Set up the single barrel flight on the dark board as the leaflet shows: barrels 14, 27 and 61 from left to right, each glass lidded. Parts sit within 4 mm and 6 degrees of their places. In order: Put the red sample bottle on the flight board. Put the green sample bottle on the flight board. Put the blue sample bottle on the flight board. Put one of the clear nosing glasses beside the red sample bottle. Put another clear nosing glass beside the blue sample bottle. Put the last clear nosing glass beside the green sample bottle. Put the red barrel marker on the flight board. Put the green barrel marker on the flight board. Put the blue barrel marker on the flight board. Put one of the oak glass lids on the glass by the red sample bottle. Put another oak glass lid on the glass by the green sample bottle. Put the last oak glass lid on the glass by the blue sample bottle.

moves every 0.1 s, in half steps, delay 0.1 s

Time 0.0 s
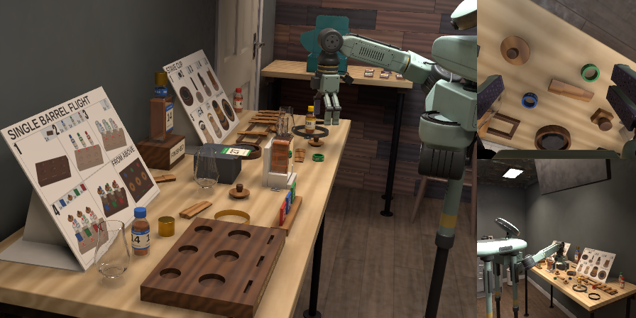C518 R574612687500600500521500402120e659578681

hold
R500494500
R500480500e500482500
R500466500e500464500
R500462500e502458501
R500472500e502468501
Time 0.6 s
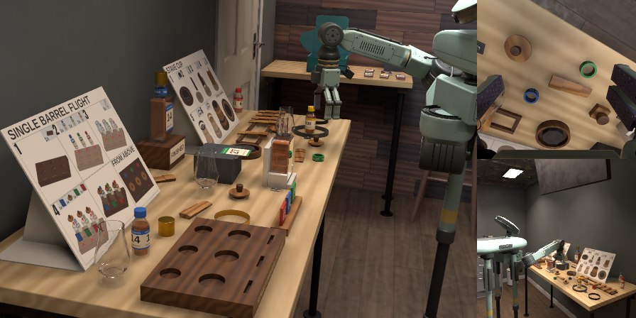C518 R573607687500600500521500402120e659573681

R500484500
hold
hold
R500500500
hold
R499500502500500500460
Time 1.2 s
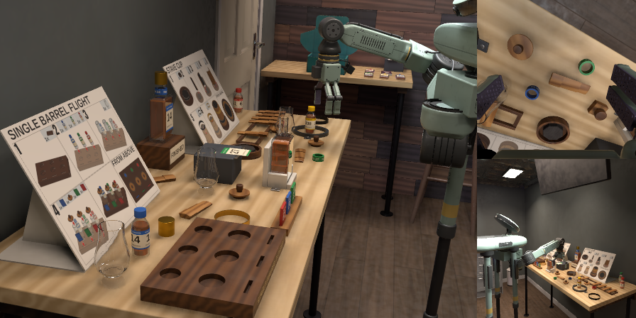C518 R574604687500600500521500402120e659569681

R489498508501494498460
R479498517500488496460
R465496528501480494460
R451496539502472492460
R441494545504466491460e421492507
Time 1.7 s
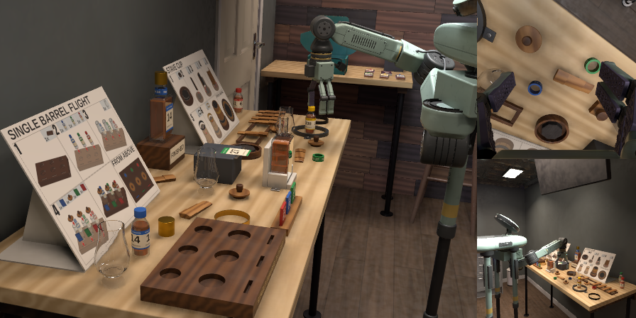C518 R568603691504600501532500405094e653570683

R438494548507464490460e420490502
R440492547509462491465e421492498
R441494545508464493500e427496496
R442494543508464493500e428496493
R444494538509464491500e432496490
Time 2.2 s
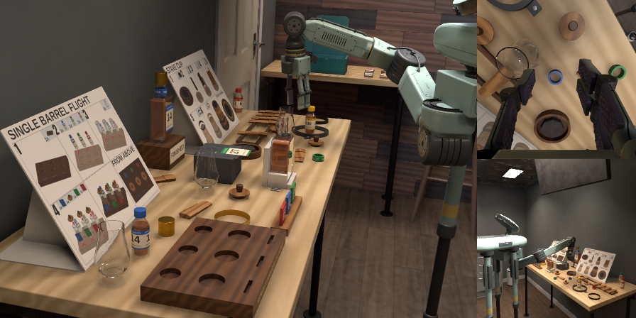C518 R552601704511599508561499421049e632568683

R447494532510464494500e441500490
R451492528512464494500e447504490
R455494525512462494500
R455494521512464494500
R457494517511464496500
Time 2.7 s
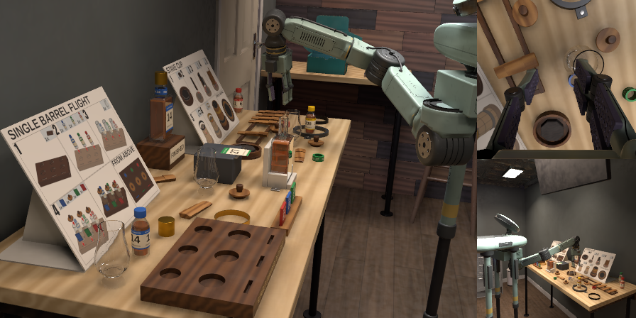C518 R539600712514597520584499446046e615568681

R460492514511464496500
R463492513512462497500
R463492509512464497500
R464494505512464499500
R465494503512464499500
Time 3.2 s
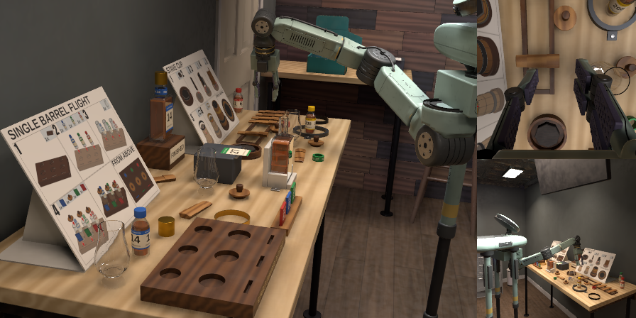C518 R528598715508594533597499477046e608568678

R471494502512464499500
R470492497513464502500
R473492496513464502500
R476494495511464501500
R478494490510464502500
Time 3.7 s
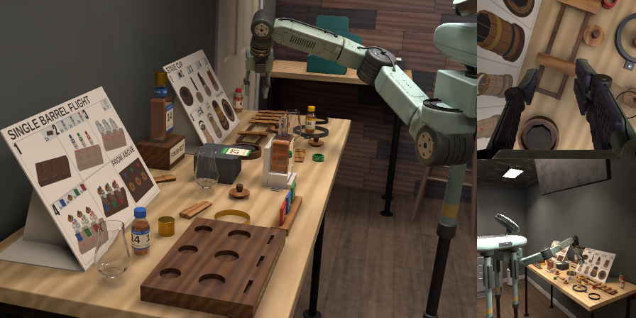C518 R520596715496590544599500510046e608568678

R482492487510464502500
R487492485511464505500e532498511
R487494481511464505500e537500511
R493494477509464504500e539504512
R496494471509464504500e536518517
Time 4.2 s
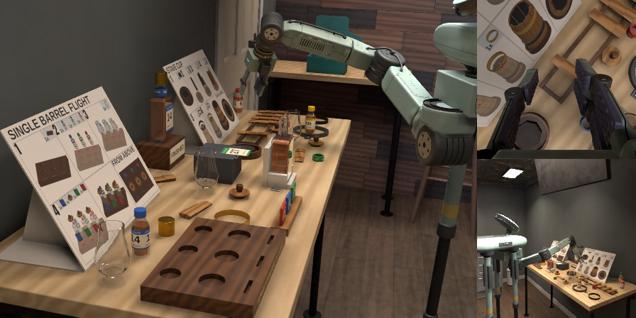C518 R516594711477585548590500543046e615568681

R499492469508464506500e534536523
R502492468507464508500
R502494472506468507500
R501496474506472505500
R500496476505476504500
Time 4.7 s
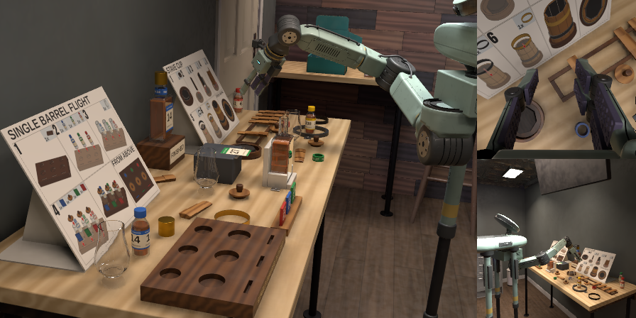C518 R516592703458579544572500569046e625575685

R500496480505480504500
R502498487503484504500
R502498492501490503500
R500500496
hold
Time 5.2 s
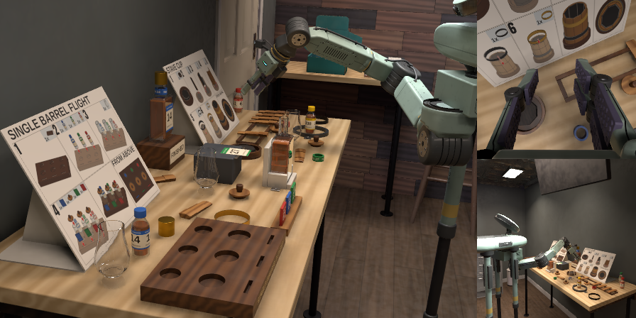C518 R516591699449576540562500579046e630578687

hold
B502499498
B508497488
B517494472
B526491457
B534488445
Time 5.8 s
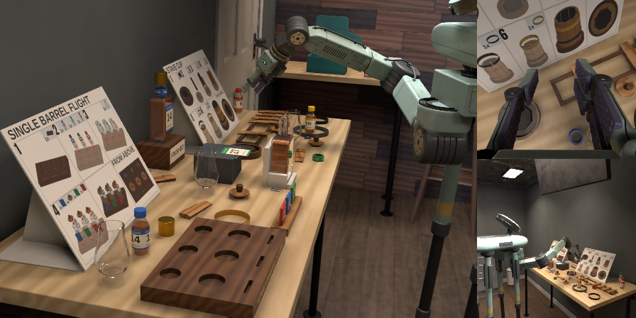C518 R517591706451576542565500576046e630578690

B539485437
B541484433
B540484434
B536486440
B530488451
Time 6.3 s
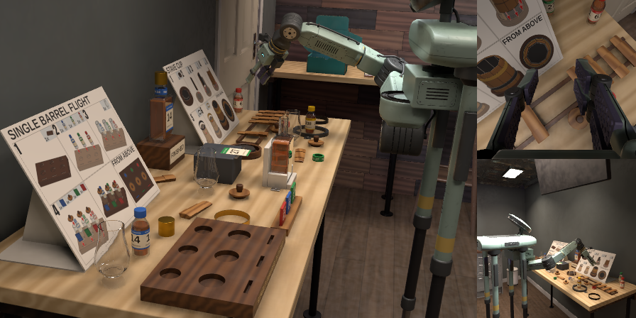C518 R523592751462577552580500559046e630578709

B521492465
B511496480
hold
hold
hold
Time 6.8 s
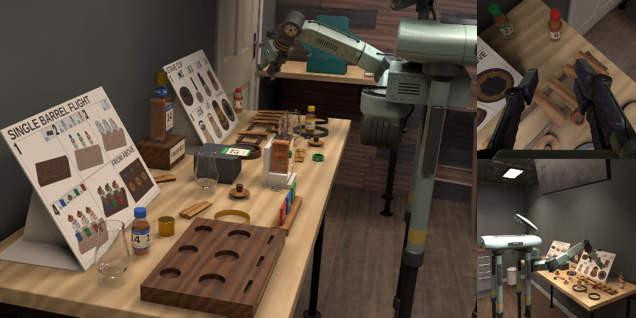C518 R531592773468577555587500550046e632578719

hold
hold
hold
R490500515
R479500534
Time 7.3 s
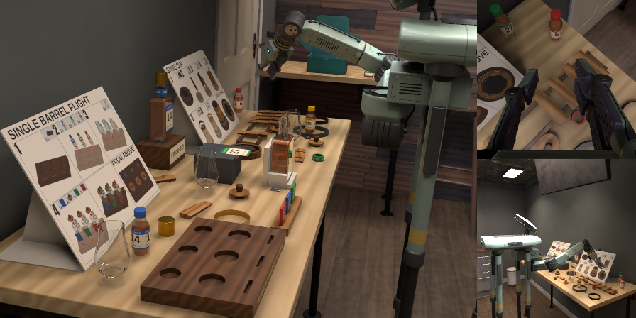C518 R531592772468577556587500550046e632578719

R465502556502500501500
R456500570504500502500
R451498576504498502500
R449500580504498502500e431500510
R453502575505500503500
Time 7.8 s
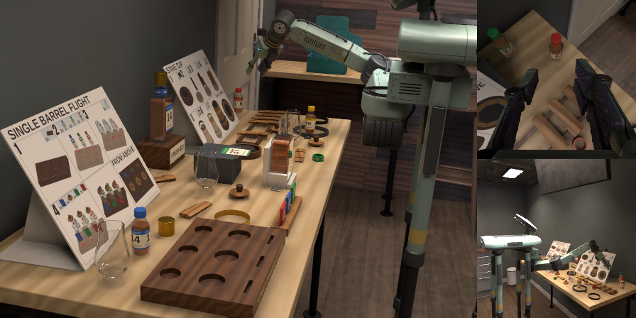C518 R522592787467576556586500550046e619579722

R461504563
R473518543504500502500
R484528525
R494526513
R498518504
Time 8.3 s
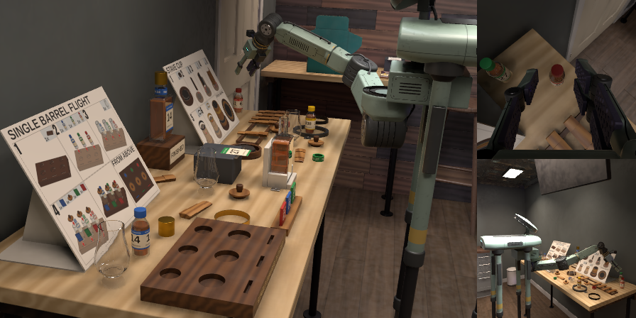C518 R513595801466575557586500551046e606581723

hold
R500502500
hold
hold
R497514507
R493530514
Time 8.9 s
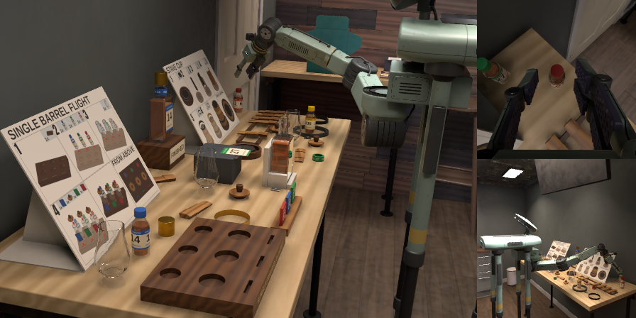C518 R513598802466574558586500551046e607583724

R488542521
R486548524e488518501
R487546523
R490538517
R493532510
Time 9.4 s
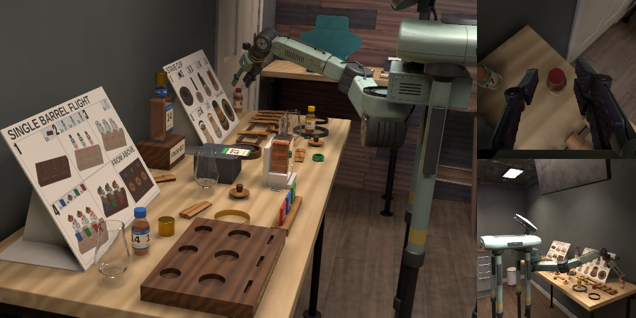C518 R510608807466574558586500551046e603588725

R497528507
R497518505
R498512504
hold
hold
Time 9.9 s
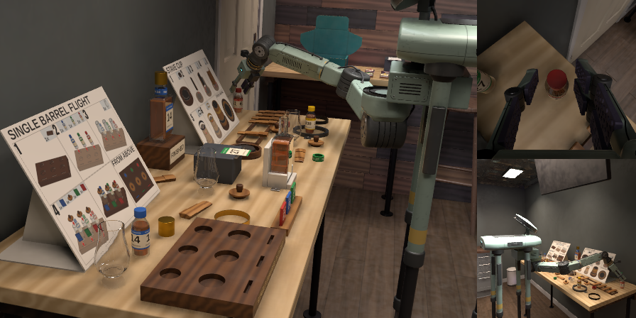C518 R509614809466574558586500551046e602591725

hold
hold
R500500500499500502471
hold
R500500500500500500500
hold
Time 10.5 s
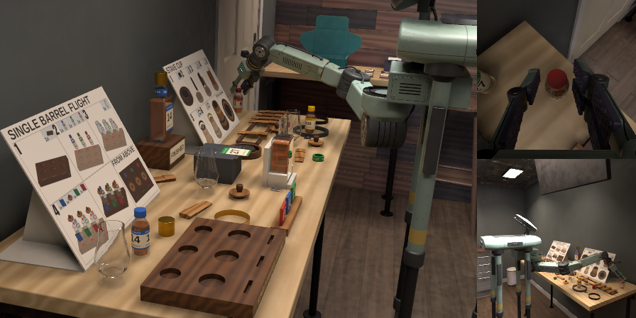C518 R508615809466574558586501551038e602591725

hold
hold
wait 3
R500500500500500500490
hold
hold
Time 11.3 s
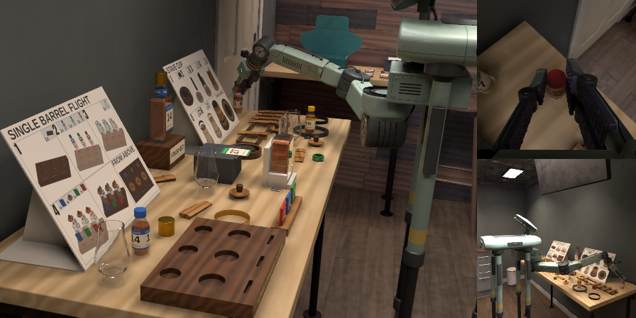C518 R508615809466574558586500551023e602591725

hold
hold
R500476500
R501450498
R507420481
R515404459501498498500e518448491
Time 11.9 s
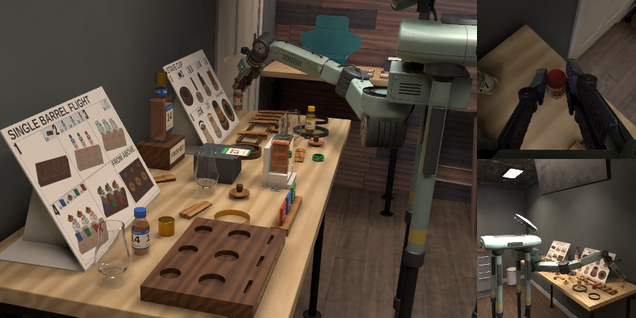C518 R509610809466574558586500551023e601589725

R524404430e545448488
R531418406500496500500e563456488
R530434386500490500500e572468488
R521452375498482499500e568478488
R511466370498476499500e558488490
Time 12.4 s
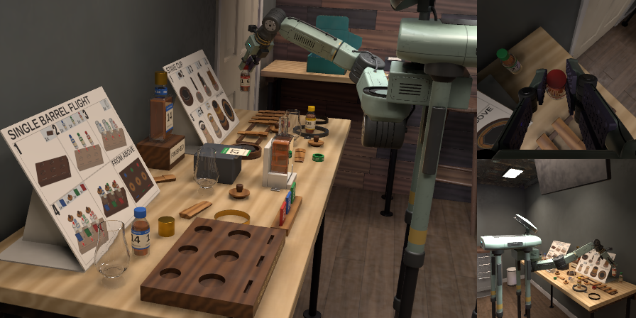C518 R515587789464573557584499554023e614578722

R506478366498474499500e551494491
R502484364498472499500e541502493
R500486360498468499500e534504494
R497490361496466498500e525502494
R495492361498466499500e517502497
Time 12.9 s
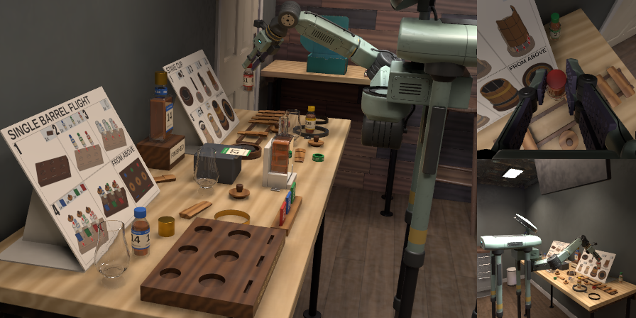C518 R516581753451573547569499573023e627576719

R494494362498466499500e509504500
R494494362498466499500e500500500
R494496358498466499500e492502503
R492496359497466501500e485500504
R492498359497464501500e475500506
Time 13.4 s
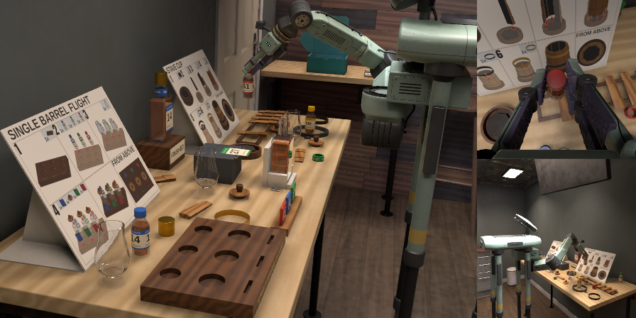C518 R515579716440574530544499590023e629576719

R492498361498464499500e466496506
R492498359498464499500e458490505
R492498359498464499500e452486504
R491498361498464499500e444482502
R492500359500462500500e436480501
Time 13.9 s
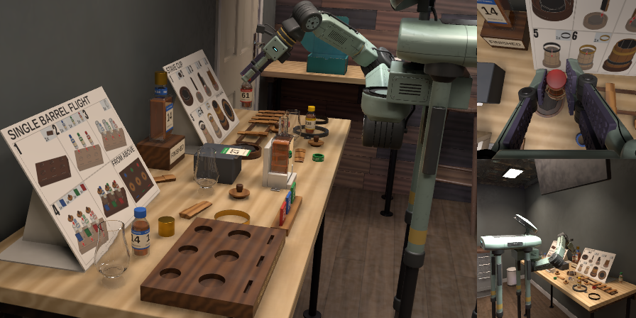C518 R513578679434574509513499599023e619573720

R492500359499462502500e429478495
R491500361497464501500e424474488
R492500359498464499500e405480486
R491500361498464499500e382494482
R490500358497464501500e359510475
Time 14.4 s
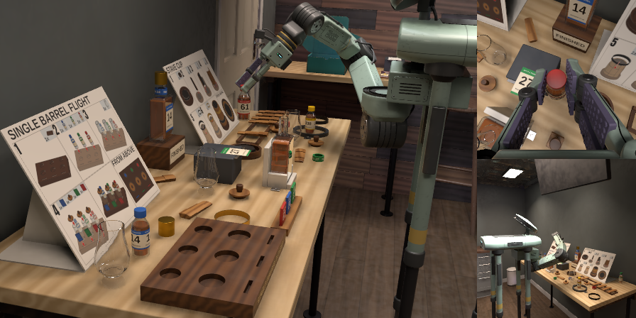C518 R510579642435575488481499598023e599566718

R489502360499464502500e365504463
R490502362499466502500e367504448
R490500362498466499500e371508437
R488502362498466499500e370516423
R485504363499466502500
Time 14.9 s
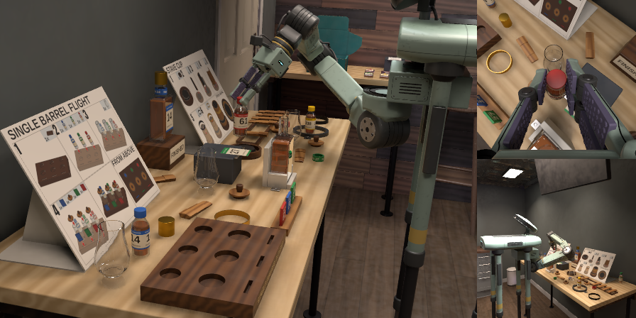C518 R507579604442575467450500587023e563567706

R484504364499468502500e402508412
R485504363499468502500e401520400
R482506365497468501500e415520398
R479508366497468501500e434510400
R474510364497470501500e445508397
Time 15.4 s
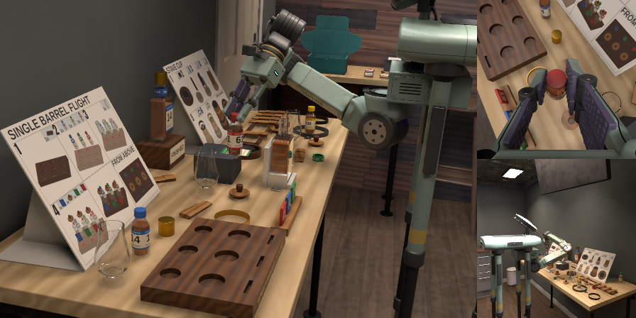C518 R503580567455575451427500568023e536570680

R467514369497474501500e454510396
R452524382499482502500e461516400
R436536392499488502500e467522407
R434550409497492501500e473530421
R443558433e480534444
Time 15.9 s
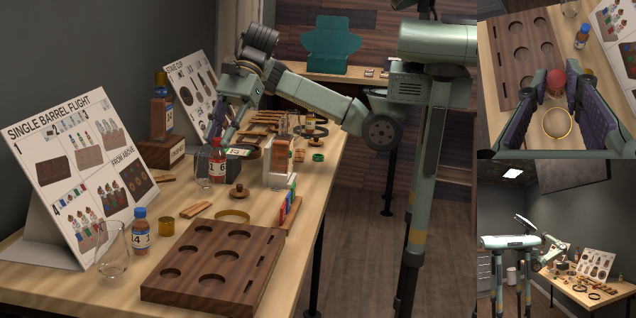C518 R492586533467575443414500551023e523573652

R464560463e487534472
R482562483499500502500e491532496
R493550497e494526508
R496532503e497514507
R499514502
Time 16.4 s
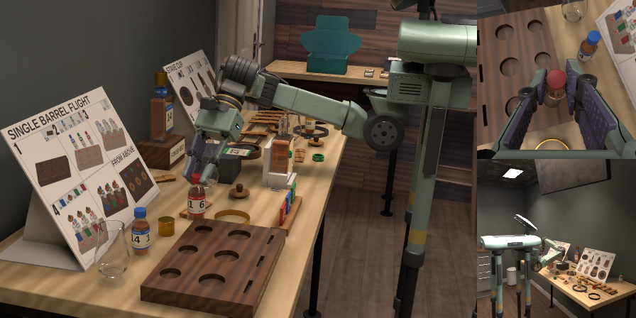C518 R484602523467574442413500549023e520581644

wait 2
R499500502
hold
R504500502
R507502503
R509502504
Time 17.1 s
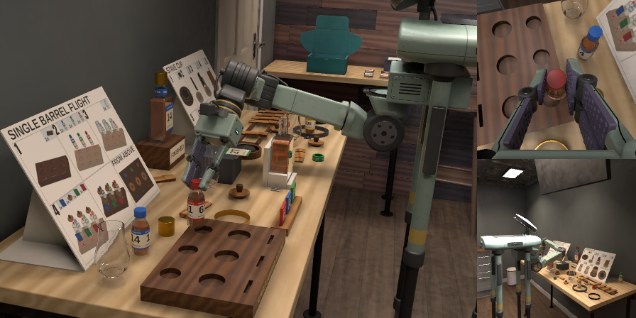C518 R485604523467574442413500549023e520582645

R509502504
R509502504
R509502504
R509504504
R509506504
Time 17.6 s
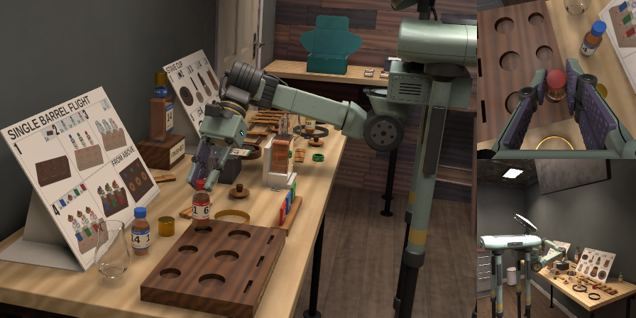C518 R487605524467574442413500549023e520582647

R505508503
R503508499
R500510500
R502510501
R500510500
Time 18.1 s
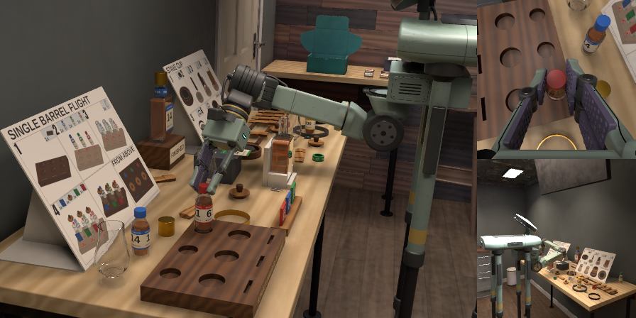C518 R488607525467574442413500549023e520583647

R500510500
R500508500500500500500
hold
hold
R500500500
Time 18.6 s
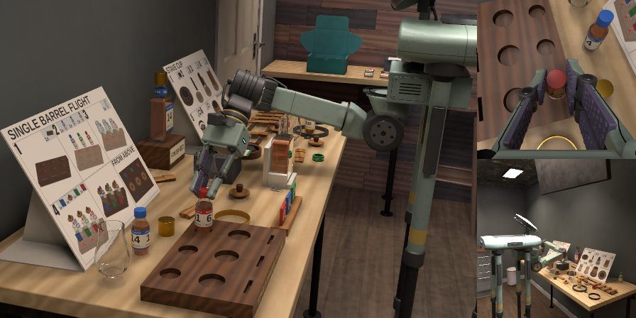C518 R488609525467574441413500549023e519585648

hold
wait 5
R502500501500500500519
hold
hold
hold
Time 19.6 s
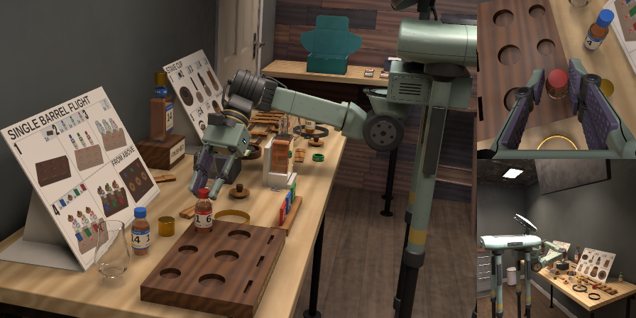C518 R488609525467574441413500549033e519585648

hold
hold
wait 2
R503480504
R505456509e506476505
R507430512e510460502
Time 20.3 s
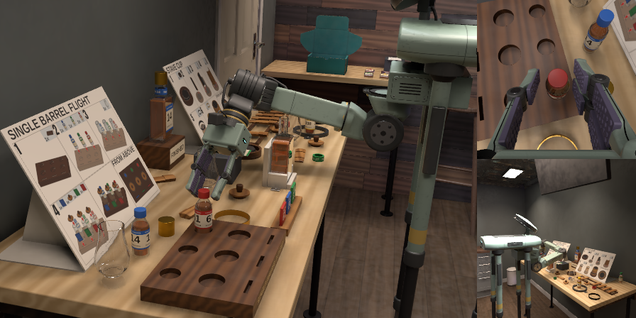C518 R489608525467574441413500549042e519584648

R508414515502500501518e512454497
R508400511503500499500e514450489
R507398508e514452480
R506406505503500499500e512460475
R505418503503500499500e505480467
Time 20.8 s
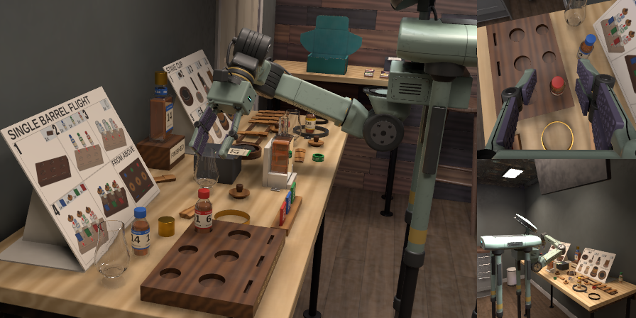C518 R491585528467575442413500549054e523573647

R504432502503500499500e502486468
R503448504e500492471
R503466504e499500479
R502480501501500498500e499504484
R498490499e499502488
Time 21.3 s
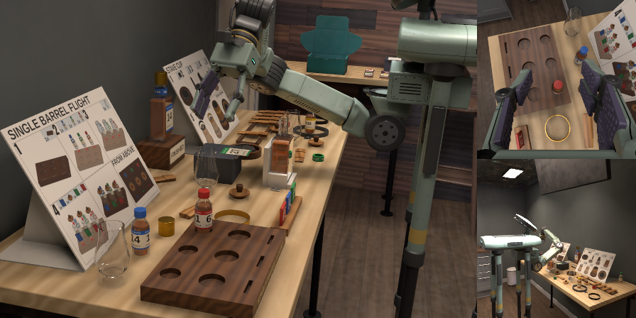C518 R492568529468576444413500549060e523569639

hold
hold
hold
R500500500 B499499497
B497494487
B494487473
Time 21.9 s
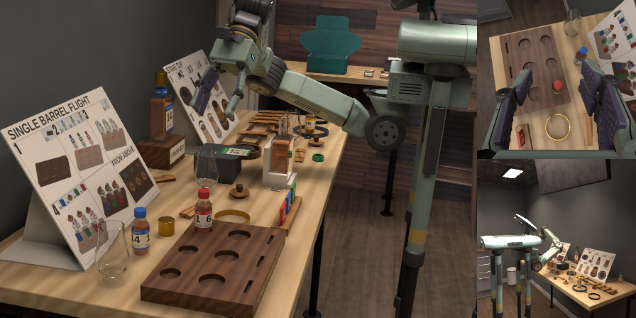C518 R492567530469577444413500549060e523569638

B490480459
B487475447
B485471439
B484469433
B483468430
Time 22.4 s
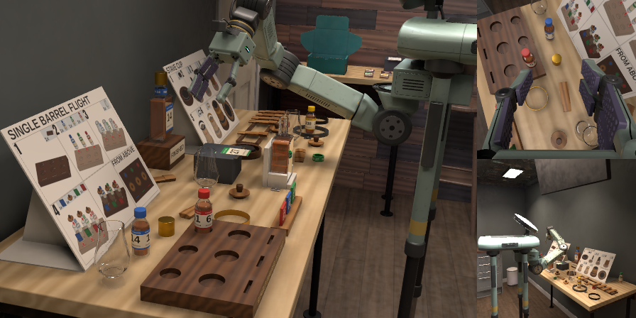C518 R488567567460577450422500563060e537569669

B483468430
B484469433
B485471438
B487476448
B491482460
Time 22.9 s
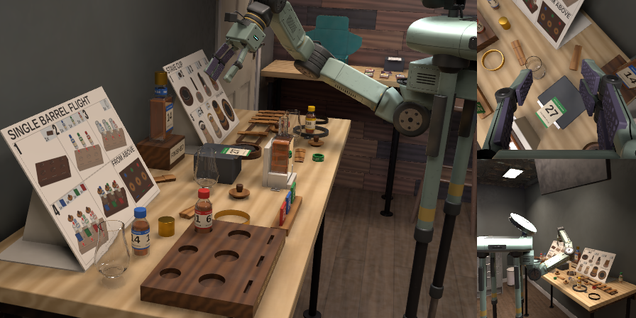C518 R494567626448577461440500580060e568570712

B494488473
B497494486
B503497492
B511496485
B521491471
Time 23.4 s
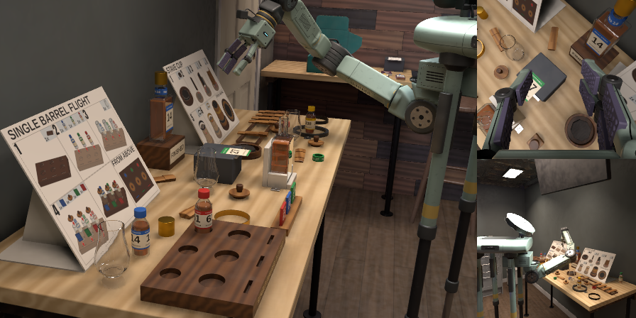C518 R500566646445577467448500585060e581570726

B530486457
B537482446
B543480437
B546478432
B548477429
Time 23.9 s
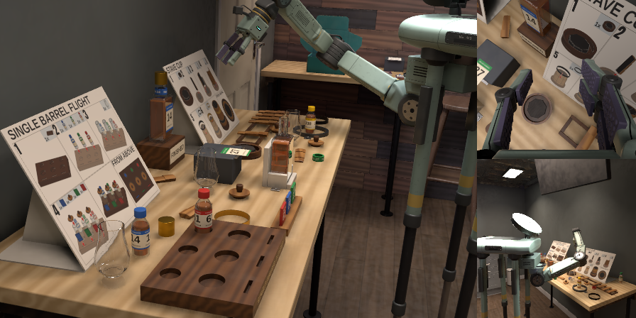C518 R497567695440577476463500593060e591569760

B548477429
B547478431
B543479437
B537482445
B530486455
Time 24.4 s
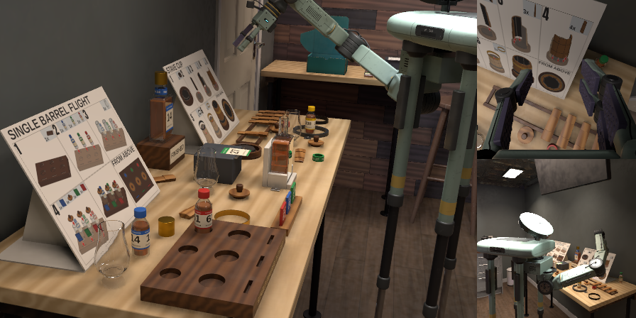C518 R510567770436577492488501599060e617570809

B522491468
B512495483
hold
hold
hold
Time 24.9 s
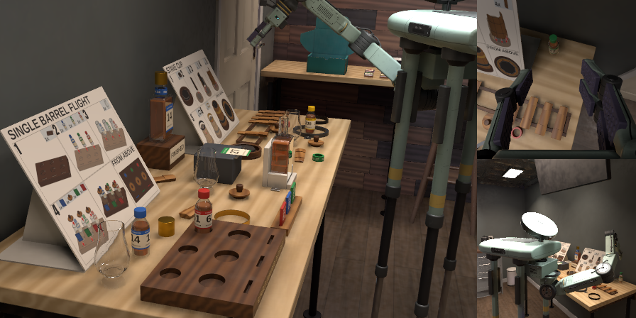C518 R521567799436577498498501600060e631570827

hold
hold
hold
hold
R485514499
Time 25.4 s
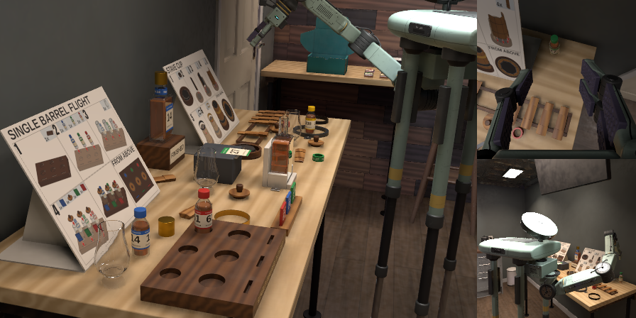C518 R521567798436577499498500600060e631569826

R470528499
R451546497
R438558495501500503500
R427568494
R425570495500502504500e461528484
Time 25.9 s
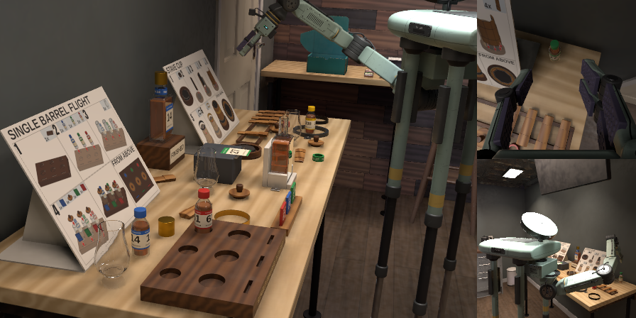C518 R509578798435576499498500600060e624574824

R426570494
R429568495
R434564495501500503500
R446556497
R461548497
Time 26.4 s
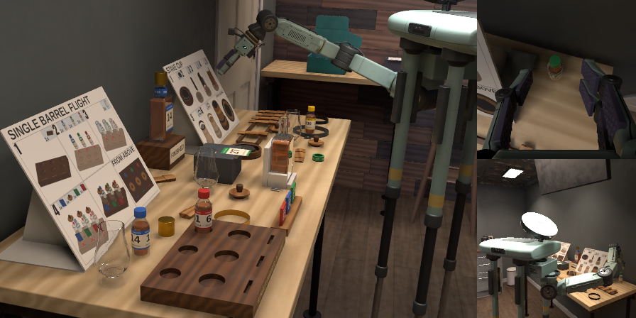C518 R490595796434575499499500600060e613582819

R476540500
R488530501
R496520500499500502500
R500510500
hold
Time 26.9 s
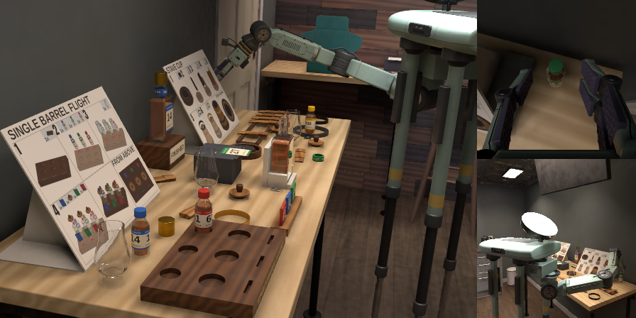C518 R486604796433575499499500600060e609588817

hold
hold
R492518498
R481538498e492510494
R472556498
R470562497
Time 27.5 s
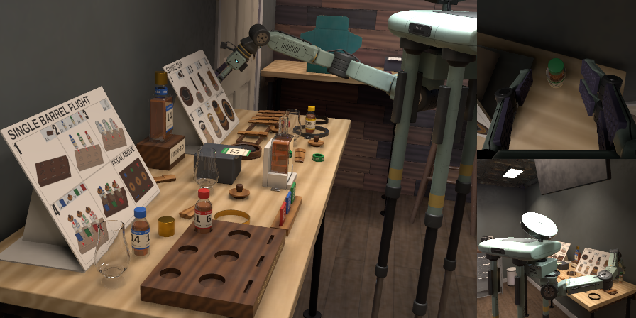C518 R484608796434575499499500600060e608590817

R475564497
R482558500
R487546498
R492536498
R494524499
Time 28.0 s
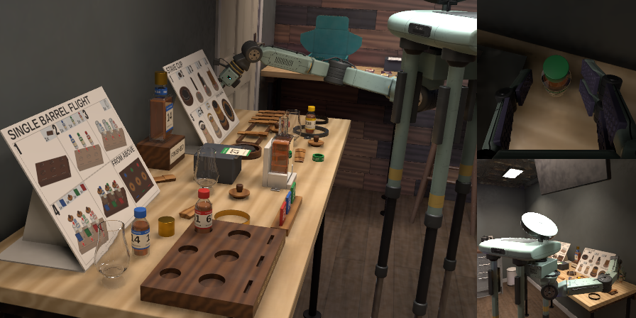C518 R478623796434575499499500600060e605598814

R496514503
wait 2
R500500500
hold
R500500500500500500468
hold
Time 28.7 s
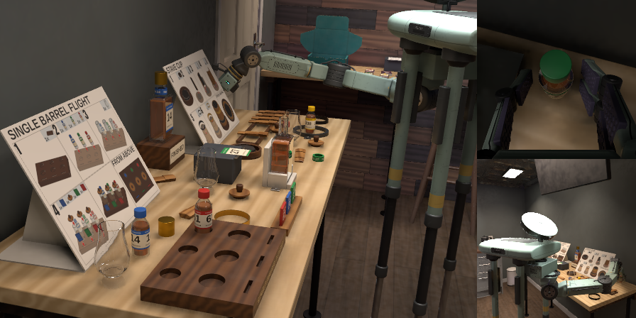C518 R477627796433575499499500600060e605600814

hold
hold
hold
hold
hold
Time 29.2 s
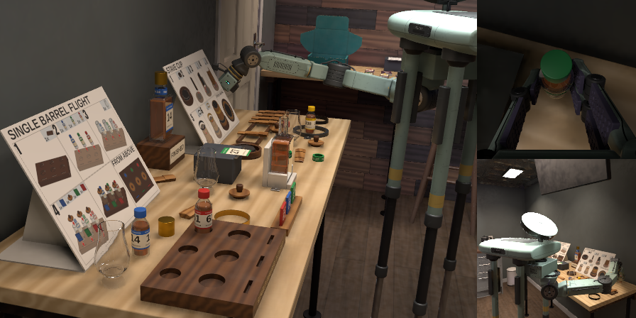C518 R477627796433575499499500600035e605600814

hold
hold
R500500500500500500490
hold
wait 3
R500480500
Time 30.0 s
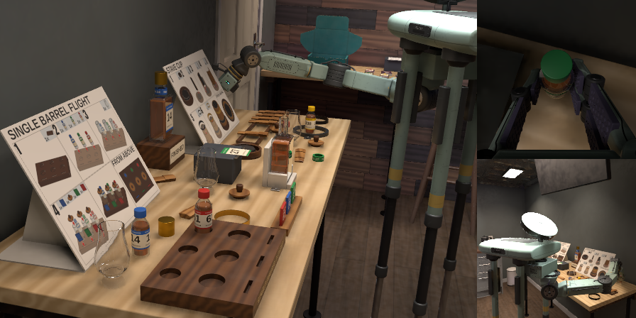C518 R477627796433575499499500600035e605600814

R503456499
R511428496e499456497
R521410492e510448502
R541406488e524448514
R559412483
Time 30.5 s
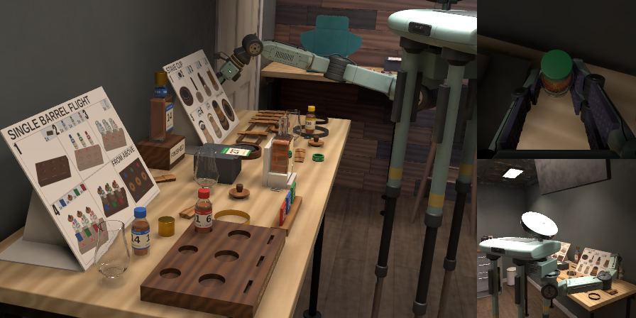C518 R479613795433574499499500600035e605592814

R569416480
R573424477
R574428471501502498500
R576432461
R572442446498502499500e531458510
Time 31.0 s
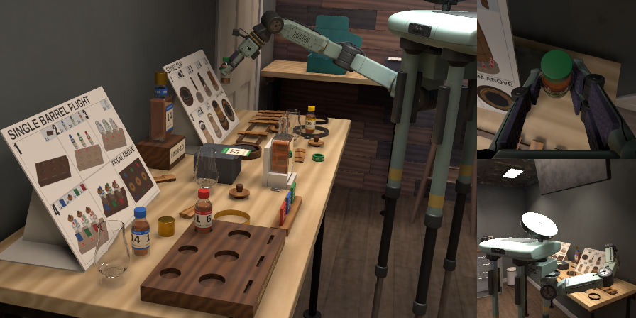C518 R497592789433574500500499600035e616581821

R569454433498504499500
R567464419499504497500
R561476414499506497500
R555486407499506497500e487482481
R551494402501506498500e473492474
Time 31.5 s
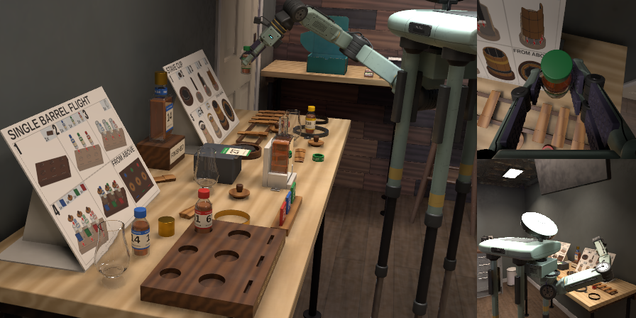C518 R516580771434575502504500600035e621571821

R543498399501506498500e463492465
R537498398499508497500e451498455
R530500395499508497500e445494443
R519500390499506497500e450478432
R503500391500506500500
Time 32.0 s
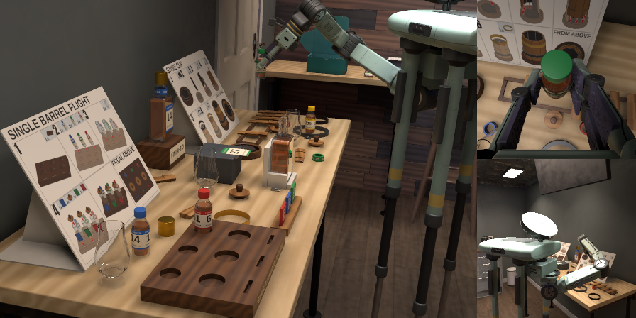C518 R527579744435576507510500599035e610569810

R488498395500506500500
R470500409500506500500
R461500424498504499500
R462500440e465508435
R470500455499502502500e468520447
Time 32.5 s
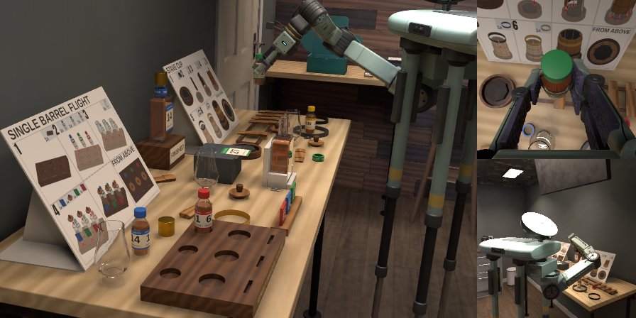C518 R522579718437577511516499599035e598563788

R480500468e475516459
R488500479500502500500
R494500490
hold
hold
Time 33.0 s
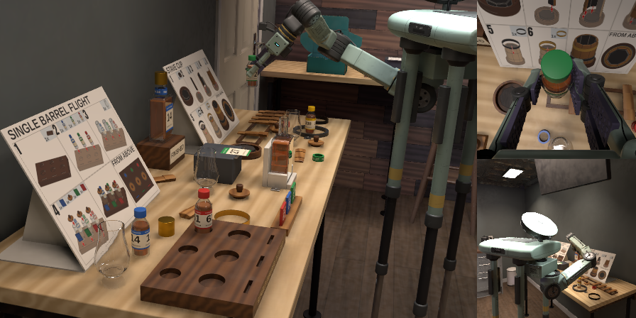C518 R517580710437577512518500598035e593566778

hold
B498501500
B495502500
B490504500
B485507500
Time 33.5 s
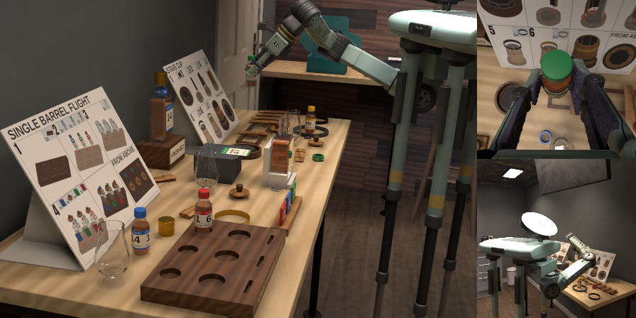C518 R517580709437577511517500598035e593566778

B480509500
B474512500
B469514500
B464516500
B460517500
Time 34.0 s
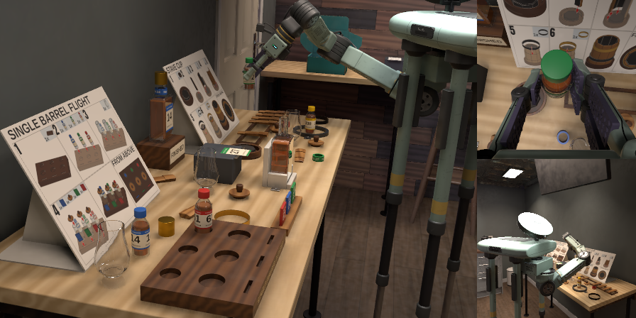C518 R514579695437577511517500598035e590566765

B456519500
B453521500
B449523501
B445524501
B443525500
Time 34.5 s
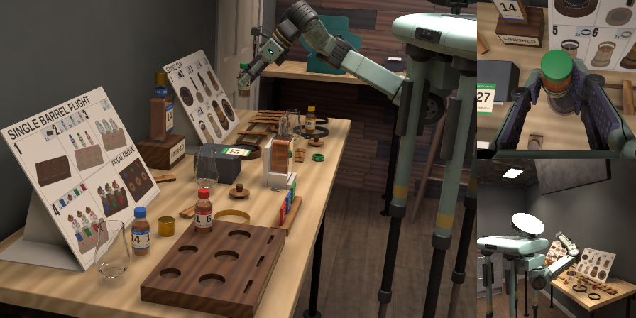C518 R509580667437577511517500599035e586566739

B440527500
B438528500
B436529500
B434529500
B432530500
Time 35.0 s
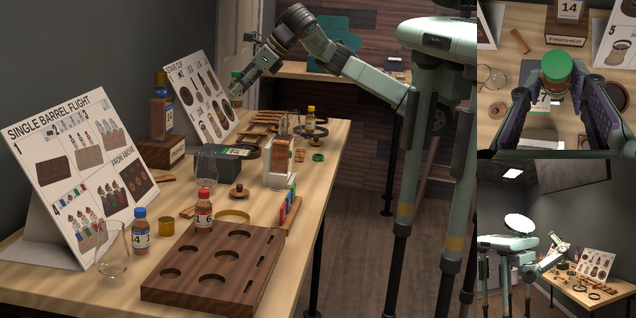C518 R503579631437577511517500599035e580566703

B432530500
B433530500
B433530500
B433530500
B433530500
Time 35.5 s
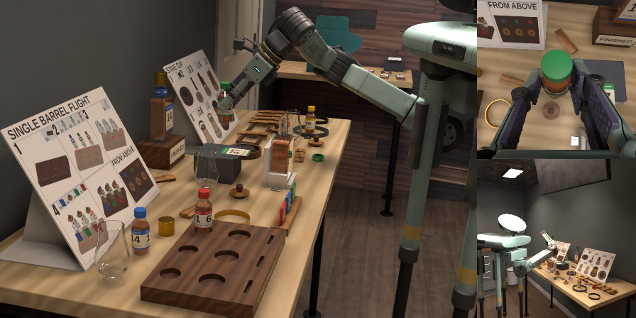C518 R497579591437577511517500599035e573566664

B435529500
B436528501
B439526501
B441526500
B443525500
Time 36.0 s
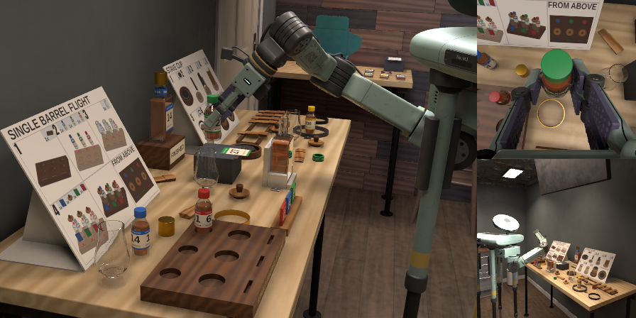C518 R490579554437577511517500599035e566566625

B447524500
B450522500
B455520500
R501498503499500502500 B458519500
B462517500
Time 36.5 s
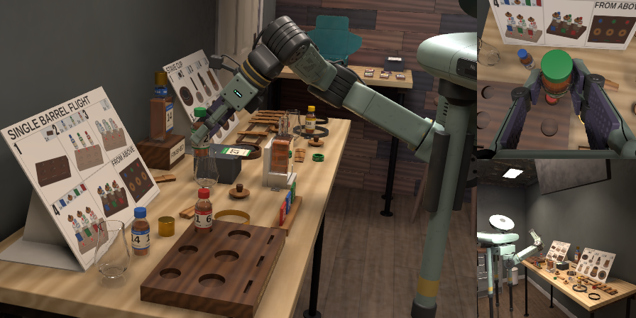C518 R485579524437577511517500599035e561566595

B466515500
B472512500
B477510500
B482508500
B487506500
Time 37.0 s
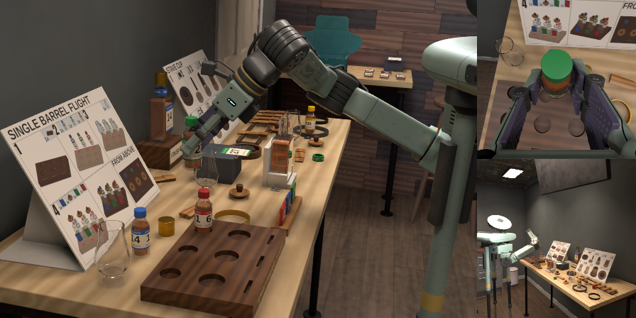C518 R483579507436576511517500599035e558566577

B492504500
hold
hold
hold
hold
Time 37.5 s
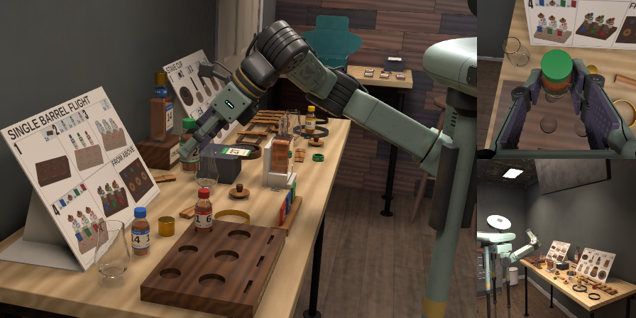C518 R482579504436576511517500599035e558566573

hold
R502516496
R503538495
R504560491501500503500
R506576487
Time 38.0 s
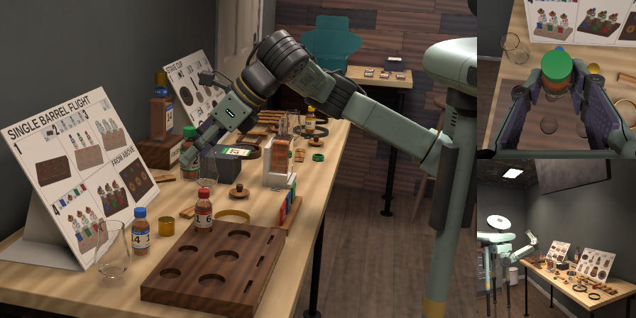C518 R482585503436576511517500599035e557568573

R504584486501498503500
R503586488e490536511
R499582493e492536512
R495570496e494530508
R496556500
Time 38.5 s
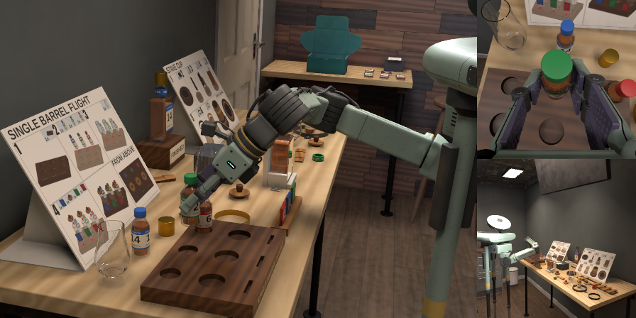C518 R483607501435575511516500599035e554578576

R497542501500500500500
R497528501
R500518500
hold
hold
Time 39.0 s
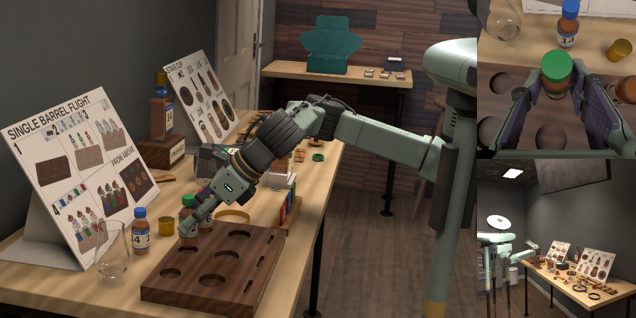C518 R482616501435575511517500599035e553583578

hold
hold
hold
R499500502
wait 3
R502500501499500502500
R503504499
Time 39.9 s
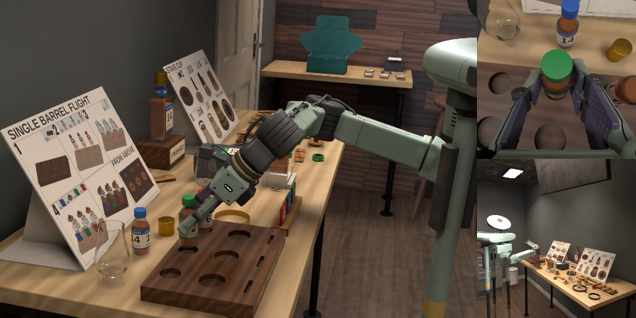C518 R482616501435575511516500599035e553583578

R501508498
R498510499
R500510500
R500508500
R500508500
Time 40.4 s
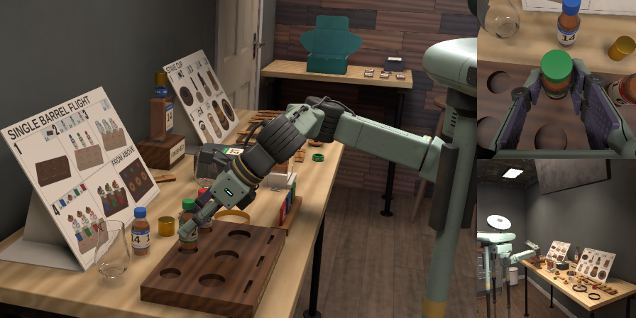C518 R482618501434574511516500599035e553584578

R500510500
R502510501
R502508501
R500506500
R500504500
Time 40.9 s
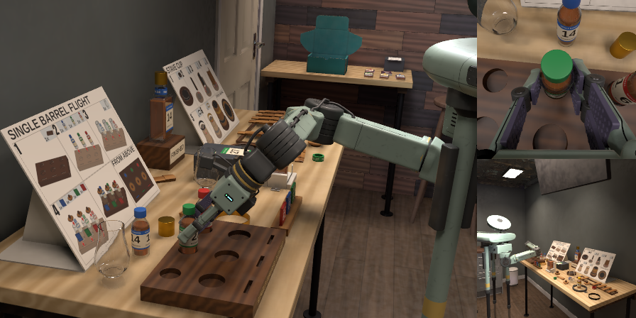C518 R482621501434574511517500599035e553586578

R500502500
hold
R500500500
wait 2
R500500500500500500519
hold
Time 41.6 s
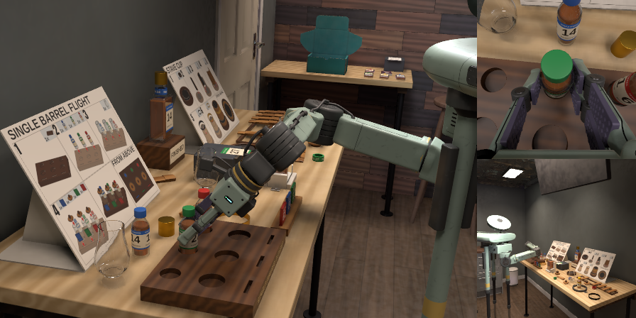C518 R482622501434574511516500599035e553586579

hold
hold
hold
hold
hold
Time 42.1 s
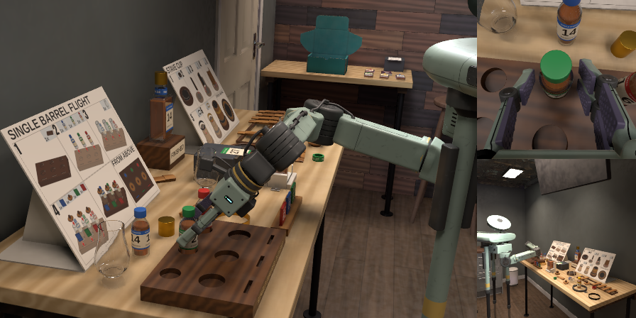C518 R482622501434574511516500599054e553586579

hold
R505480498
R512458499
R519434498
R521418497500500500492e510454494
R515408501500498500500e513450495
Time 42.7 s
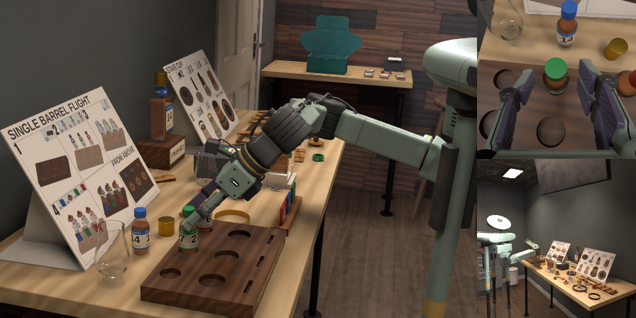C518 R485611500434574511516500599054e554582578

R501408507500494500500
R464440525500488500500
R428470539500482500500
R417490540500482500500
R428496535500484500500
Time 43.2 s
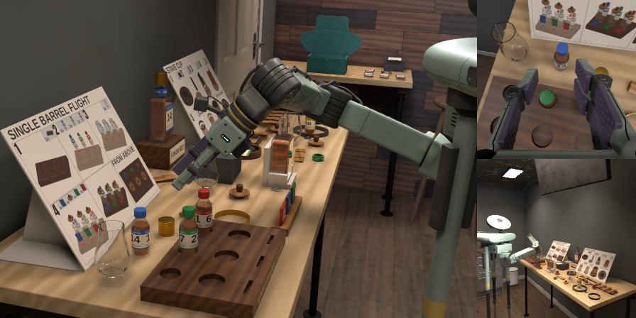C518 R476595506434575504506500600046e556576580

R450512523499488502500
R468528511
R483530503
R494522499502500501500
hold
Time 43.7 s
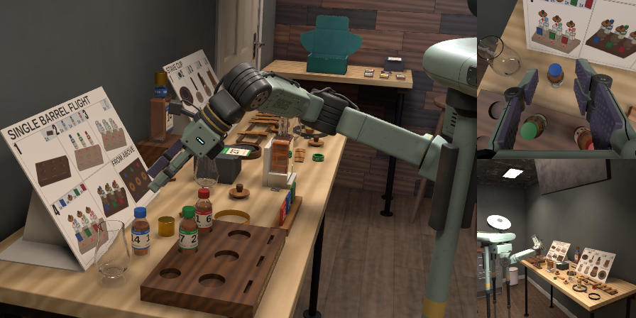C518 R466599510433575499499500600046e555581582

R500504500
R500502500
hold
R498502499
R487516498
R478532496e493514492
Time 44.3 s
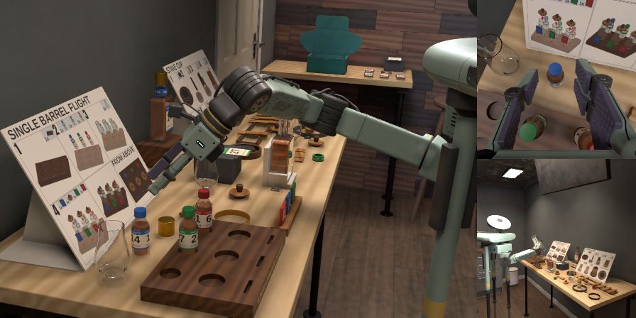C518 R466600510433574500499500600046e555581582

R470544497e493518492
R470546499e494520495
R478542500
R487534498
R494526499
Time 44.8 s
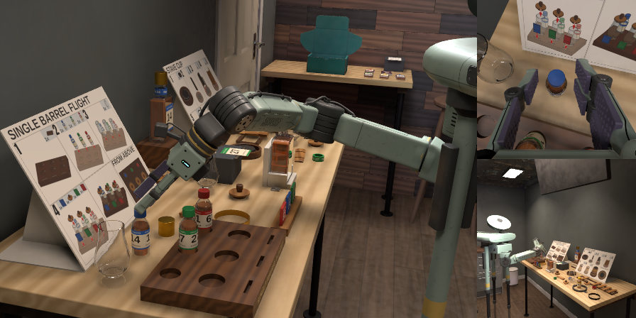C518 R459610510433575500499500600046e553586580

R496514500
hold
R500502500498500499500
hold
hold
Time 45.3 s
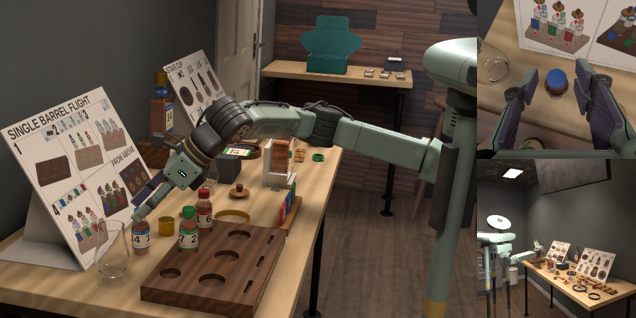C518 R458614510433575499499500600046e553588580

R500500500500500500470
hold
hold
hold
hold
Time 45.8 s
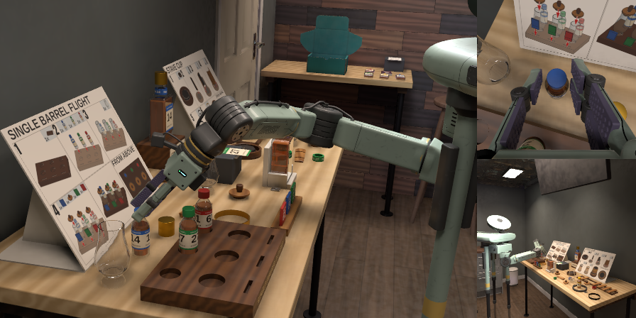C518 R458614510433575499499501600032e553588580

hold
hold
hold
R500500500500500500490
hold
hold
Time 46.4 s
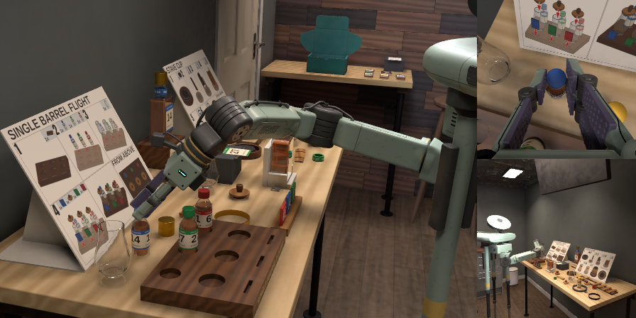C518 R458614510433575499499501600023e553588580

hold
hold
R500482500
R500460500502500501500
R503434493502498501500
R508422484502494501500
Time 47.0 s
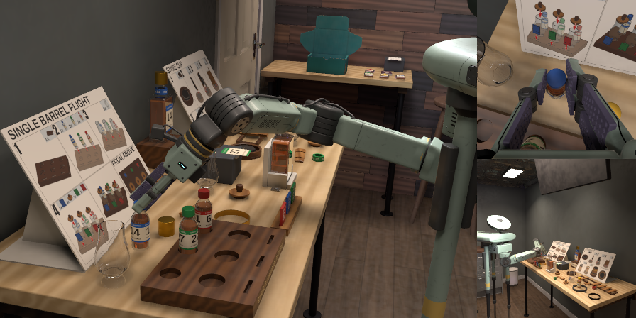C518 R458609509433575500499500600023e553587579

R524432458500482500500
R540452430500472500500e501478485
R548468417500468500500e502482487
R551472416500466500500
R555474417500464500500
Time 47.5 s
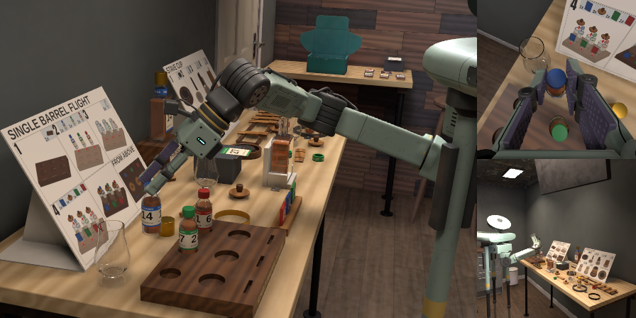C518 R467595494435575486478499598023e553579575

R551482425500466500500
R535510444500476500500
R519540465498486499500
R504550482498492499500
R498544495
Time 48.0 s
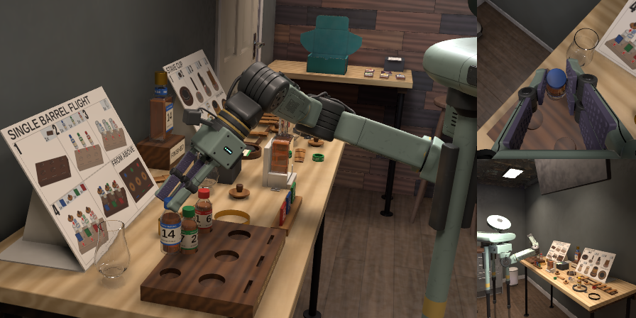C518 R477597479440575472457500590023e552582572

R498532499
R500522500
hold
R499502502
hold
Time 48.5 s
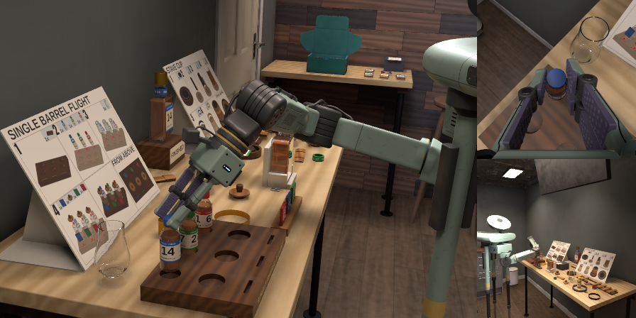C518 R476603478440575471456500590023e551586573

hold
R500500500
R500504500
R502508501
R502508501
R500508500e502500505
R500510500e501498503
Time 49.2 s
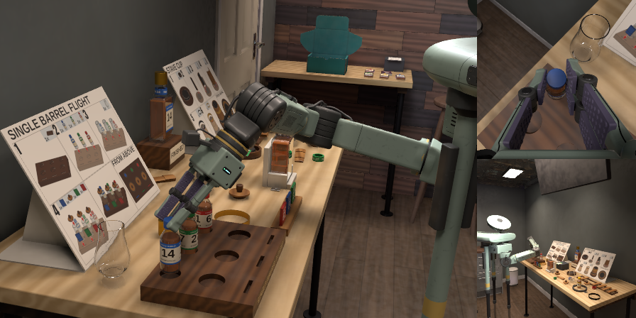C518 R476605478440575471456500590023e551587573

R500510500
R500508500
R500508500
R500508500
R500508500
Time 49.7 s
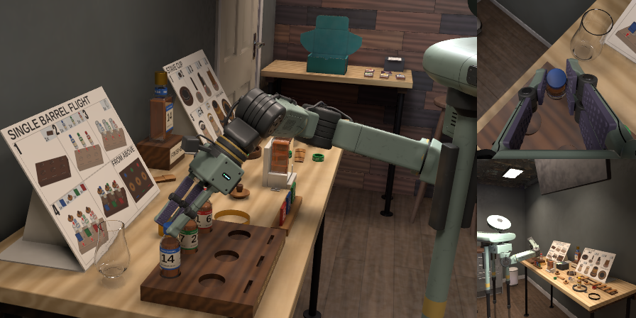C518 R476607478440575471457500590023e551588574

R502508501
hold
R500502500
hold
hold
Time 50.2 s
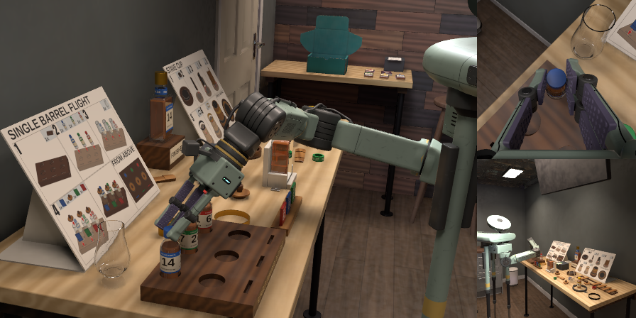C518 R476609478440575471456500590023e551589574

R500500500499500502519
hold
hold
hold
hold
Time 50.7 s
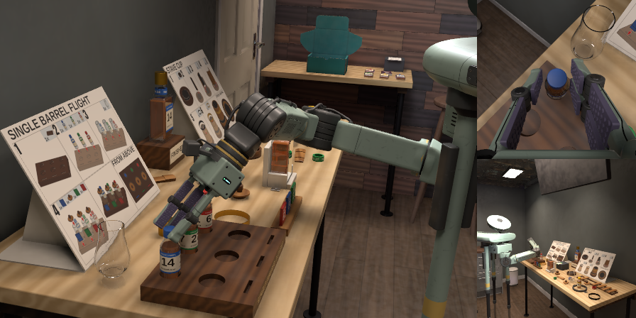C518 R476609479440574471456500590039e551589575

hold
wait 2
R505478503
R509456509500502500500
R506440534501506498500
R496440565501510498500
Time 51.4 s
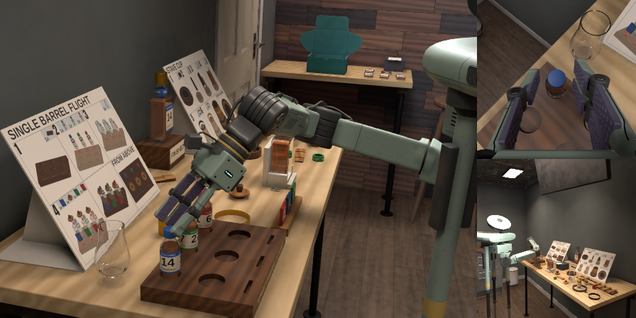C518 R477605479439574471457500590042e551587575

R486458595500516500500e525476550
R479480614500520500500
R474490625500522500500
R473496622500522500500
R473500622501524498500e532500555
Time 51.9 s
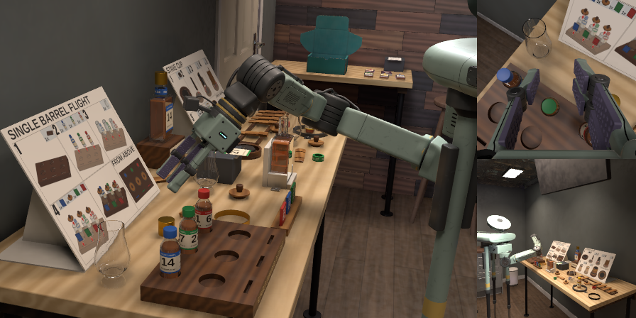C518 R474595505436574480471500596042e558583588

R476500626501524498500e534498554
R480498626502524501500e535500552
R486500628502524501500e536504550
R494500625501522498500e539504549
R502500627501524498540
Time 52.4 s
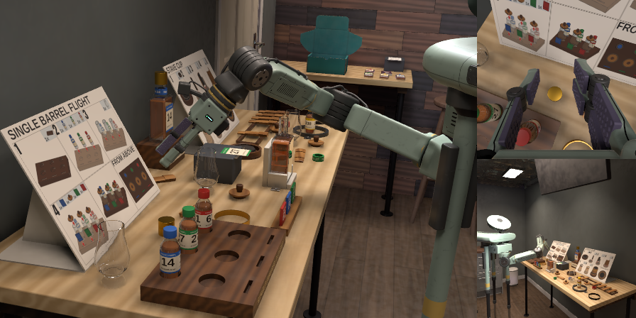C518 R468595538434575495492500600042e567583602

R507498625500524500540
R511500627500524500540
R516500625500522500539
R520500627501524498500e549498541
R525498625501524498500e549494536
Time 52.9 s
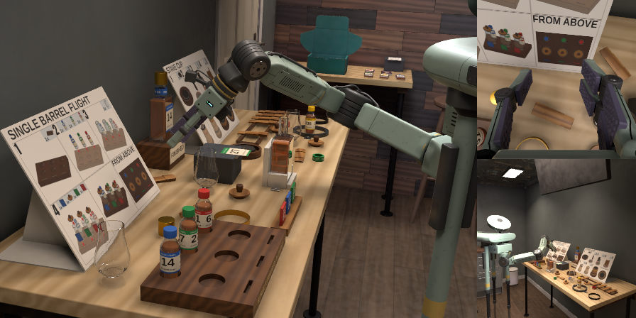C518 R470595572434575509513500599065e578586615

R529498622502522501500e551502537
R533500622502522501500e552504536
R537500624501524498500
R538500620501524498500
R540500616500522500500
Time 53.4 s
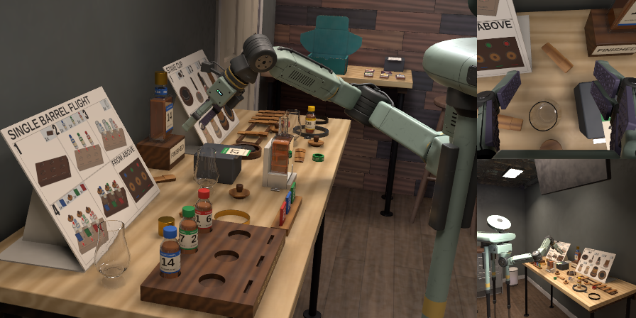C518 R479594606438575523534500594088e592586624

R547500620500522500500
R550500614500522500500
R553498613501524498500e549498519
R557498613501524498500e550494517
R561498609500522500500e554500517
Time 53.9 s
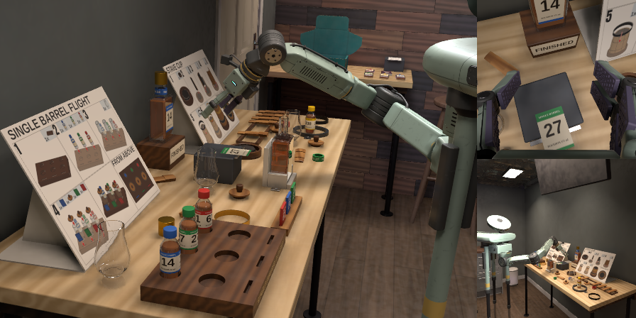C518 R492594638445576535553500585088e606588631

R566500609500522500500e550502515
R570500604500524500500e551502513
R573500599500522500500e552502511
R582500598501524498500
R584500593501522498500
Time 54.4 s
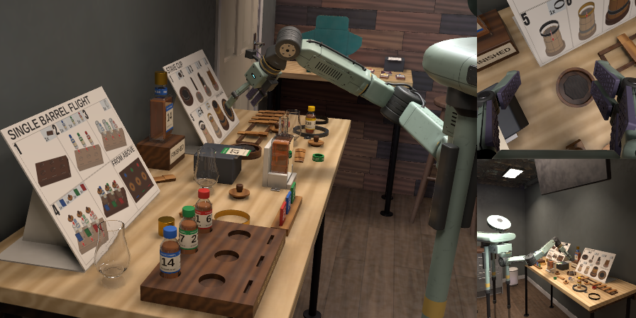C518 R510594666453576545570500572088e620588635

R590498591500522500500
R590500587500522500500
R593502588500524500500
R592502586501522498500e551496500
R587502579501520498500
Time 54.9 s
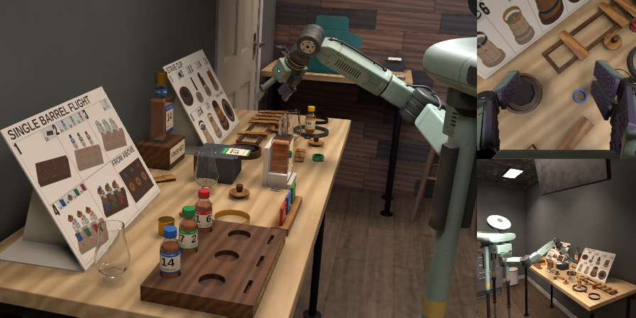C518 R534594690463576554583500556088e634590636

R576504569500518500500
R557514558500514500500
R537522544500510500500
R519524525
R505522509
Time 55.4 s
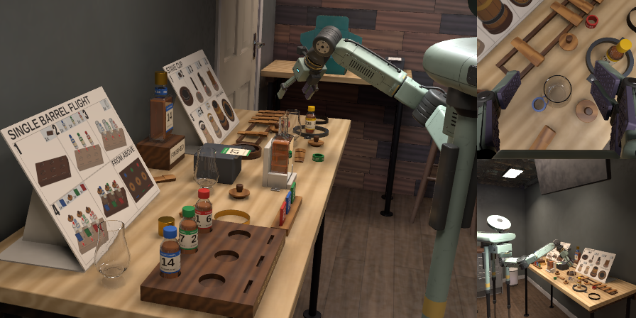C518 R552597708472576558590500544088e642591636

R497514501
hold
hold
hold
R503498493500494500500
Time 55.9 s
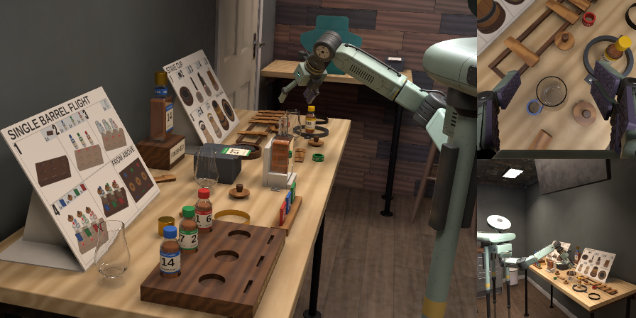C518 R553600709472576559590500543088e643593637

R508498488500484500500
R515498483500476500500
R517498479500472500500
R516500475500468500500
R513506477500470500500
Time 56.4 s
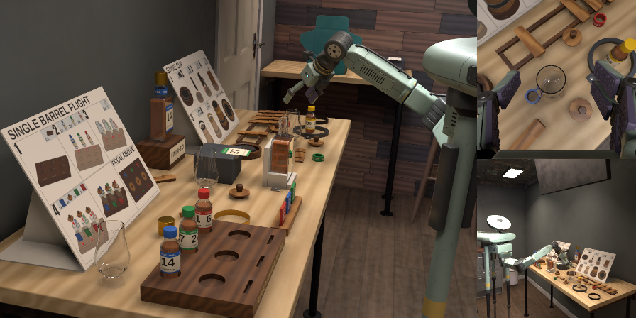C518 R556599705462576553581500559088e649595636

R503532488500476500500e526526497
R493558501500484500500
R485572513500492500500
R483574518
R483570516
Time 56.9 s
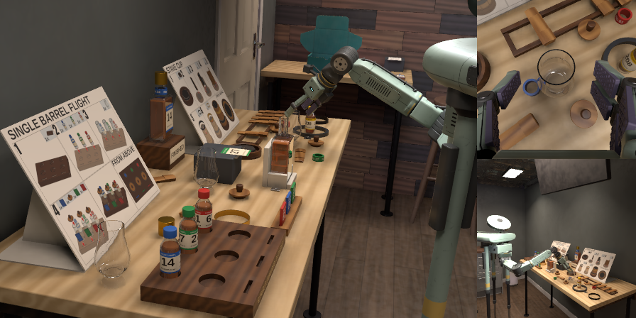C518 R555612704454576546570499571088e654604636

R488562512
R492550507
R496538505
R496526503
R498516504
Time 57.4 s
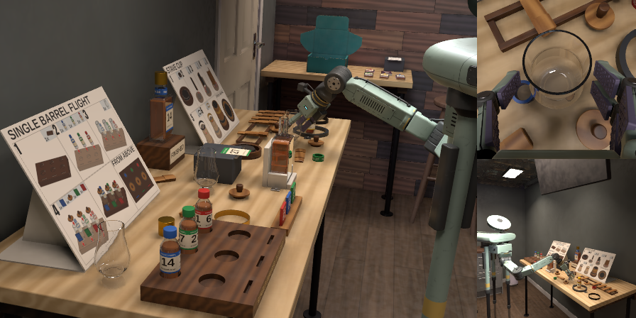C518 R552626707454576546570499571088e653612635

R499506502
R500502500
hold
hold
R500500500500500500469
hold
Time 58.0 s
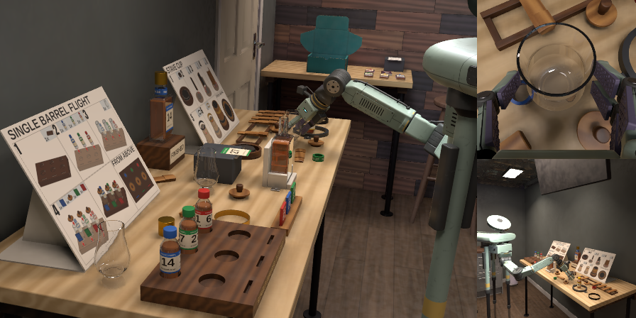C518 R552627707454576546570499571088e653614635

hold
hold
hold
hold
hold
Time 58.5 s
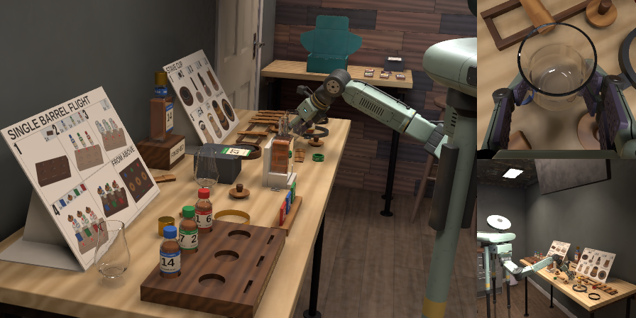C518 R552627707454576546570499571064e652614635

hold
hold
R500500500498500499490
hold
hold
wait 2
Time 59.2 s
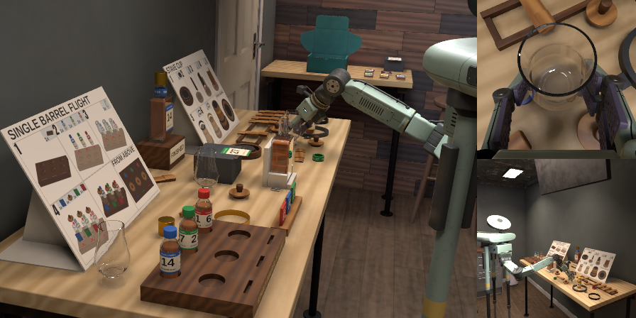C518 R552627707454576546570499571063e652614635

R500478500
R499454497499498502500e499472502
R491430487499496502500e491456505
R480422473500494500500
R461426451500492500500
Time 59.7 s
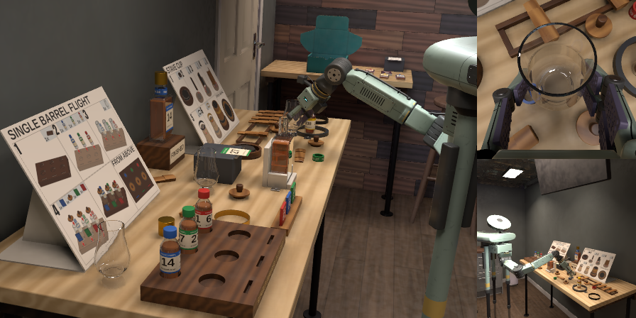C518 R551617705453576545569500572063e651608636

R448434433500488500500
R440442425500486500500
R439448423500484500500
R439452423500484500500e464468501
R439452423500484500500e465466499
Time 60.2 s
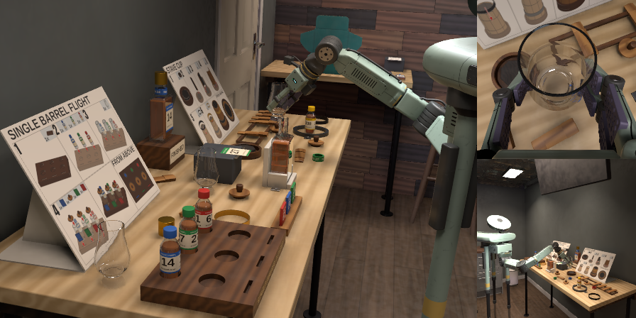C518 R536600687448576539560500580063e643599637

R439452418500484500500e459470498
R440456416500484500500e460472496
R444462414500482500500e458472496
R447462411500482500500e461476495
R449466407499482502500e459478494
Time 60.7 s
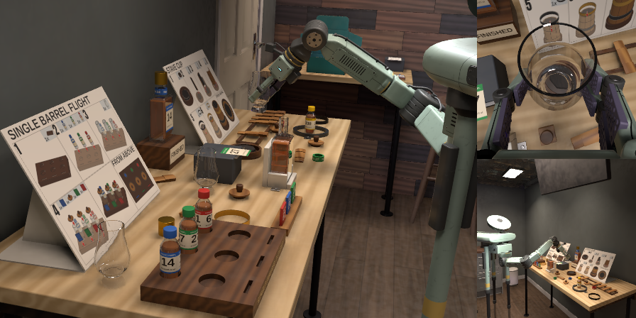C518 R520589664443576531547500588063e632590636

R451470402499482502500
R458476403500482500500
R460478402500482500500
R464484399500482500500
R466486393500480500500e467486491
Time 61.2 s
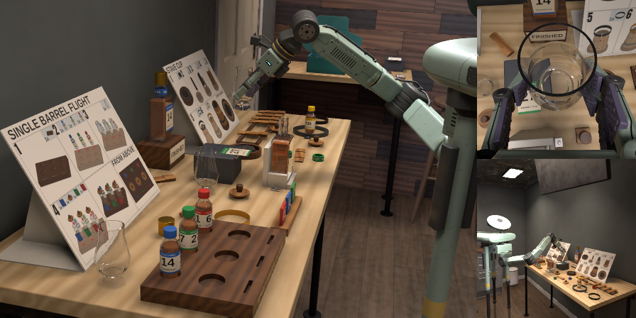C518 R508582638438576521532500595063e622585634

R471490393500480500500e469484490
R474494391500480500500
R476498391500480500500
R478500392498480499500
R484504393497480501500e464494487
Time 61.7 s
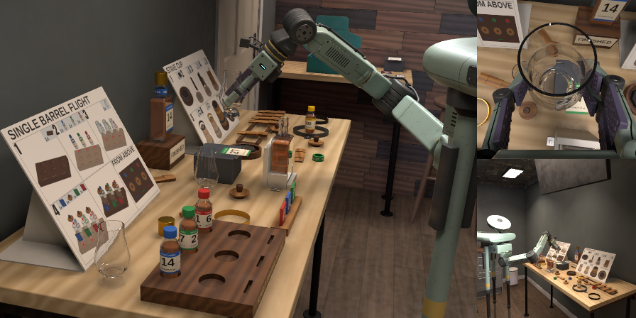C518 R500580609436576510514499599063e612582632

R487506392499480502500e467494486
R490508389500480500500e463496485
R493510388500480500500e459498483
R496514392500480500500e461500484
R500518392500480500500e460500481
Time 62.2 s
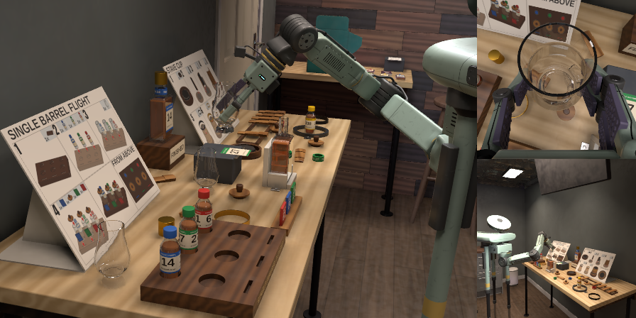C518 R497582579435576498496499600063e601581628

R507522392498480499500e464504483
R512526391498478499500e466506484
R516532395500478500500e467508485
R521536399500480500500e467512485
R526538402500480500500e469514485
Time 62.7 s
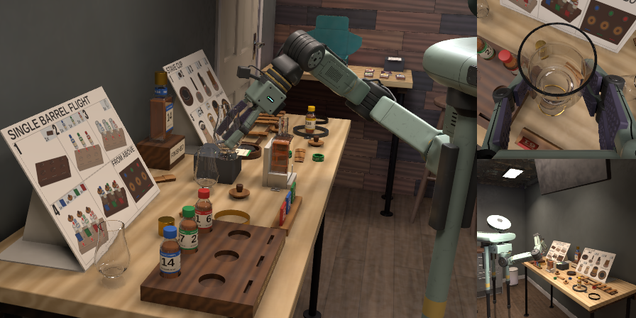C518 R500590550437576486477499597063e591582623

R528542403498480499500e468514483
R528546403498480499500e466516482
R528548409500482500500e464516478
R521554423500484500500e469518481
R513560440500488500500
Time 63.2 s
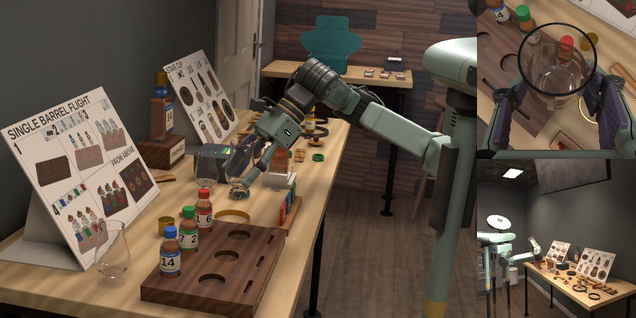C518 R507602524440576475460499592063e582585617

R505558467
R499550488498498499500
R498538499
R499526502
hold
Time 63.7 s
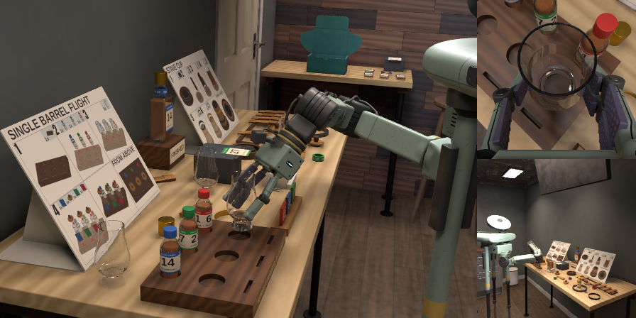C518 R508615518441576472457500590063e578592616

hold
hold
R497502501
R495504502
R495508502
R497508501502500501500
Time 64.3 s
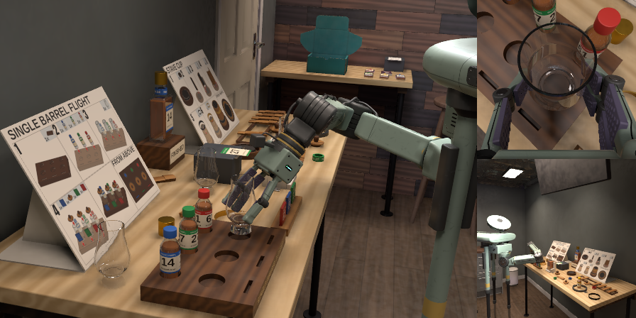C518 R507617519441576472457500590063e578593616

R497508501
R500510500
R500510500
R500508500
R500508500
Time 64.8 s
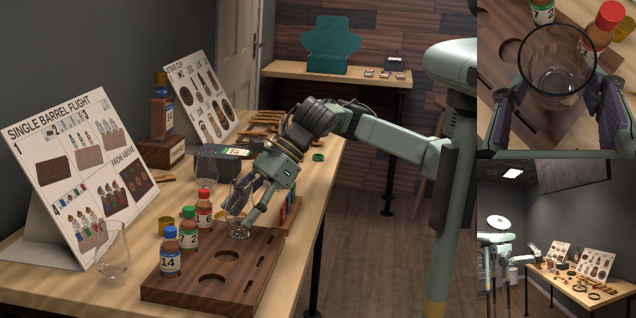C518 R507620519441576472457499590063e578594616

R500510500
R500508500
R502506501
hold
hold
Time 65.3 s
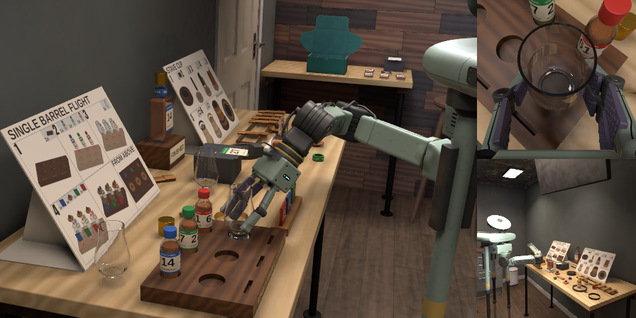C518 R507622519441576472457499590063e578595616

R500500500
hold
hold
R500500500500500500516
hold
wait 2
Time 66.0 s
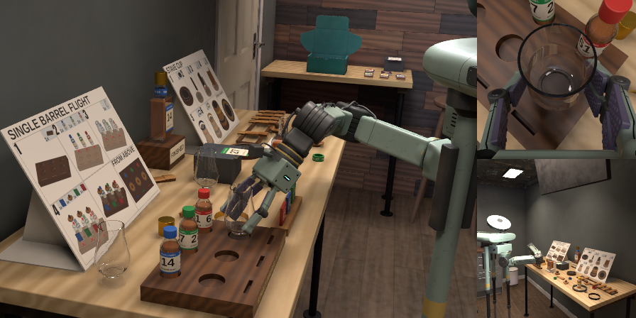C518 R507622519441576472457499590074e578595616

hold
hold
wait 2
R504480502498500499500
R511458505
R517432510
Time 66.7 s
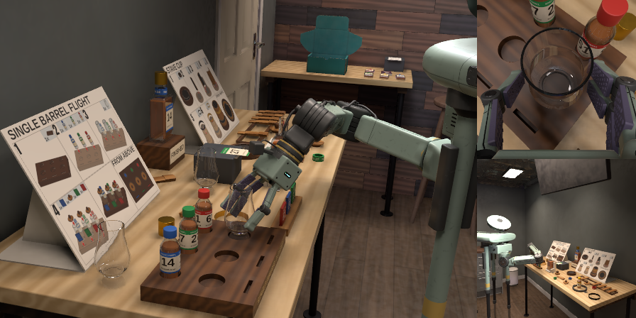C518 R507619519441576472457500590079e578595616

R521416512e515454505
R517408521500504500500e517446501
R508408530500512500508e518446500
R483428545500522500500e514454498
R459452558501532498500
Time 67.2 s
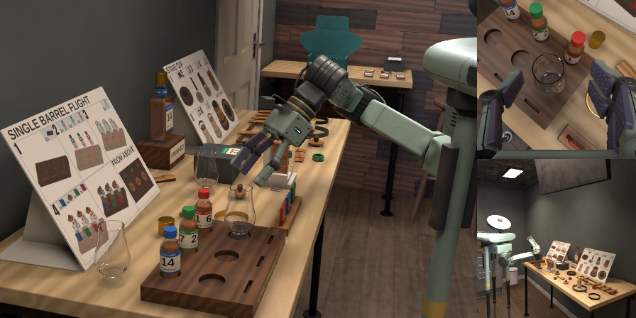C518 R511597525440576475462500593084e582583617

R450468565501536498500
R450476567500536500500
R451476570499536502500
R452476574500538500500
R454478573500538500500e505468489
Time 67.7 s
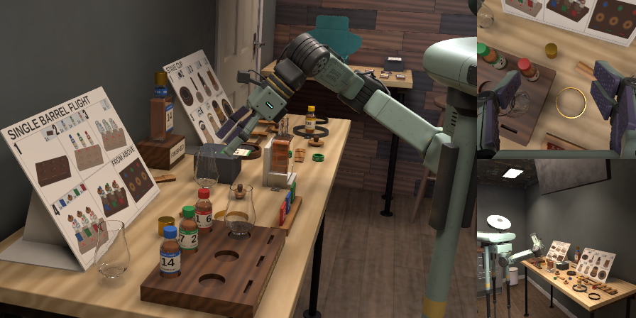C518 R498589543436576496494501600087e584575616

R456478574502538501500e505470489
R460478576502536501500e499478488
R461478577502536501500e484502488
R467480571500532500500e483508490
R472484564500528500500
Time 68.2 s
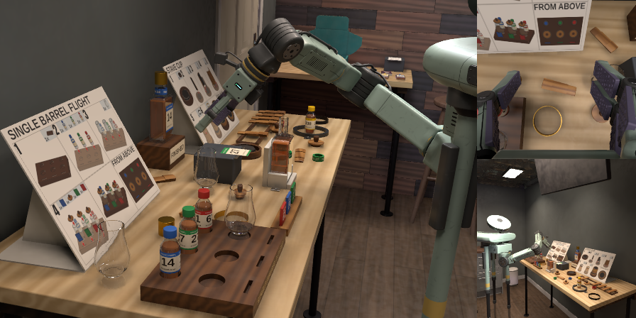C518 R487583563438577517528501596087e583570613

R479484554502524501500
R485488541502520501500
R488494530502514501500
R493496519500508500500
R497496507
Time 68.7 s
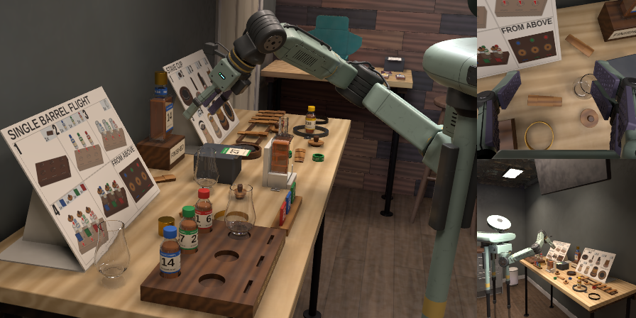C518 R482580575443577528545500590087e581569610

R499498502
hold
hold
B497500500
B488501500
B475503501
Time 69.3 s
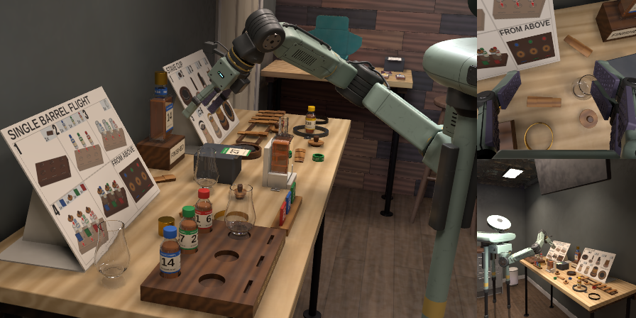C518 R482579576443577529545500589087e581569610

B462504501
B451505501
B444506501
B440506501
B439506501
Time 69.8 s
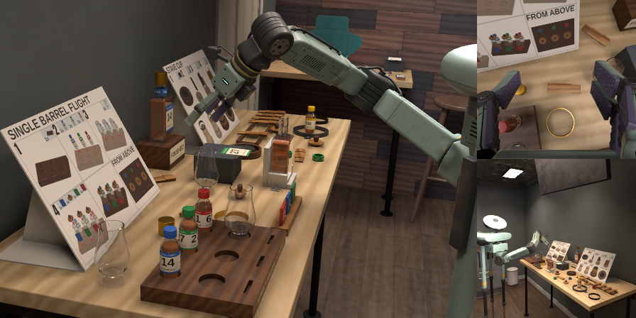C518 R485579554443577528545501589087e584569588

B440506501
B443506501
B451505501
B460504501
B471503501
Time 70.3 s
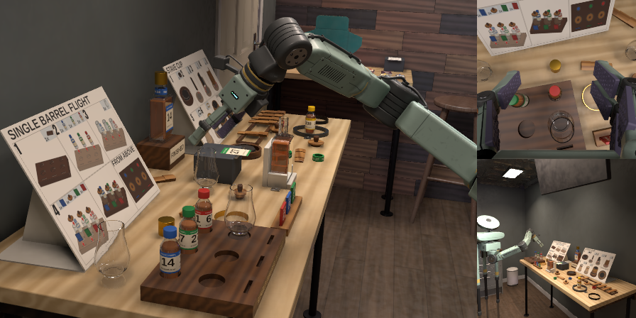C518 R489579522443577528545500590087e588569557

B486502501
hold
hold
hold
hold
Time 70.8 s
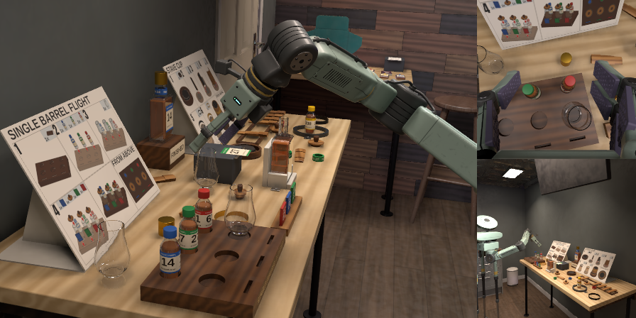C518 R490579514443577528544500590087e589569549

hold
hold
R500504520500508500500
R499510544500516500500
R496516569502526501500
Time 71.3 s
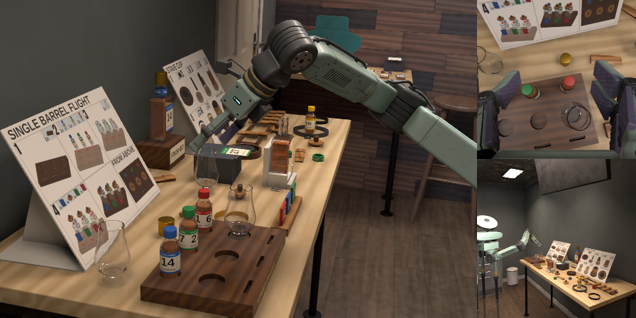C518 R490580516443577529546500589087e589569550

R497520587502532501500
R497520596500536500500
R498522603500540500500e506500505
R498522603502540501500
R497522600502538501500
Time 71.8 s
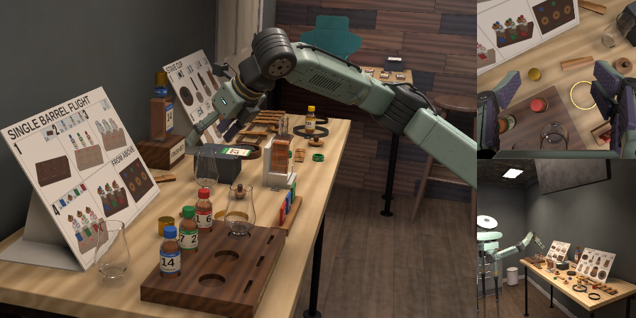C518 R489585539454577545570500571087e591570552

R498522598502538501500
R497522600502538501500
R497522600502538501500
R498522598502538501500e481504484
R498522590504536502500
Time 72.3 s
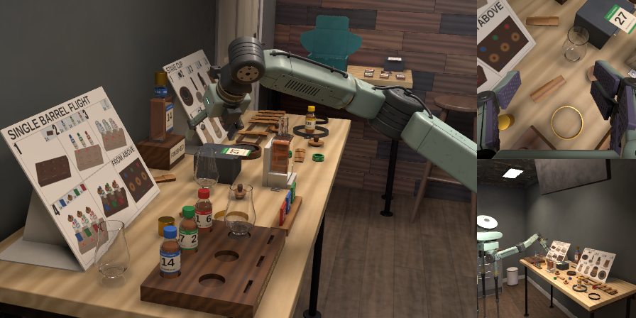C518 R489591566473576559591500542087e588573551

R498522579504530502500
R497530558502520501500
R495532538502512501500
R497530521
R497522505
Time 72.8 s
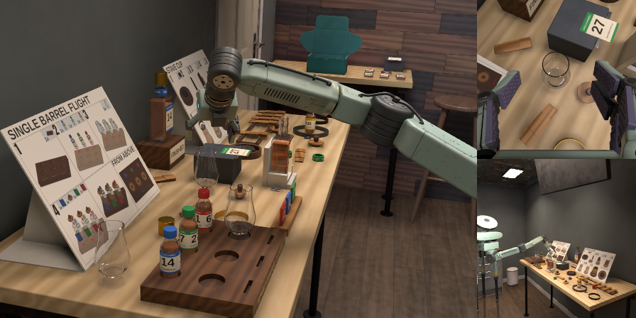C518 R488598585488575564598500519087e583576547

R500510500
R500502500500500500500
hold
hold
R497520507
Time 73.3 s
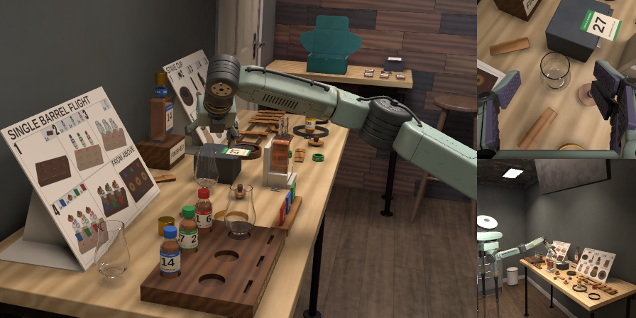C518 R488601586488575565598500518087e583578548

R494544517
R492566527
R493574530
R495572524e505530513
R498566519
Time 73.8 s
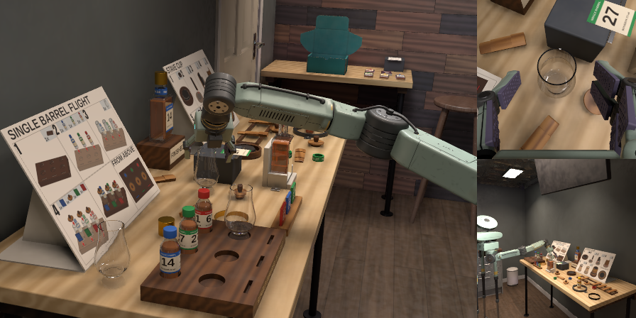C518 R487613591488575565598500518087e583584550

R497552512
R497544507
R498528504
R501518503
hold
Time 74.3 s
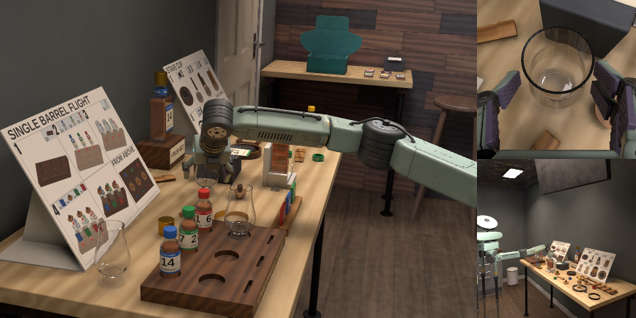C518 R486627594488575565598500518087e583591552

hold
R500500500
hold
R500500500500500500469
hold
hold
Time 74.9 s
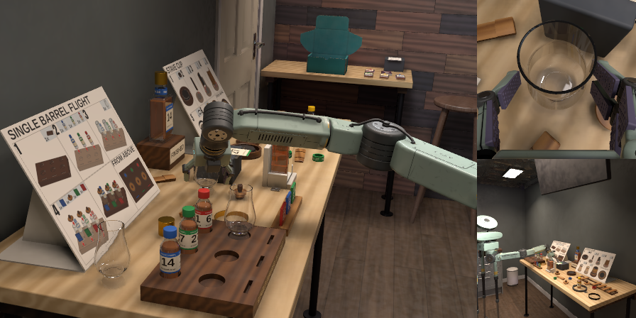C518 R486627594488575565598500518087e583591552

hold
hold
hold
hold
hold
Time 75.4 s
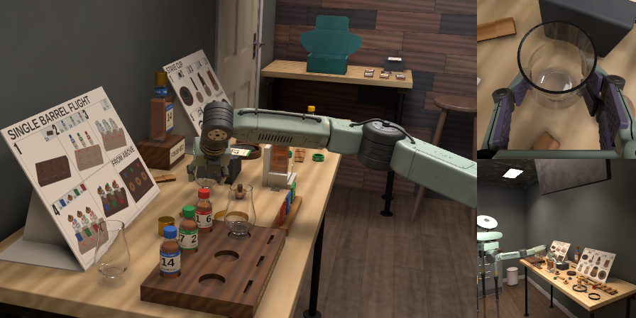C518 R486627594488575565598500518064e583591552

hold
R500500500500500500490
hold
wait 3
R499480502
R500456500
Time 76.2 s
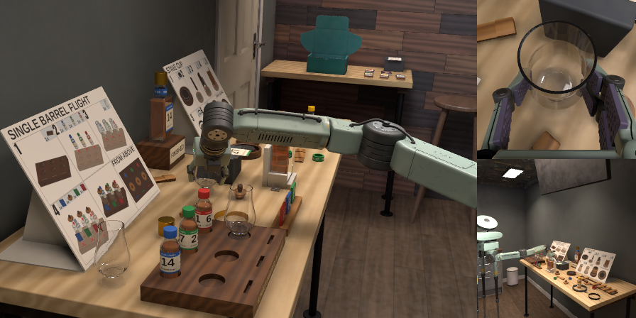C518 R486627594488575565598500518063e583591552

R501428489500496500500
R501414474500492500500
R503408455500486500500e514450498
R506416436500480500500e522450504
R506420426501474498500
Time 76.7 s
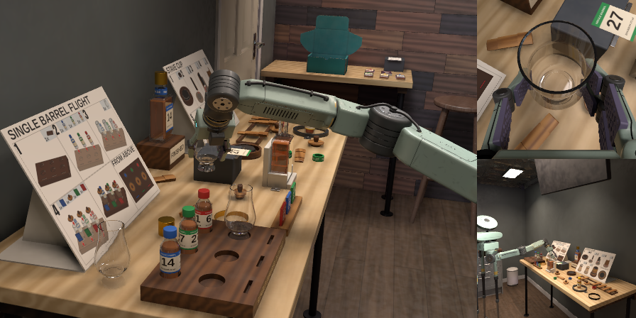C518 R486607587483575564597500526063e584582551

R506424421498472499500
R506432417498472499500
R506434412498472499500
R507444406500470500500
R506452403500468500500e514474498
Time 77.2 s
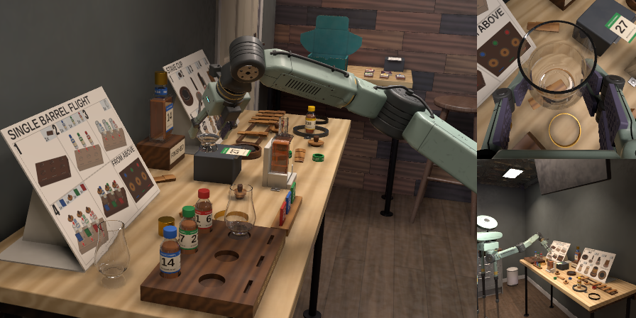C518 R488588565467575557587500550063e590572552

R508464398498466499500e512478499
R508470393498464499500e507484499
R507482391500464500500e504494500
R507492391500464500500e498500499
R507502391498464499500e495504497
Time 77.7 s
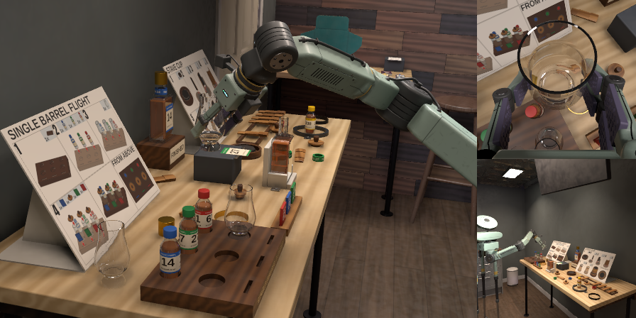C518 R490580537451575544566500575063e593568552

R508508389498462499500e492508498
R508516389498462499500e488514497
R509522392498464499500e485514495
R509530396498466499500
R509538396500466500500
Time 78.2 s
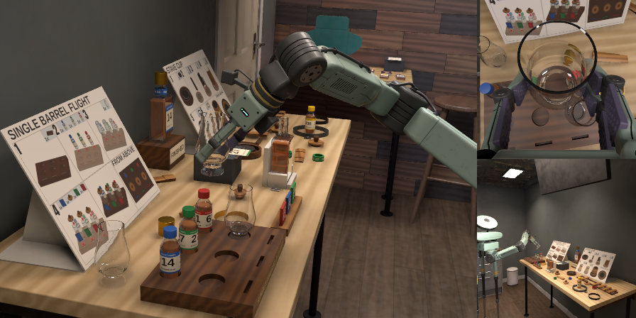C518 R493584507439575525538500593063e591570551

R509548402500466500500
R508554404498468499500
R506560408498470499500
R506562417500472500500e477532492
R504566431500476500500e481532493
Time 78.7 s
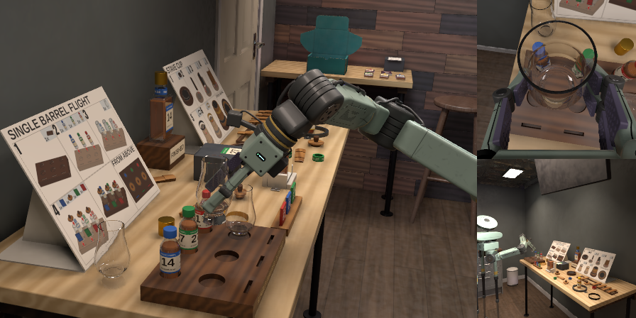C518 R494598482435575506510500600063e584578549

R500566453498484499500e486534498
R497560474498492499500e492532503
R495552491e497524505
R498538499e499520506
R499524502e500514504
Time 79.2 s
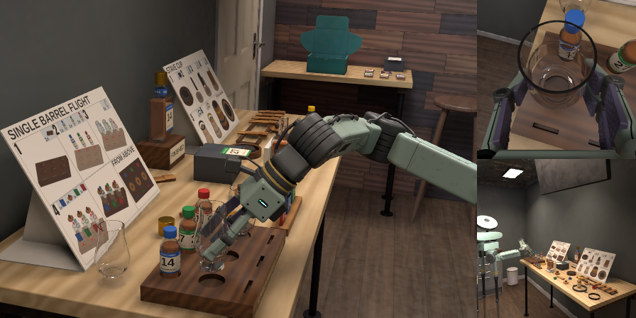C518 R494614473435576500500500600063e580586548

hold
R500502500
hold
R500500500
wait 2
R502502501
R502506501499498502500
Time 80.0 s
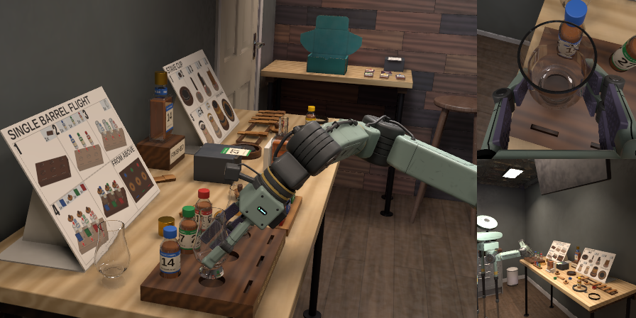C518 R494616473435576500500500600063e580588549

R502508501
R503510499
R503510499
R500510500
R500510500
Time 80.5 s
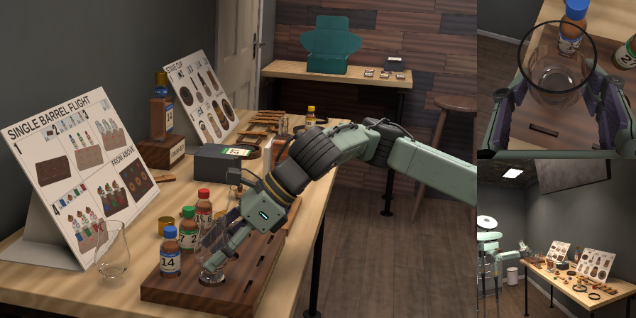C518 R494618473434575499499501600063e581589550

R500510500
R500510500
R500510500
R500508500
R500506500
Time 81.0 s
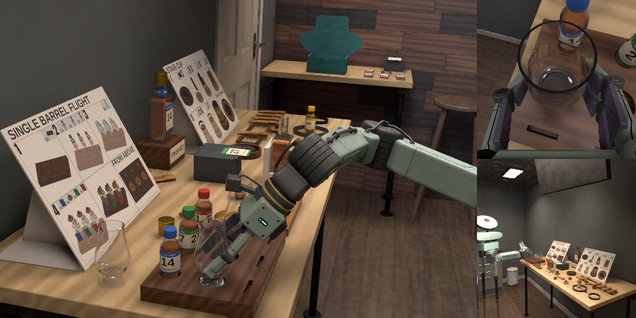C518 R494621473434575499499500600063e581591550

R500504500
hold
hold
R501500498500500500516
hold
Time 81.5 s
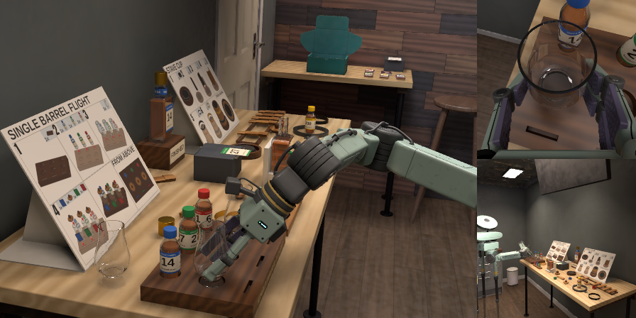C518 R494622473434575499499500600063e581591550

R500500500
hold
hold
hold
R506482501502500501500
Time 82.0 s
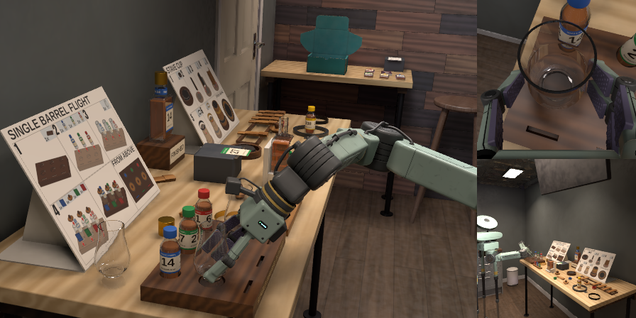C518 R494622473434575499499500600080e581591550

R511460501
R520436500
R522418500
R520406500e510448494
R505406504500500500488
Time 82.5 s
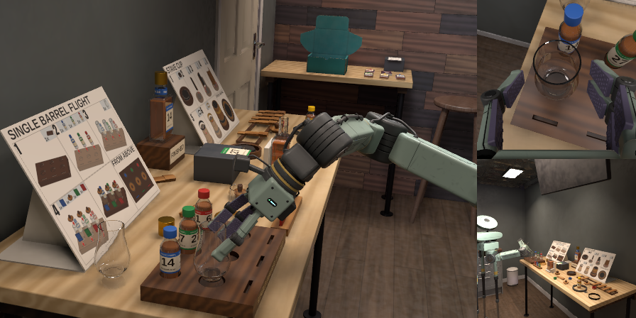C518 R498610473434575499499500600080e582585550

R464428512
R424460515
R403476518
R398482520500502500500
R399484521
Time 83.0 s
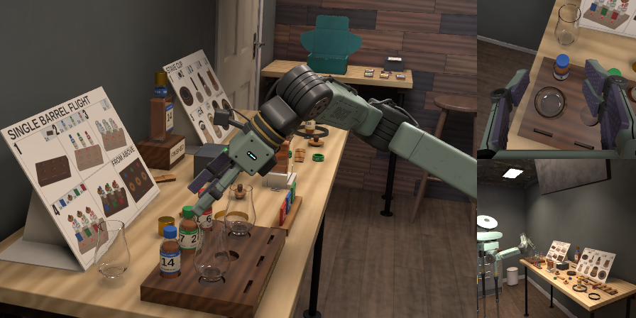C518 R486593476434575499499500600068e579578543

R403484523e469494454
R415488522e472494456
R426494520e475500459
R443510513e481508471
R463524507
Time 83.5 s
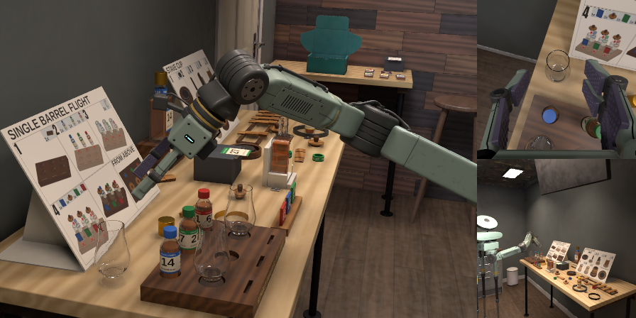C518 R462589481435576500499500600068e570577531

R482528505
R495520502
R498510499
hold
R500502500
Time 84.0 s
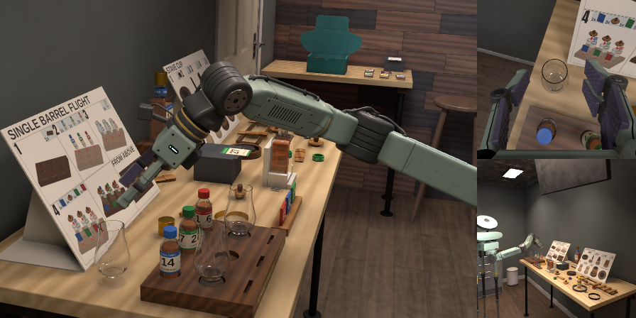C518 R457594482434575500500500600068e568580529

hold
R497504501
R487518498
R478534496
R473548496
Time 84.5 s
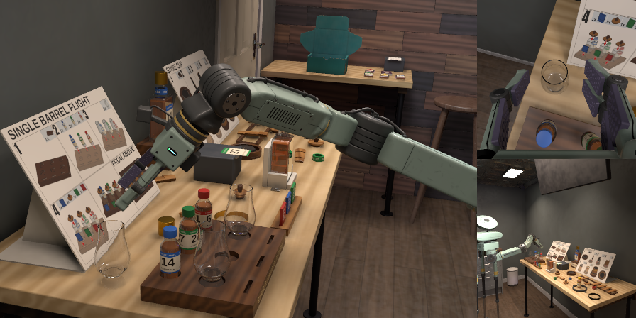C518 R456596482434575500500500600068e568581529

R473552496
R478546499500500500500
R487536500
R493526501
R496518500
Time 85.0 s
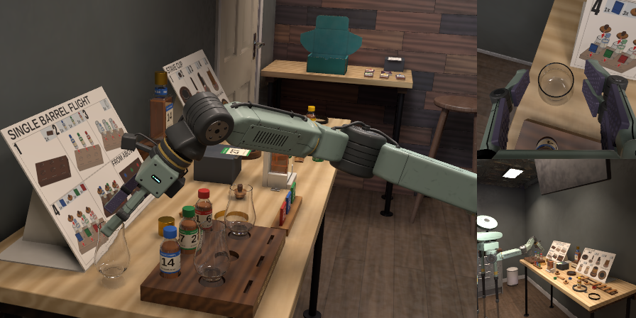C518 R450608482434575500500500600068e565587526

R498508499
hold
hold
hold
R500500500500500500471
hold
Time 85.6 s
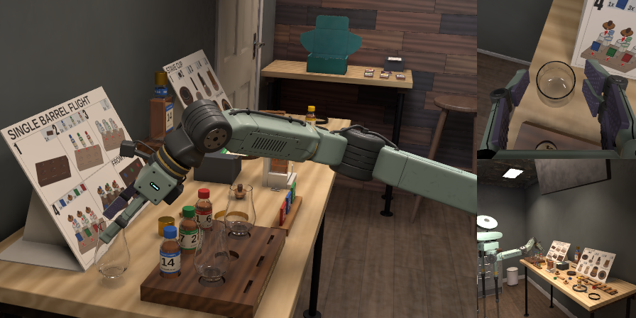C518 R450610482434575500500500600068e565589527

hold
hold
hold
hold
hold
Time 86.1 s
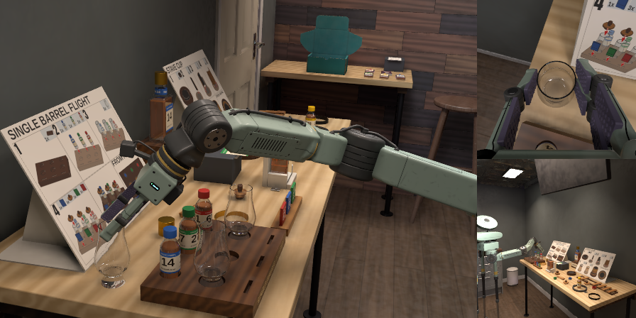C518 R450610482434575500500500600046e565589527

hold
R500500500500500500490
hold
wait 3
R500480500
R500458500e499470488
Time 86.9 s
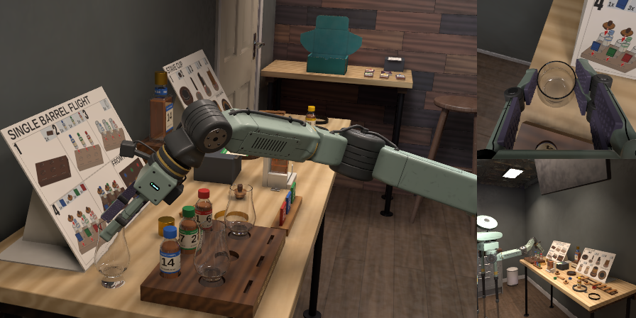C518 R450610482434575500500500600046e565589527

R504430500
R512412503500500500500
R523404507
R533404509500502500500
R539406512e521448503
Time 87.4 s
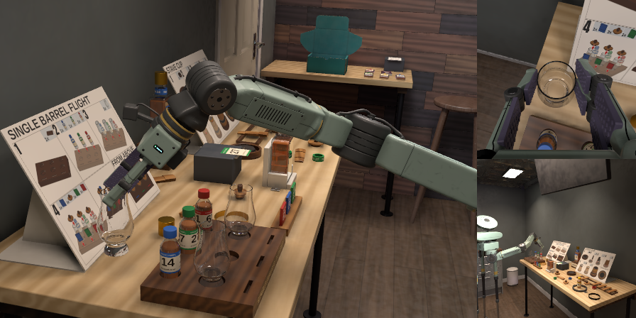C518 R452592482434576500499500600046e566579524

R545406512500502500500
R555412515500502500500
R563422517500504500500e526470521
R577440521e527488537
R586466523501504498500e534498554
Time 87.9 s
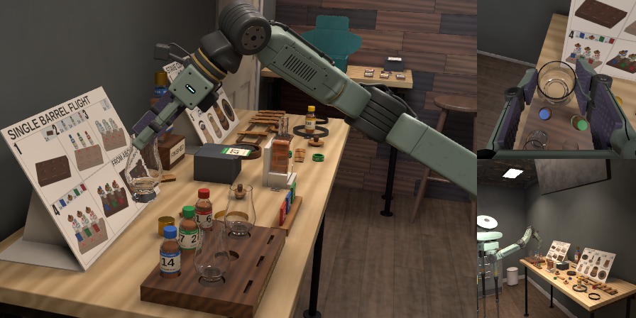C518 R466568486434575501502500600046e572567527

R594496527501504498500e543506569
R592526526499504497500e547518573
R584554524499504497500
R572570521
R561580516499502497500
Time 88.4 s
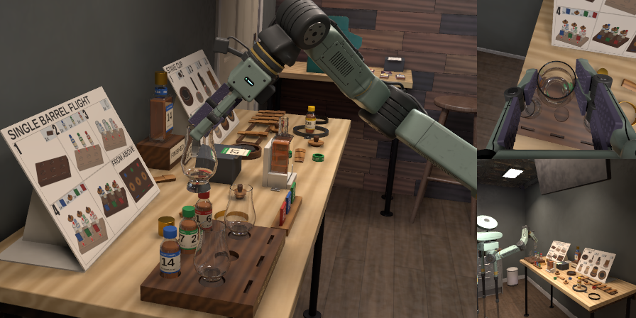C518 R490569492434575504506500600046e583571545

R553588514499504497500
R537586511
R519580507
R505566504e511532519
R497554501
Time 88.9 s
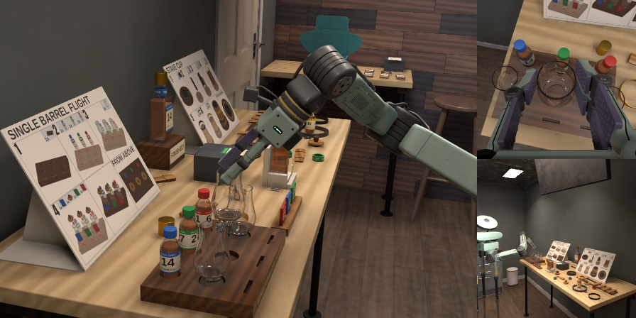C518 R501590496435576505508500600046e591584557

R498534499
R501522498
R500510500
hold
hold
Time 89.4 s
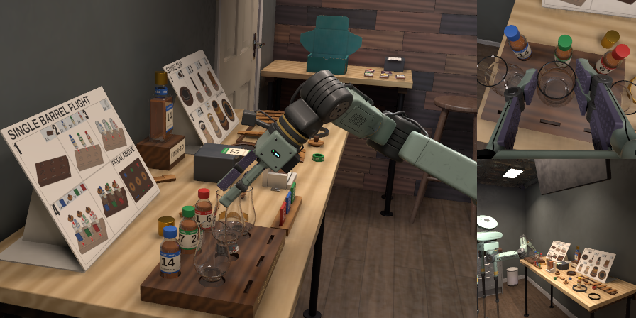C518 R501599496435576505508500600046e591588558

hold
R502502501
R503506499501500503500
R503508499
R501510498
R500510500
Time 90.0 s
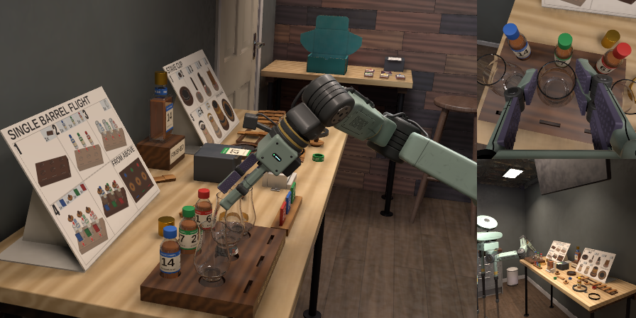C518 R501600496434575505508500600046e592589559

R500510500
R500510500
R500510500
R500510500
R502510501
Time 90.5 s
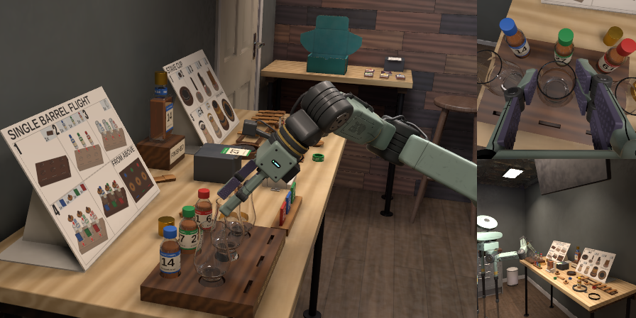C518 R501603496434575505508500600046e592590559

R502508501
R500506500
hold
hold
hold
R500500500500500500516
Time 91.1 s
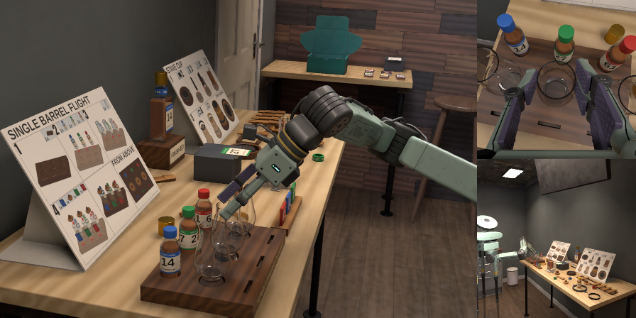C518 R501605496434575505508500600046e592592560

hold
hold
hold
hold
hold
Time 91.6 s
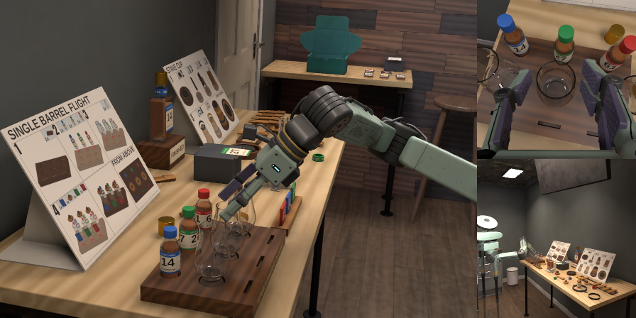C518 R501605496434575505508500600062e592592560

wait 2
R504480500
R513458502
R524440509
R535438523500502500500
R548466547499506497500
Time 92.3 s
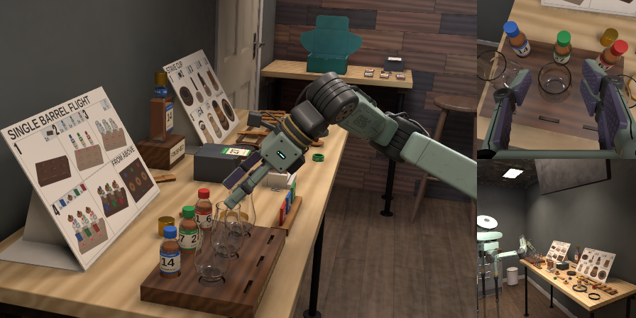C518 R504597496434575505508500600062e593588560

R560504570499508497491
R564526584499510497500
R566530584500510496500e582534546
R564530579500510496500e582528537
R564532581500510496500
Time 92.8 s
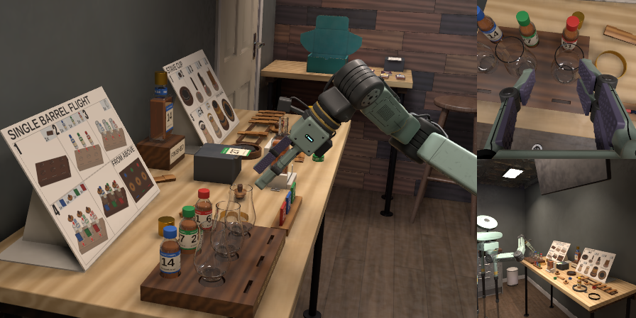C518 R520597514436576509515500599053e610592570

R563530583500510496500
R562528580500510496500
R557528571500508496500
R546530562499508497500
R528534544
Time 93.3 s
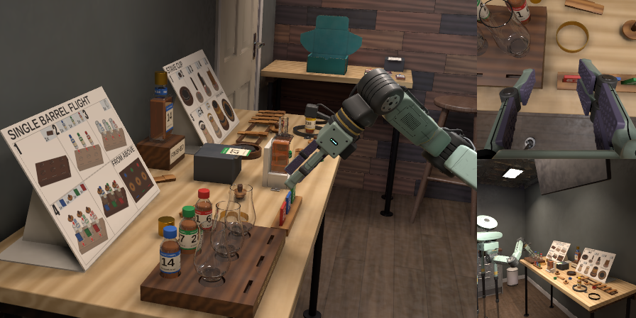C518 R536604535439578514523500597053e633603576

R512536526
R501530512501502498500
R498522504
R500512500
R500504500
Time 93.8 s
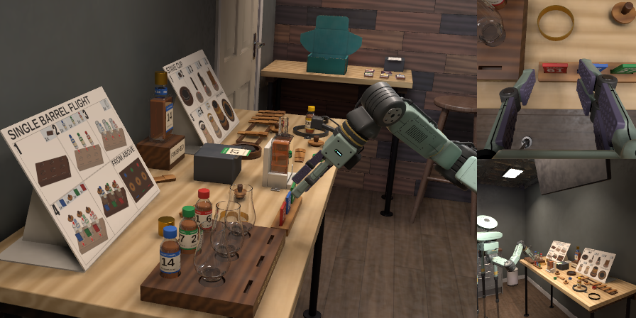C518 R540612542440579516526500597053e640610577

hold
hold
R486516502
R473532505
R469544505
R471546504
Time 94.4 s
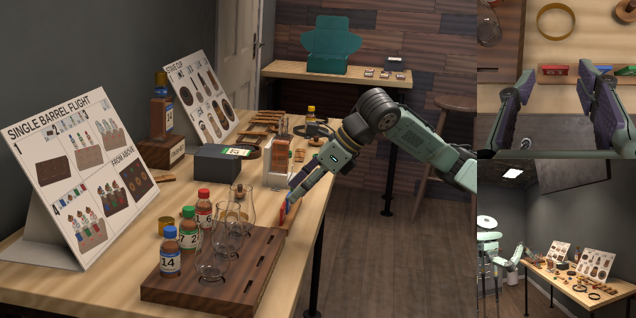C518 R537616542441579516526500597053e639612577

R479542503500500500500
R485534504
R492524503
R497516501
hold
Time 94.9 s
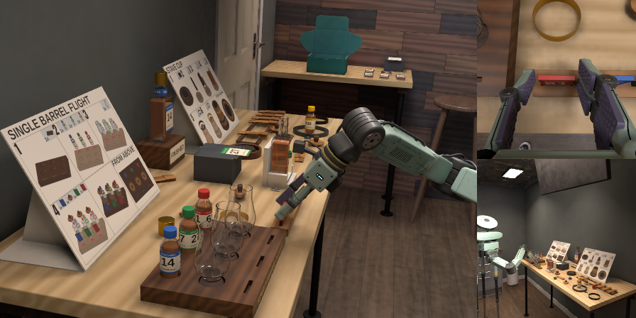C518 R532626543441579516526500597053e637618576

hold
R500500500
hold
R500500500500500500481
hold
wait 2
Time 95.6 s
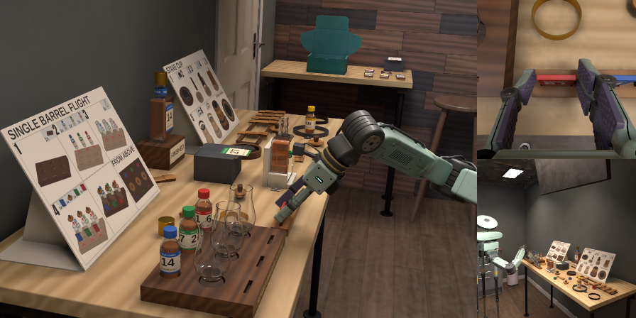C518 R532627543441579516526500597049e638619576

hold
hold
hold
R500500500500500500490
hold
hold
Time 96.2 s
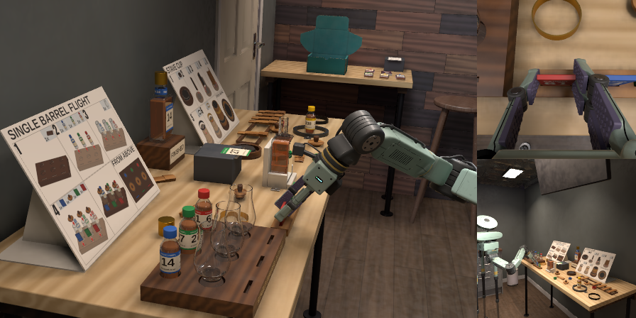C518 R532627543441579516526500597041e638619576

hold
hold
R500478500
R498454499
R498430490
R495420473
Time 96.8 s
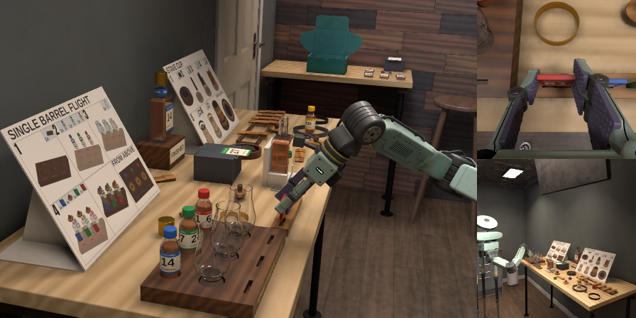C518 R532621543441579516526500597041e636616576

R491434440e447432495
R485454411
R483466397
R483474399500500500500
R486500418
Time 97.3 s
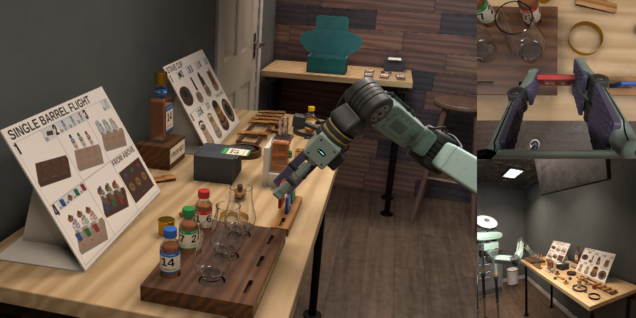C518 R528606523441579516526500597041e621600574

R486530445
R490546475
R494548495
R497536501
R500524500
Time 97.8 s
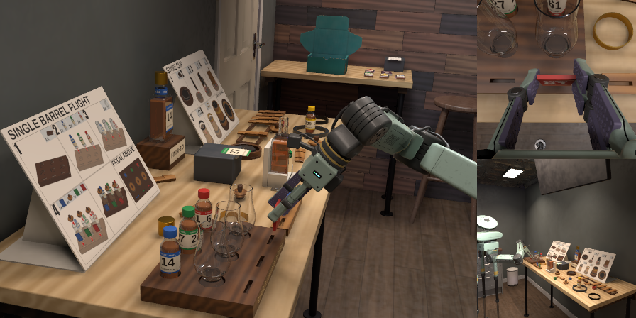C518 R526615513441579516526500596041e612599571

R500512500
hold
hold
R500500500
R497502501
R493506501
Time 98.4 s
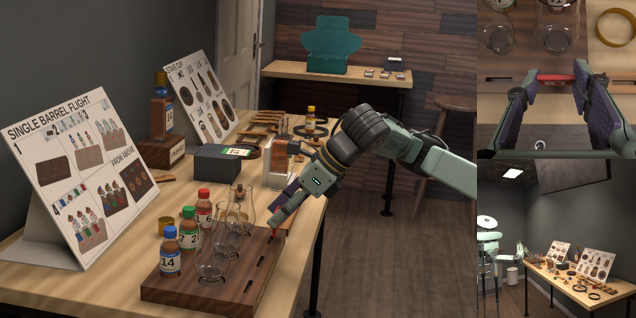C518 R525617513441579516526500597041e612601571

R490508502
R492508503
R495508502
R496508500500502500500
R497510501
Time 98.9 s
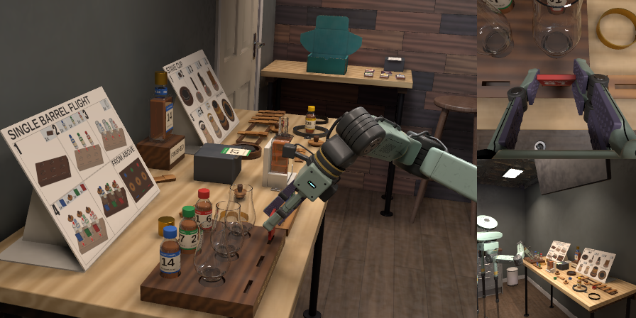C518 R523619514441579516526500596041e612602571

R500512500
R500512500
R500512500
R500510500
R500510500
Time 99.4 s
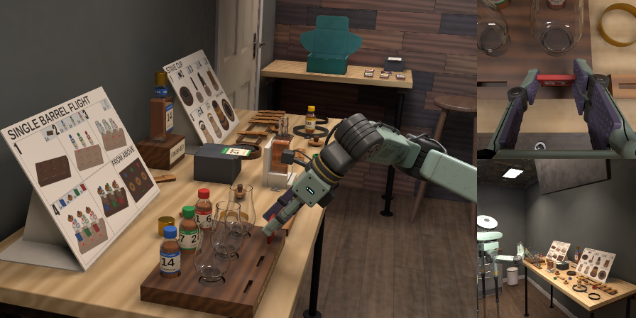C518 R523622514441579517527500596041e612604571

R500508500
R500506500
hold
hold
hold
R500500500500500500512
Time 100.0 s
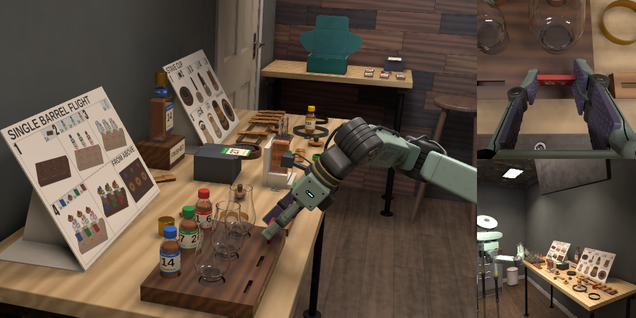C518 R523624514441579517527500596041e612605571

hold
hold
hold
hold
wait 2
Re519452507
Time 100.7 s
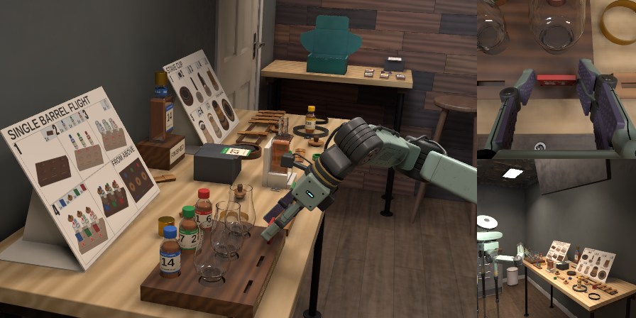C518 R523624514441579517527500596053e612605571

Re526424506
Re527428504
Re523430498
Re521440497
hold
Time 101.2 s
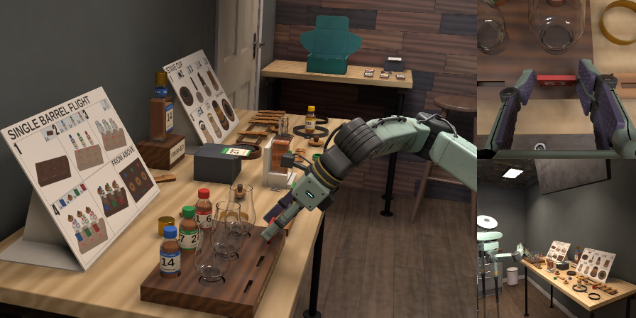C518 R523624514441579517527500596053e617589572

hold
hold
R504482500
R510460498
R515438501
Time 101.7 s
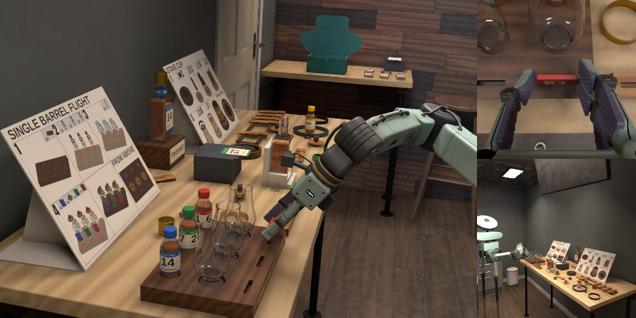C518 R524622514441579517527500596053e619585571

R519428511500498500500
R521442545
R521466578e568512519
R521486596e578526522
R524494600e579536520
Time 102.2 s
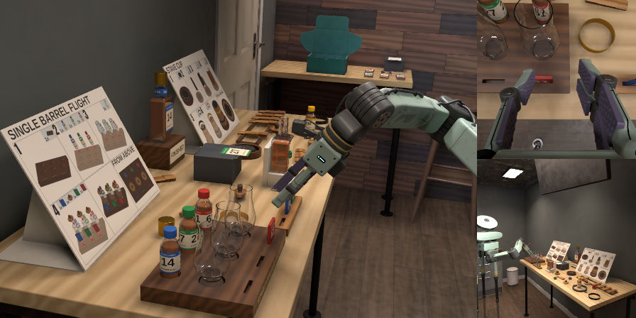C518 R529608522441579516526500597053e628582573

R528498600e577538514
R532500597500500500500e575534509
R536500597
R538498593
R541500590
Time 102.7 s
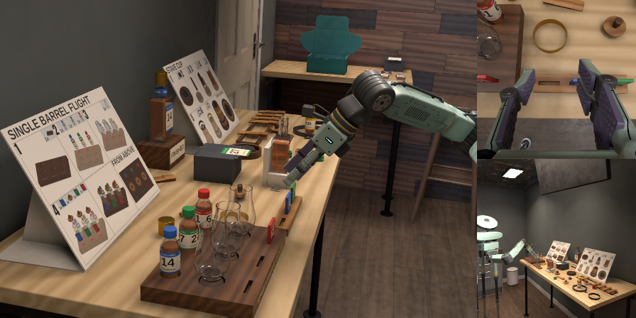C518 R537607549441579515526501597053e649592576

R545500588
R541502577502500501500
R535506565e545524493
R521518545e529516494
R507528528
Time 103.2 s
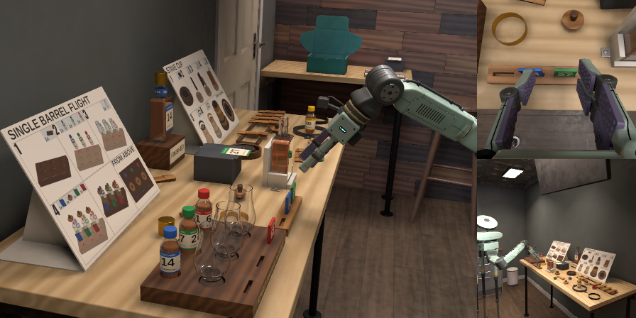C518 R547608570440578516525500597053e664600575

R498526510500500500500
R499520502
R500510500
hold
hold
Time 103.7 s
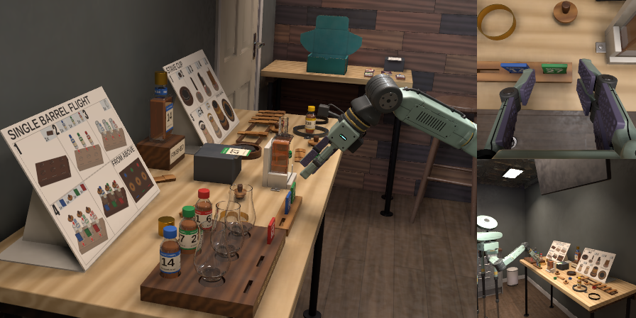C518 R548613574440579515525500597053e666604575

hold
R487514500
R475532501
R472544502
R474546503
R480542504
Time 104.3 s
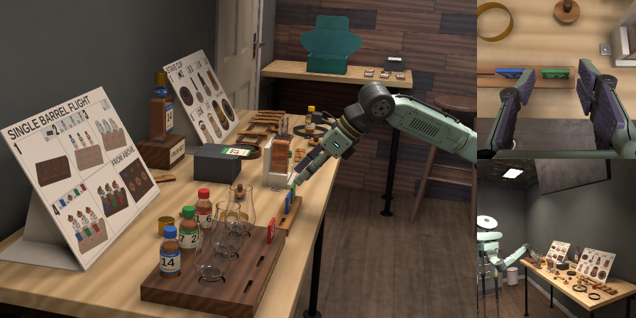C518 R544619574440579515525500597053e663607575

R485536504
R490524502
R496516500
hold
hold
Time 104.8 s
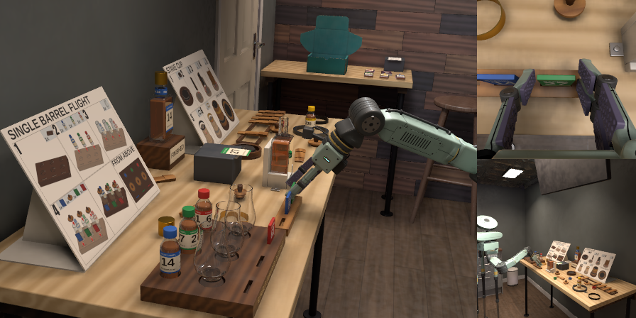C518 R540627575440579515525500597053e661612575

hold
R500500500500500500481
hold
hold
hold
hold
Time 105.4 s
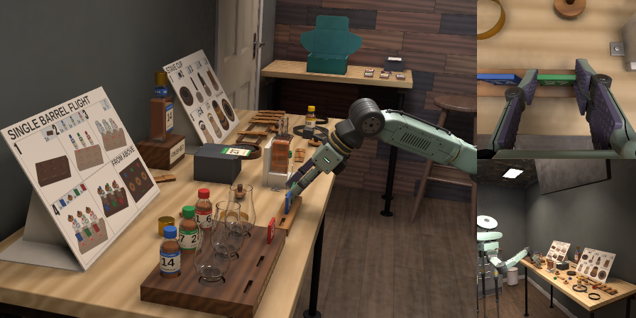C518 R541627575440579516525500597042e661612575

hold
hold
R500500500500500500490
hold
hold
hold
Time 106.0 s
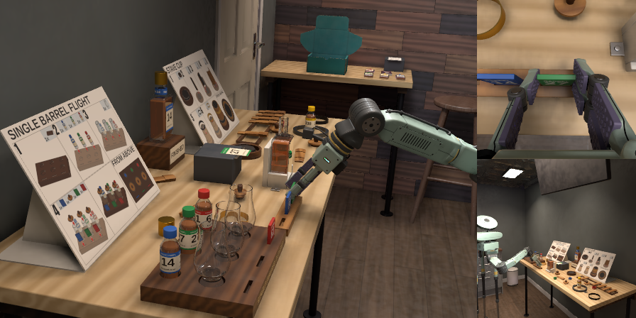C518 R541627575440579516525500597041e661612575

hold
R500480500e499482502
R499456497502500501500e496466503
R497432488
R493422472
R486430445
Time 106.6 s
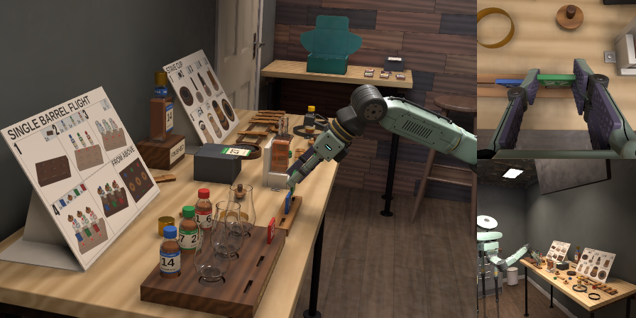C518 R540617573440578516526500597041e660606576

R481448418
R478464406e453450500
R476472400e450450498
R475480398e443452495
R477488399
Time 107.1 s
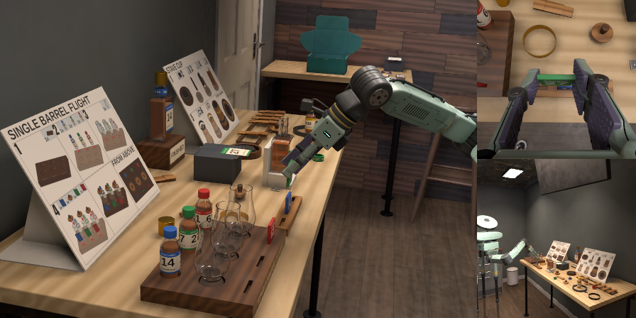C518 R535605550440578517526499597041e648592576

R477494399
R476496396
R474500395
R475500393
R476500396e419454466
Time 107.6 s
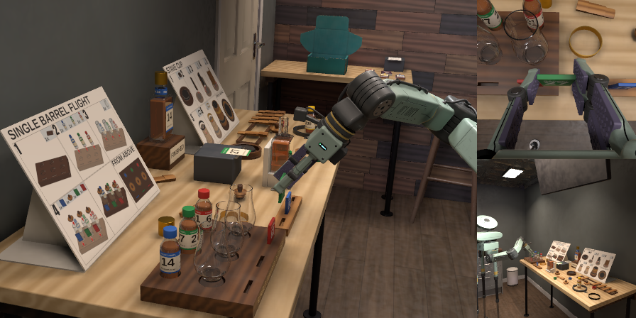C518 R528604522440578517526499597041e630582573

R477500394498502499500e418450459
R476504396
R477510403e410488455
R479526424e416522467
R481542447e438530477
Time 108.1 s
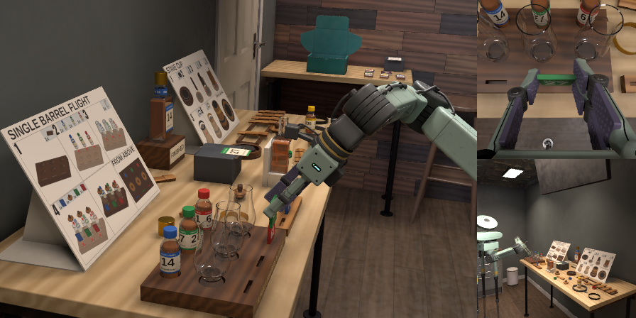C518 R522605495441579517527500596041e606572562

R488550474
R494548493
R497536501
R499524502
R500510500
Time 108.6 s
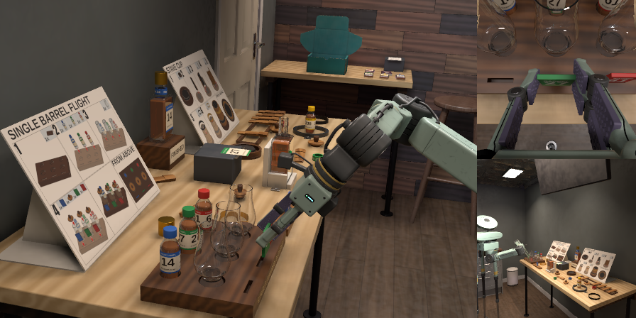C518 R519616490440579517527500596041e597578560

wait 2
R500500500
hold
R497502501
R492506503
R490508502
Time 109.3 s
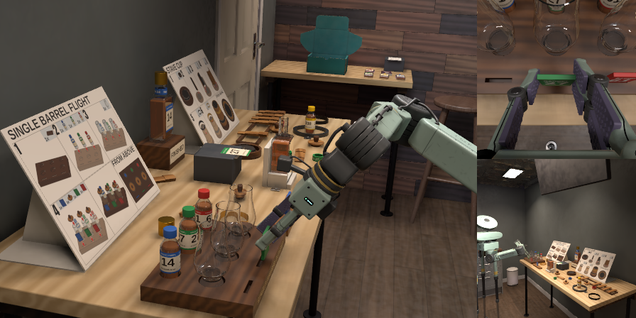C518 R519618490440579517527500596041e597579560

R492506503
R495506502501500503500
R496510503
R497512501
R500510500
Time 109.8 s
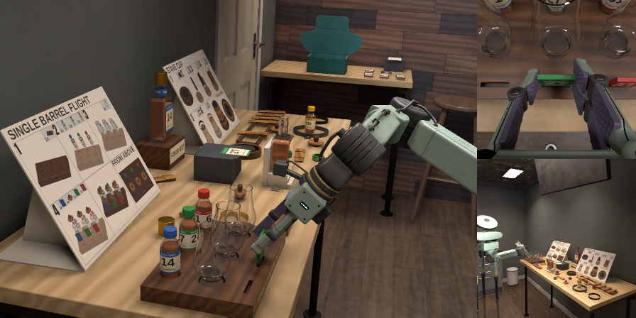C518 R517620491440578517527500596041e597580560

R501510498
R500510500
R500510500
R500510500
R500510500
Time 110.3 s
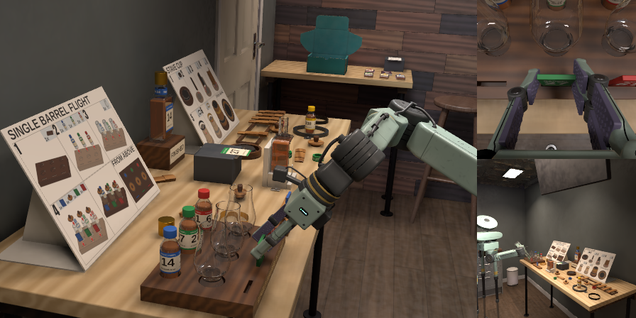C518 R517623491440578517527500596041e596581560

R500506500
hold
hold
R500500500500500500512
hold
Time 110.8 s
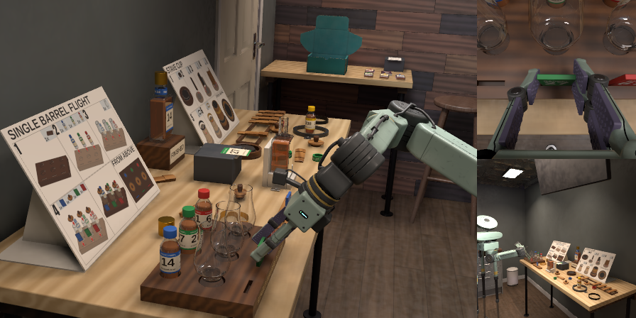C518 R517624491440578517527500596041e596582560

hold
hold
hold
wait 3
R505480498
R512458499
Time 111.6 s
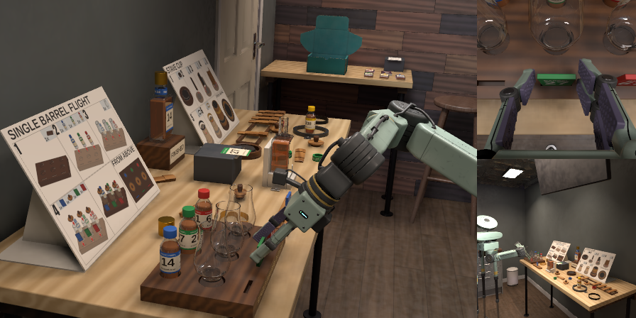C518 R517624491440578517527500596053e596582560

R517436506
R519424520
R520444556e556486526
R518470588499500497500
R520488607
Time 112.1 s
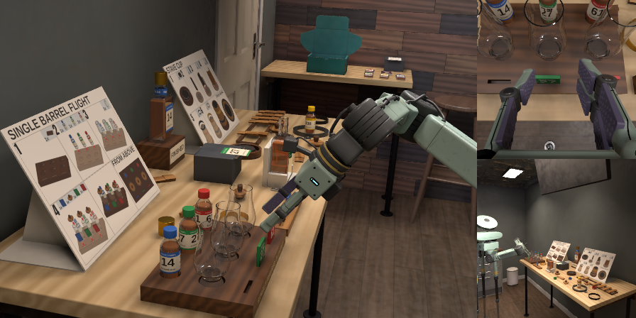C518 R521609496439578517527500596053e603577563

R523498606
R528500604
R534498602
R538500602e594534525
R540500603
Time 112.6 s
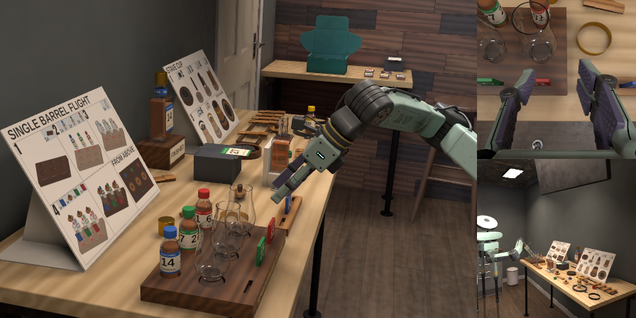C518 R529607524440578516526500596053e627587574

R544498598
R548498596
R547500584
R541506572501498498500
R526518552
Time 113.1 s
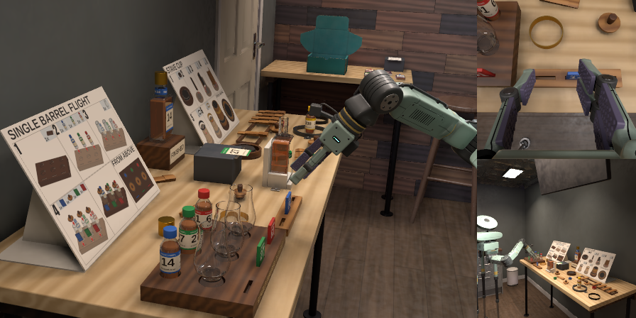C518 R541607550440578516526500596053e650597577

R511528532
R500526513e512512499
R498520504500502500500e509506500
R500510500
R500504500
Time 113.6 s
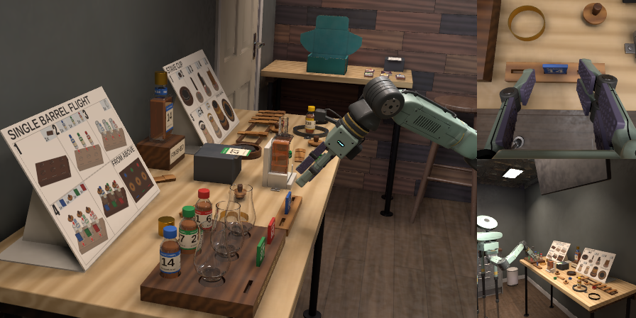C518 R544612558440579516525500597053e657603576

hold
hold
R488516501
R476534504
R469546505
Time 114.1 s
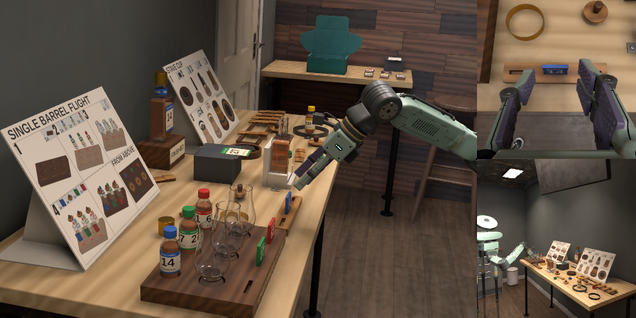C518 R542615558440579516526500597053e657604576

R471548506
R480542506
R487534505
R493524501
R496516500
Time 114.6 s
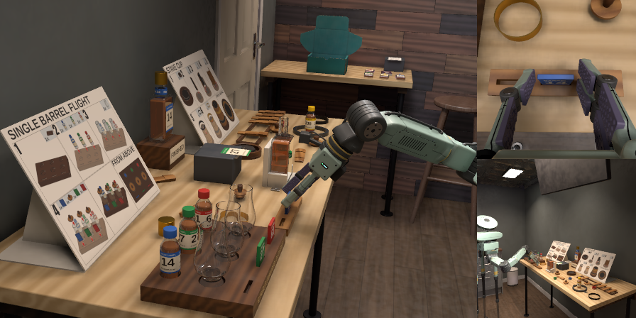C518 R537626559440579516526500597053e653610577

hold
hold
R500500500
hold
R500500500500500500481
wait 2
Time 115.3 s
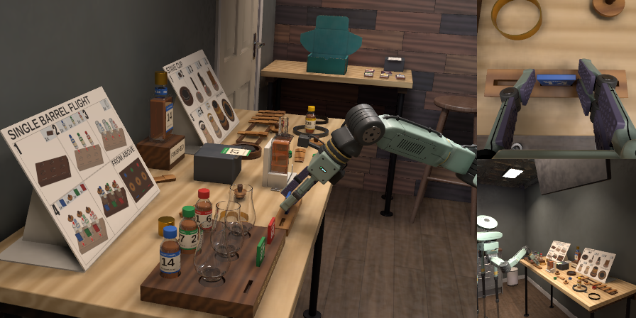C518 R536627559440579516526500597051e653611576

hold
hold
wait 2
R500500500500500500490
hold
hold
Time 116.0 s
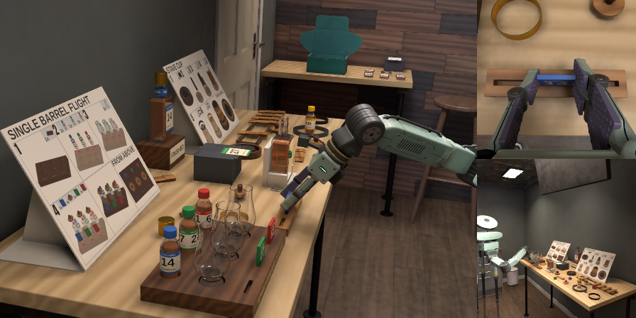C518 R536627559440579516526500597041e653611576

hold
hold
R500478500
R499454497
R497432483
R492422465
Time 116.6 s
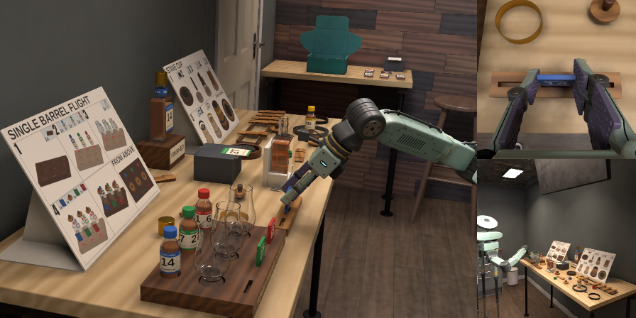C518 R536622559440579516526500597041e652608577

R485432438e458434500
R478450410
R475464398
R475472393
R475482393
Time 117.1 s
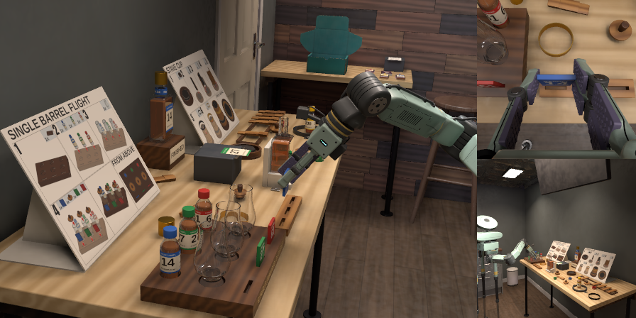C518 R532606541440579516526500596041e638593576

R474488391499500502500
R474494391
R474496391e416452462
R475498389
R474500391
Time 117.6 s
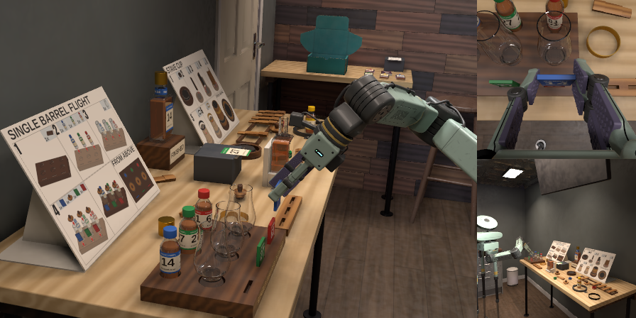C518 R525603511440578517527500596041e616580569

R474500391
R474500391
R475502389
R475506393e425470425
R477522409
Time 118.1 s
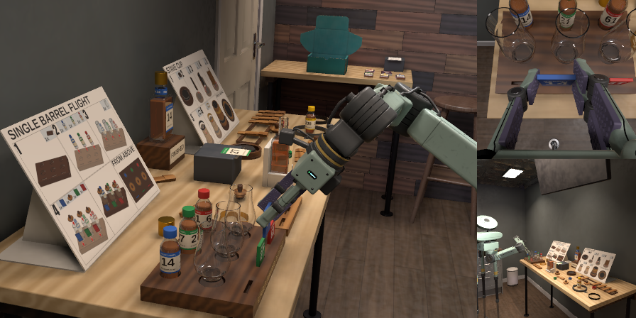C518 R518604482440578517527500596041e592571553

R480538435
R485550466
R491552491
R497542501
R501528503500500500500
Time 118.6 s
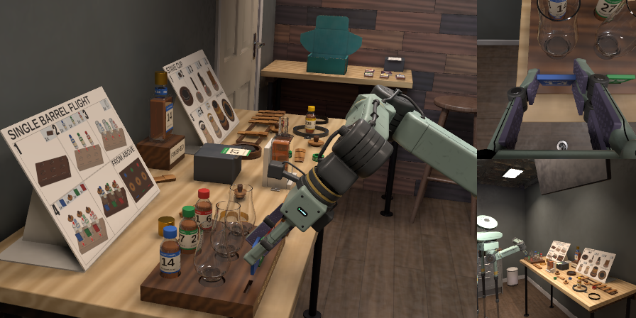C518 R513613467440578516526500596041e581571542

R499512502
hold
R500500500
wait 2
R497502501
R492506503
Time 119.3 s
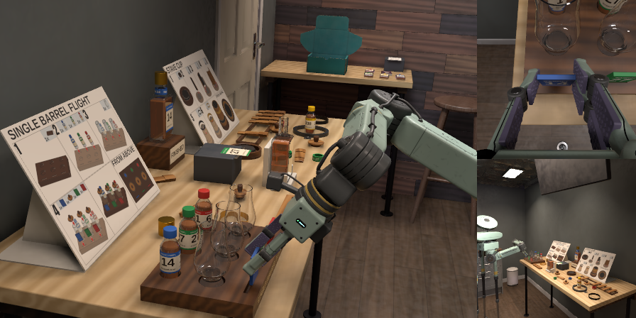C518 R513617467440578516526500596041e580573542

R490508502
R490506502
R493508501500502500500
R497510501
R497510501
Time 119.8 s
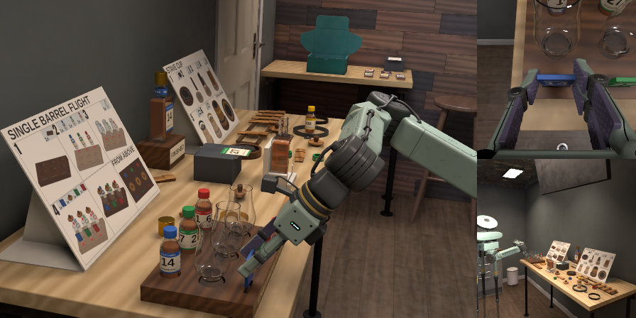C518 R511619468440578517527500596041e579574542

R499512502
R500512500
R500512500
R500500500
hold
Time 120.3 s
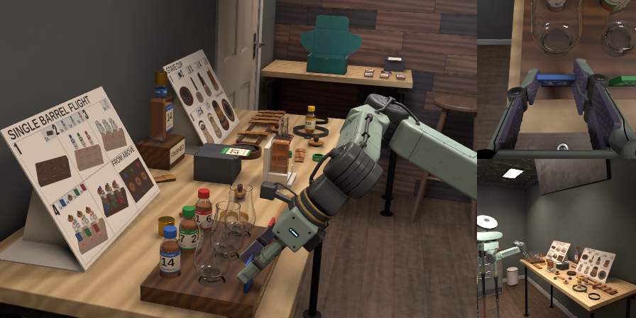C518 R511622468440578517527500596041e579575542

hold
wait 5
R500502500
hold
R500504500
hold
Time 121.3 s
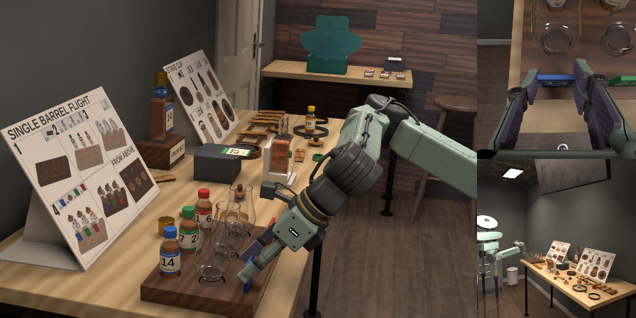C518 R511621468440578517527500596041e579575542

R500502500
R500502500
hold
R500502500
R500502500
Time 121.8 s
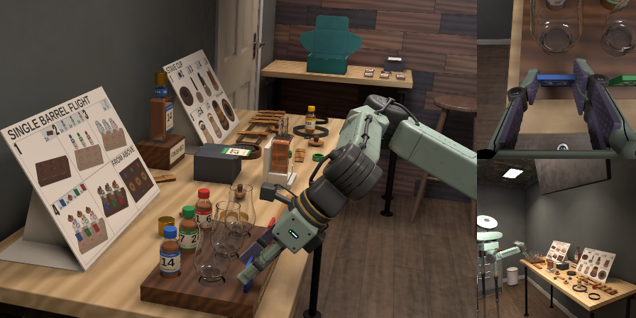C518 R511622468440578517527500596041e579576542

R500504500
hold
R500502500
R500502500
hold
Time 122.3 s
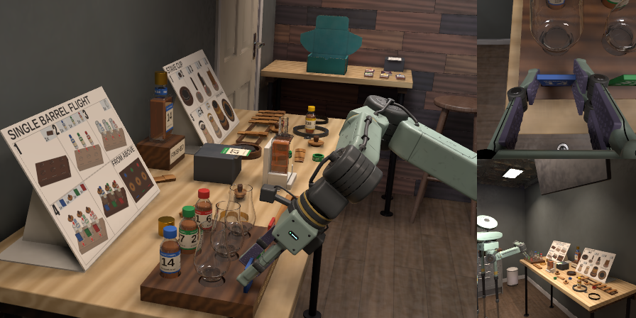C518 R511623468440578517527500596041e579576542

R500504500
hold
hold
R500502500
hold
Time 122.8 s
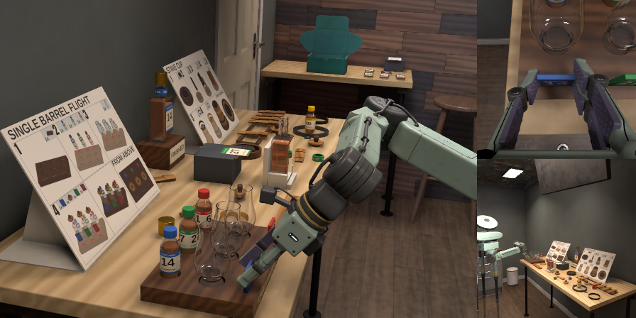C518 R511623468440578517527500596041e579576542

R500504500
hold
R499504502
hold
R500502500
hold
R499502502
hold
R501502503
R502504501
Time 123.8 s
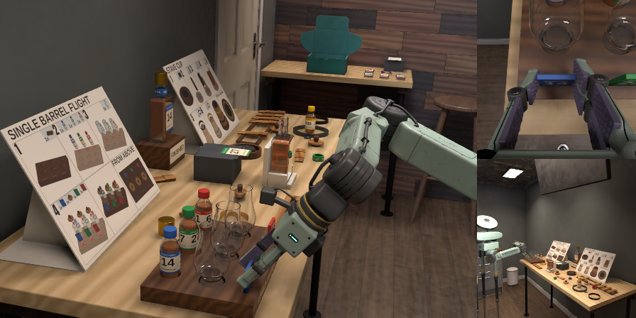C518 R511624468440578517527500596041e579577543

R501502498
hold
R500502496
R497502496
R496502498
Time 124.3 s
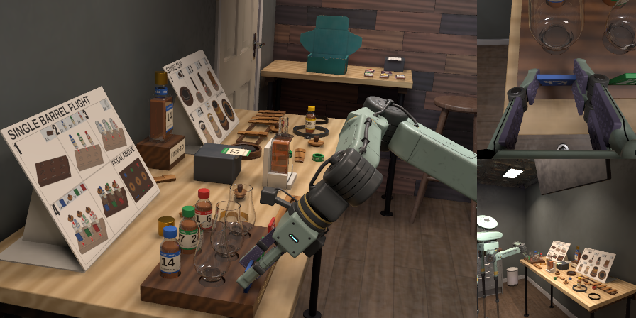C518 R511624468440578517528500596041e578576542

R496502500
R496502503
R496502505
R497502505
R498502508
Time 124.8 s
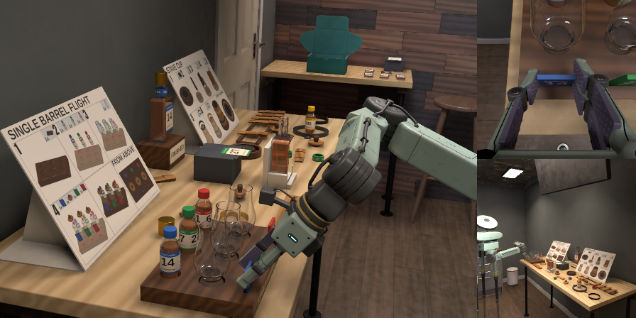C518 R510624468440579517527500596041e578577542

hold
R499502506
R500504504502500501500
R501502503502498501500
hold
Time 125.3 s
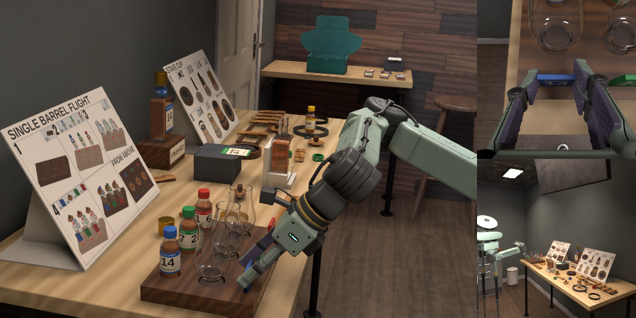C518 R511624468440578516527500596041e579577543

R500504500
R500504500501498498500
R500502500
R499502497
R499502497500500500500
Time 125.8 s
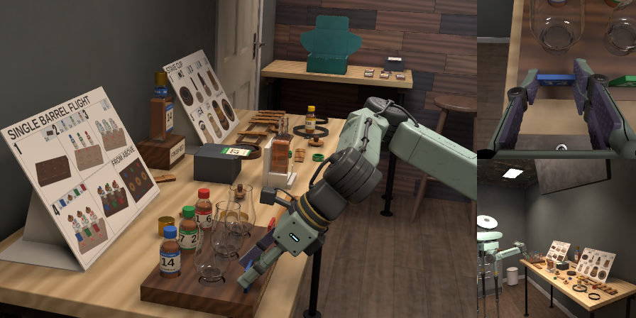C518 R511624468440578516525500597041e579577543

hold
R502504501
R503502499
hold
R504502497
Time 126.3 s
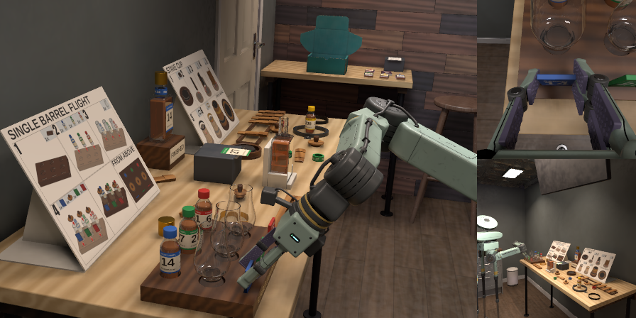C518 R511624468439578516525500597041e579577543

hold
R502502496
R503502495
R502502492
hold
hold
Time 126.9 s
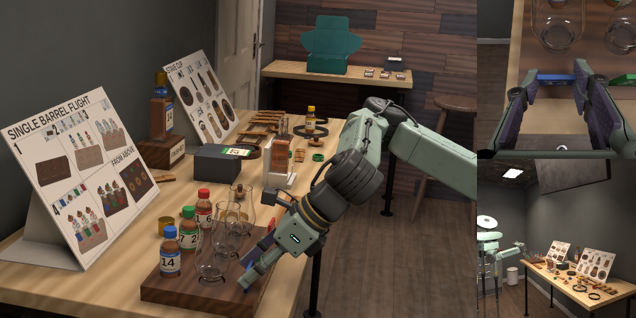C518 R511624468439578516526500597041e579577543

R500502496498500499500
R499498497498502499500
R498496499
R499496502500502500500
R499498502
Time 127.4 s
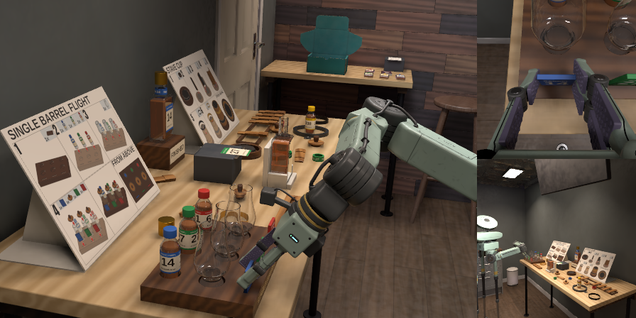C518 R511624468440578517527500596041e578577542

R500502500
R500504500
hold
R500502500
R500504500
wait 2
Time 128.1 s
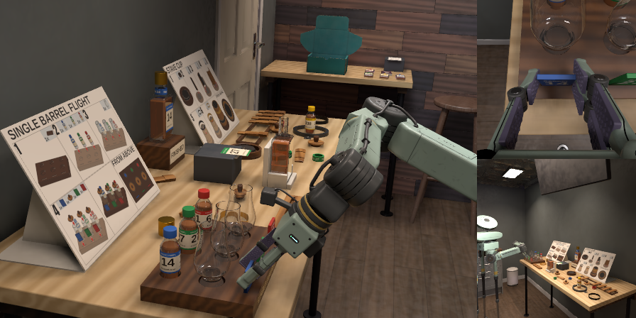C518 R511624468440578517527500596041e578577542

hold
R499502502
hold
R494502504
R491502505
R493502506
R495502506
R497504505
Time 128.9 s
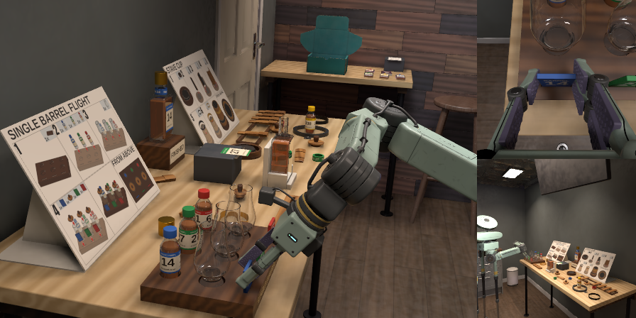C518 R510624468440579516527500596041e578577543

R500502504500500500500
R501500503
R502498501500498500500
R503496499
R501498498
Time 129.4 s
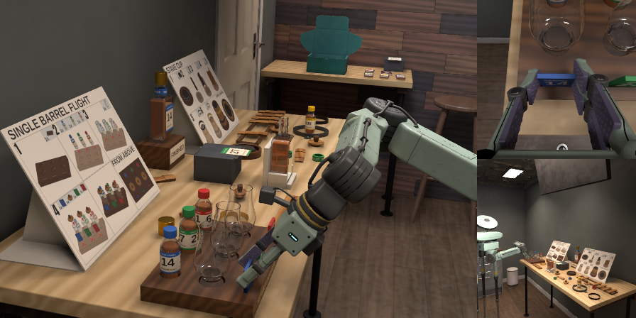C518 R511624468440578516526500597041e579577543

R501502498
R501504498
hold
R500504500
hold
R500502500
hold
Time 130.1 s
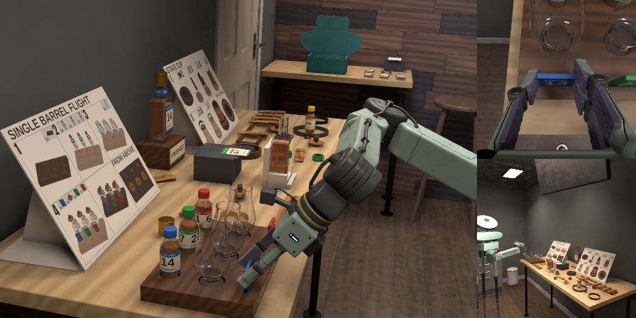C518 R511624468440578516526500597041e579577543

hold
R501502503
R503502504
hold
R505504504
R505502504
R506502505
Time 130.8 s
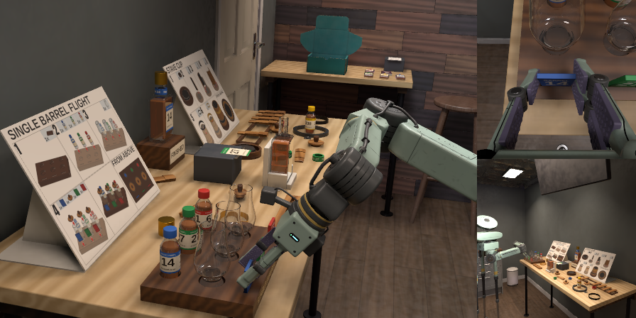C518 R511624468439578516525501597041e579578544

R505500504
R503498504
R500496500
hold
R500498500
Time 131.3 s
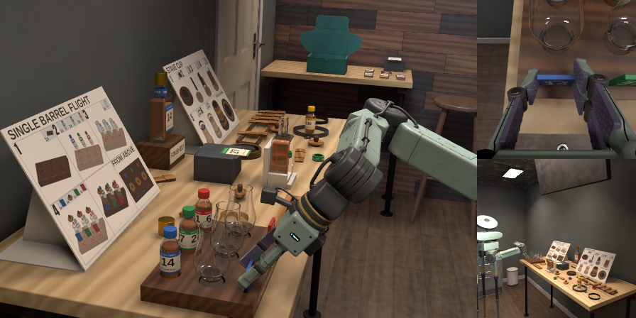C518 R511624468440578515525501597041e579578544

R500502500
hold
R499504502
hold
R500504500
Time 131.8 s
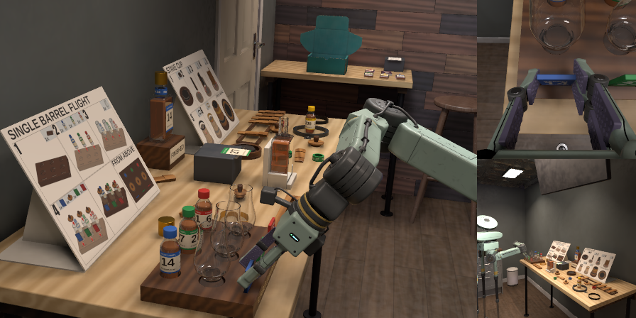C518 R511624468440578516526500597041e579578543

hold
hold
R500502500
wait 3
R503502499
R505502498
hold
R504502495
R504502495499500497500
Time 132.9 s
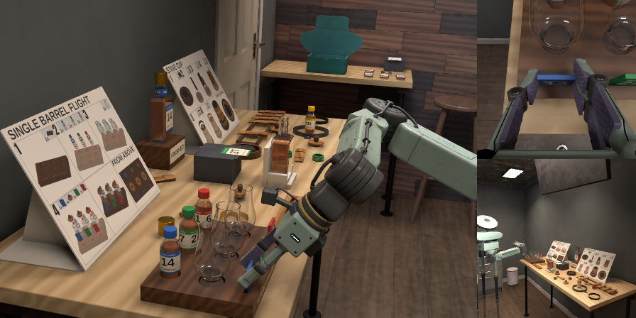C518 R511624468439578516526500597041e579577543

R502502496
R502502496499502497500
R499502497
hold
R498502499
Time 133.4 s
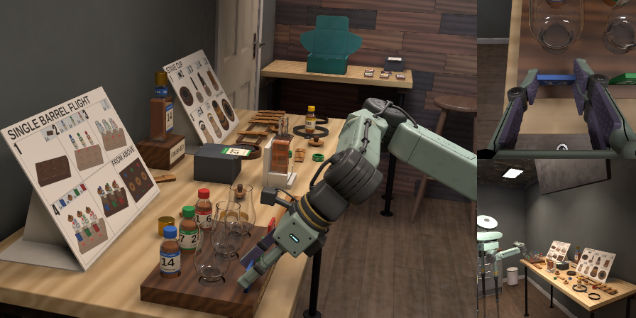C518 R511624468440578517527500596041e578577543

hold
R497502501
R497502501500498500500
R499502502
hold
R499502497
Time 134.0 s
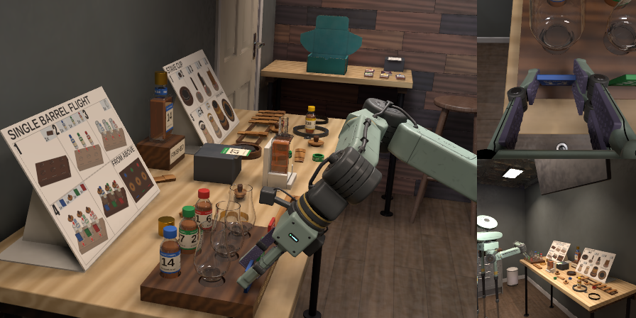C518 R511624468440579516526500597041e579578543

hold
R502502496
R500502496
R498502495
R498502495
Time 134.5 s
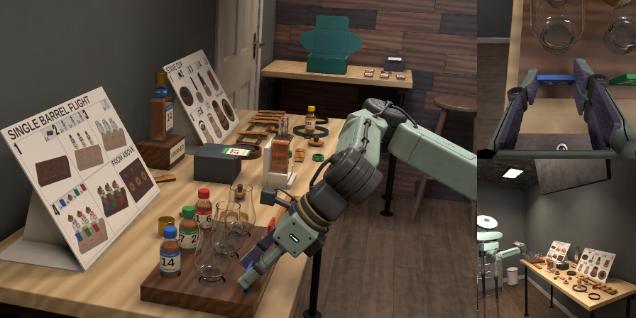C518 R511624468440578517526500597041e578577543

R498502495
R497502492
R496500494
R497498496497500501500
R499496497
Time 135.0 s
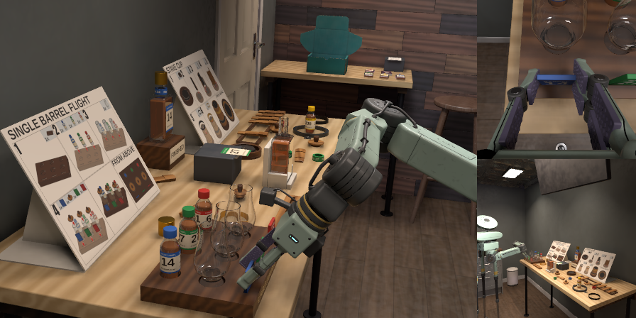C518 R511624468441579517526499596041e578577542

R498496499
R500498500
hold
R499502497
R499504497
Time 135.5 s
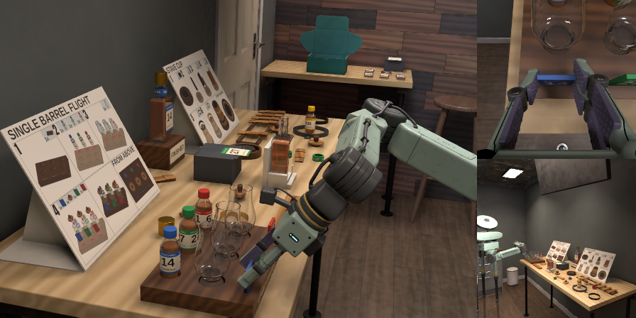C518 R511624468440579517526500596041e578577543

hold
hold
R500502500
hold
R499502502500502500500
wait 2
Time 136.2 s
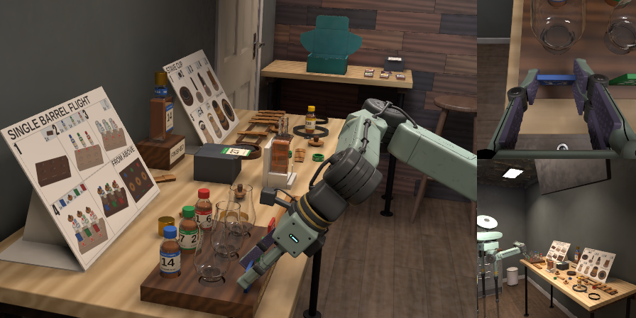C518 R511624468440578517527500596041e578578542

R498504499
R496502500
hold
R493502501
R494502499
R491502500
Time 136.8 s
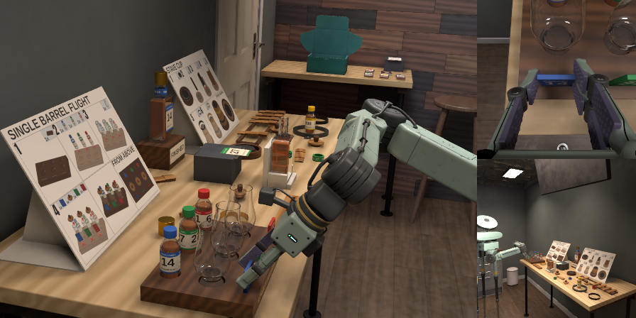C518 R510624468441579517527500596041e578578542

R493502501
R496502500499500502500
R499502502499498502500
R502502501
R502502501500498500500
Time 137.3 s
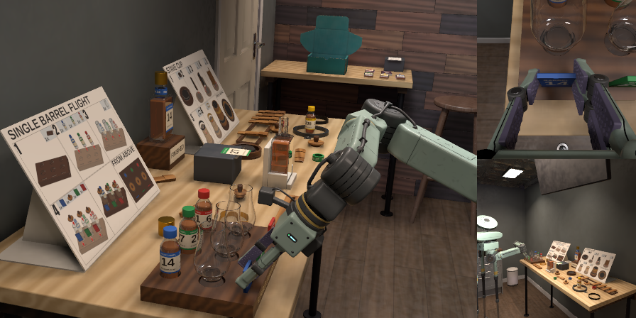C518 R510624468440579516526500596041e578578543

R502502501
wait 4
R499504502
R498502504
hold
R496502505
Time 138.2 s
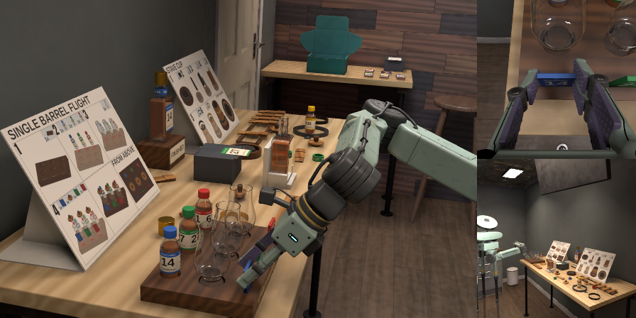C518 R510624468440579516526500597041e578578543

R497502505
R497502507
R496502509
hold
R496502505
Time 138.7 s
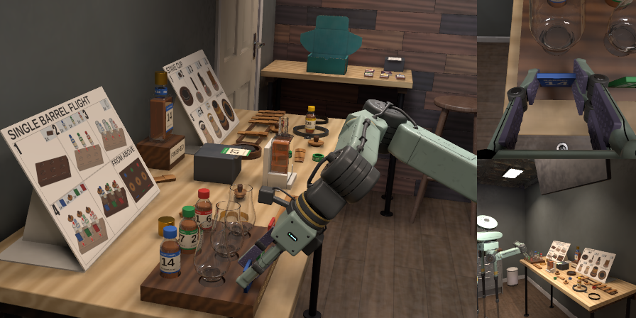C518 R510624468441579515525500597041e579578544

R498502504502502501500
R499502502
R500502500502502501500
R501502498
R501502498500502500500
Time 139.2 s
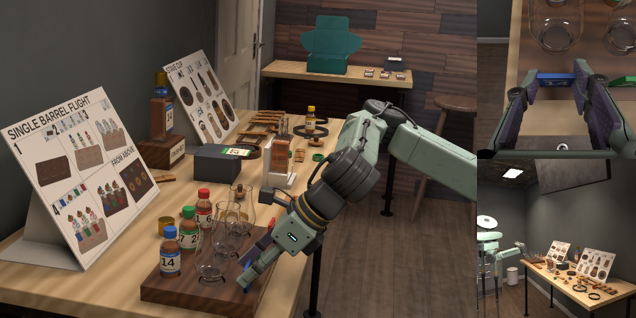C518 R510624468440579516527500596041e578578543

hold
hold
R501502498500500500512
hold
hold
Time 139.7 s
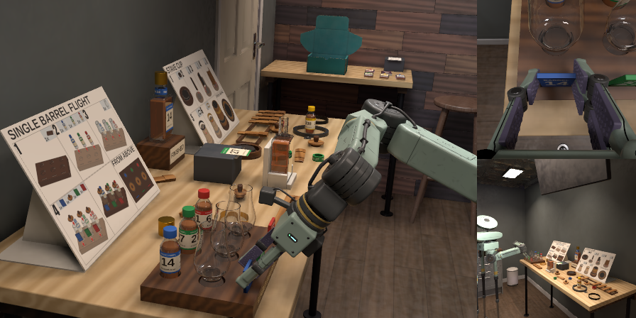C518 R510624468440578517528500596041e578578543

hold
hold
hold
hold
hold
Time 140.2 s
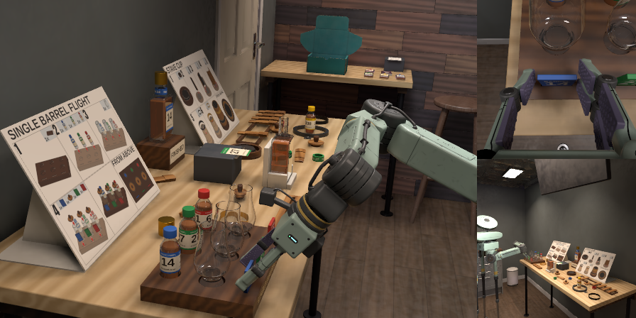C518 R510624468440578517527500596053e578578543

hold
R504480500
R512456499
R525434507500502500500
R536426522
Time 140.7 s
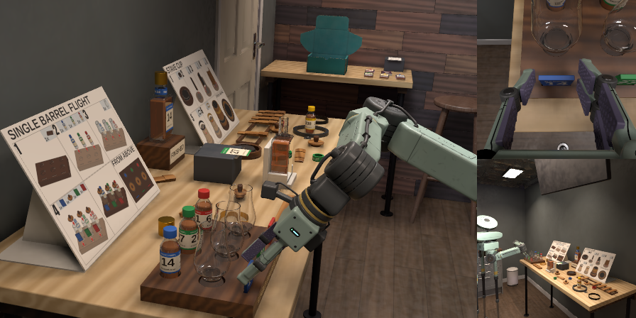C518 R512620468440578517527500596053e579576543

R551446546500506500500
R563472572500510500500e563488554
R567490587500512500500e576500565
R565498593501512498485e581510567
R558502598501512498500
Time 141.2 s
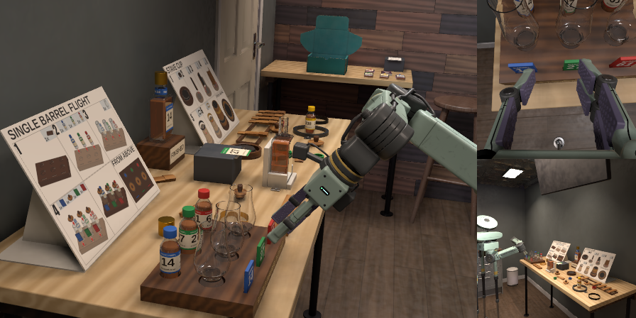C518 R526608482441578520533501594053e593572554

R546504604503512499500
R533504608502514501500
R519502611500516500500
R504502613500516500500
R494502612503514499500
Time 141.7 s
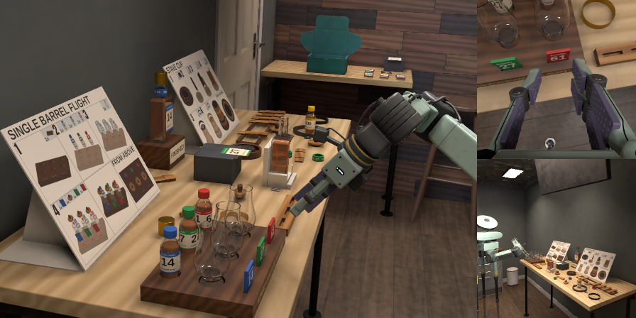C518 R537608510443578527544501590038e616580569

R487502611503512499500e563520521
R481500610502512501500
R476500608502512501500
R471502608502512501500
R467502608502510501500
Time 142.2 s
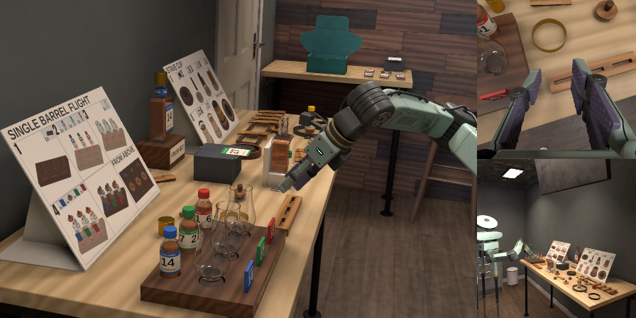C518 R533608540447578534554500584038e631586575

R465502607501508503500
R461502606501508503500e504512502
R462502599502508501500e496506500
R462504595502508501500e494502499
R467506579501506503500
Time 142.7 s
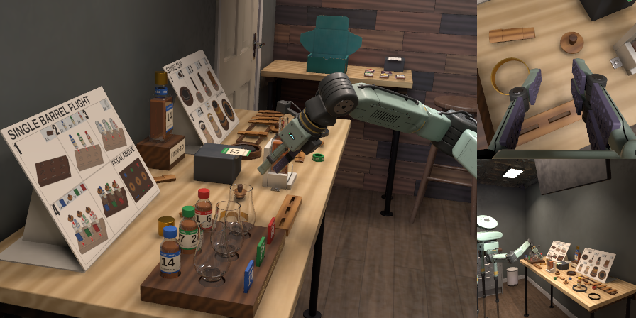C518 R523609568450577539561500579038e634590576

R474514561502504501500
R479522539502502501500
R487526518
R495522506
R498512499
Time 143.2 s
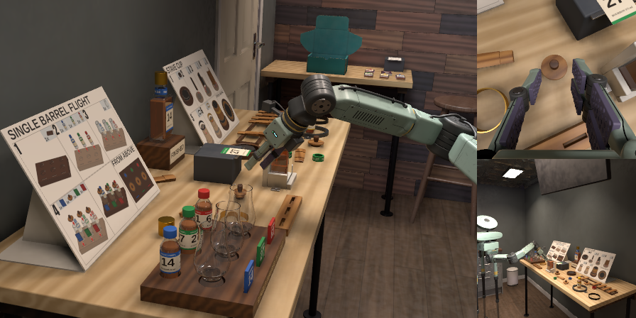C518 R517613583451577541564500577038e632593576

hold
hold
R500500500
R497502501
R485514508
R473528516
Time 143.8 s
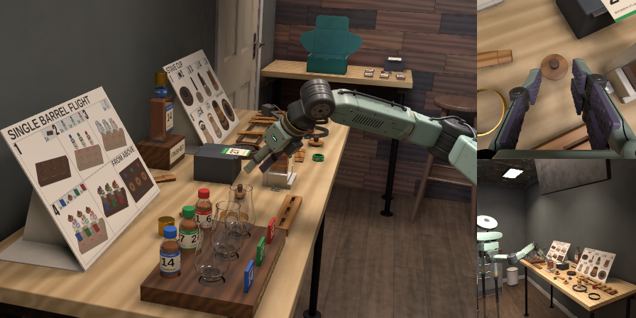C518 R517615583451577541564500577038e632594576

R467540522499500502500
R467544522
R476540518
R483534512
R489526508
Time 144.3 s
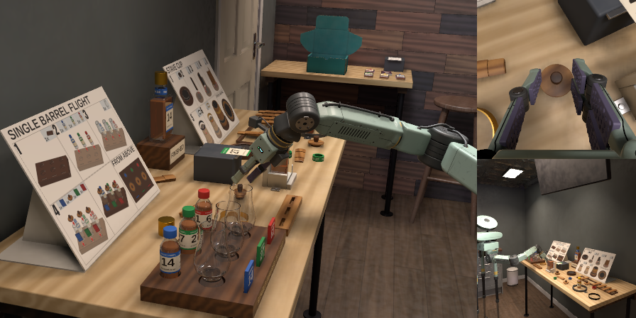C518 R509625588450577541564500577038e627600575

R496516505
R499506502
hold
hold
R500500500500500500472
hold
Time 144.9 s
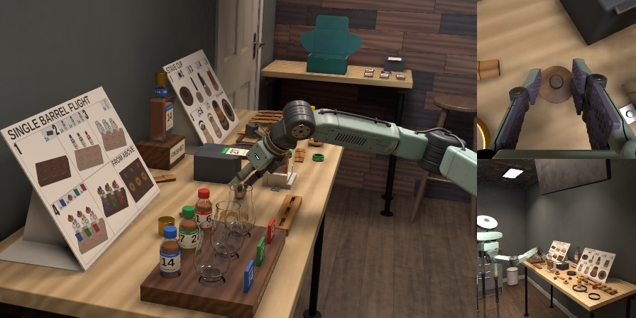C518 R508629589450577541564500577038e626602575

hold
hold
hold
hold
hold
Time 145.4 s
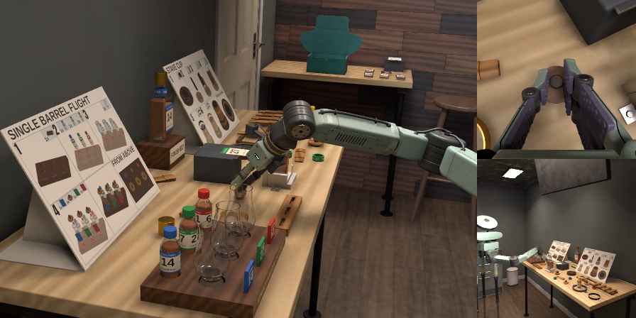C518 R508629589450577541564500577017e626602575

hold
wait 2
R500480500
R500456500
R499432488501498498500e489454495
R499420473501496498500
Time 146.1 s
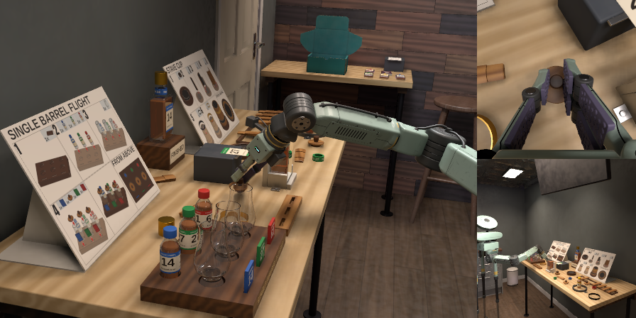C518 R508622589450577541563500577017e626600575

R501422447500492500500
R502436421500486500500
R500446407500484500500
R499450404500484500500
R499454404498482499500e483468490
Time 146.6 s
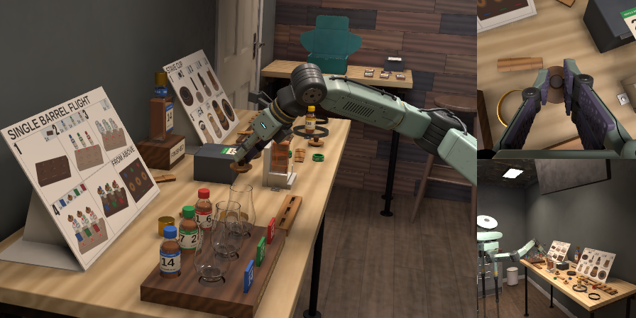C518 R508604570446576536555500584017e623589573

R501454405498482499500
R501452403500482500500
R501452403500484500500
R500452402500484500500
R499452404498482499500
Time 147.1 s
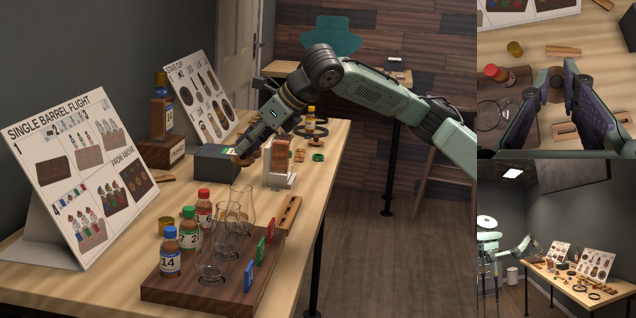C518 R508591544441576527541500591017e617581570

R500452402498482499500e467464476
R500458407500484500500e470464475
R497486421500486500500e474482481
R494516442500488500500
R492536470
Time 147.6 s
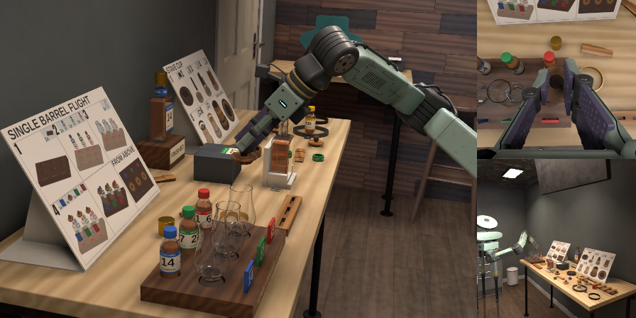C518 R508583521438577518527500596017e608573564

R495544491
R497538501
R499524502
R500510500
hold
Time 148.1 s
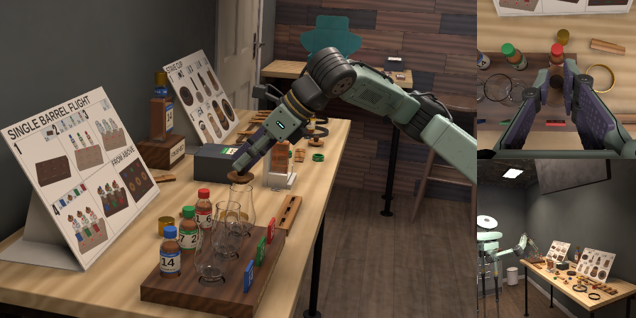C518 R507592518438576517526500597017e607578565

hold
R500504500
R503508499498500499500
R503510499
R503510499
R501510498
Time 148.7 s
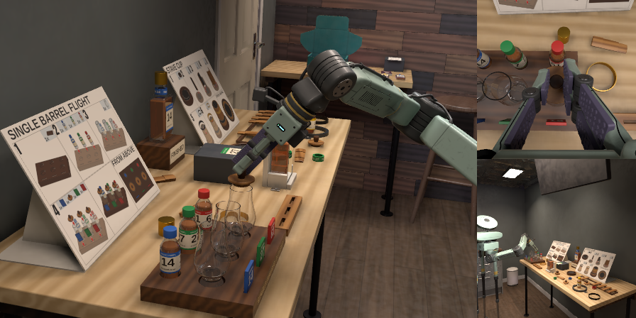C518 R507593518438577516526500597017e607579565

R500512500
R500512500
R500512500
R500510500
hold
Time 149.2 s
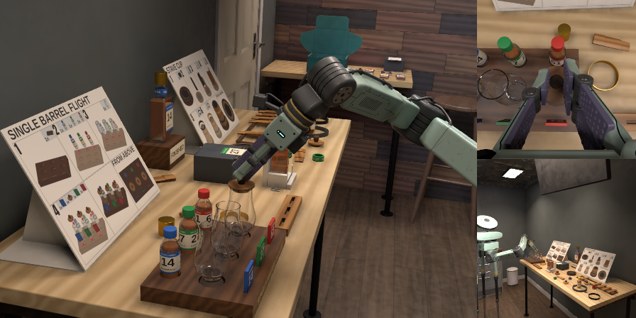C518 R507596518438577516526500597017e607580566

R502504501
hold
hold
hold
R500502500500500500517
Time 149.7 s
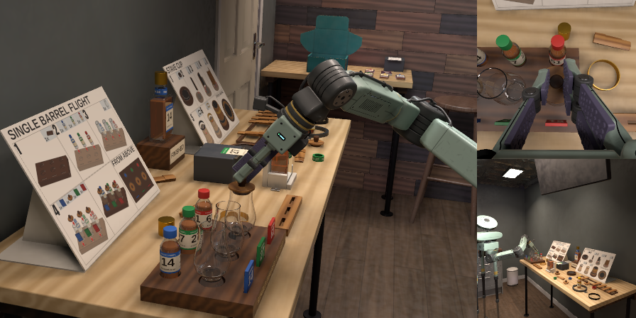C518 R507597518438577516526500597017e608581566

hold
hold
hold
hold
hold
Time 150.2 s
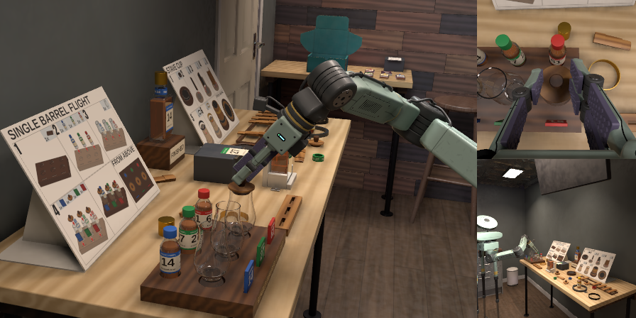C518 R507597518438577516526500597034e608581566

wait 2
R503478499
R508456502
R510438520500504500500
R506432547502508501500e520464496
R502442576502512501500
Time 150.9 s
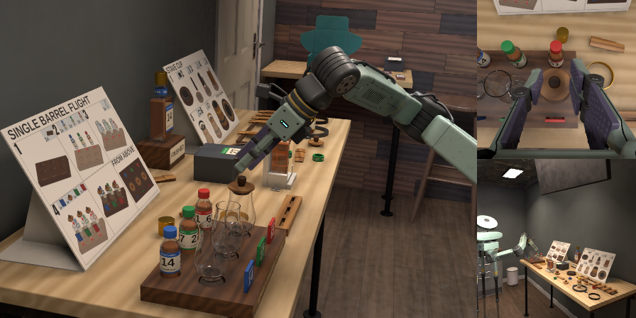C518 R509589520438577517527500596034e608577565

R499454597500516500500
R496466607500518500500
R497472609502520501500
R503476610502520501500e530490507
R510482609501520503504
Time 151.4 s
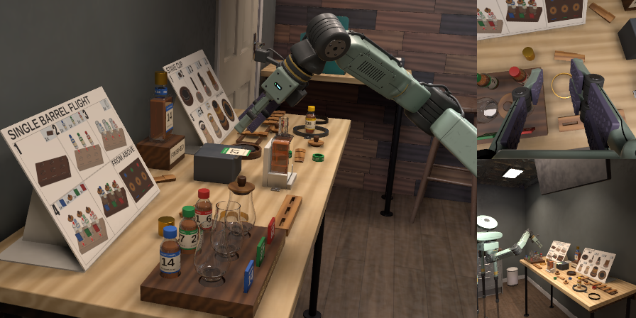C518 R509577545441577526540500592034e615574567

R515486609501518503500
R517490610502518501500
R522492608502518501500
R526496609502520501500e530500507
R529500607502518501500e530500507
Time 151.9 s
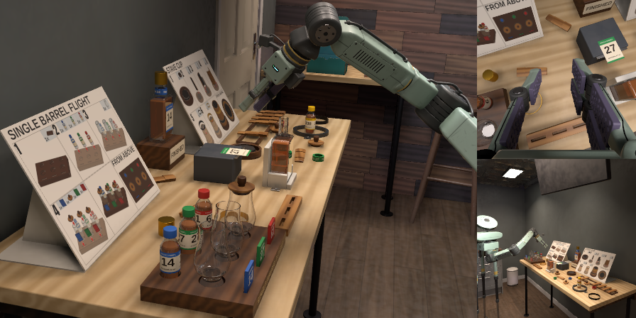C518 R513573574446576536555500583038e622574569

R531502603502518501500e525504507
R535502607502518501500e525506507
R538506607502518501500e525508507
R541510601502518501500e525510507
R545512601502518501500e525510507
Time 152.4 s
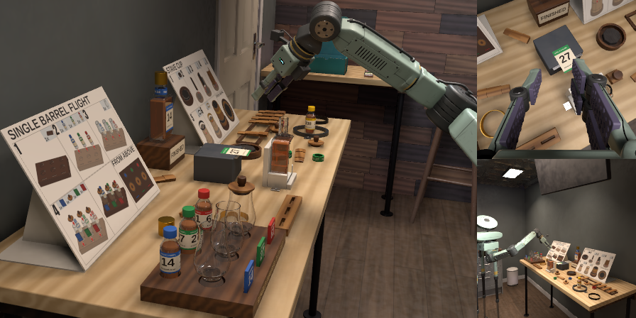C518 R522574603452575545568500573038e629575571

R549516598502516501500e525512507
R552518595502516501500e525514507
R558520594502516501500e527516508
R557522589502516501500e528514507
R554524583502514501500
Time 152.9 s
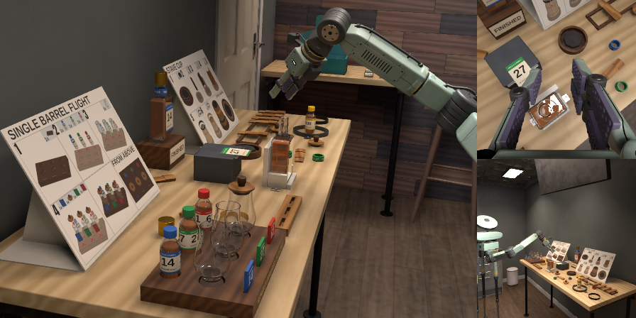C518 R535578629459575552578500562038e635578573

R548522571502512501500
R541518559500512500500
R533512547500510500500
R520508532502506501500
R513506519
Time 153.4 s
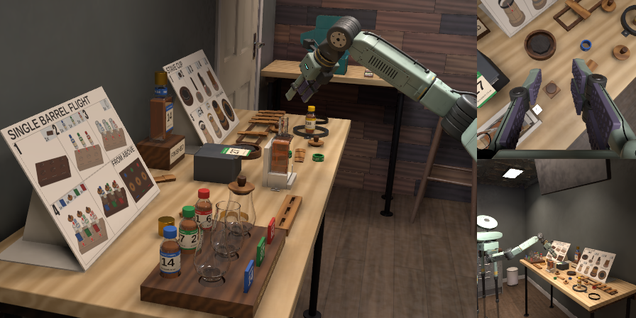C518 R548584647465574557585500553038e639581574

R506502510
hold
hold
hold
hold
B506499500
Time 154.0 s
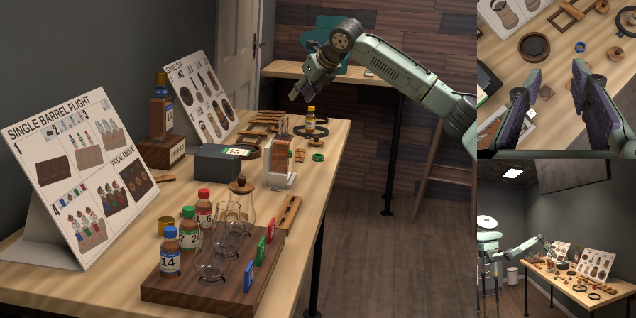C518 R550584650465574558585500552038e640582574

B515496500
B527493500
B537491500
B547489500
B553487500
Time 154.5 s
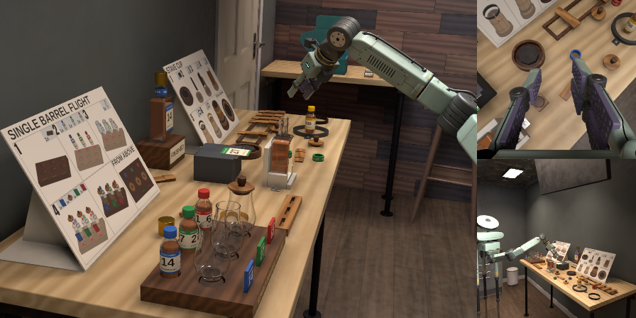C518 R549584661465574558586500552038e639582585

B560485500
B563484500
B566483500
B565484500
B561485500
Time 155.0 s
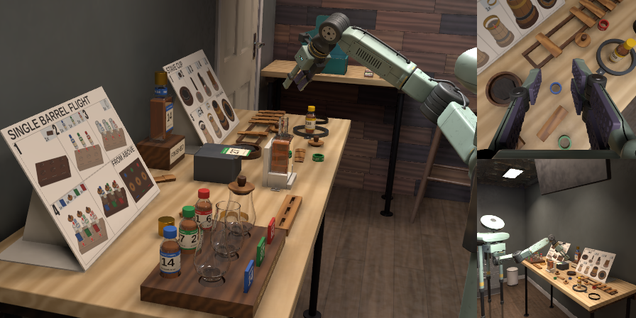C518 R549584694465574558586500552038e639582618

B557486500
B551487500
B543489500
B535491500
B524494500
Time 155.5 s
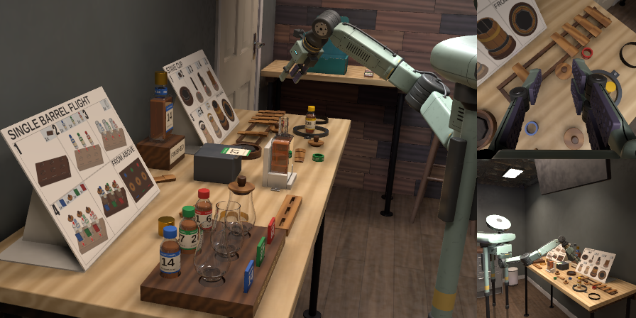C518 R548584725465574558585500552038e638582649

B514497500
hold
hold
hold
hold
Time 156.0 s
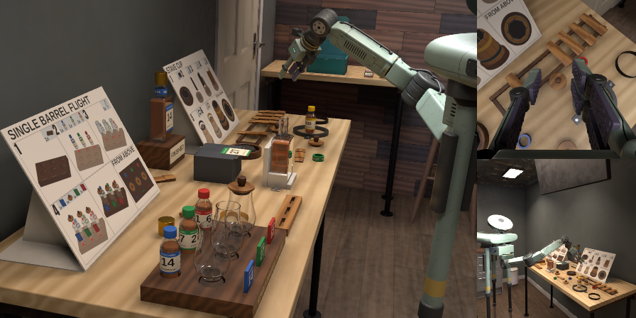C518 R548584731465574558585500552038e638582656

hold
R502520501
R504542502
R506570505498502499500
R507586503496502498500
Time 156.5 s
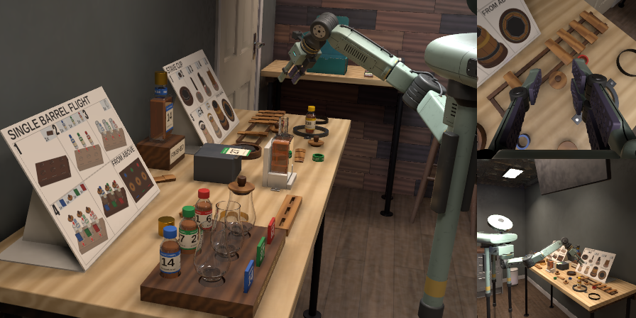C518 R549588731465574558586500552038e640584656

R507588503
R508580506498500499500e522540506
R503564508
R498550508
R496536505
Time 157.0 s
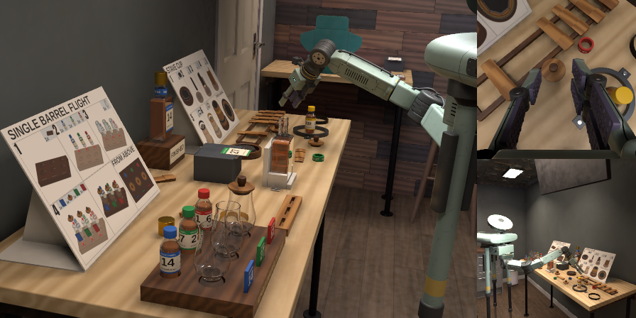C518 R550609733467575557586500551038e645596658

R499522502
R500510500
hold
hold
hold
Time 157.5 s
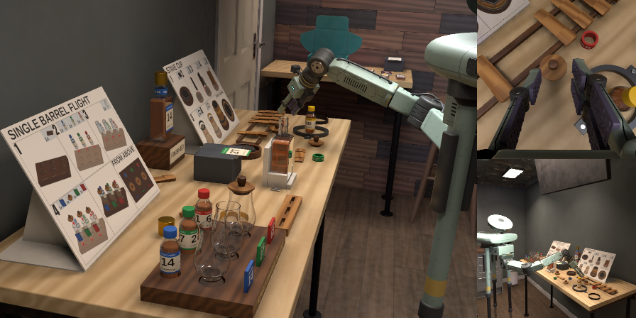C518 R550615734467575557586500551038e645599658

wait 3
R501500498
hold
R500500500
hold
R497502501
R488512512498502499500
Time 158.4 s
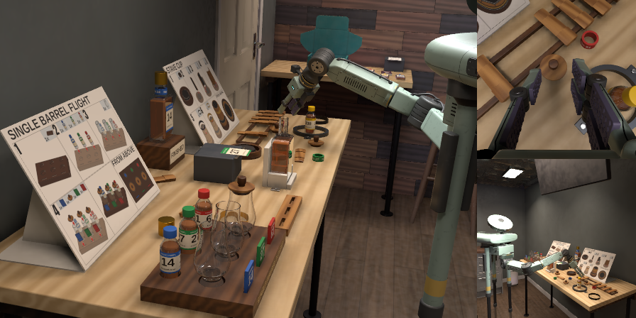C518 R550615734467575557586500551038e645599658

R477526525
R472538531
R476544533
R484542525
R490538517
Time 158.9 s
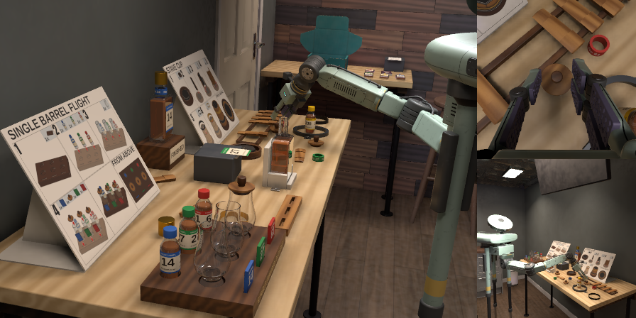C518 R544623741467576556586500550038e637601658

R493526510
R497516507
hold
hold
hold
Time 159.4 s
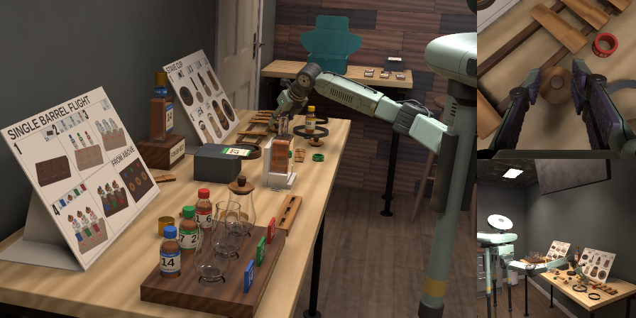C518 R543629743467576556586500550038e635604658

R502500501500500500472
hold
R500500500
hold
hold
hold
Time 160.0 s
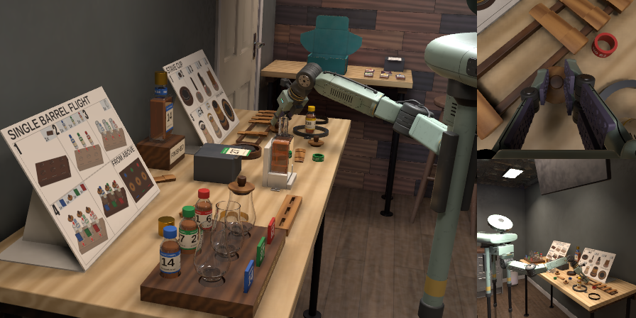C518 R543629743467576556586500550017e635604658

hold
hold
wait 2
R500476500
R500450496
R492426474499496502500e503458499
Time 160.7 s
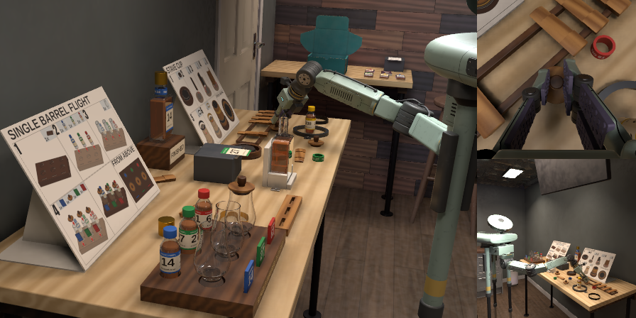C518 R543625743467576556586500550017e635603658

R483420448500492500500
R474424419500490500500
R467440401500488500500
R465446393500486500500
R462448385498484499500
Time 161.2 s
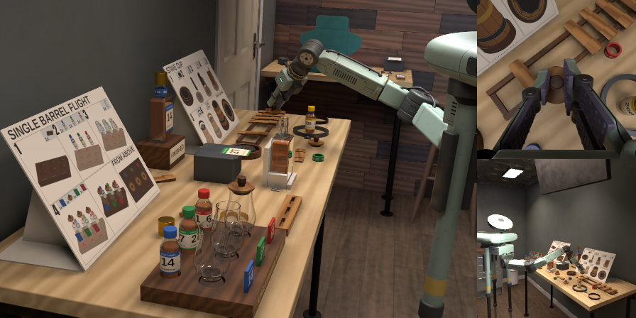C518 R537606724462575554582500557017e637595658

R463452385498484499500e495472496
R461452382498484499500e492468494
R463454385498484499500e486470493
R463454383498484499500
R463460381498484499500
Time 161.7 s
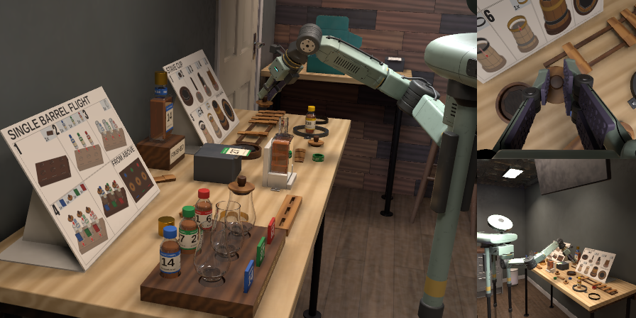C518 R527593693455575548573500568017e636587657

R464462379500484500500
R469466379500482500500
R469468379498482499500e472474489
R470470375498482499500e467472486
R472474376500480500500e465474486
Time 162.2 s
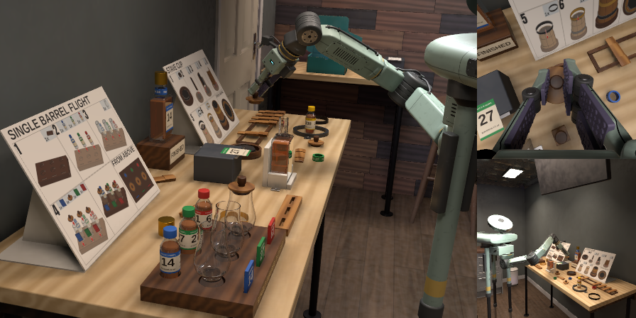C518 R518583660448575541562500579017e628581654

R474478373500480500500
R478482374498480499500
R480486373498480499500
R481490372500478500500
R483494372500478500500e456482477
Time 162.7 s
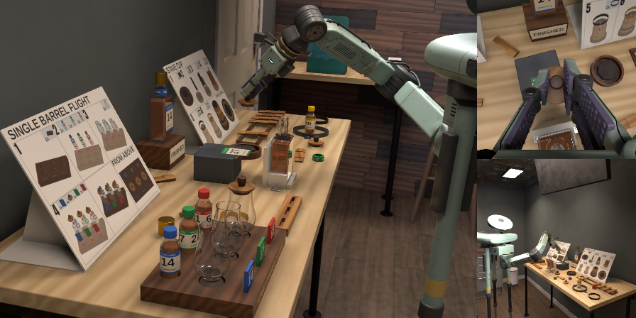C518 R512578626442575530546500589017e617575650

R485498369500478500500e453482473
R487498372499478502500e451484472
R486500370497478501500e447486468
R488500371498478499500e445484463
R488500371500478500500e443484457
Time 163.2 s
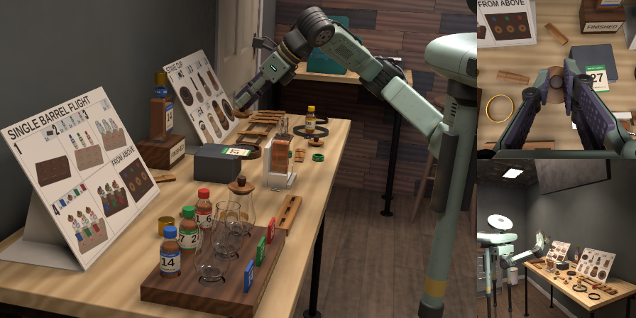C518 R508578591437575518527500596017e603570642

R489500373500478500500e444484454
R492500368500476500500e443484448
R493500370500478500500e430506443
R492500372497478501500e425516438
R492502372497478501500
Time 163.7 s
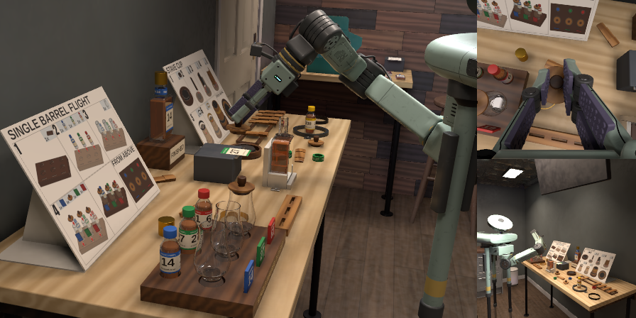C518 R505578556435576505507499600017e586567628

R494500371500478500500
R497498370500478500500
R497500370499478502500e443512415
R496504372499478502500e444522414
R495508376499480502500e456512415
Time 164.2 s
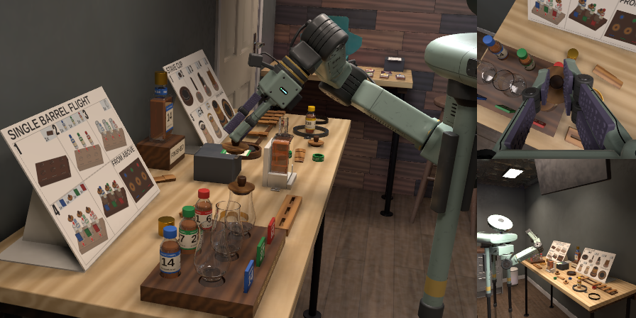C518 R504578521435576492487500599017e570567607

R495514380499480502500e469504421
R494526395499482502500
R492544437
R493554477
R495550496498498499500
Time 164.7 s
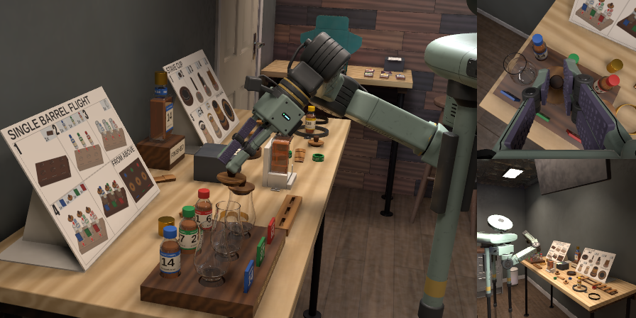C518 R502586496436575483474499597017e561571588

R497532501
R499516502
hold
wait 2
R498502499
R498506499
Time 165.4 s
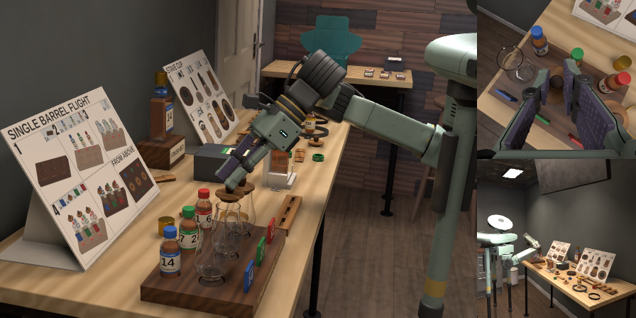C518 R501592496437575482473500596017e560575590

R497510501
R497512501
R498512499
R500512500
R500512500
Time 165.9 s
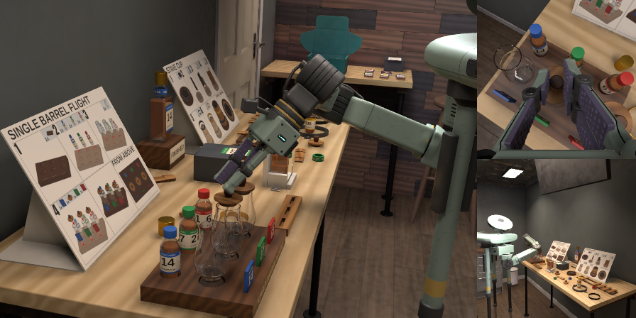C518 R501594496437575482473500596017e560576590

R500510500
R500508500
R500506500
R500504500
hold
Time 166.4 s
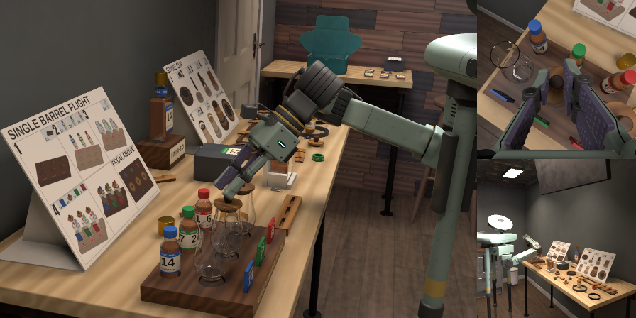C518 R501597496437575482473500596017e559577590

hold
R500500500500500500517
hold
hold
hold
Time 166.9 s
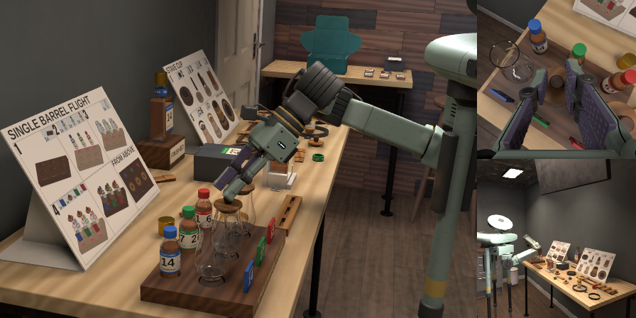C518 R501597496437575482473500596025e559578590

hold
hold
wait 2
R505480503
R510458507
R518444528502504501500e516466514
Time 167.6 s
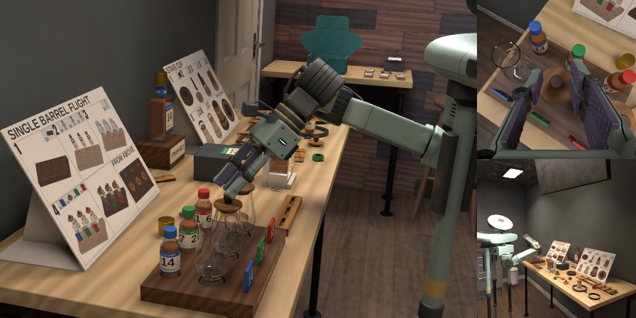C518 R501594496437575482473500596034e559577590

R524444553500508500500e524462533
R527454579500512500500e528474553
R528468595500516500500
R529476602500518500500
R528480604501518498500
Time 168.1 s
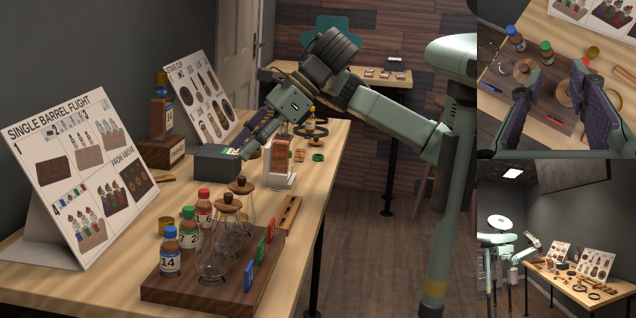C518 R508582515435575489483500599034e566570601

R527482606501518498500
R527484606501518498500
R529484607501520498500
R530486605500520500500e552498564
R531488608500520500500
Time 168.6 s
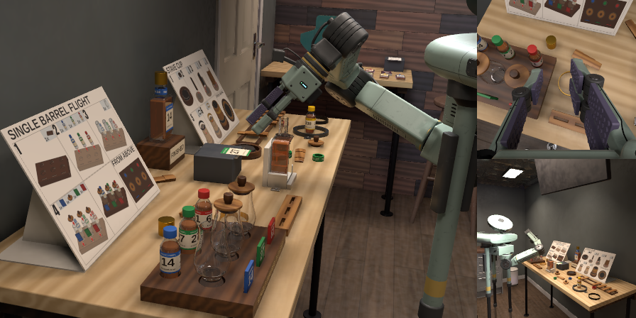C518 R516577543434575500500500600034e576571619

R533490608501520498504
R532490606501522498500e576484560
R534490607501522498500e584480557
R535492603501522498500e572498549
R535494603501522498500e578498546
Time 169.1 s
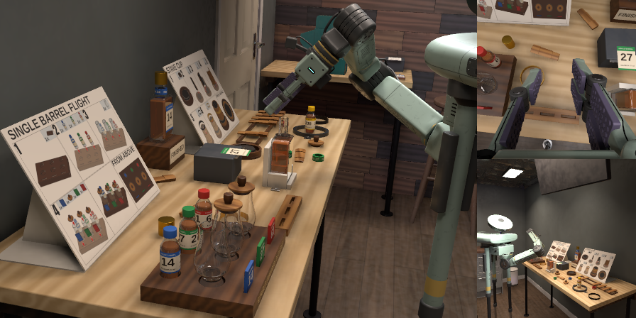C518 R525574571435575512518500598038e595569637

R536496606501524498500e592488544
R540496603500524500500e584498538
R540498603500524500500e588498533
R540500603501524498500e594492527
R542500599501524498500e585502522
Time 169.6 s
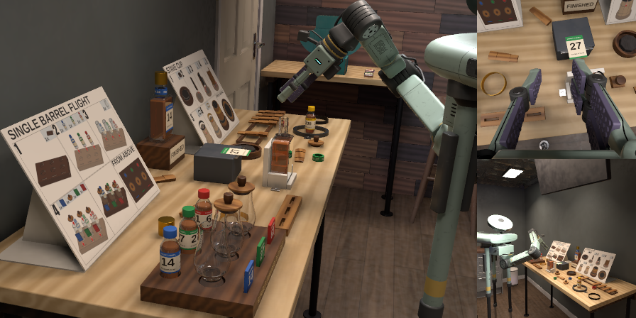C518 R536573599439575526539500592038e618569648

R543504600500524500500e577512519
R542512604500524500500e592504512
R542516599501524498500e589504509
R543520600501524498500e576516507
R541522597500522500500
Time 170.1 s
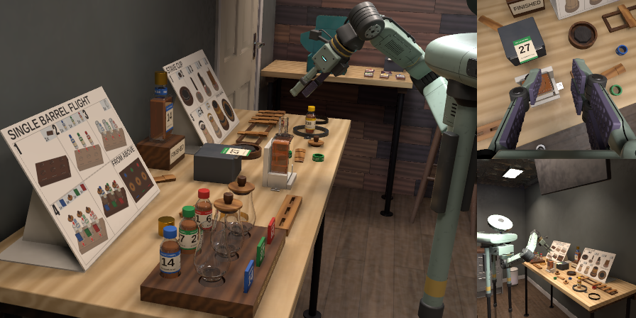C518 R548576627447575538558500581038e642570652

R541528597500522500500e572520501
R542532597500522500500e581508492
R542534593502522501500e571516494
R542540593502520501500e556530498
R543548591501520498500
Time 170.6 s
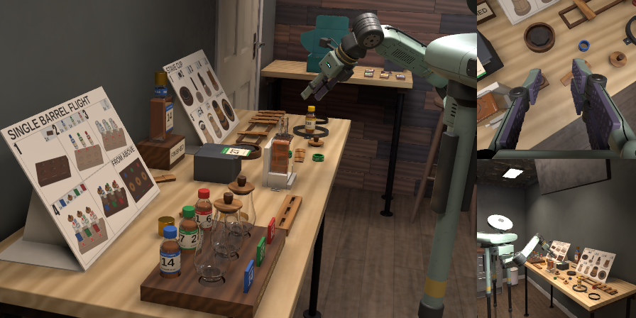C518 R559584652455575548573500568038e661576652

R542550589500518500500
R540550588500518500500
R540552588500518500500
R540554588500518500500
R538552584500518500500e532532493
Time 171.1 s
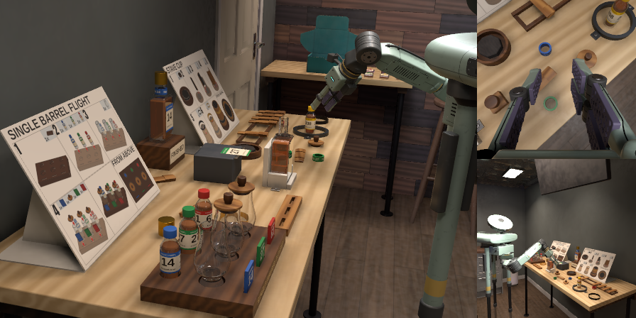C518 R570598677464576555584501554038e673588652

R533548575501516498500e525526494
R528546566503514499500e518524495
R520542551502510501500
R511538534500506500500
R505532518500504500500
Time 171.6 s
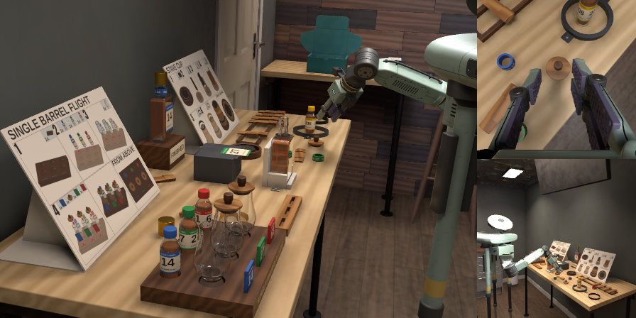C518 R578611694471576559590500544038e679596650

R499522506
R497512501
hold
hold
hold
R492514512
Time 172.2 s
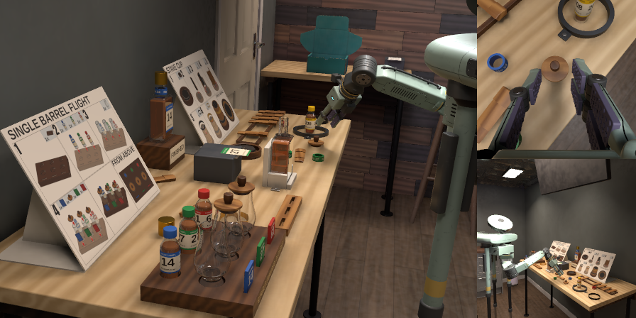C518 R578615696472575559590500543038e680599650

R484530525
R479542534
R480544533
R486542524
R491534518
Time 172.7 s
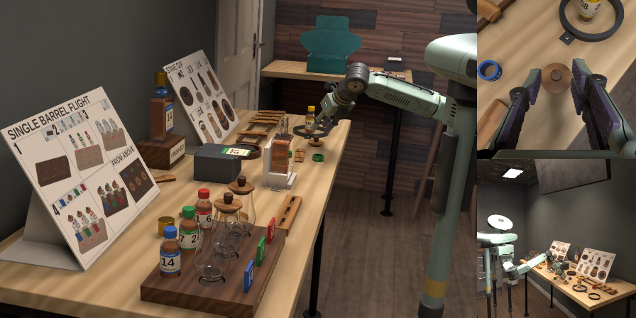C518 R574623702472576559590500543038e676603652

R495524511
R497516505
hold
hold
R500500500
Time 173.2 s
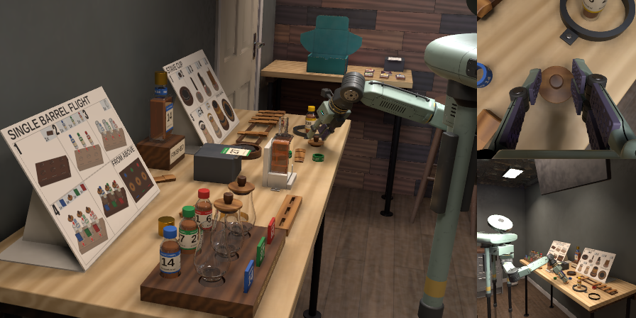C518 R573628705472576559590500543038e676606652

hold
hold
hold
R500500500500500500472
hold
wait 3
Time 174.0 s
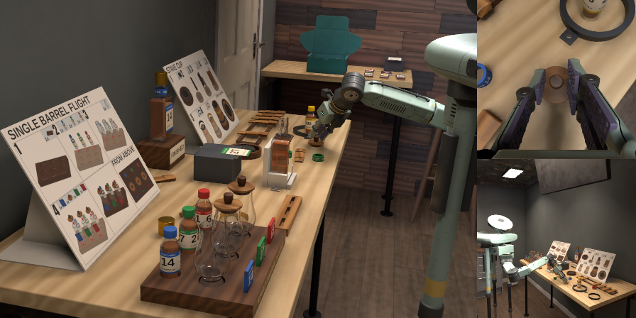C518 R573629705472575559590500543023e676606652

hold
hold
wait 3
R500476500
R497448496
R492422479499496497500e492452503
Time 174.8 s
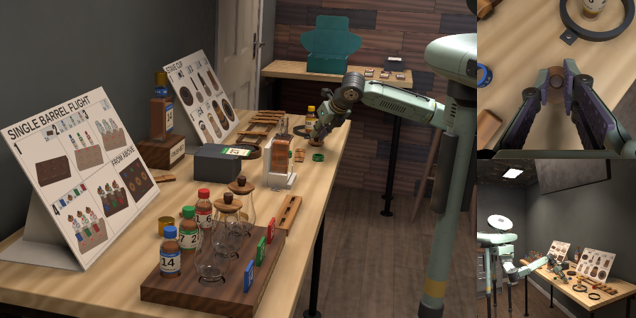C518 R573627705472575559590500543016e675605652

R486410456499490497500e488442501
R475408431500484500500e487446500
R470420413500482500500
R467424402500480500500
R465426397500478500500
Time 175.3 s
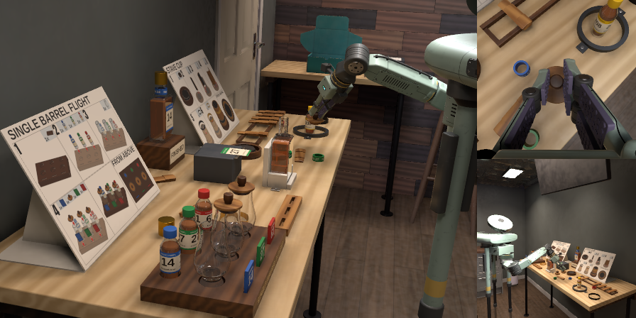C518 R568605692466576556586500552016e672592653

R465428397498478499500
R464430394498478499500e467452500
R462432393500478500500e461448497
R463438392500478500500e457454497
R462444389497476501500e451458497
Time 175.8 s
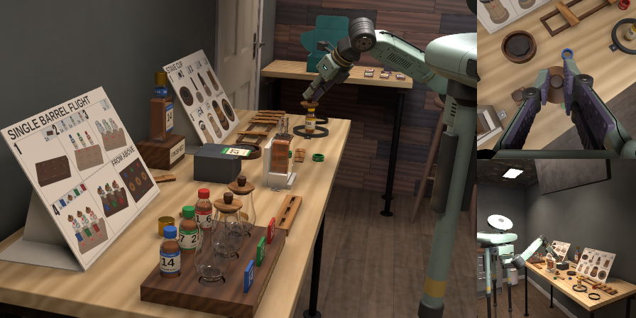C518 R558585664456576549574499568016e664580653

R461450386497476501500e447458495
R461456386500476500500e443460493
R460462384500474500500e441460490
R458466378498474499500
R460472379498474499500
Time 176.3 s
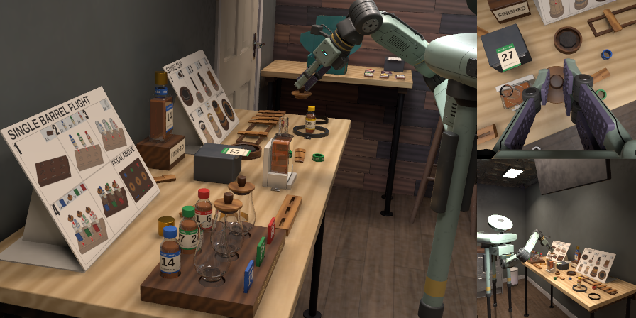C518 R548572633447576538557499582016e649568651

R459478377499474502500
R460484379499474502500e433466477
R460490379498474499500e413482479
R460494375498474499500e400494477
R458498374499474502500e397498469
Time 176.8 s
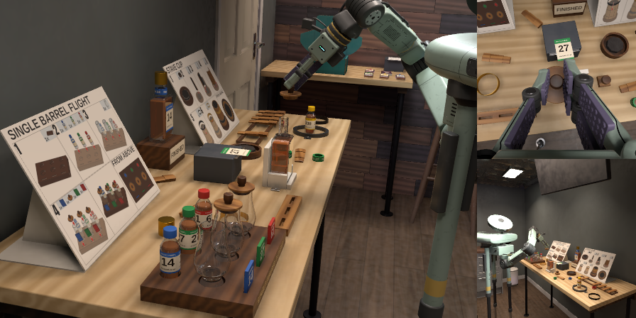C518 R537567600440576524536499593016e629559646

R459500377499474502500e394502463
R461500377499474502500e402500458
R459504377499474502500e396508449
R459504377499474502500e403510443
R460506375498474499500e413504437
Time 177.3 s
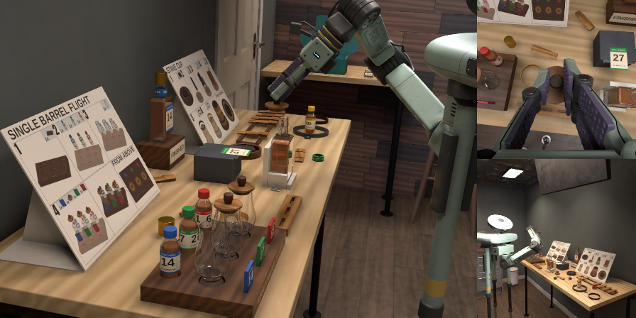C518 R526567567436576509513500599016e601559635

R460506379500474500500e413514432
R461508377499474502500e417518428
R461512377499474502500e427518426
R460512379499474502500e428528419
R459514377499474502500
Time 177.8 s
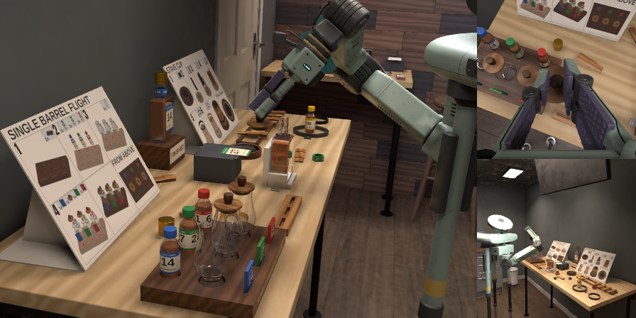C518 R515569533436577493489500599016e578562615

R458516378499474502500
R460516379498474504500e453522416
R462520380497474501500e450540410
R459526381497476501500
R458530383499476502500
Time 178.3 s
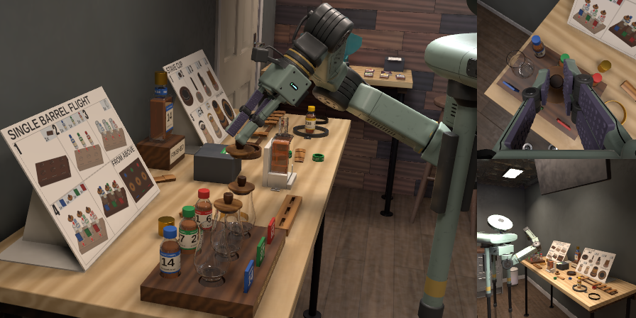C518 R504573500440577478466500594016e563569590

R463532392498478504500
R467538407498480504500
R475552442499488502500
R482558476
R490548498497498501500
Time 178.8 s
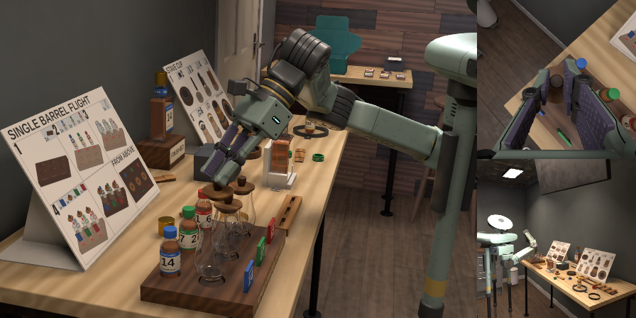C518 R496583473444577468450500586016e557576570

R496532503
R499516502500500500500
R499506502
hold
hold
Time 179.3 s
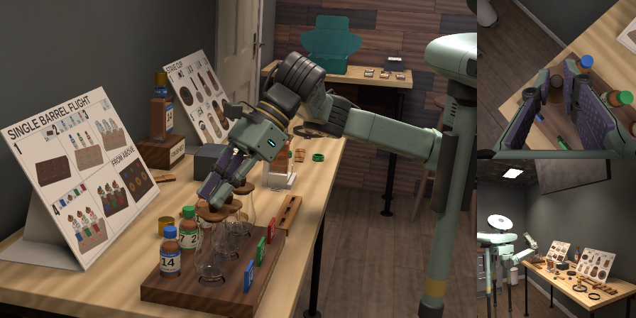C518 R495591473444576466449500586016e556580572

hold
R500504500
R500508500
R499510502
R500510500
R500510500
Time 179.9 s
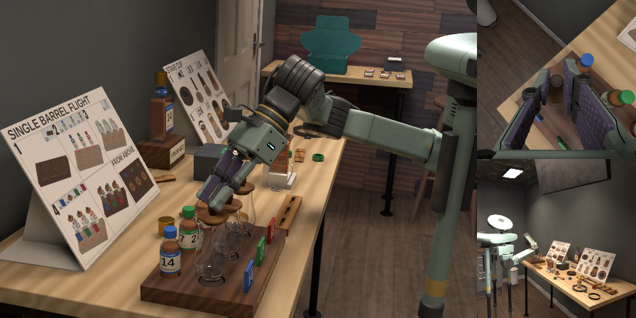C518 R494593473444576467449501586016e555581573

R500510500
R500510500e501500507
R500508500
R500508500
R500510500
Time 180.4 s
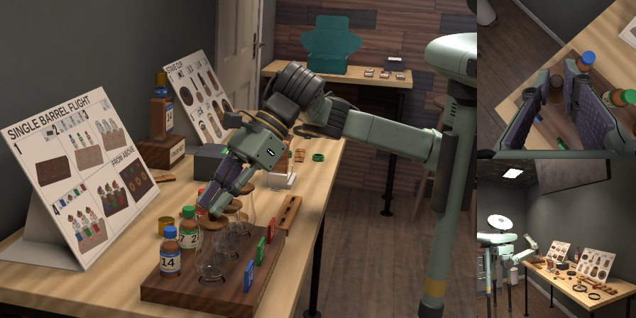C518 R495595473444576467449500586016e555582574

R500508500
R500504500
hold
hold
R500500500501500503517
hold
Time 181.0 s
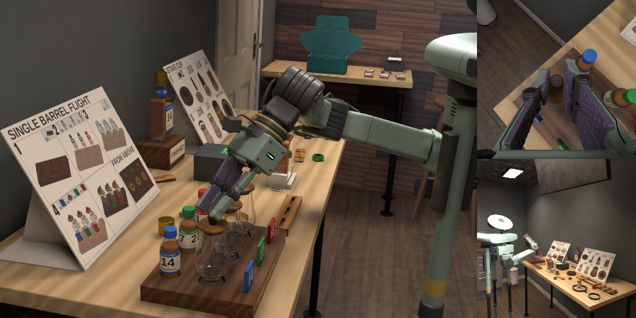C518 R495597473444576466449501586016e555583574

R500500500500500500500
hold
hold
hold
hold
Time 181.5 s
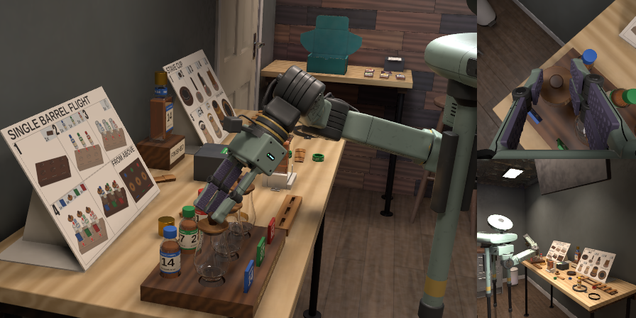C518 R495597473444576467449500586034e555583574

hold
R505480503
R510456507
R521430512
R530420516
R540424523
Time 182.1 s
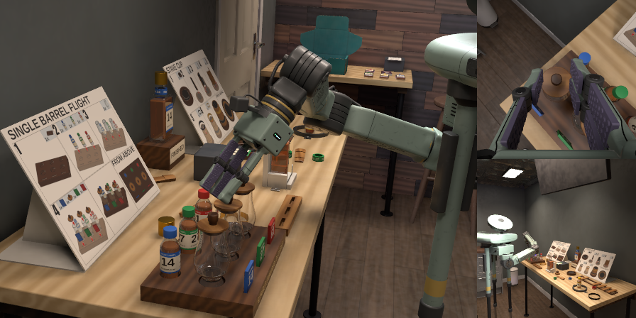C518 R498586475444576466449500586034e556579574

R546440529e516462523
R543454527
R536462522
R524474514
R514486509
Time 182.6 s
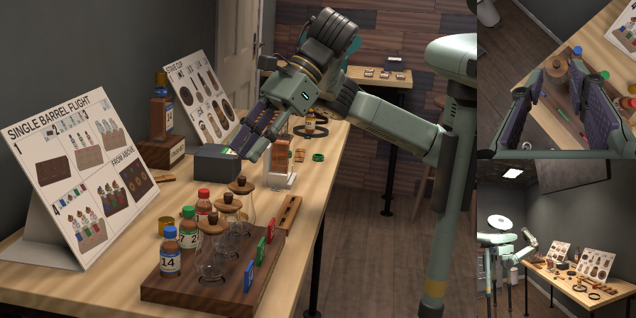C518 R508572481443575466449500586034e560570579

R506494505
R502498501
hold
hold
hold
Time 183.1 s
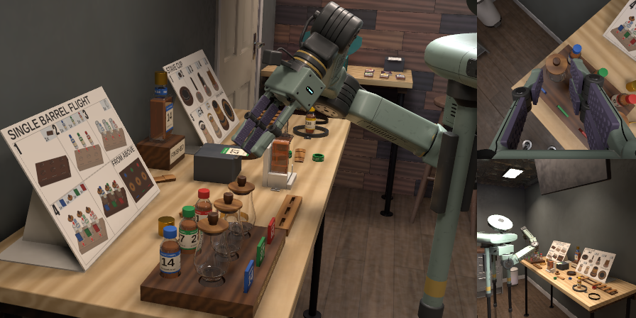C518 R510571482444576467449500586034e560569580

hold
hold
hold
hold
hold
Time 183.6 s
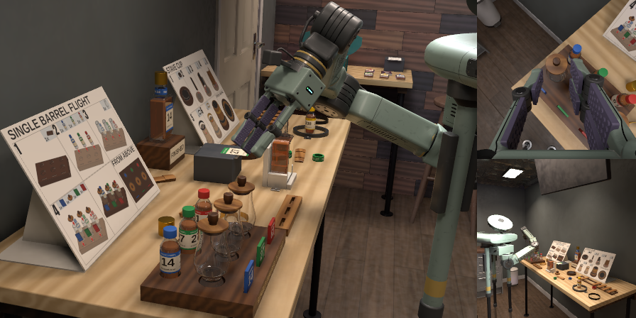C518 R510571482444576467449500586034e560569579

hold
hold
hold
hold
hold
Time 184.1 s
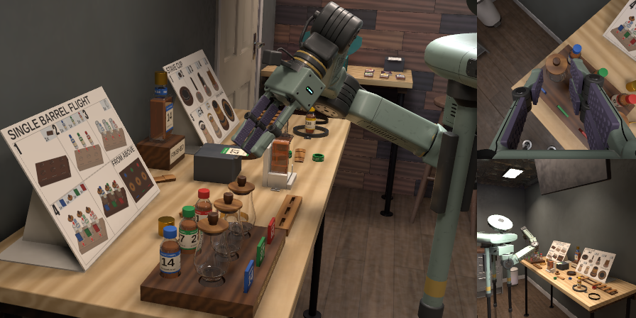C518 R510571482444576467449500586034e560569579

done
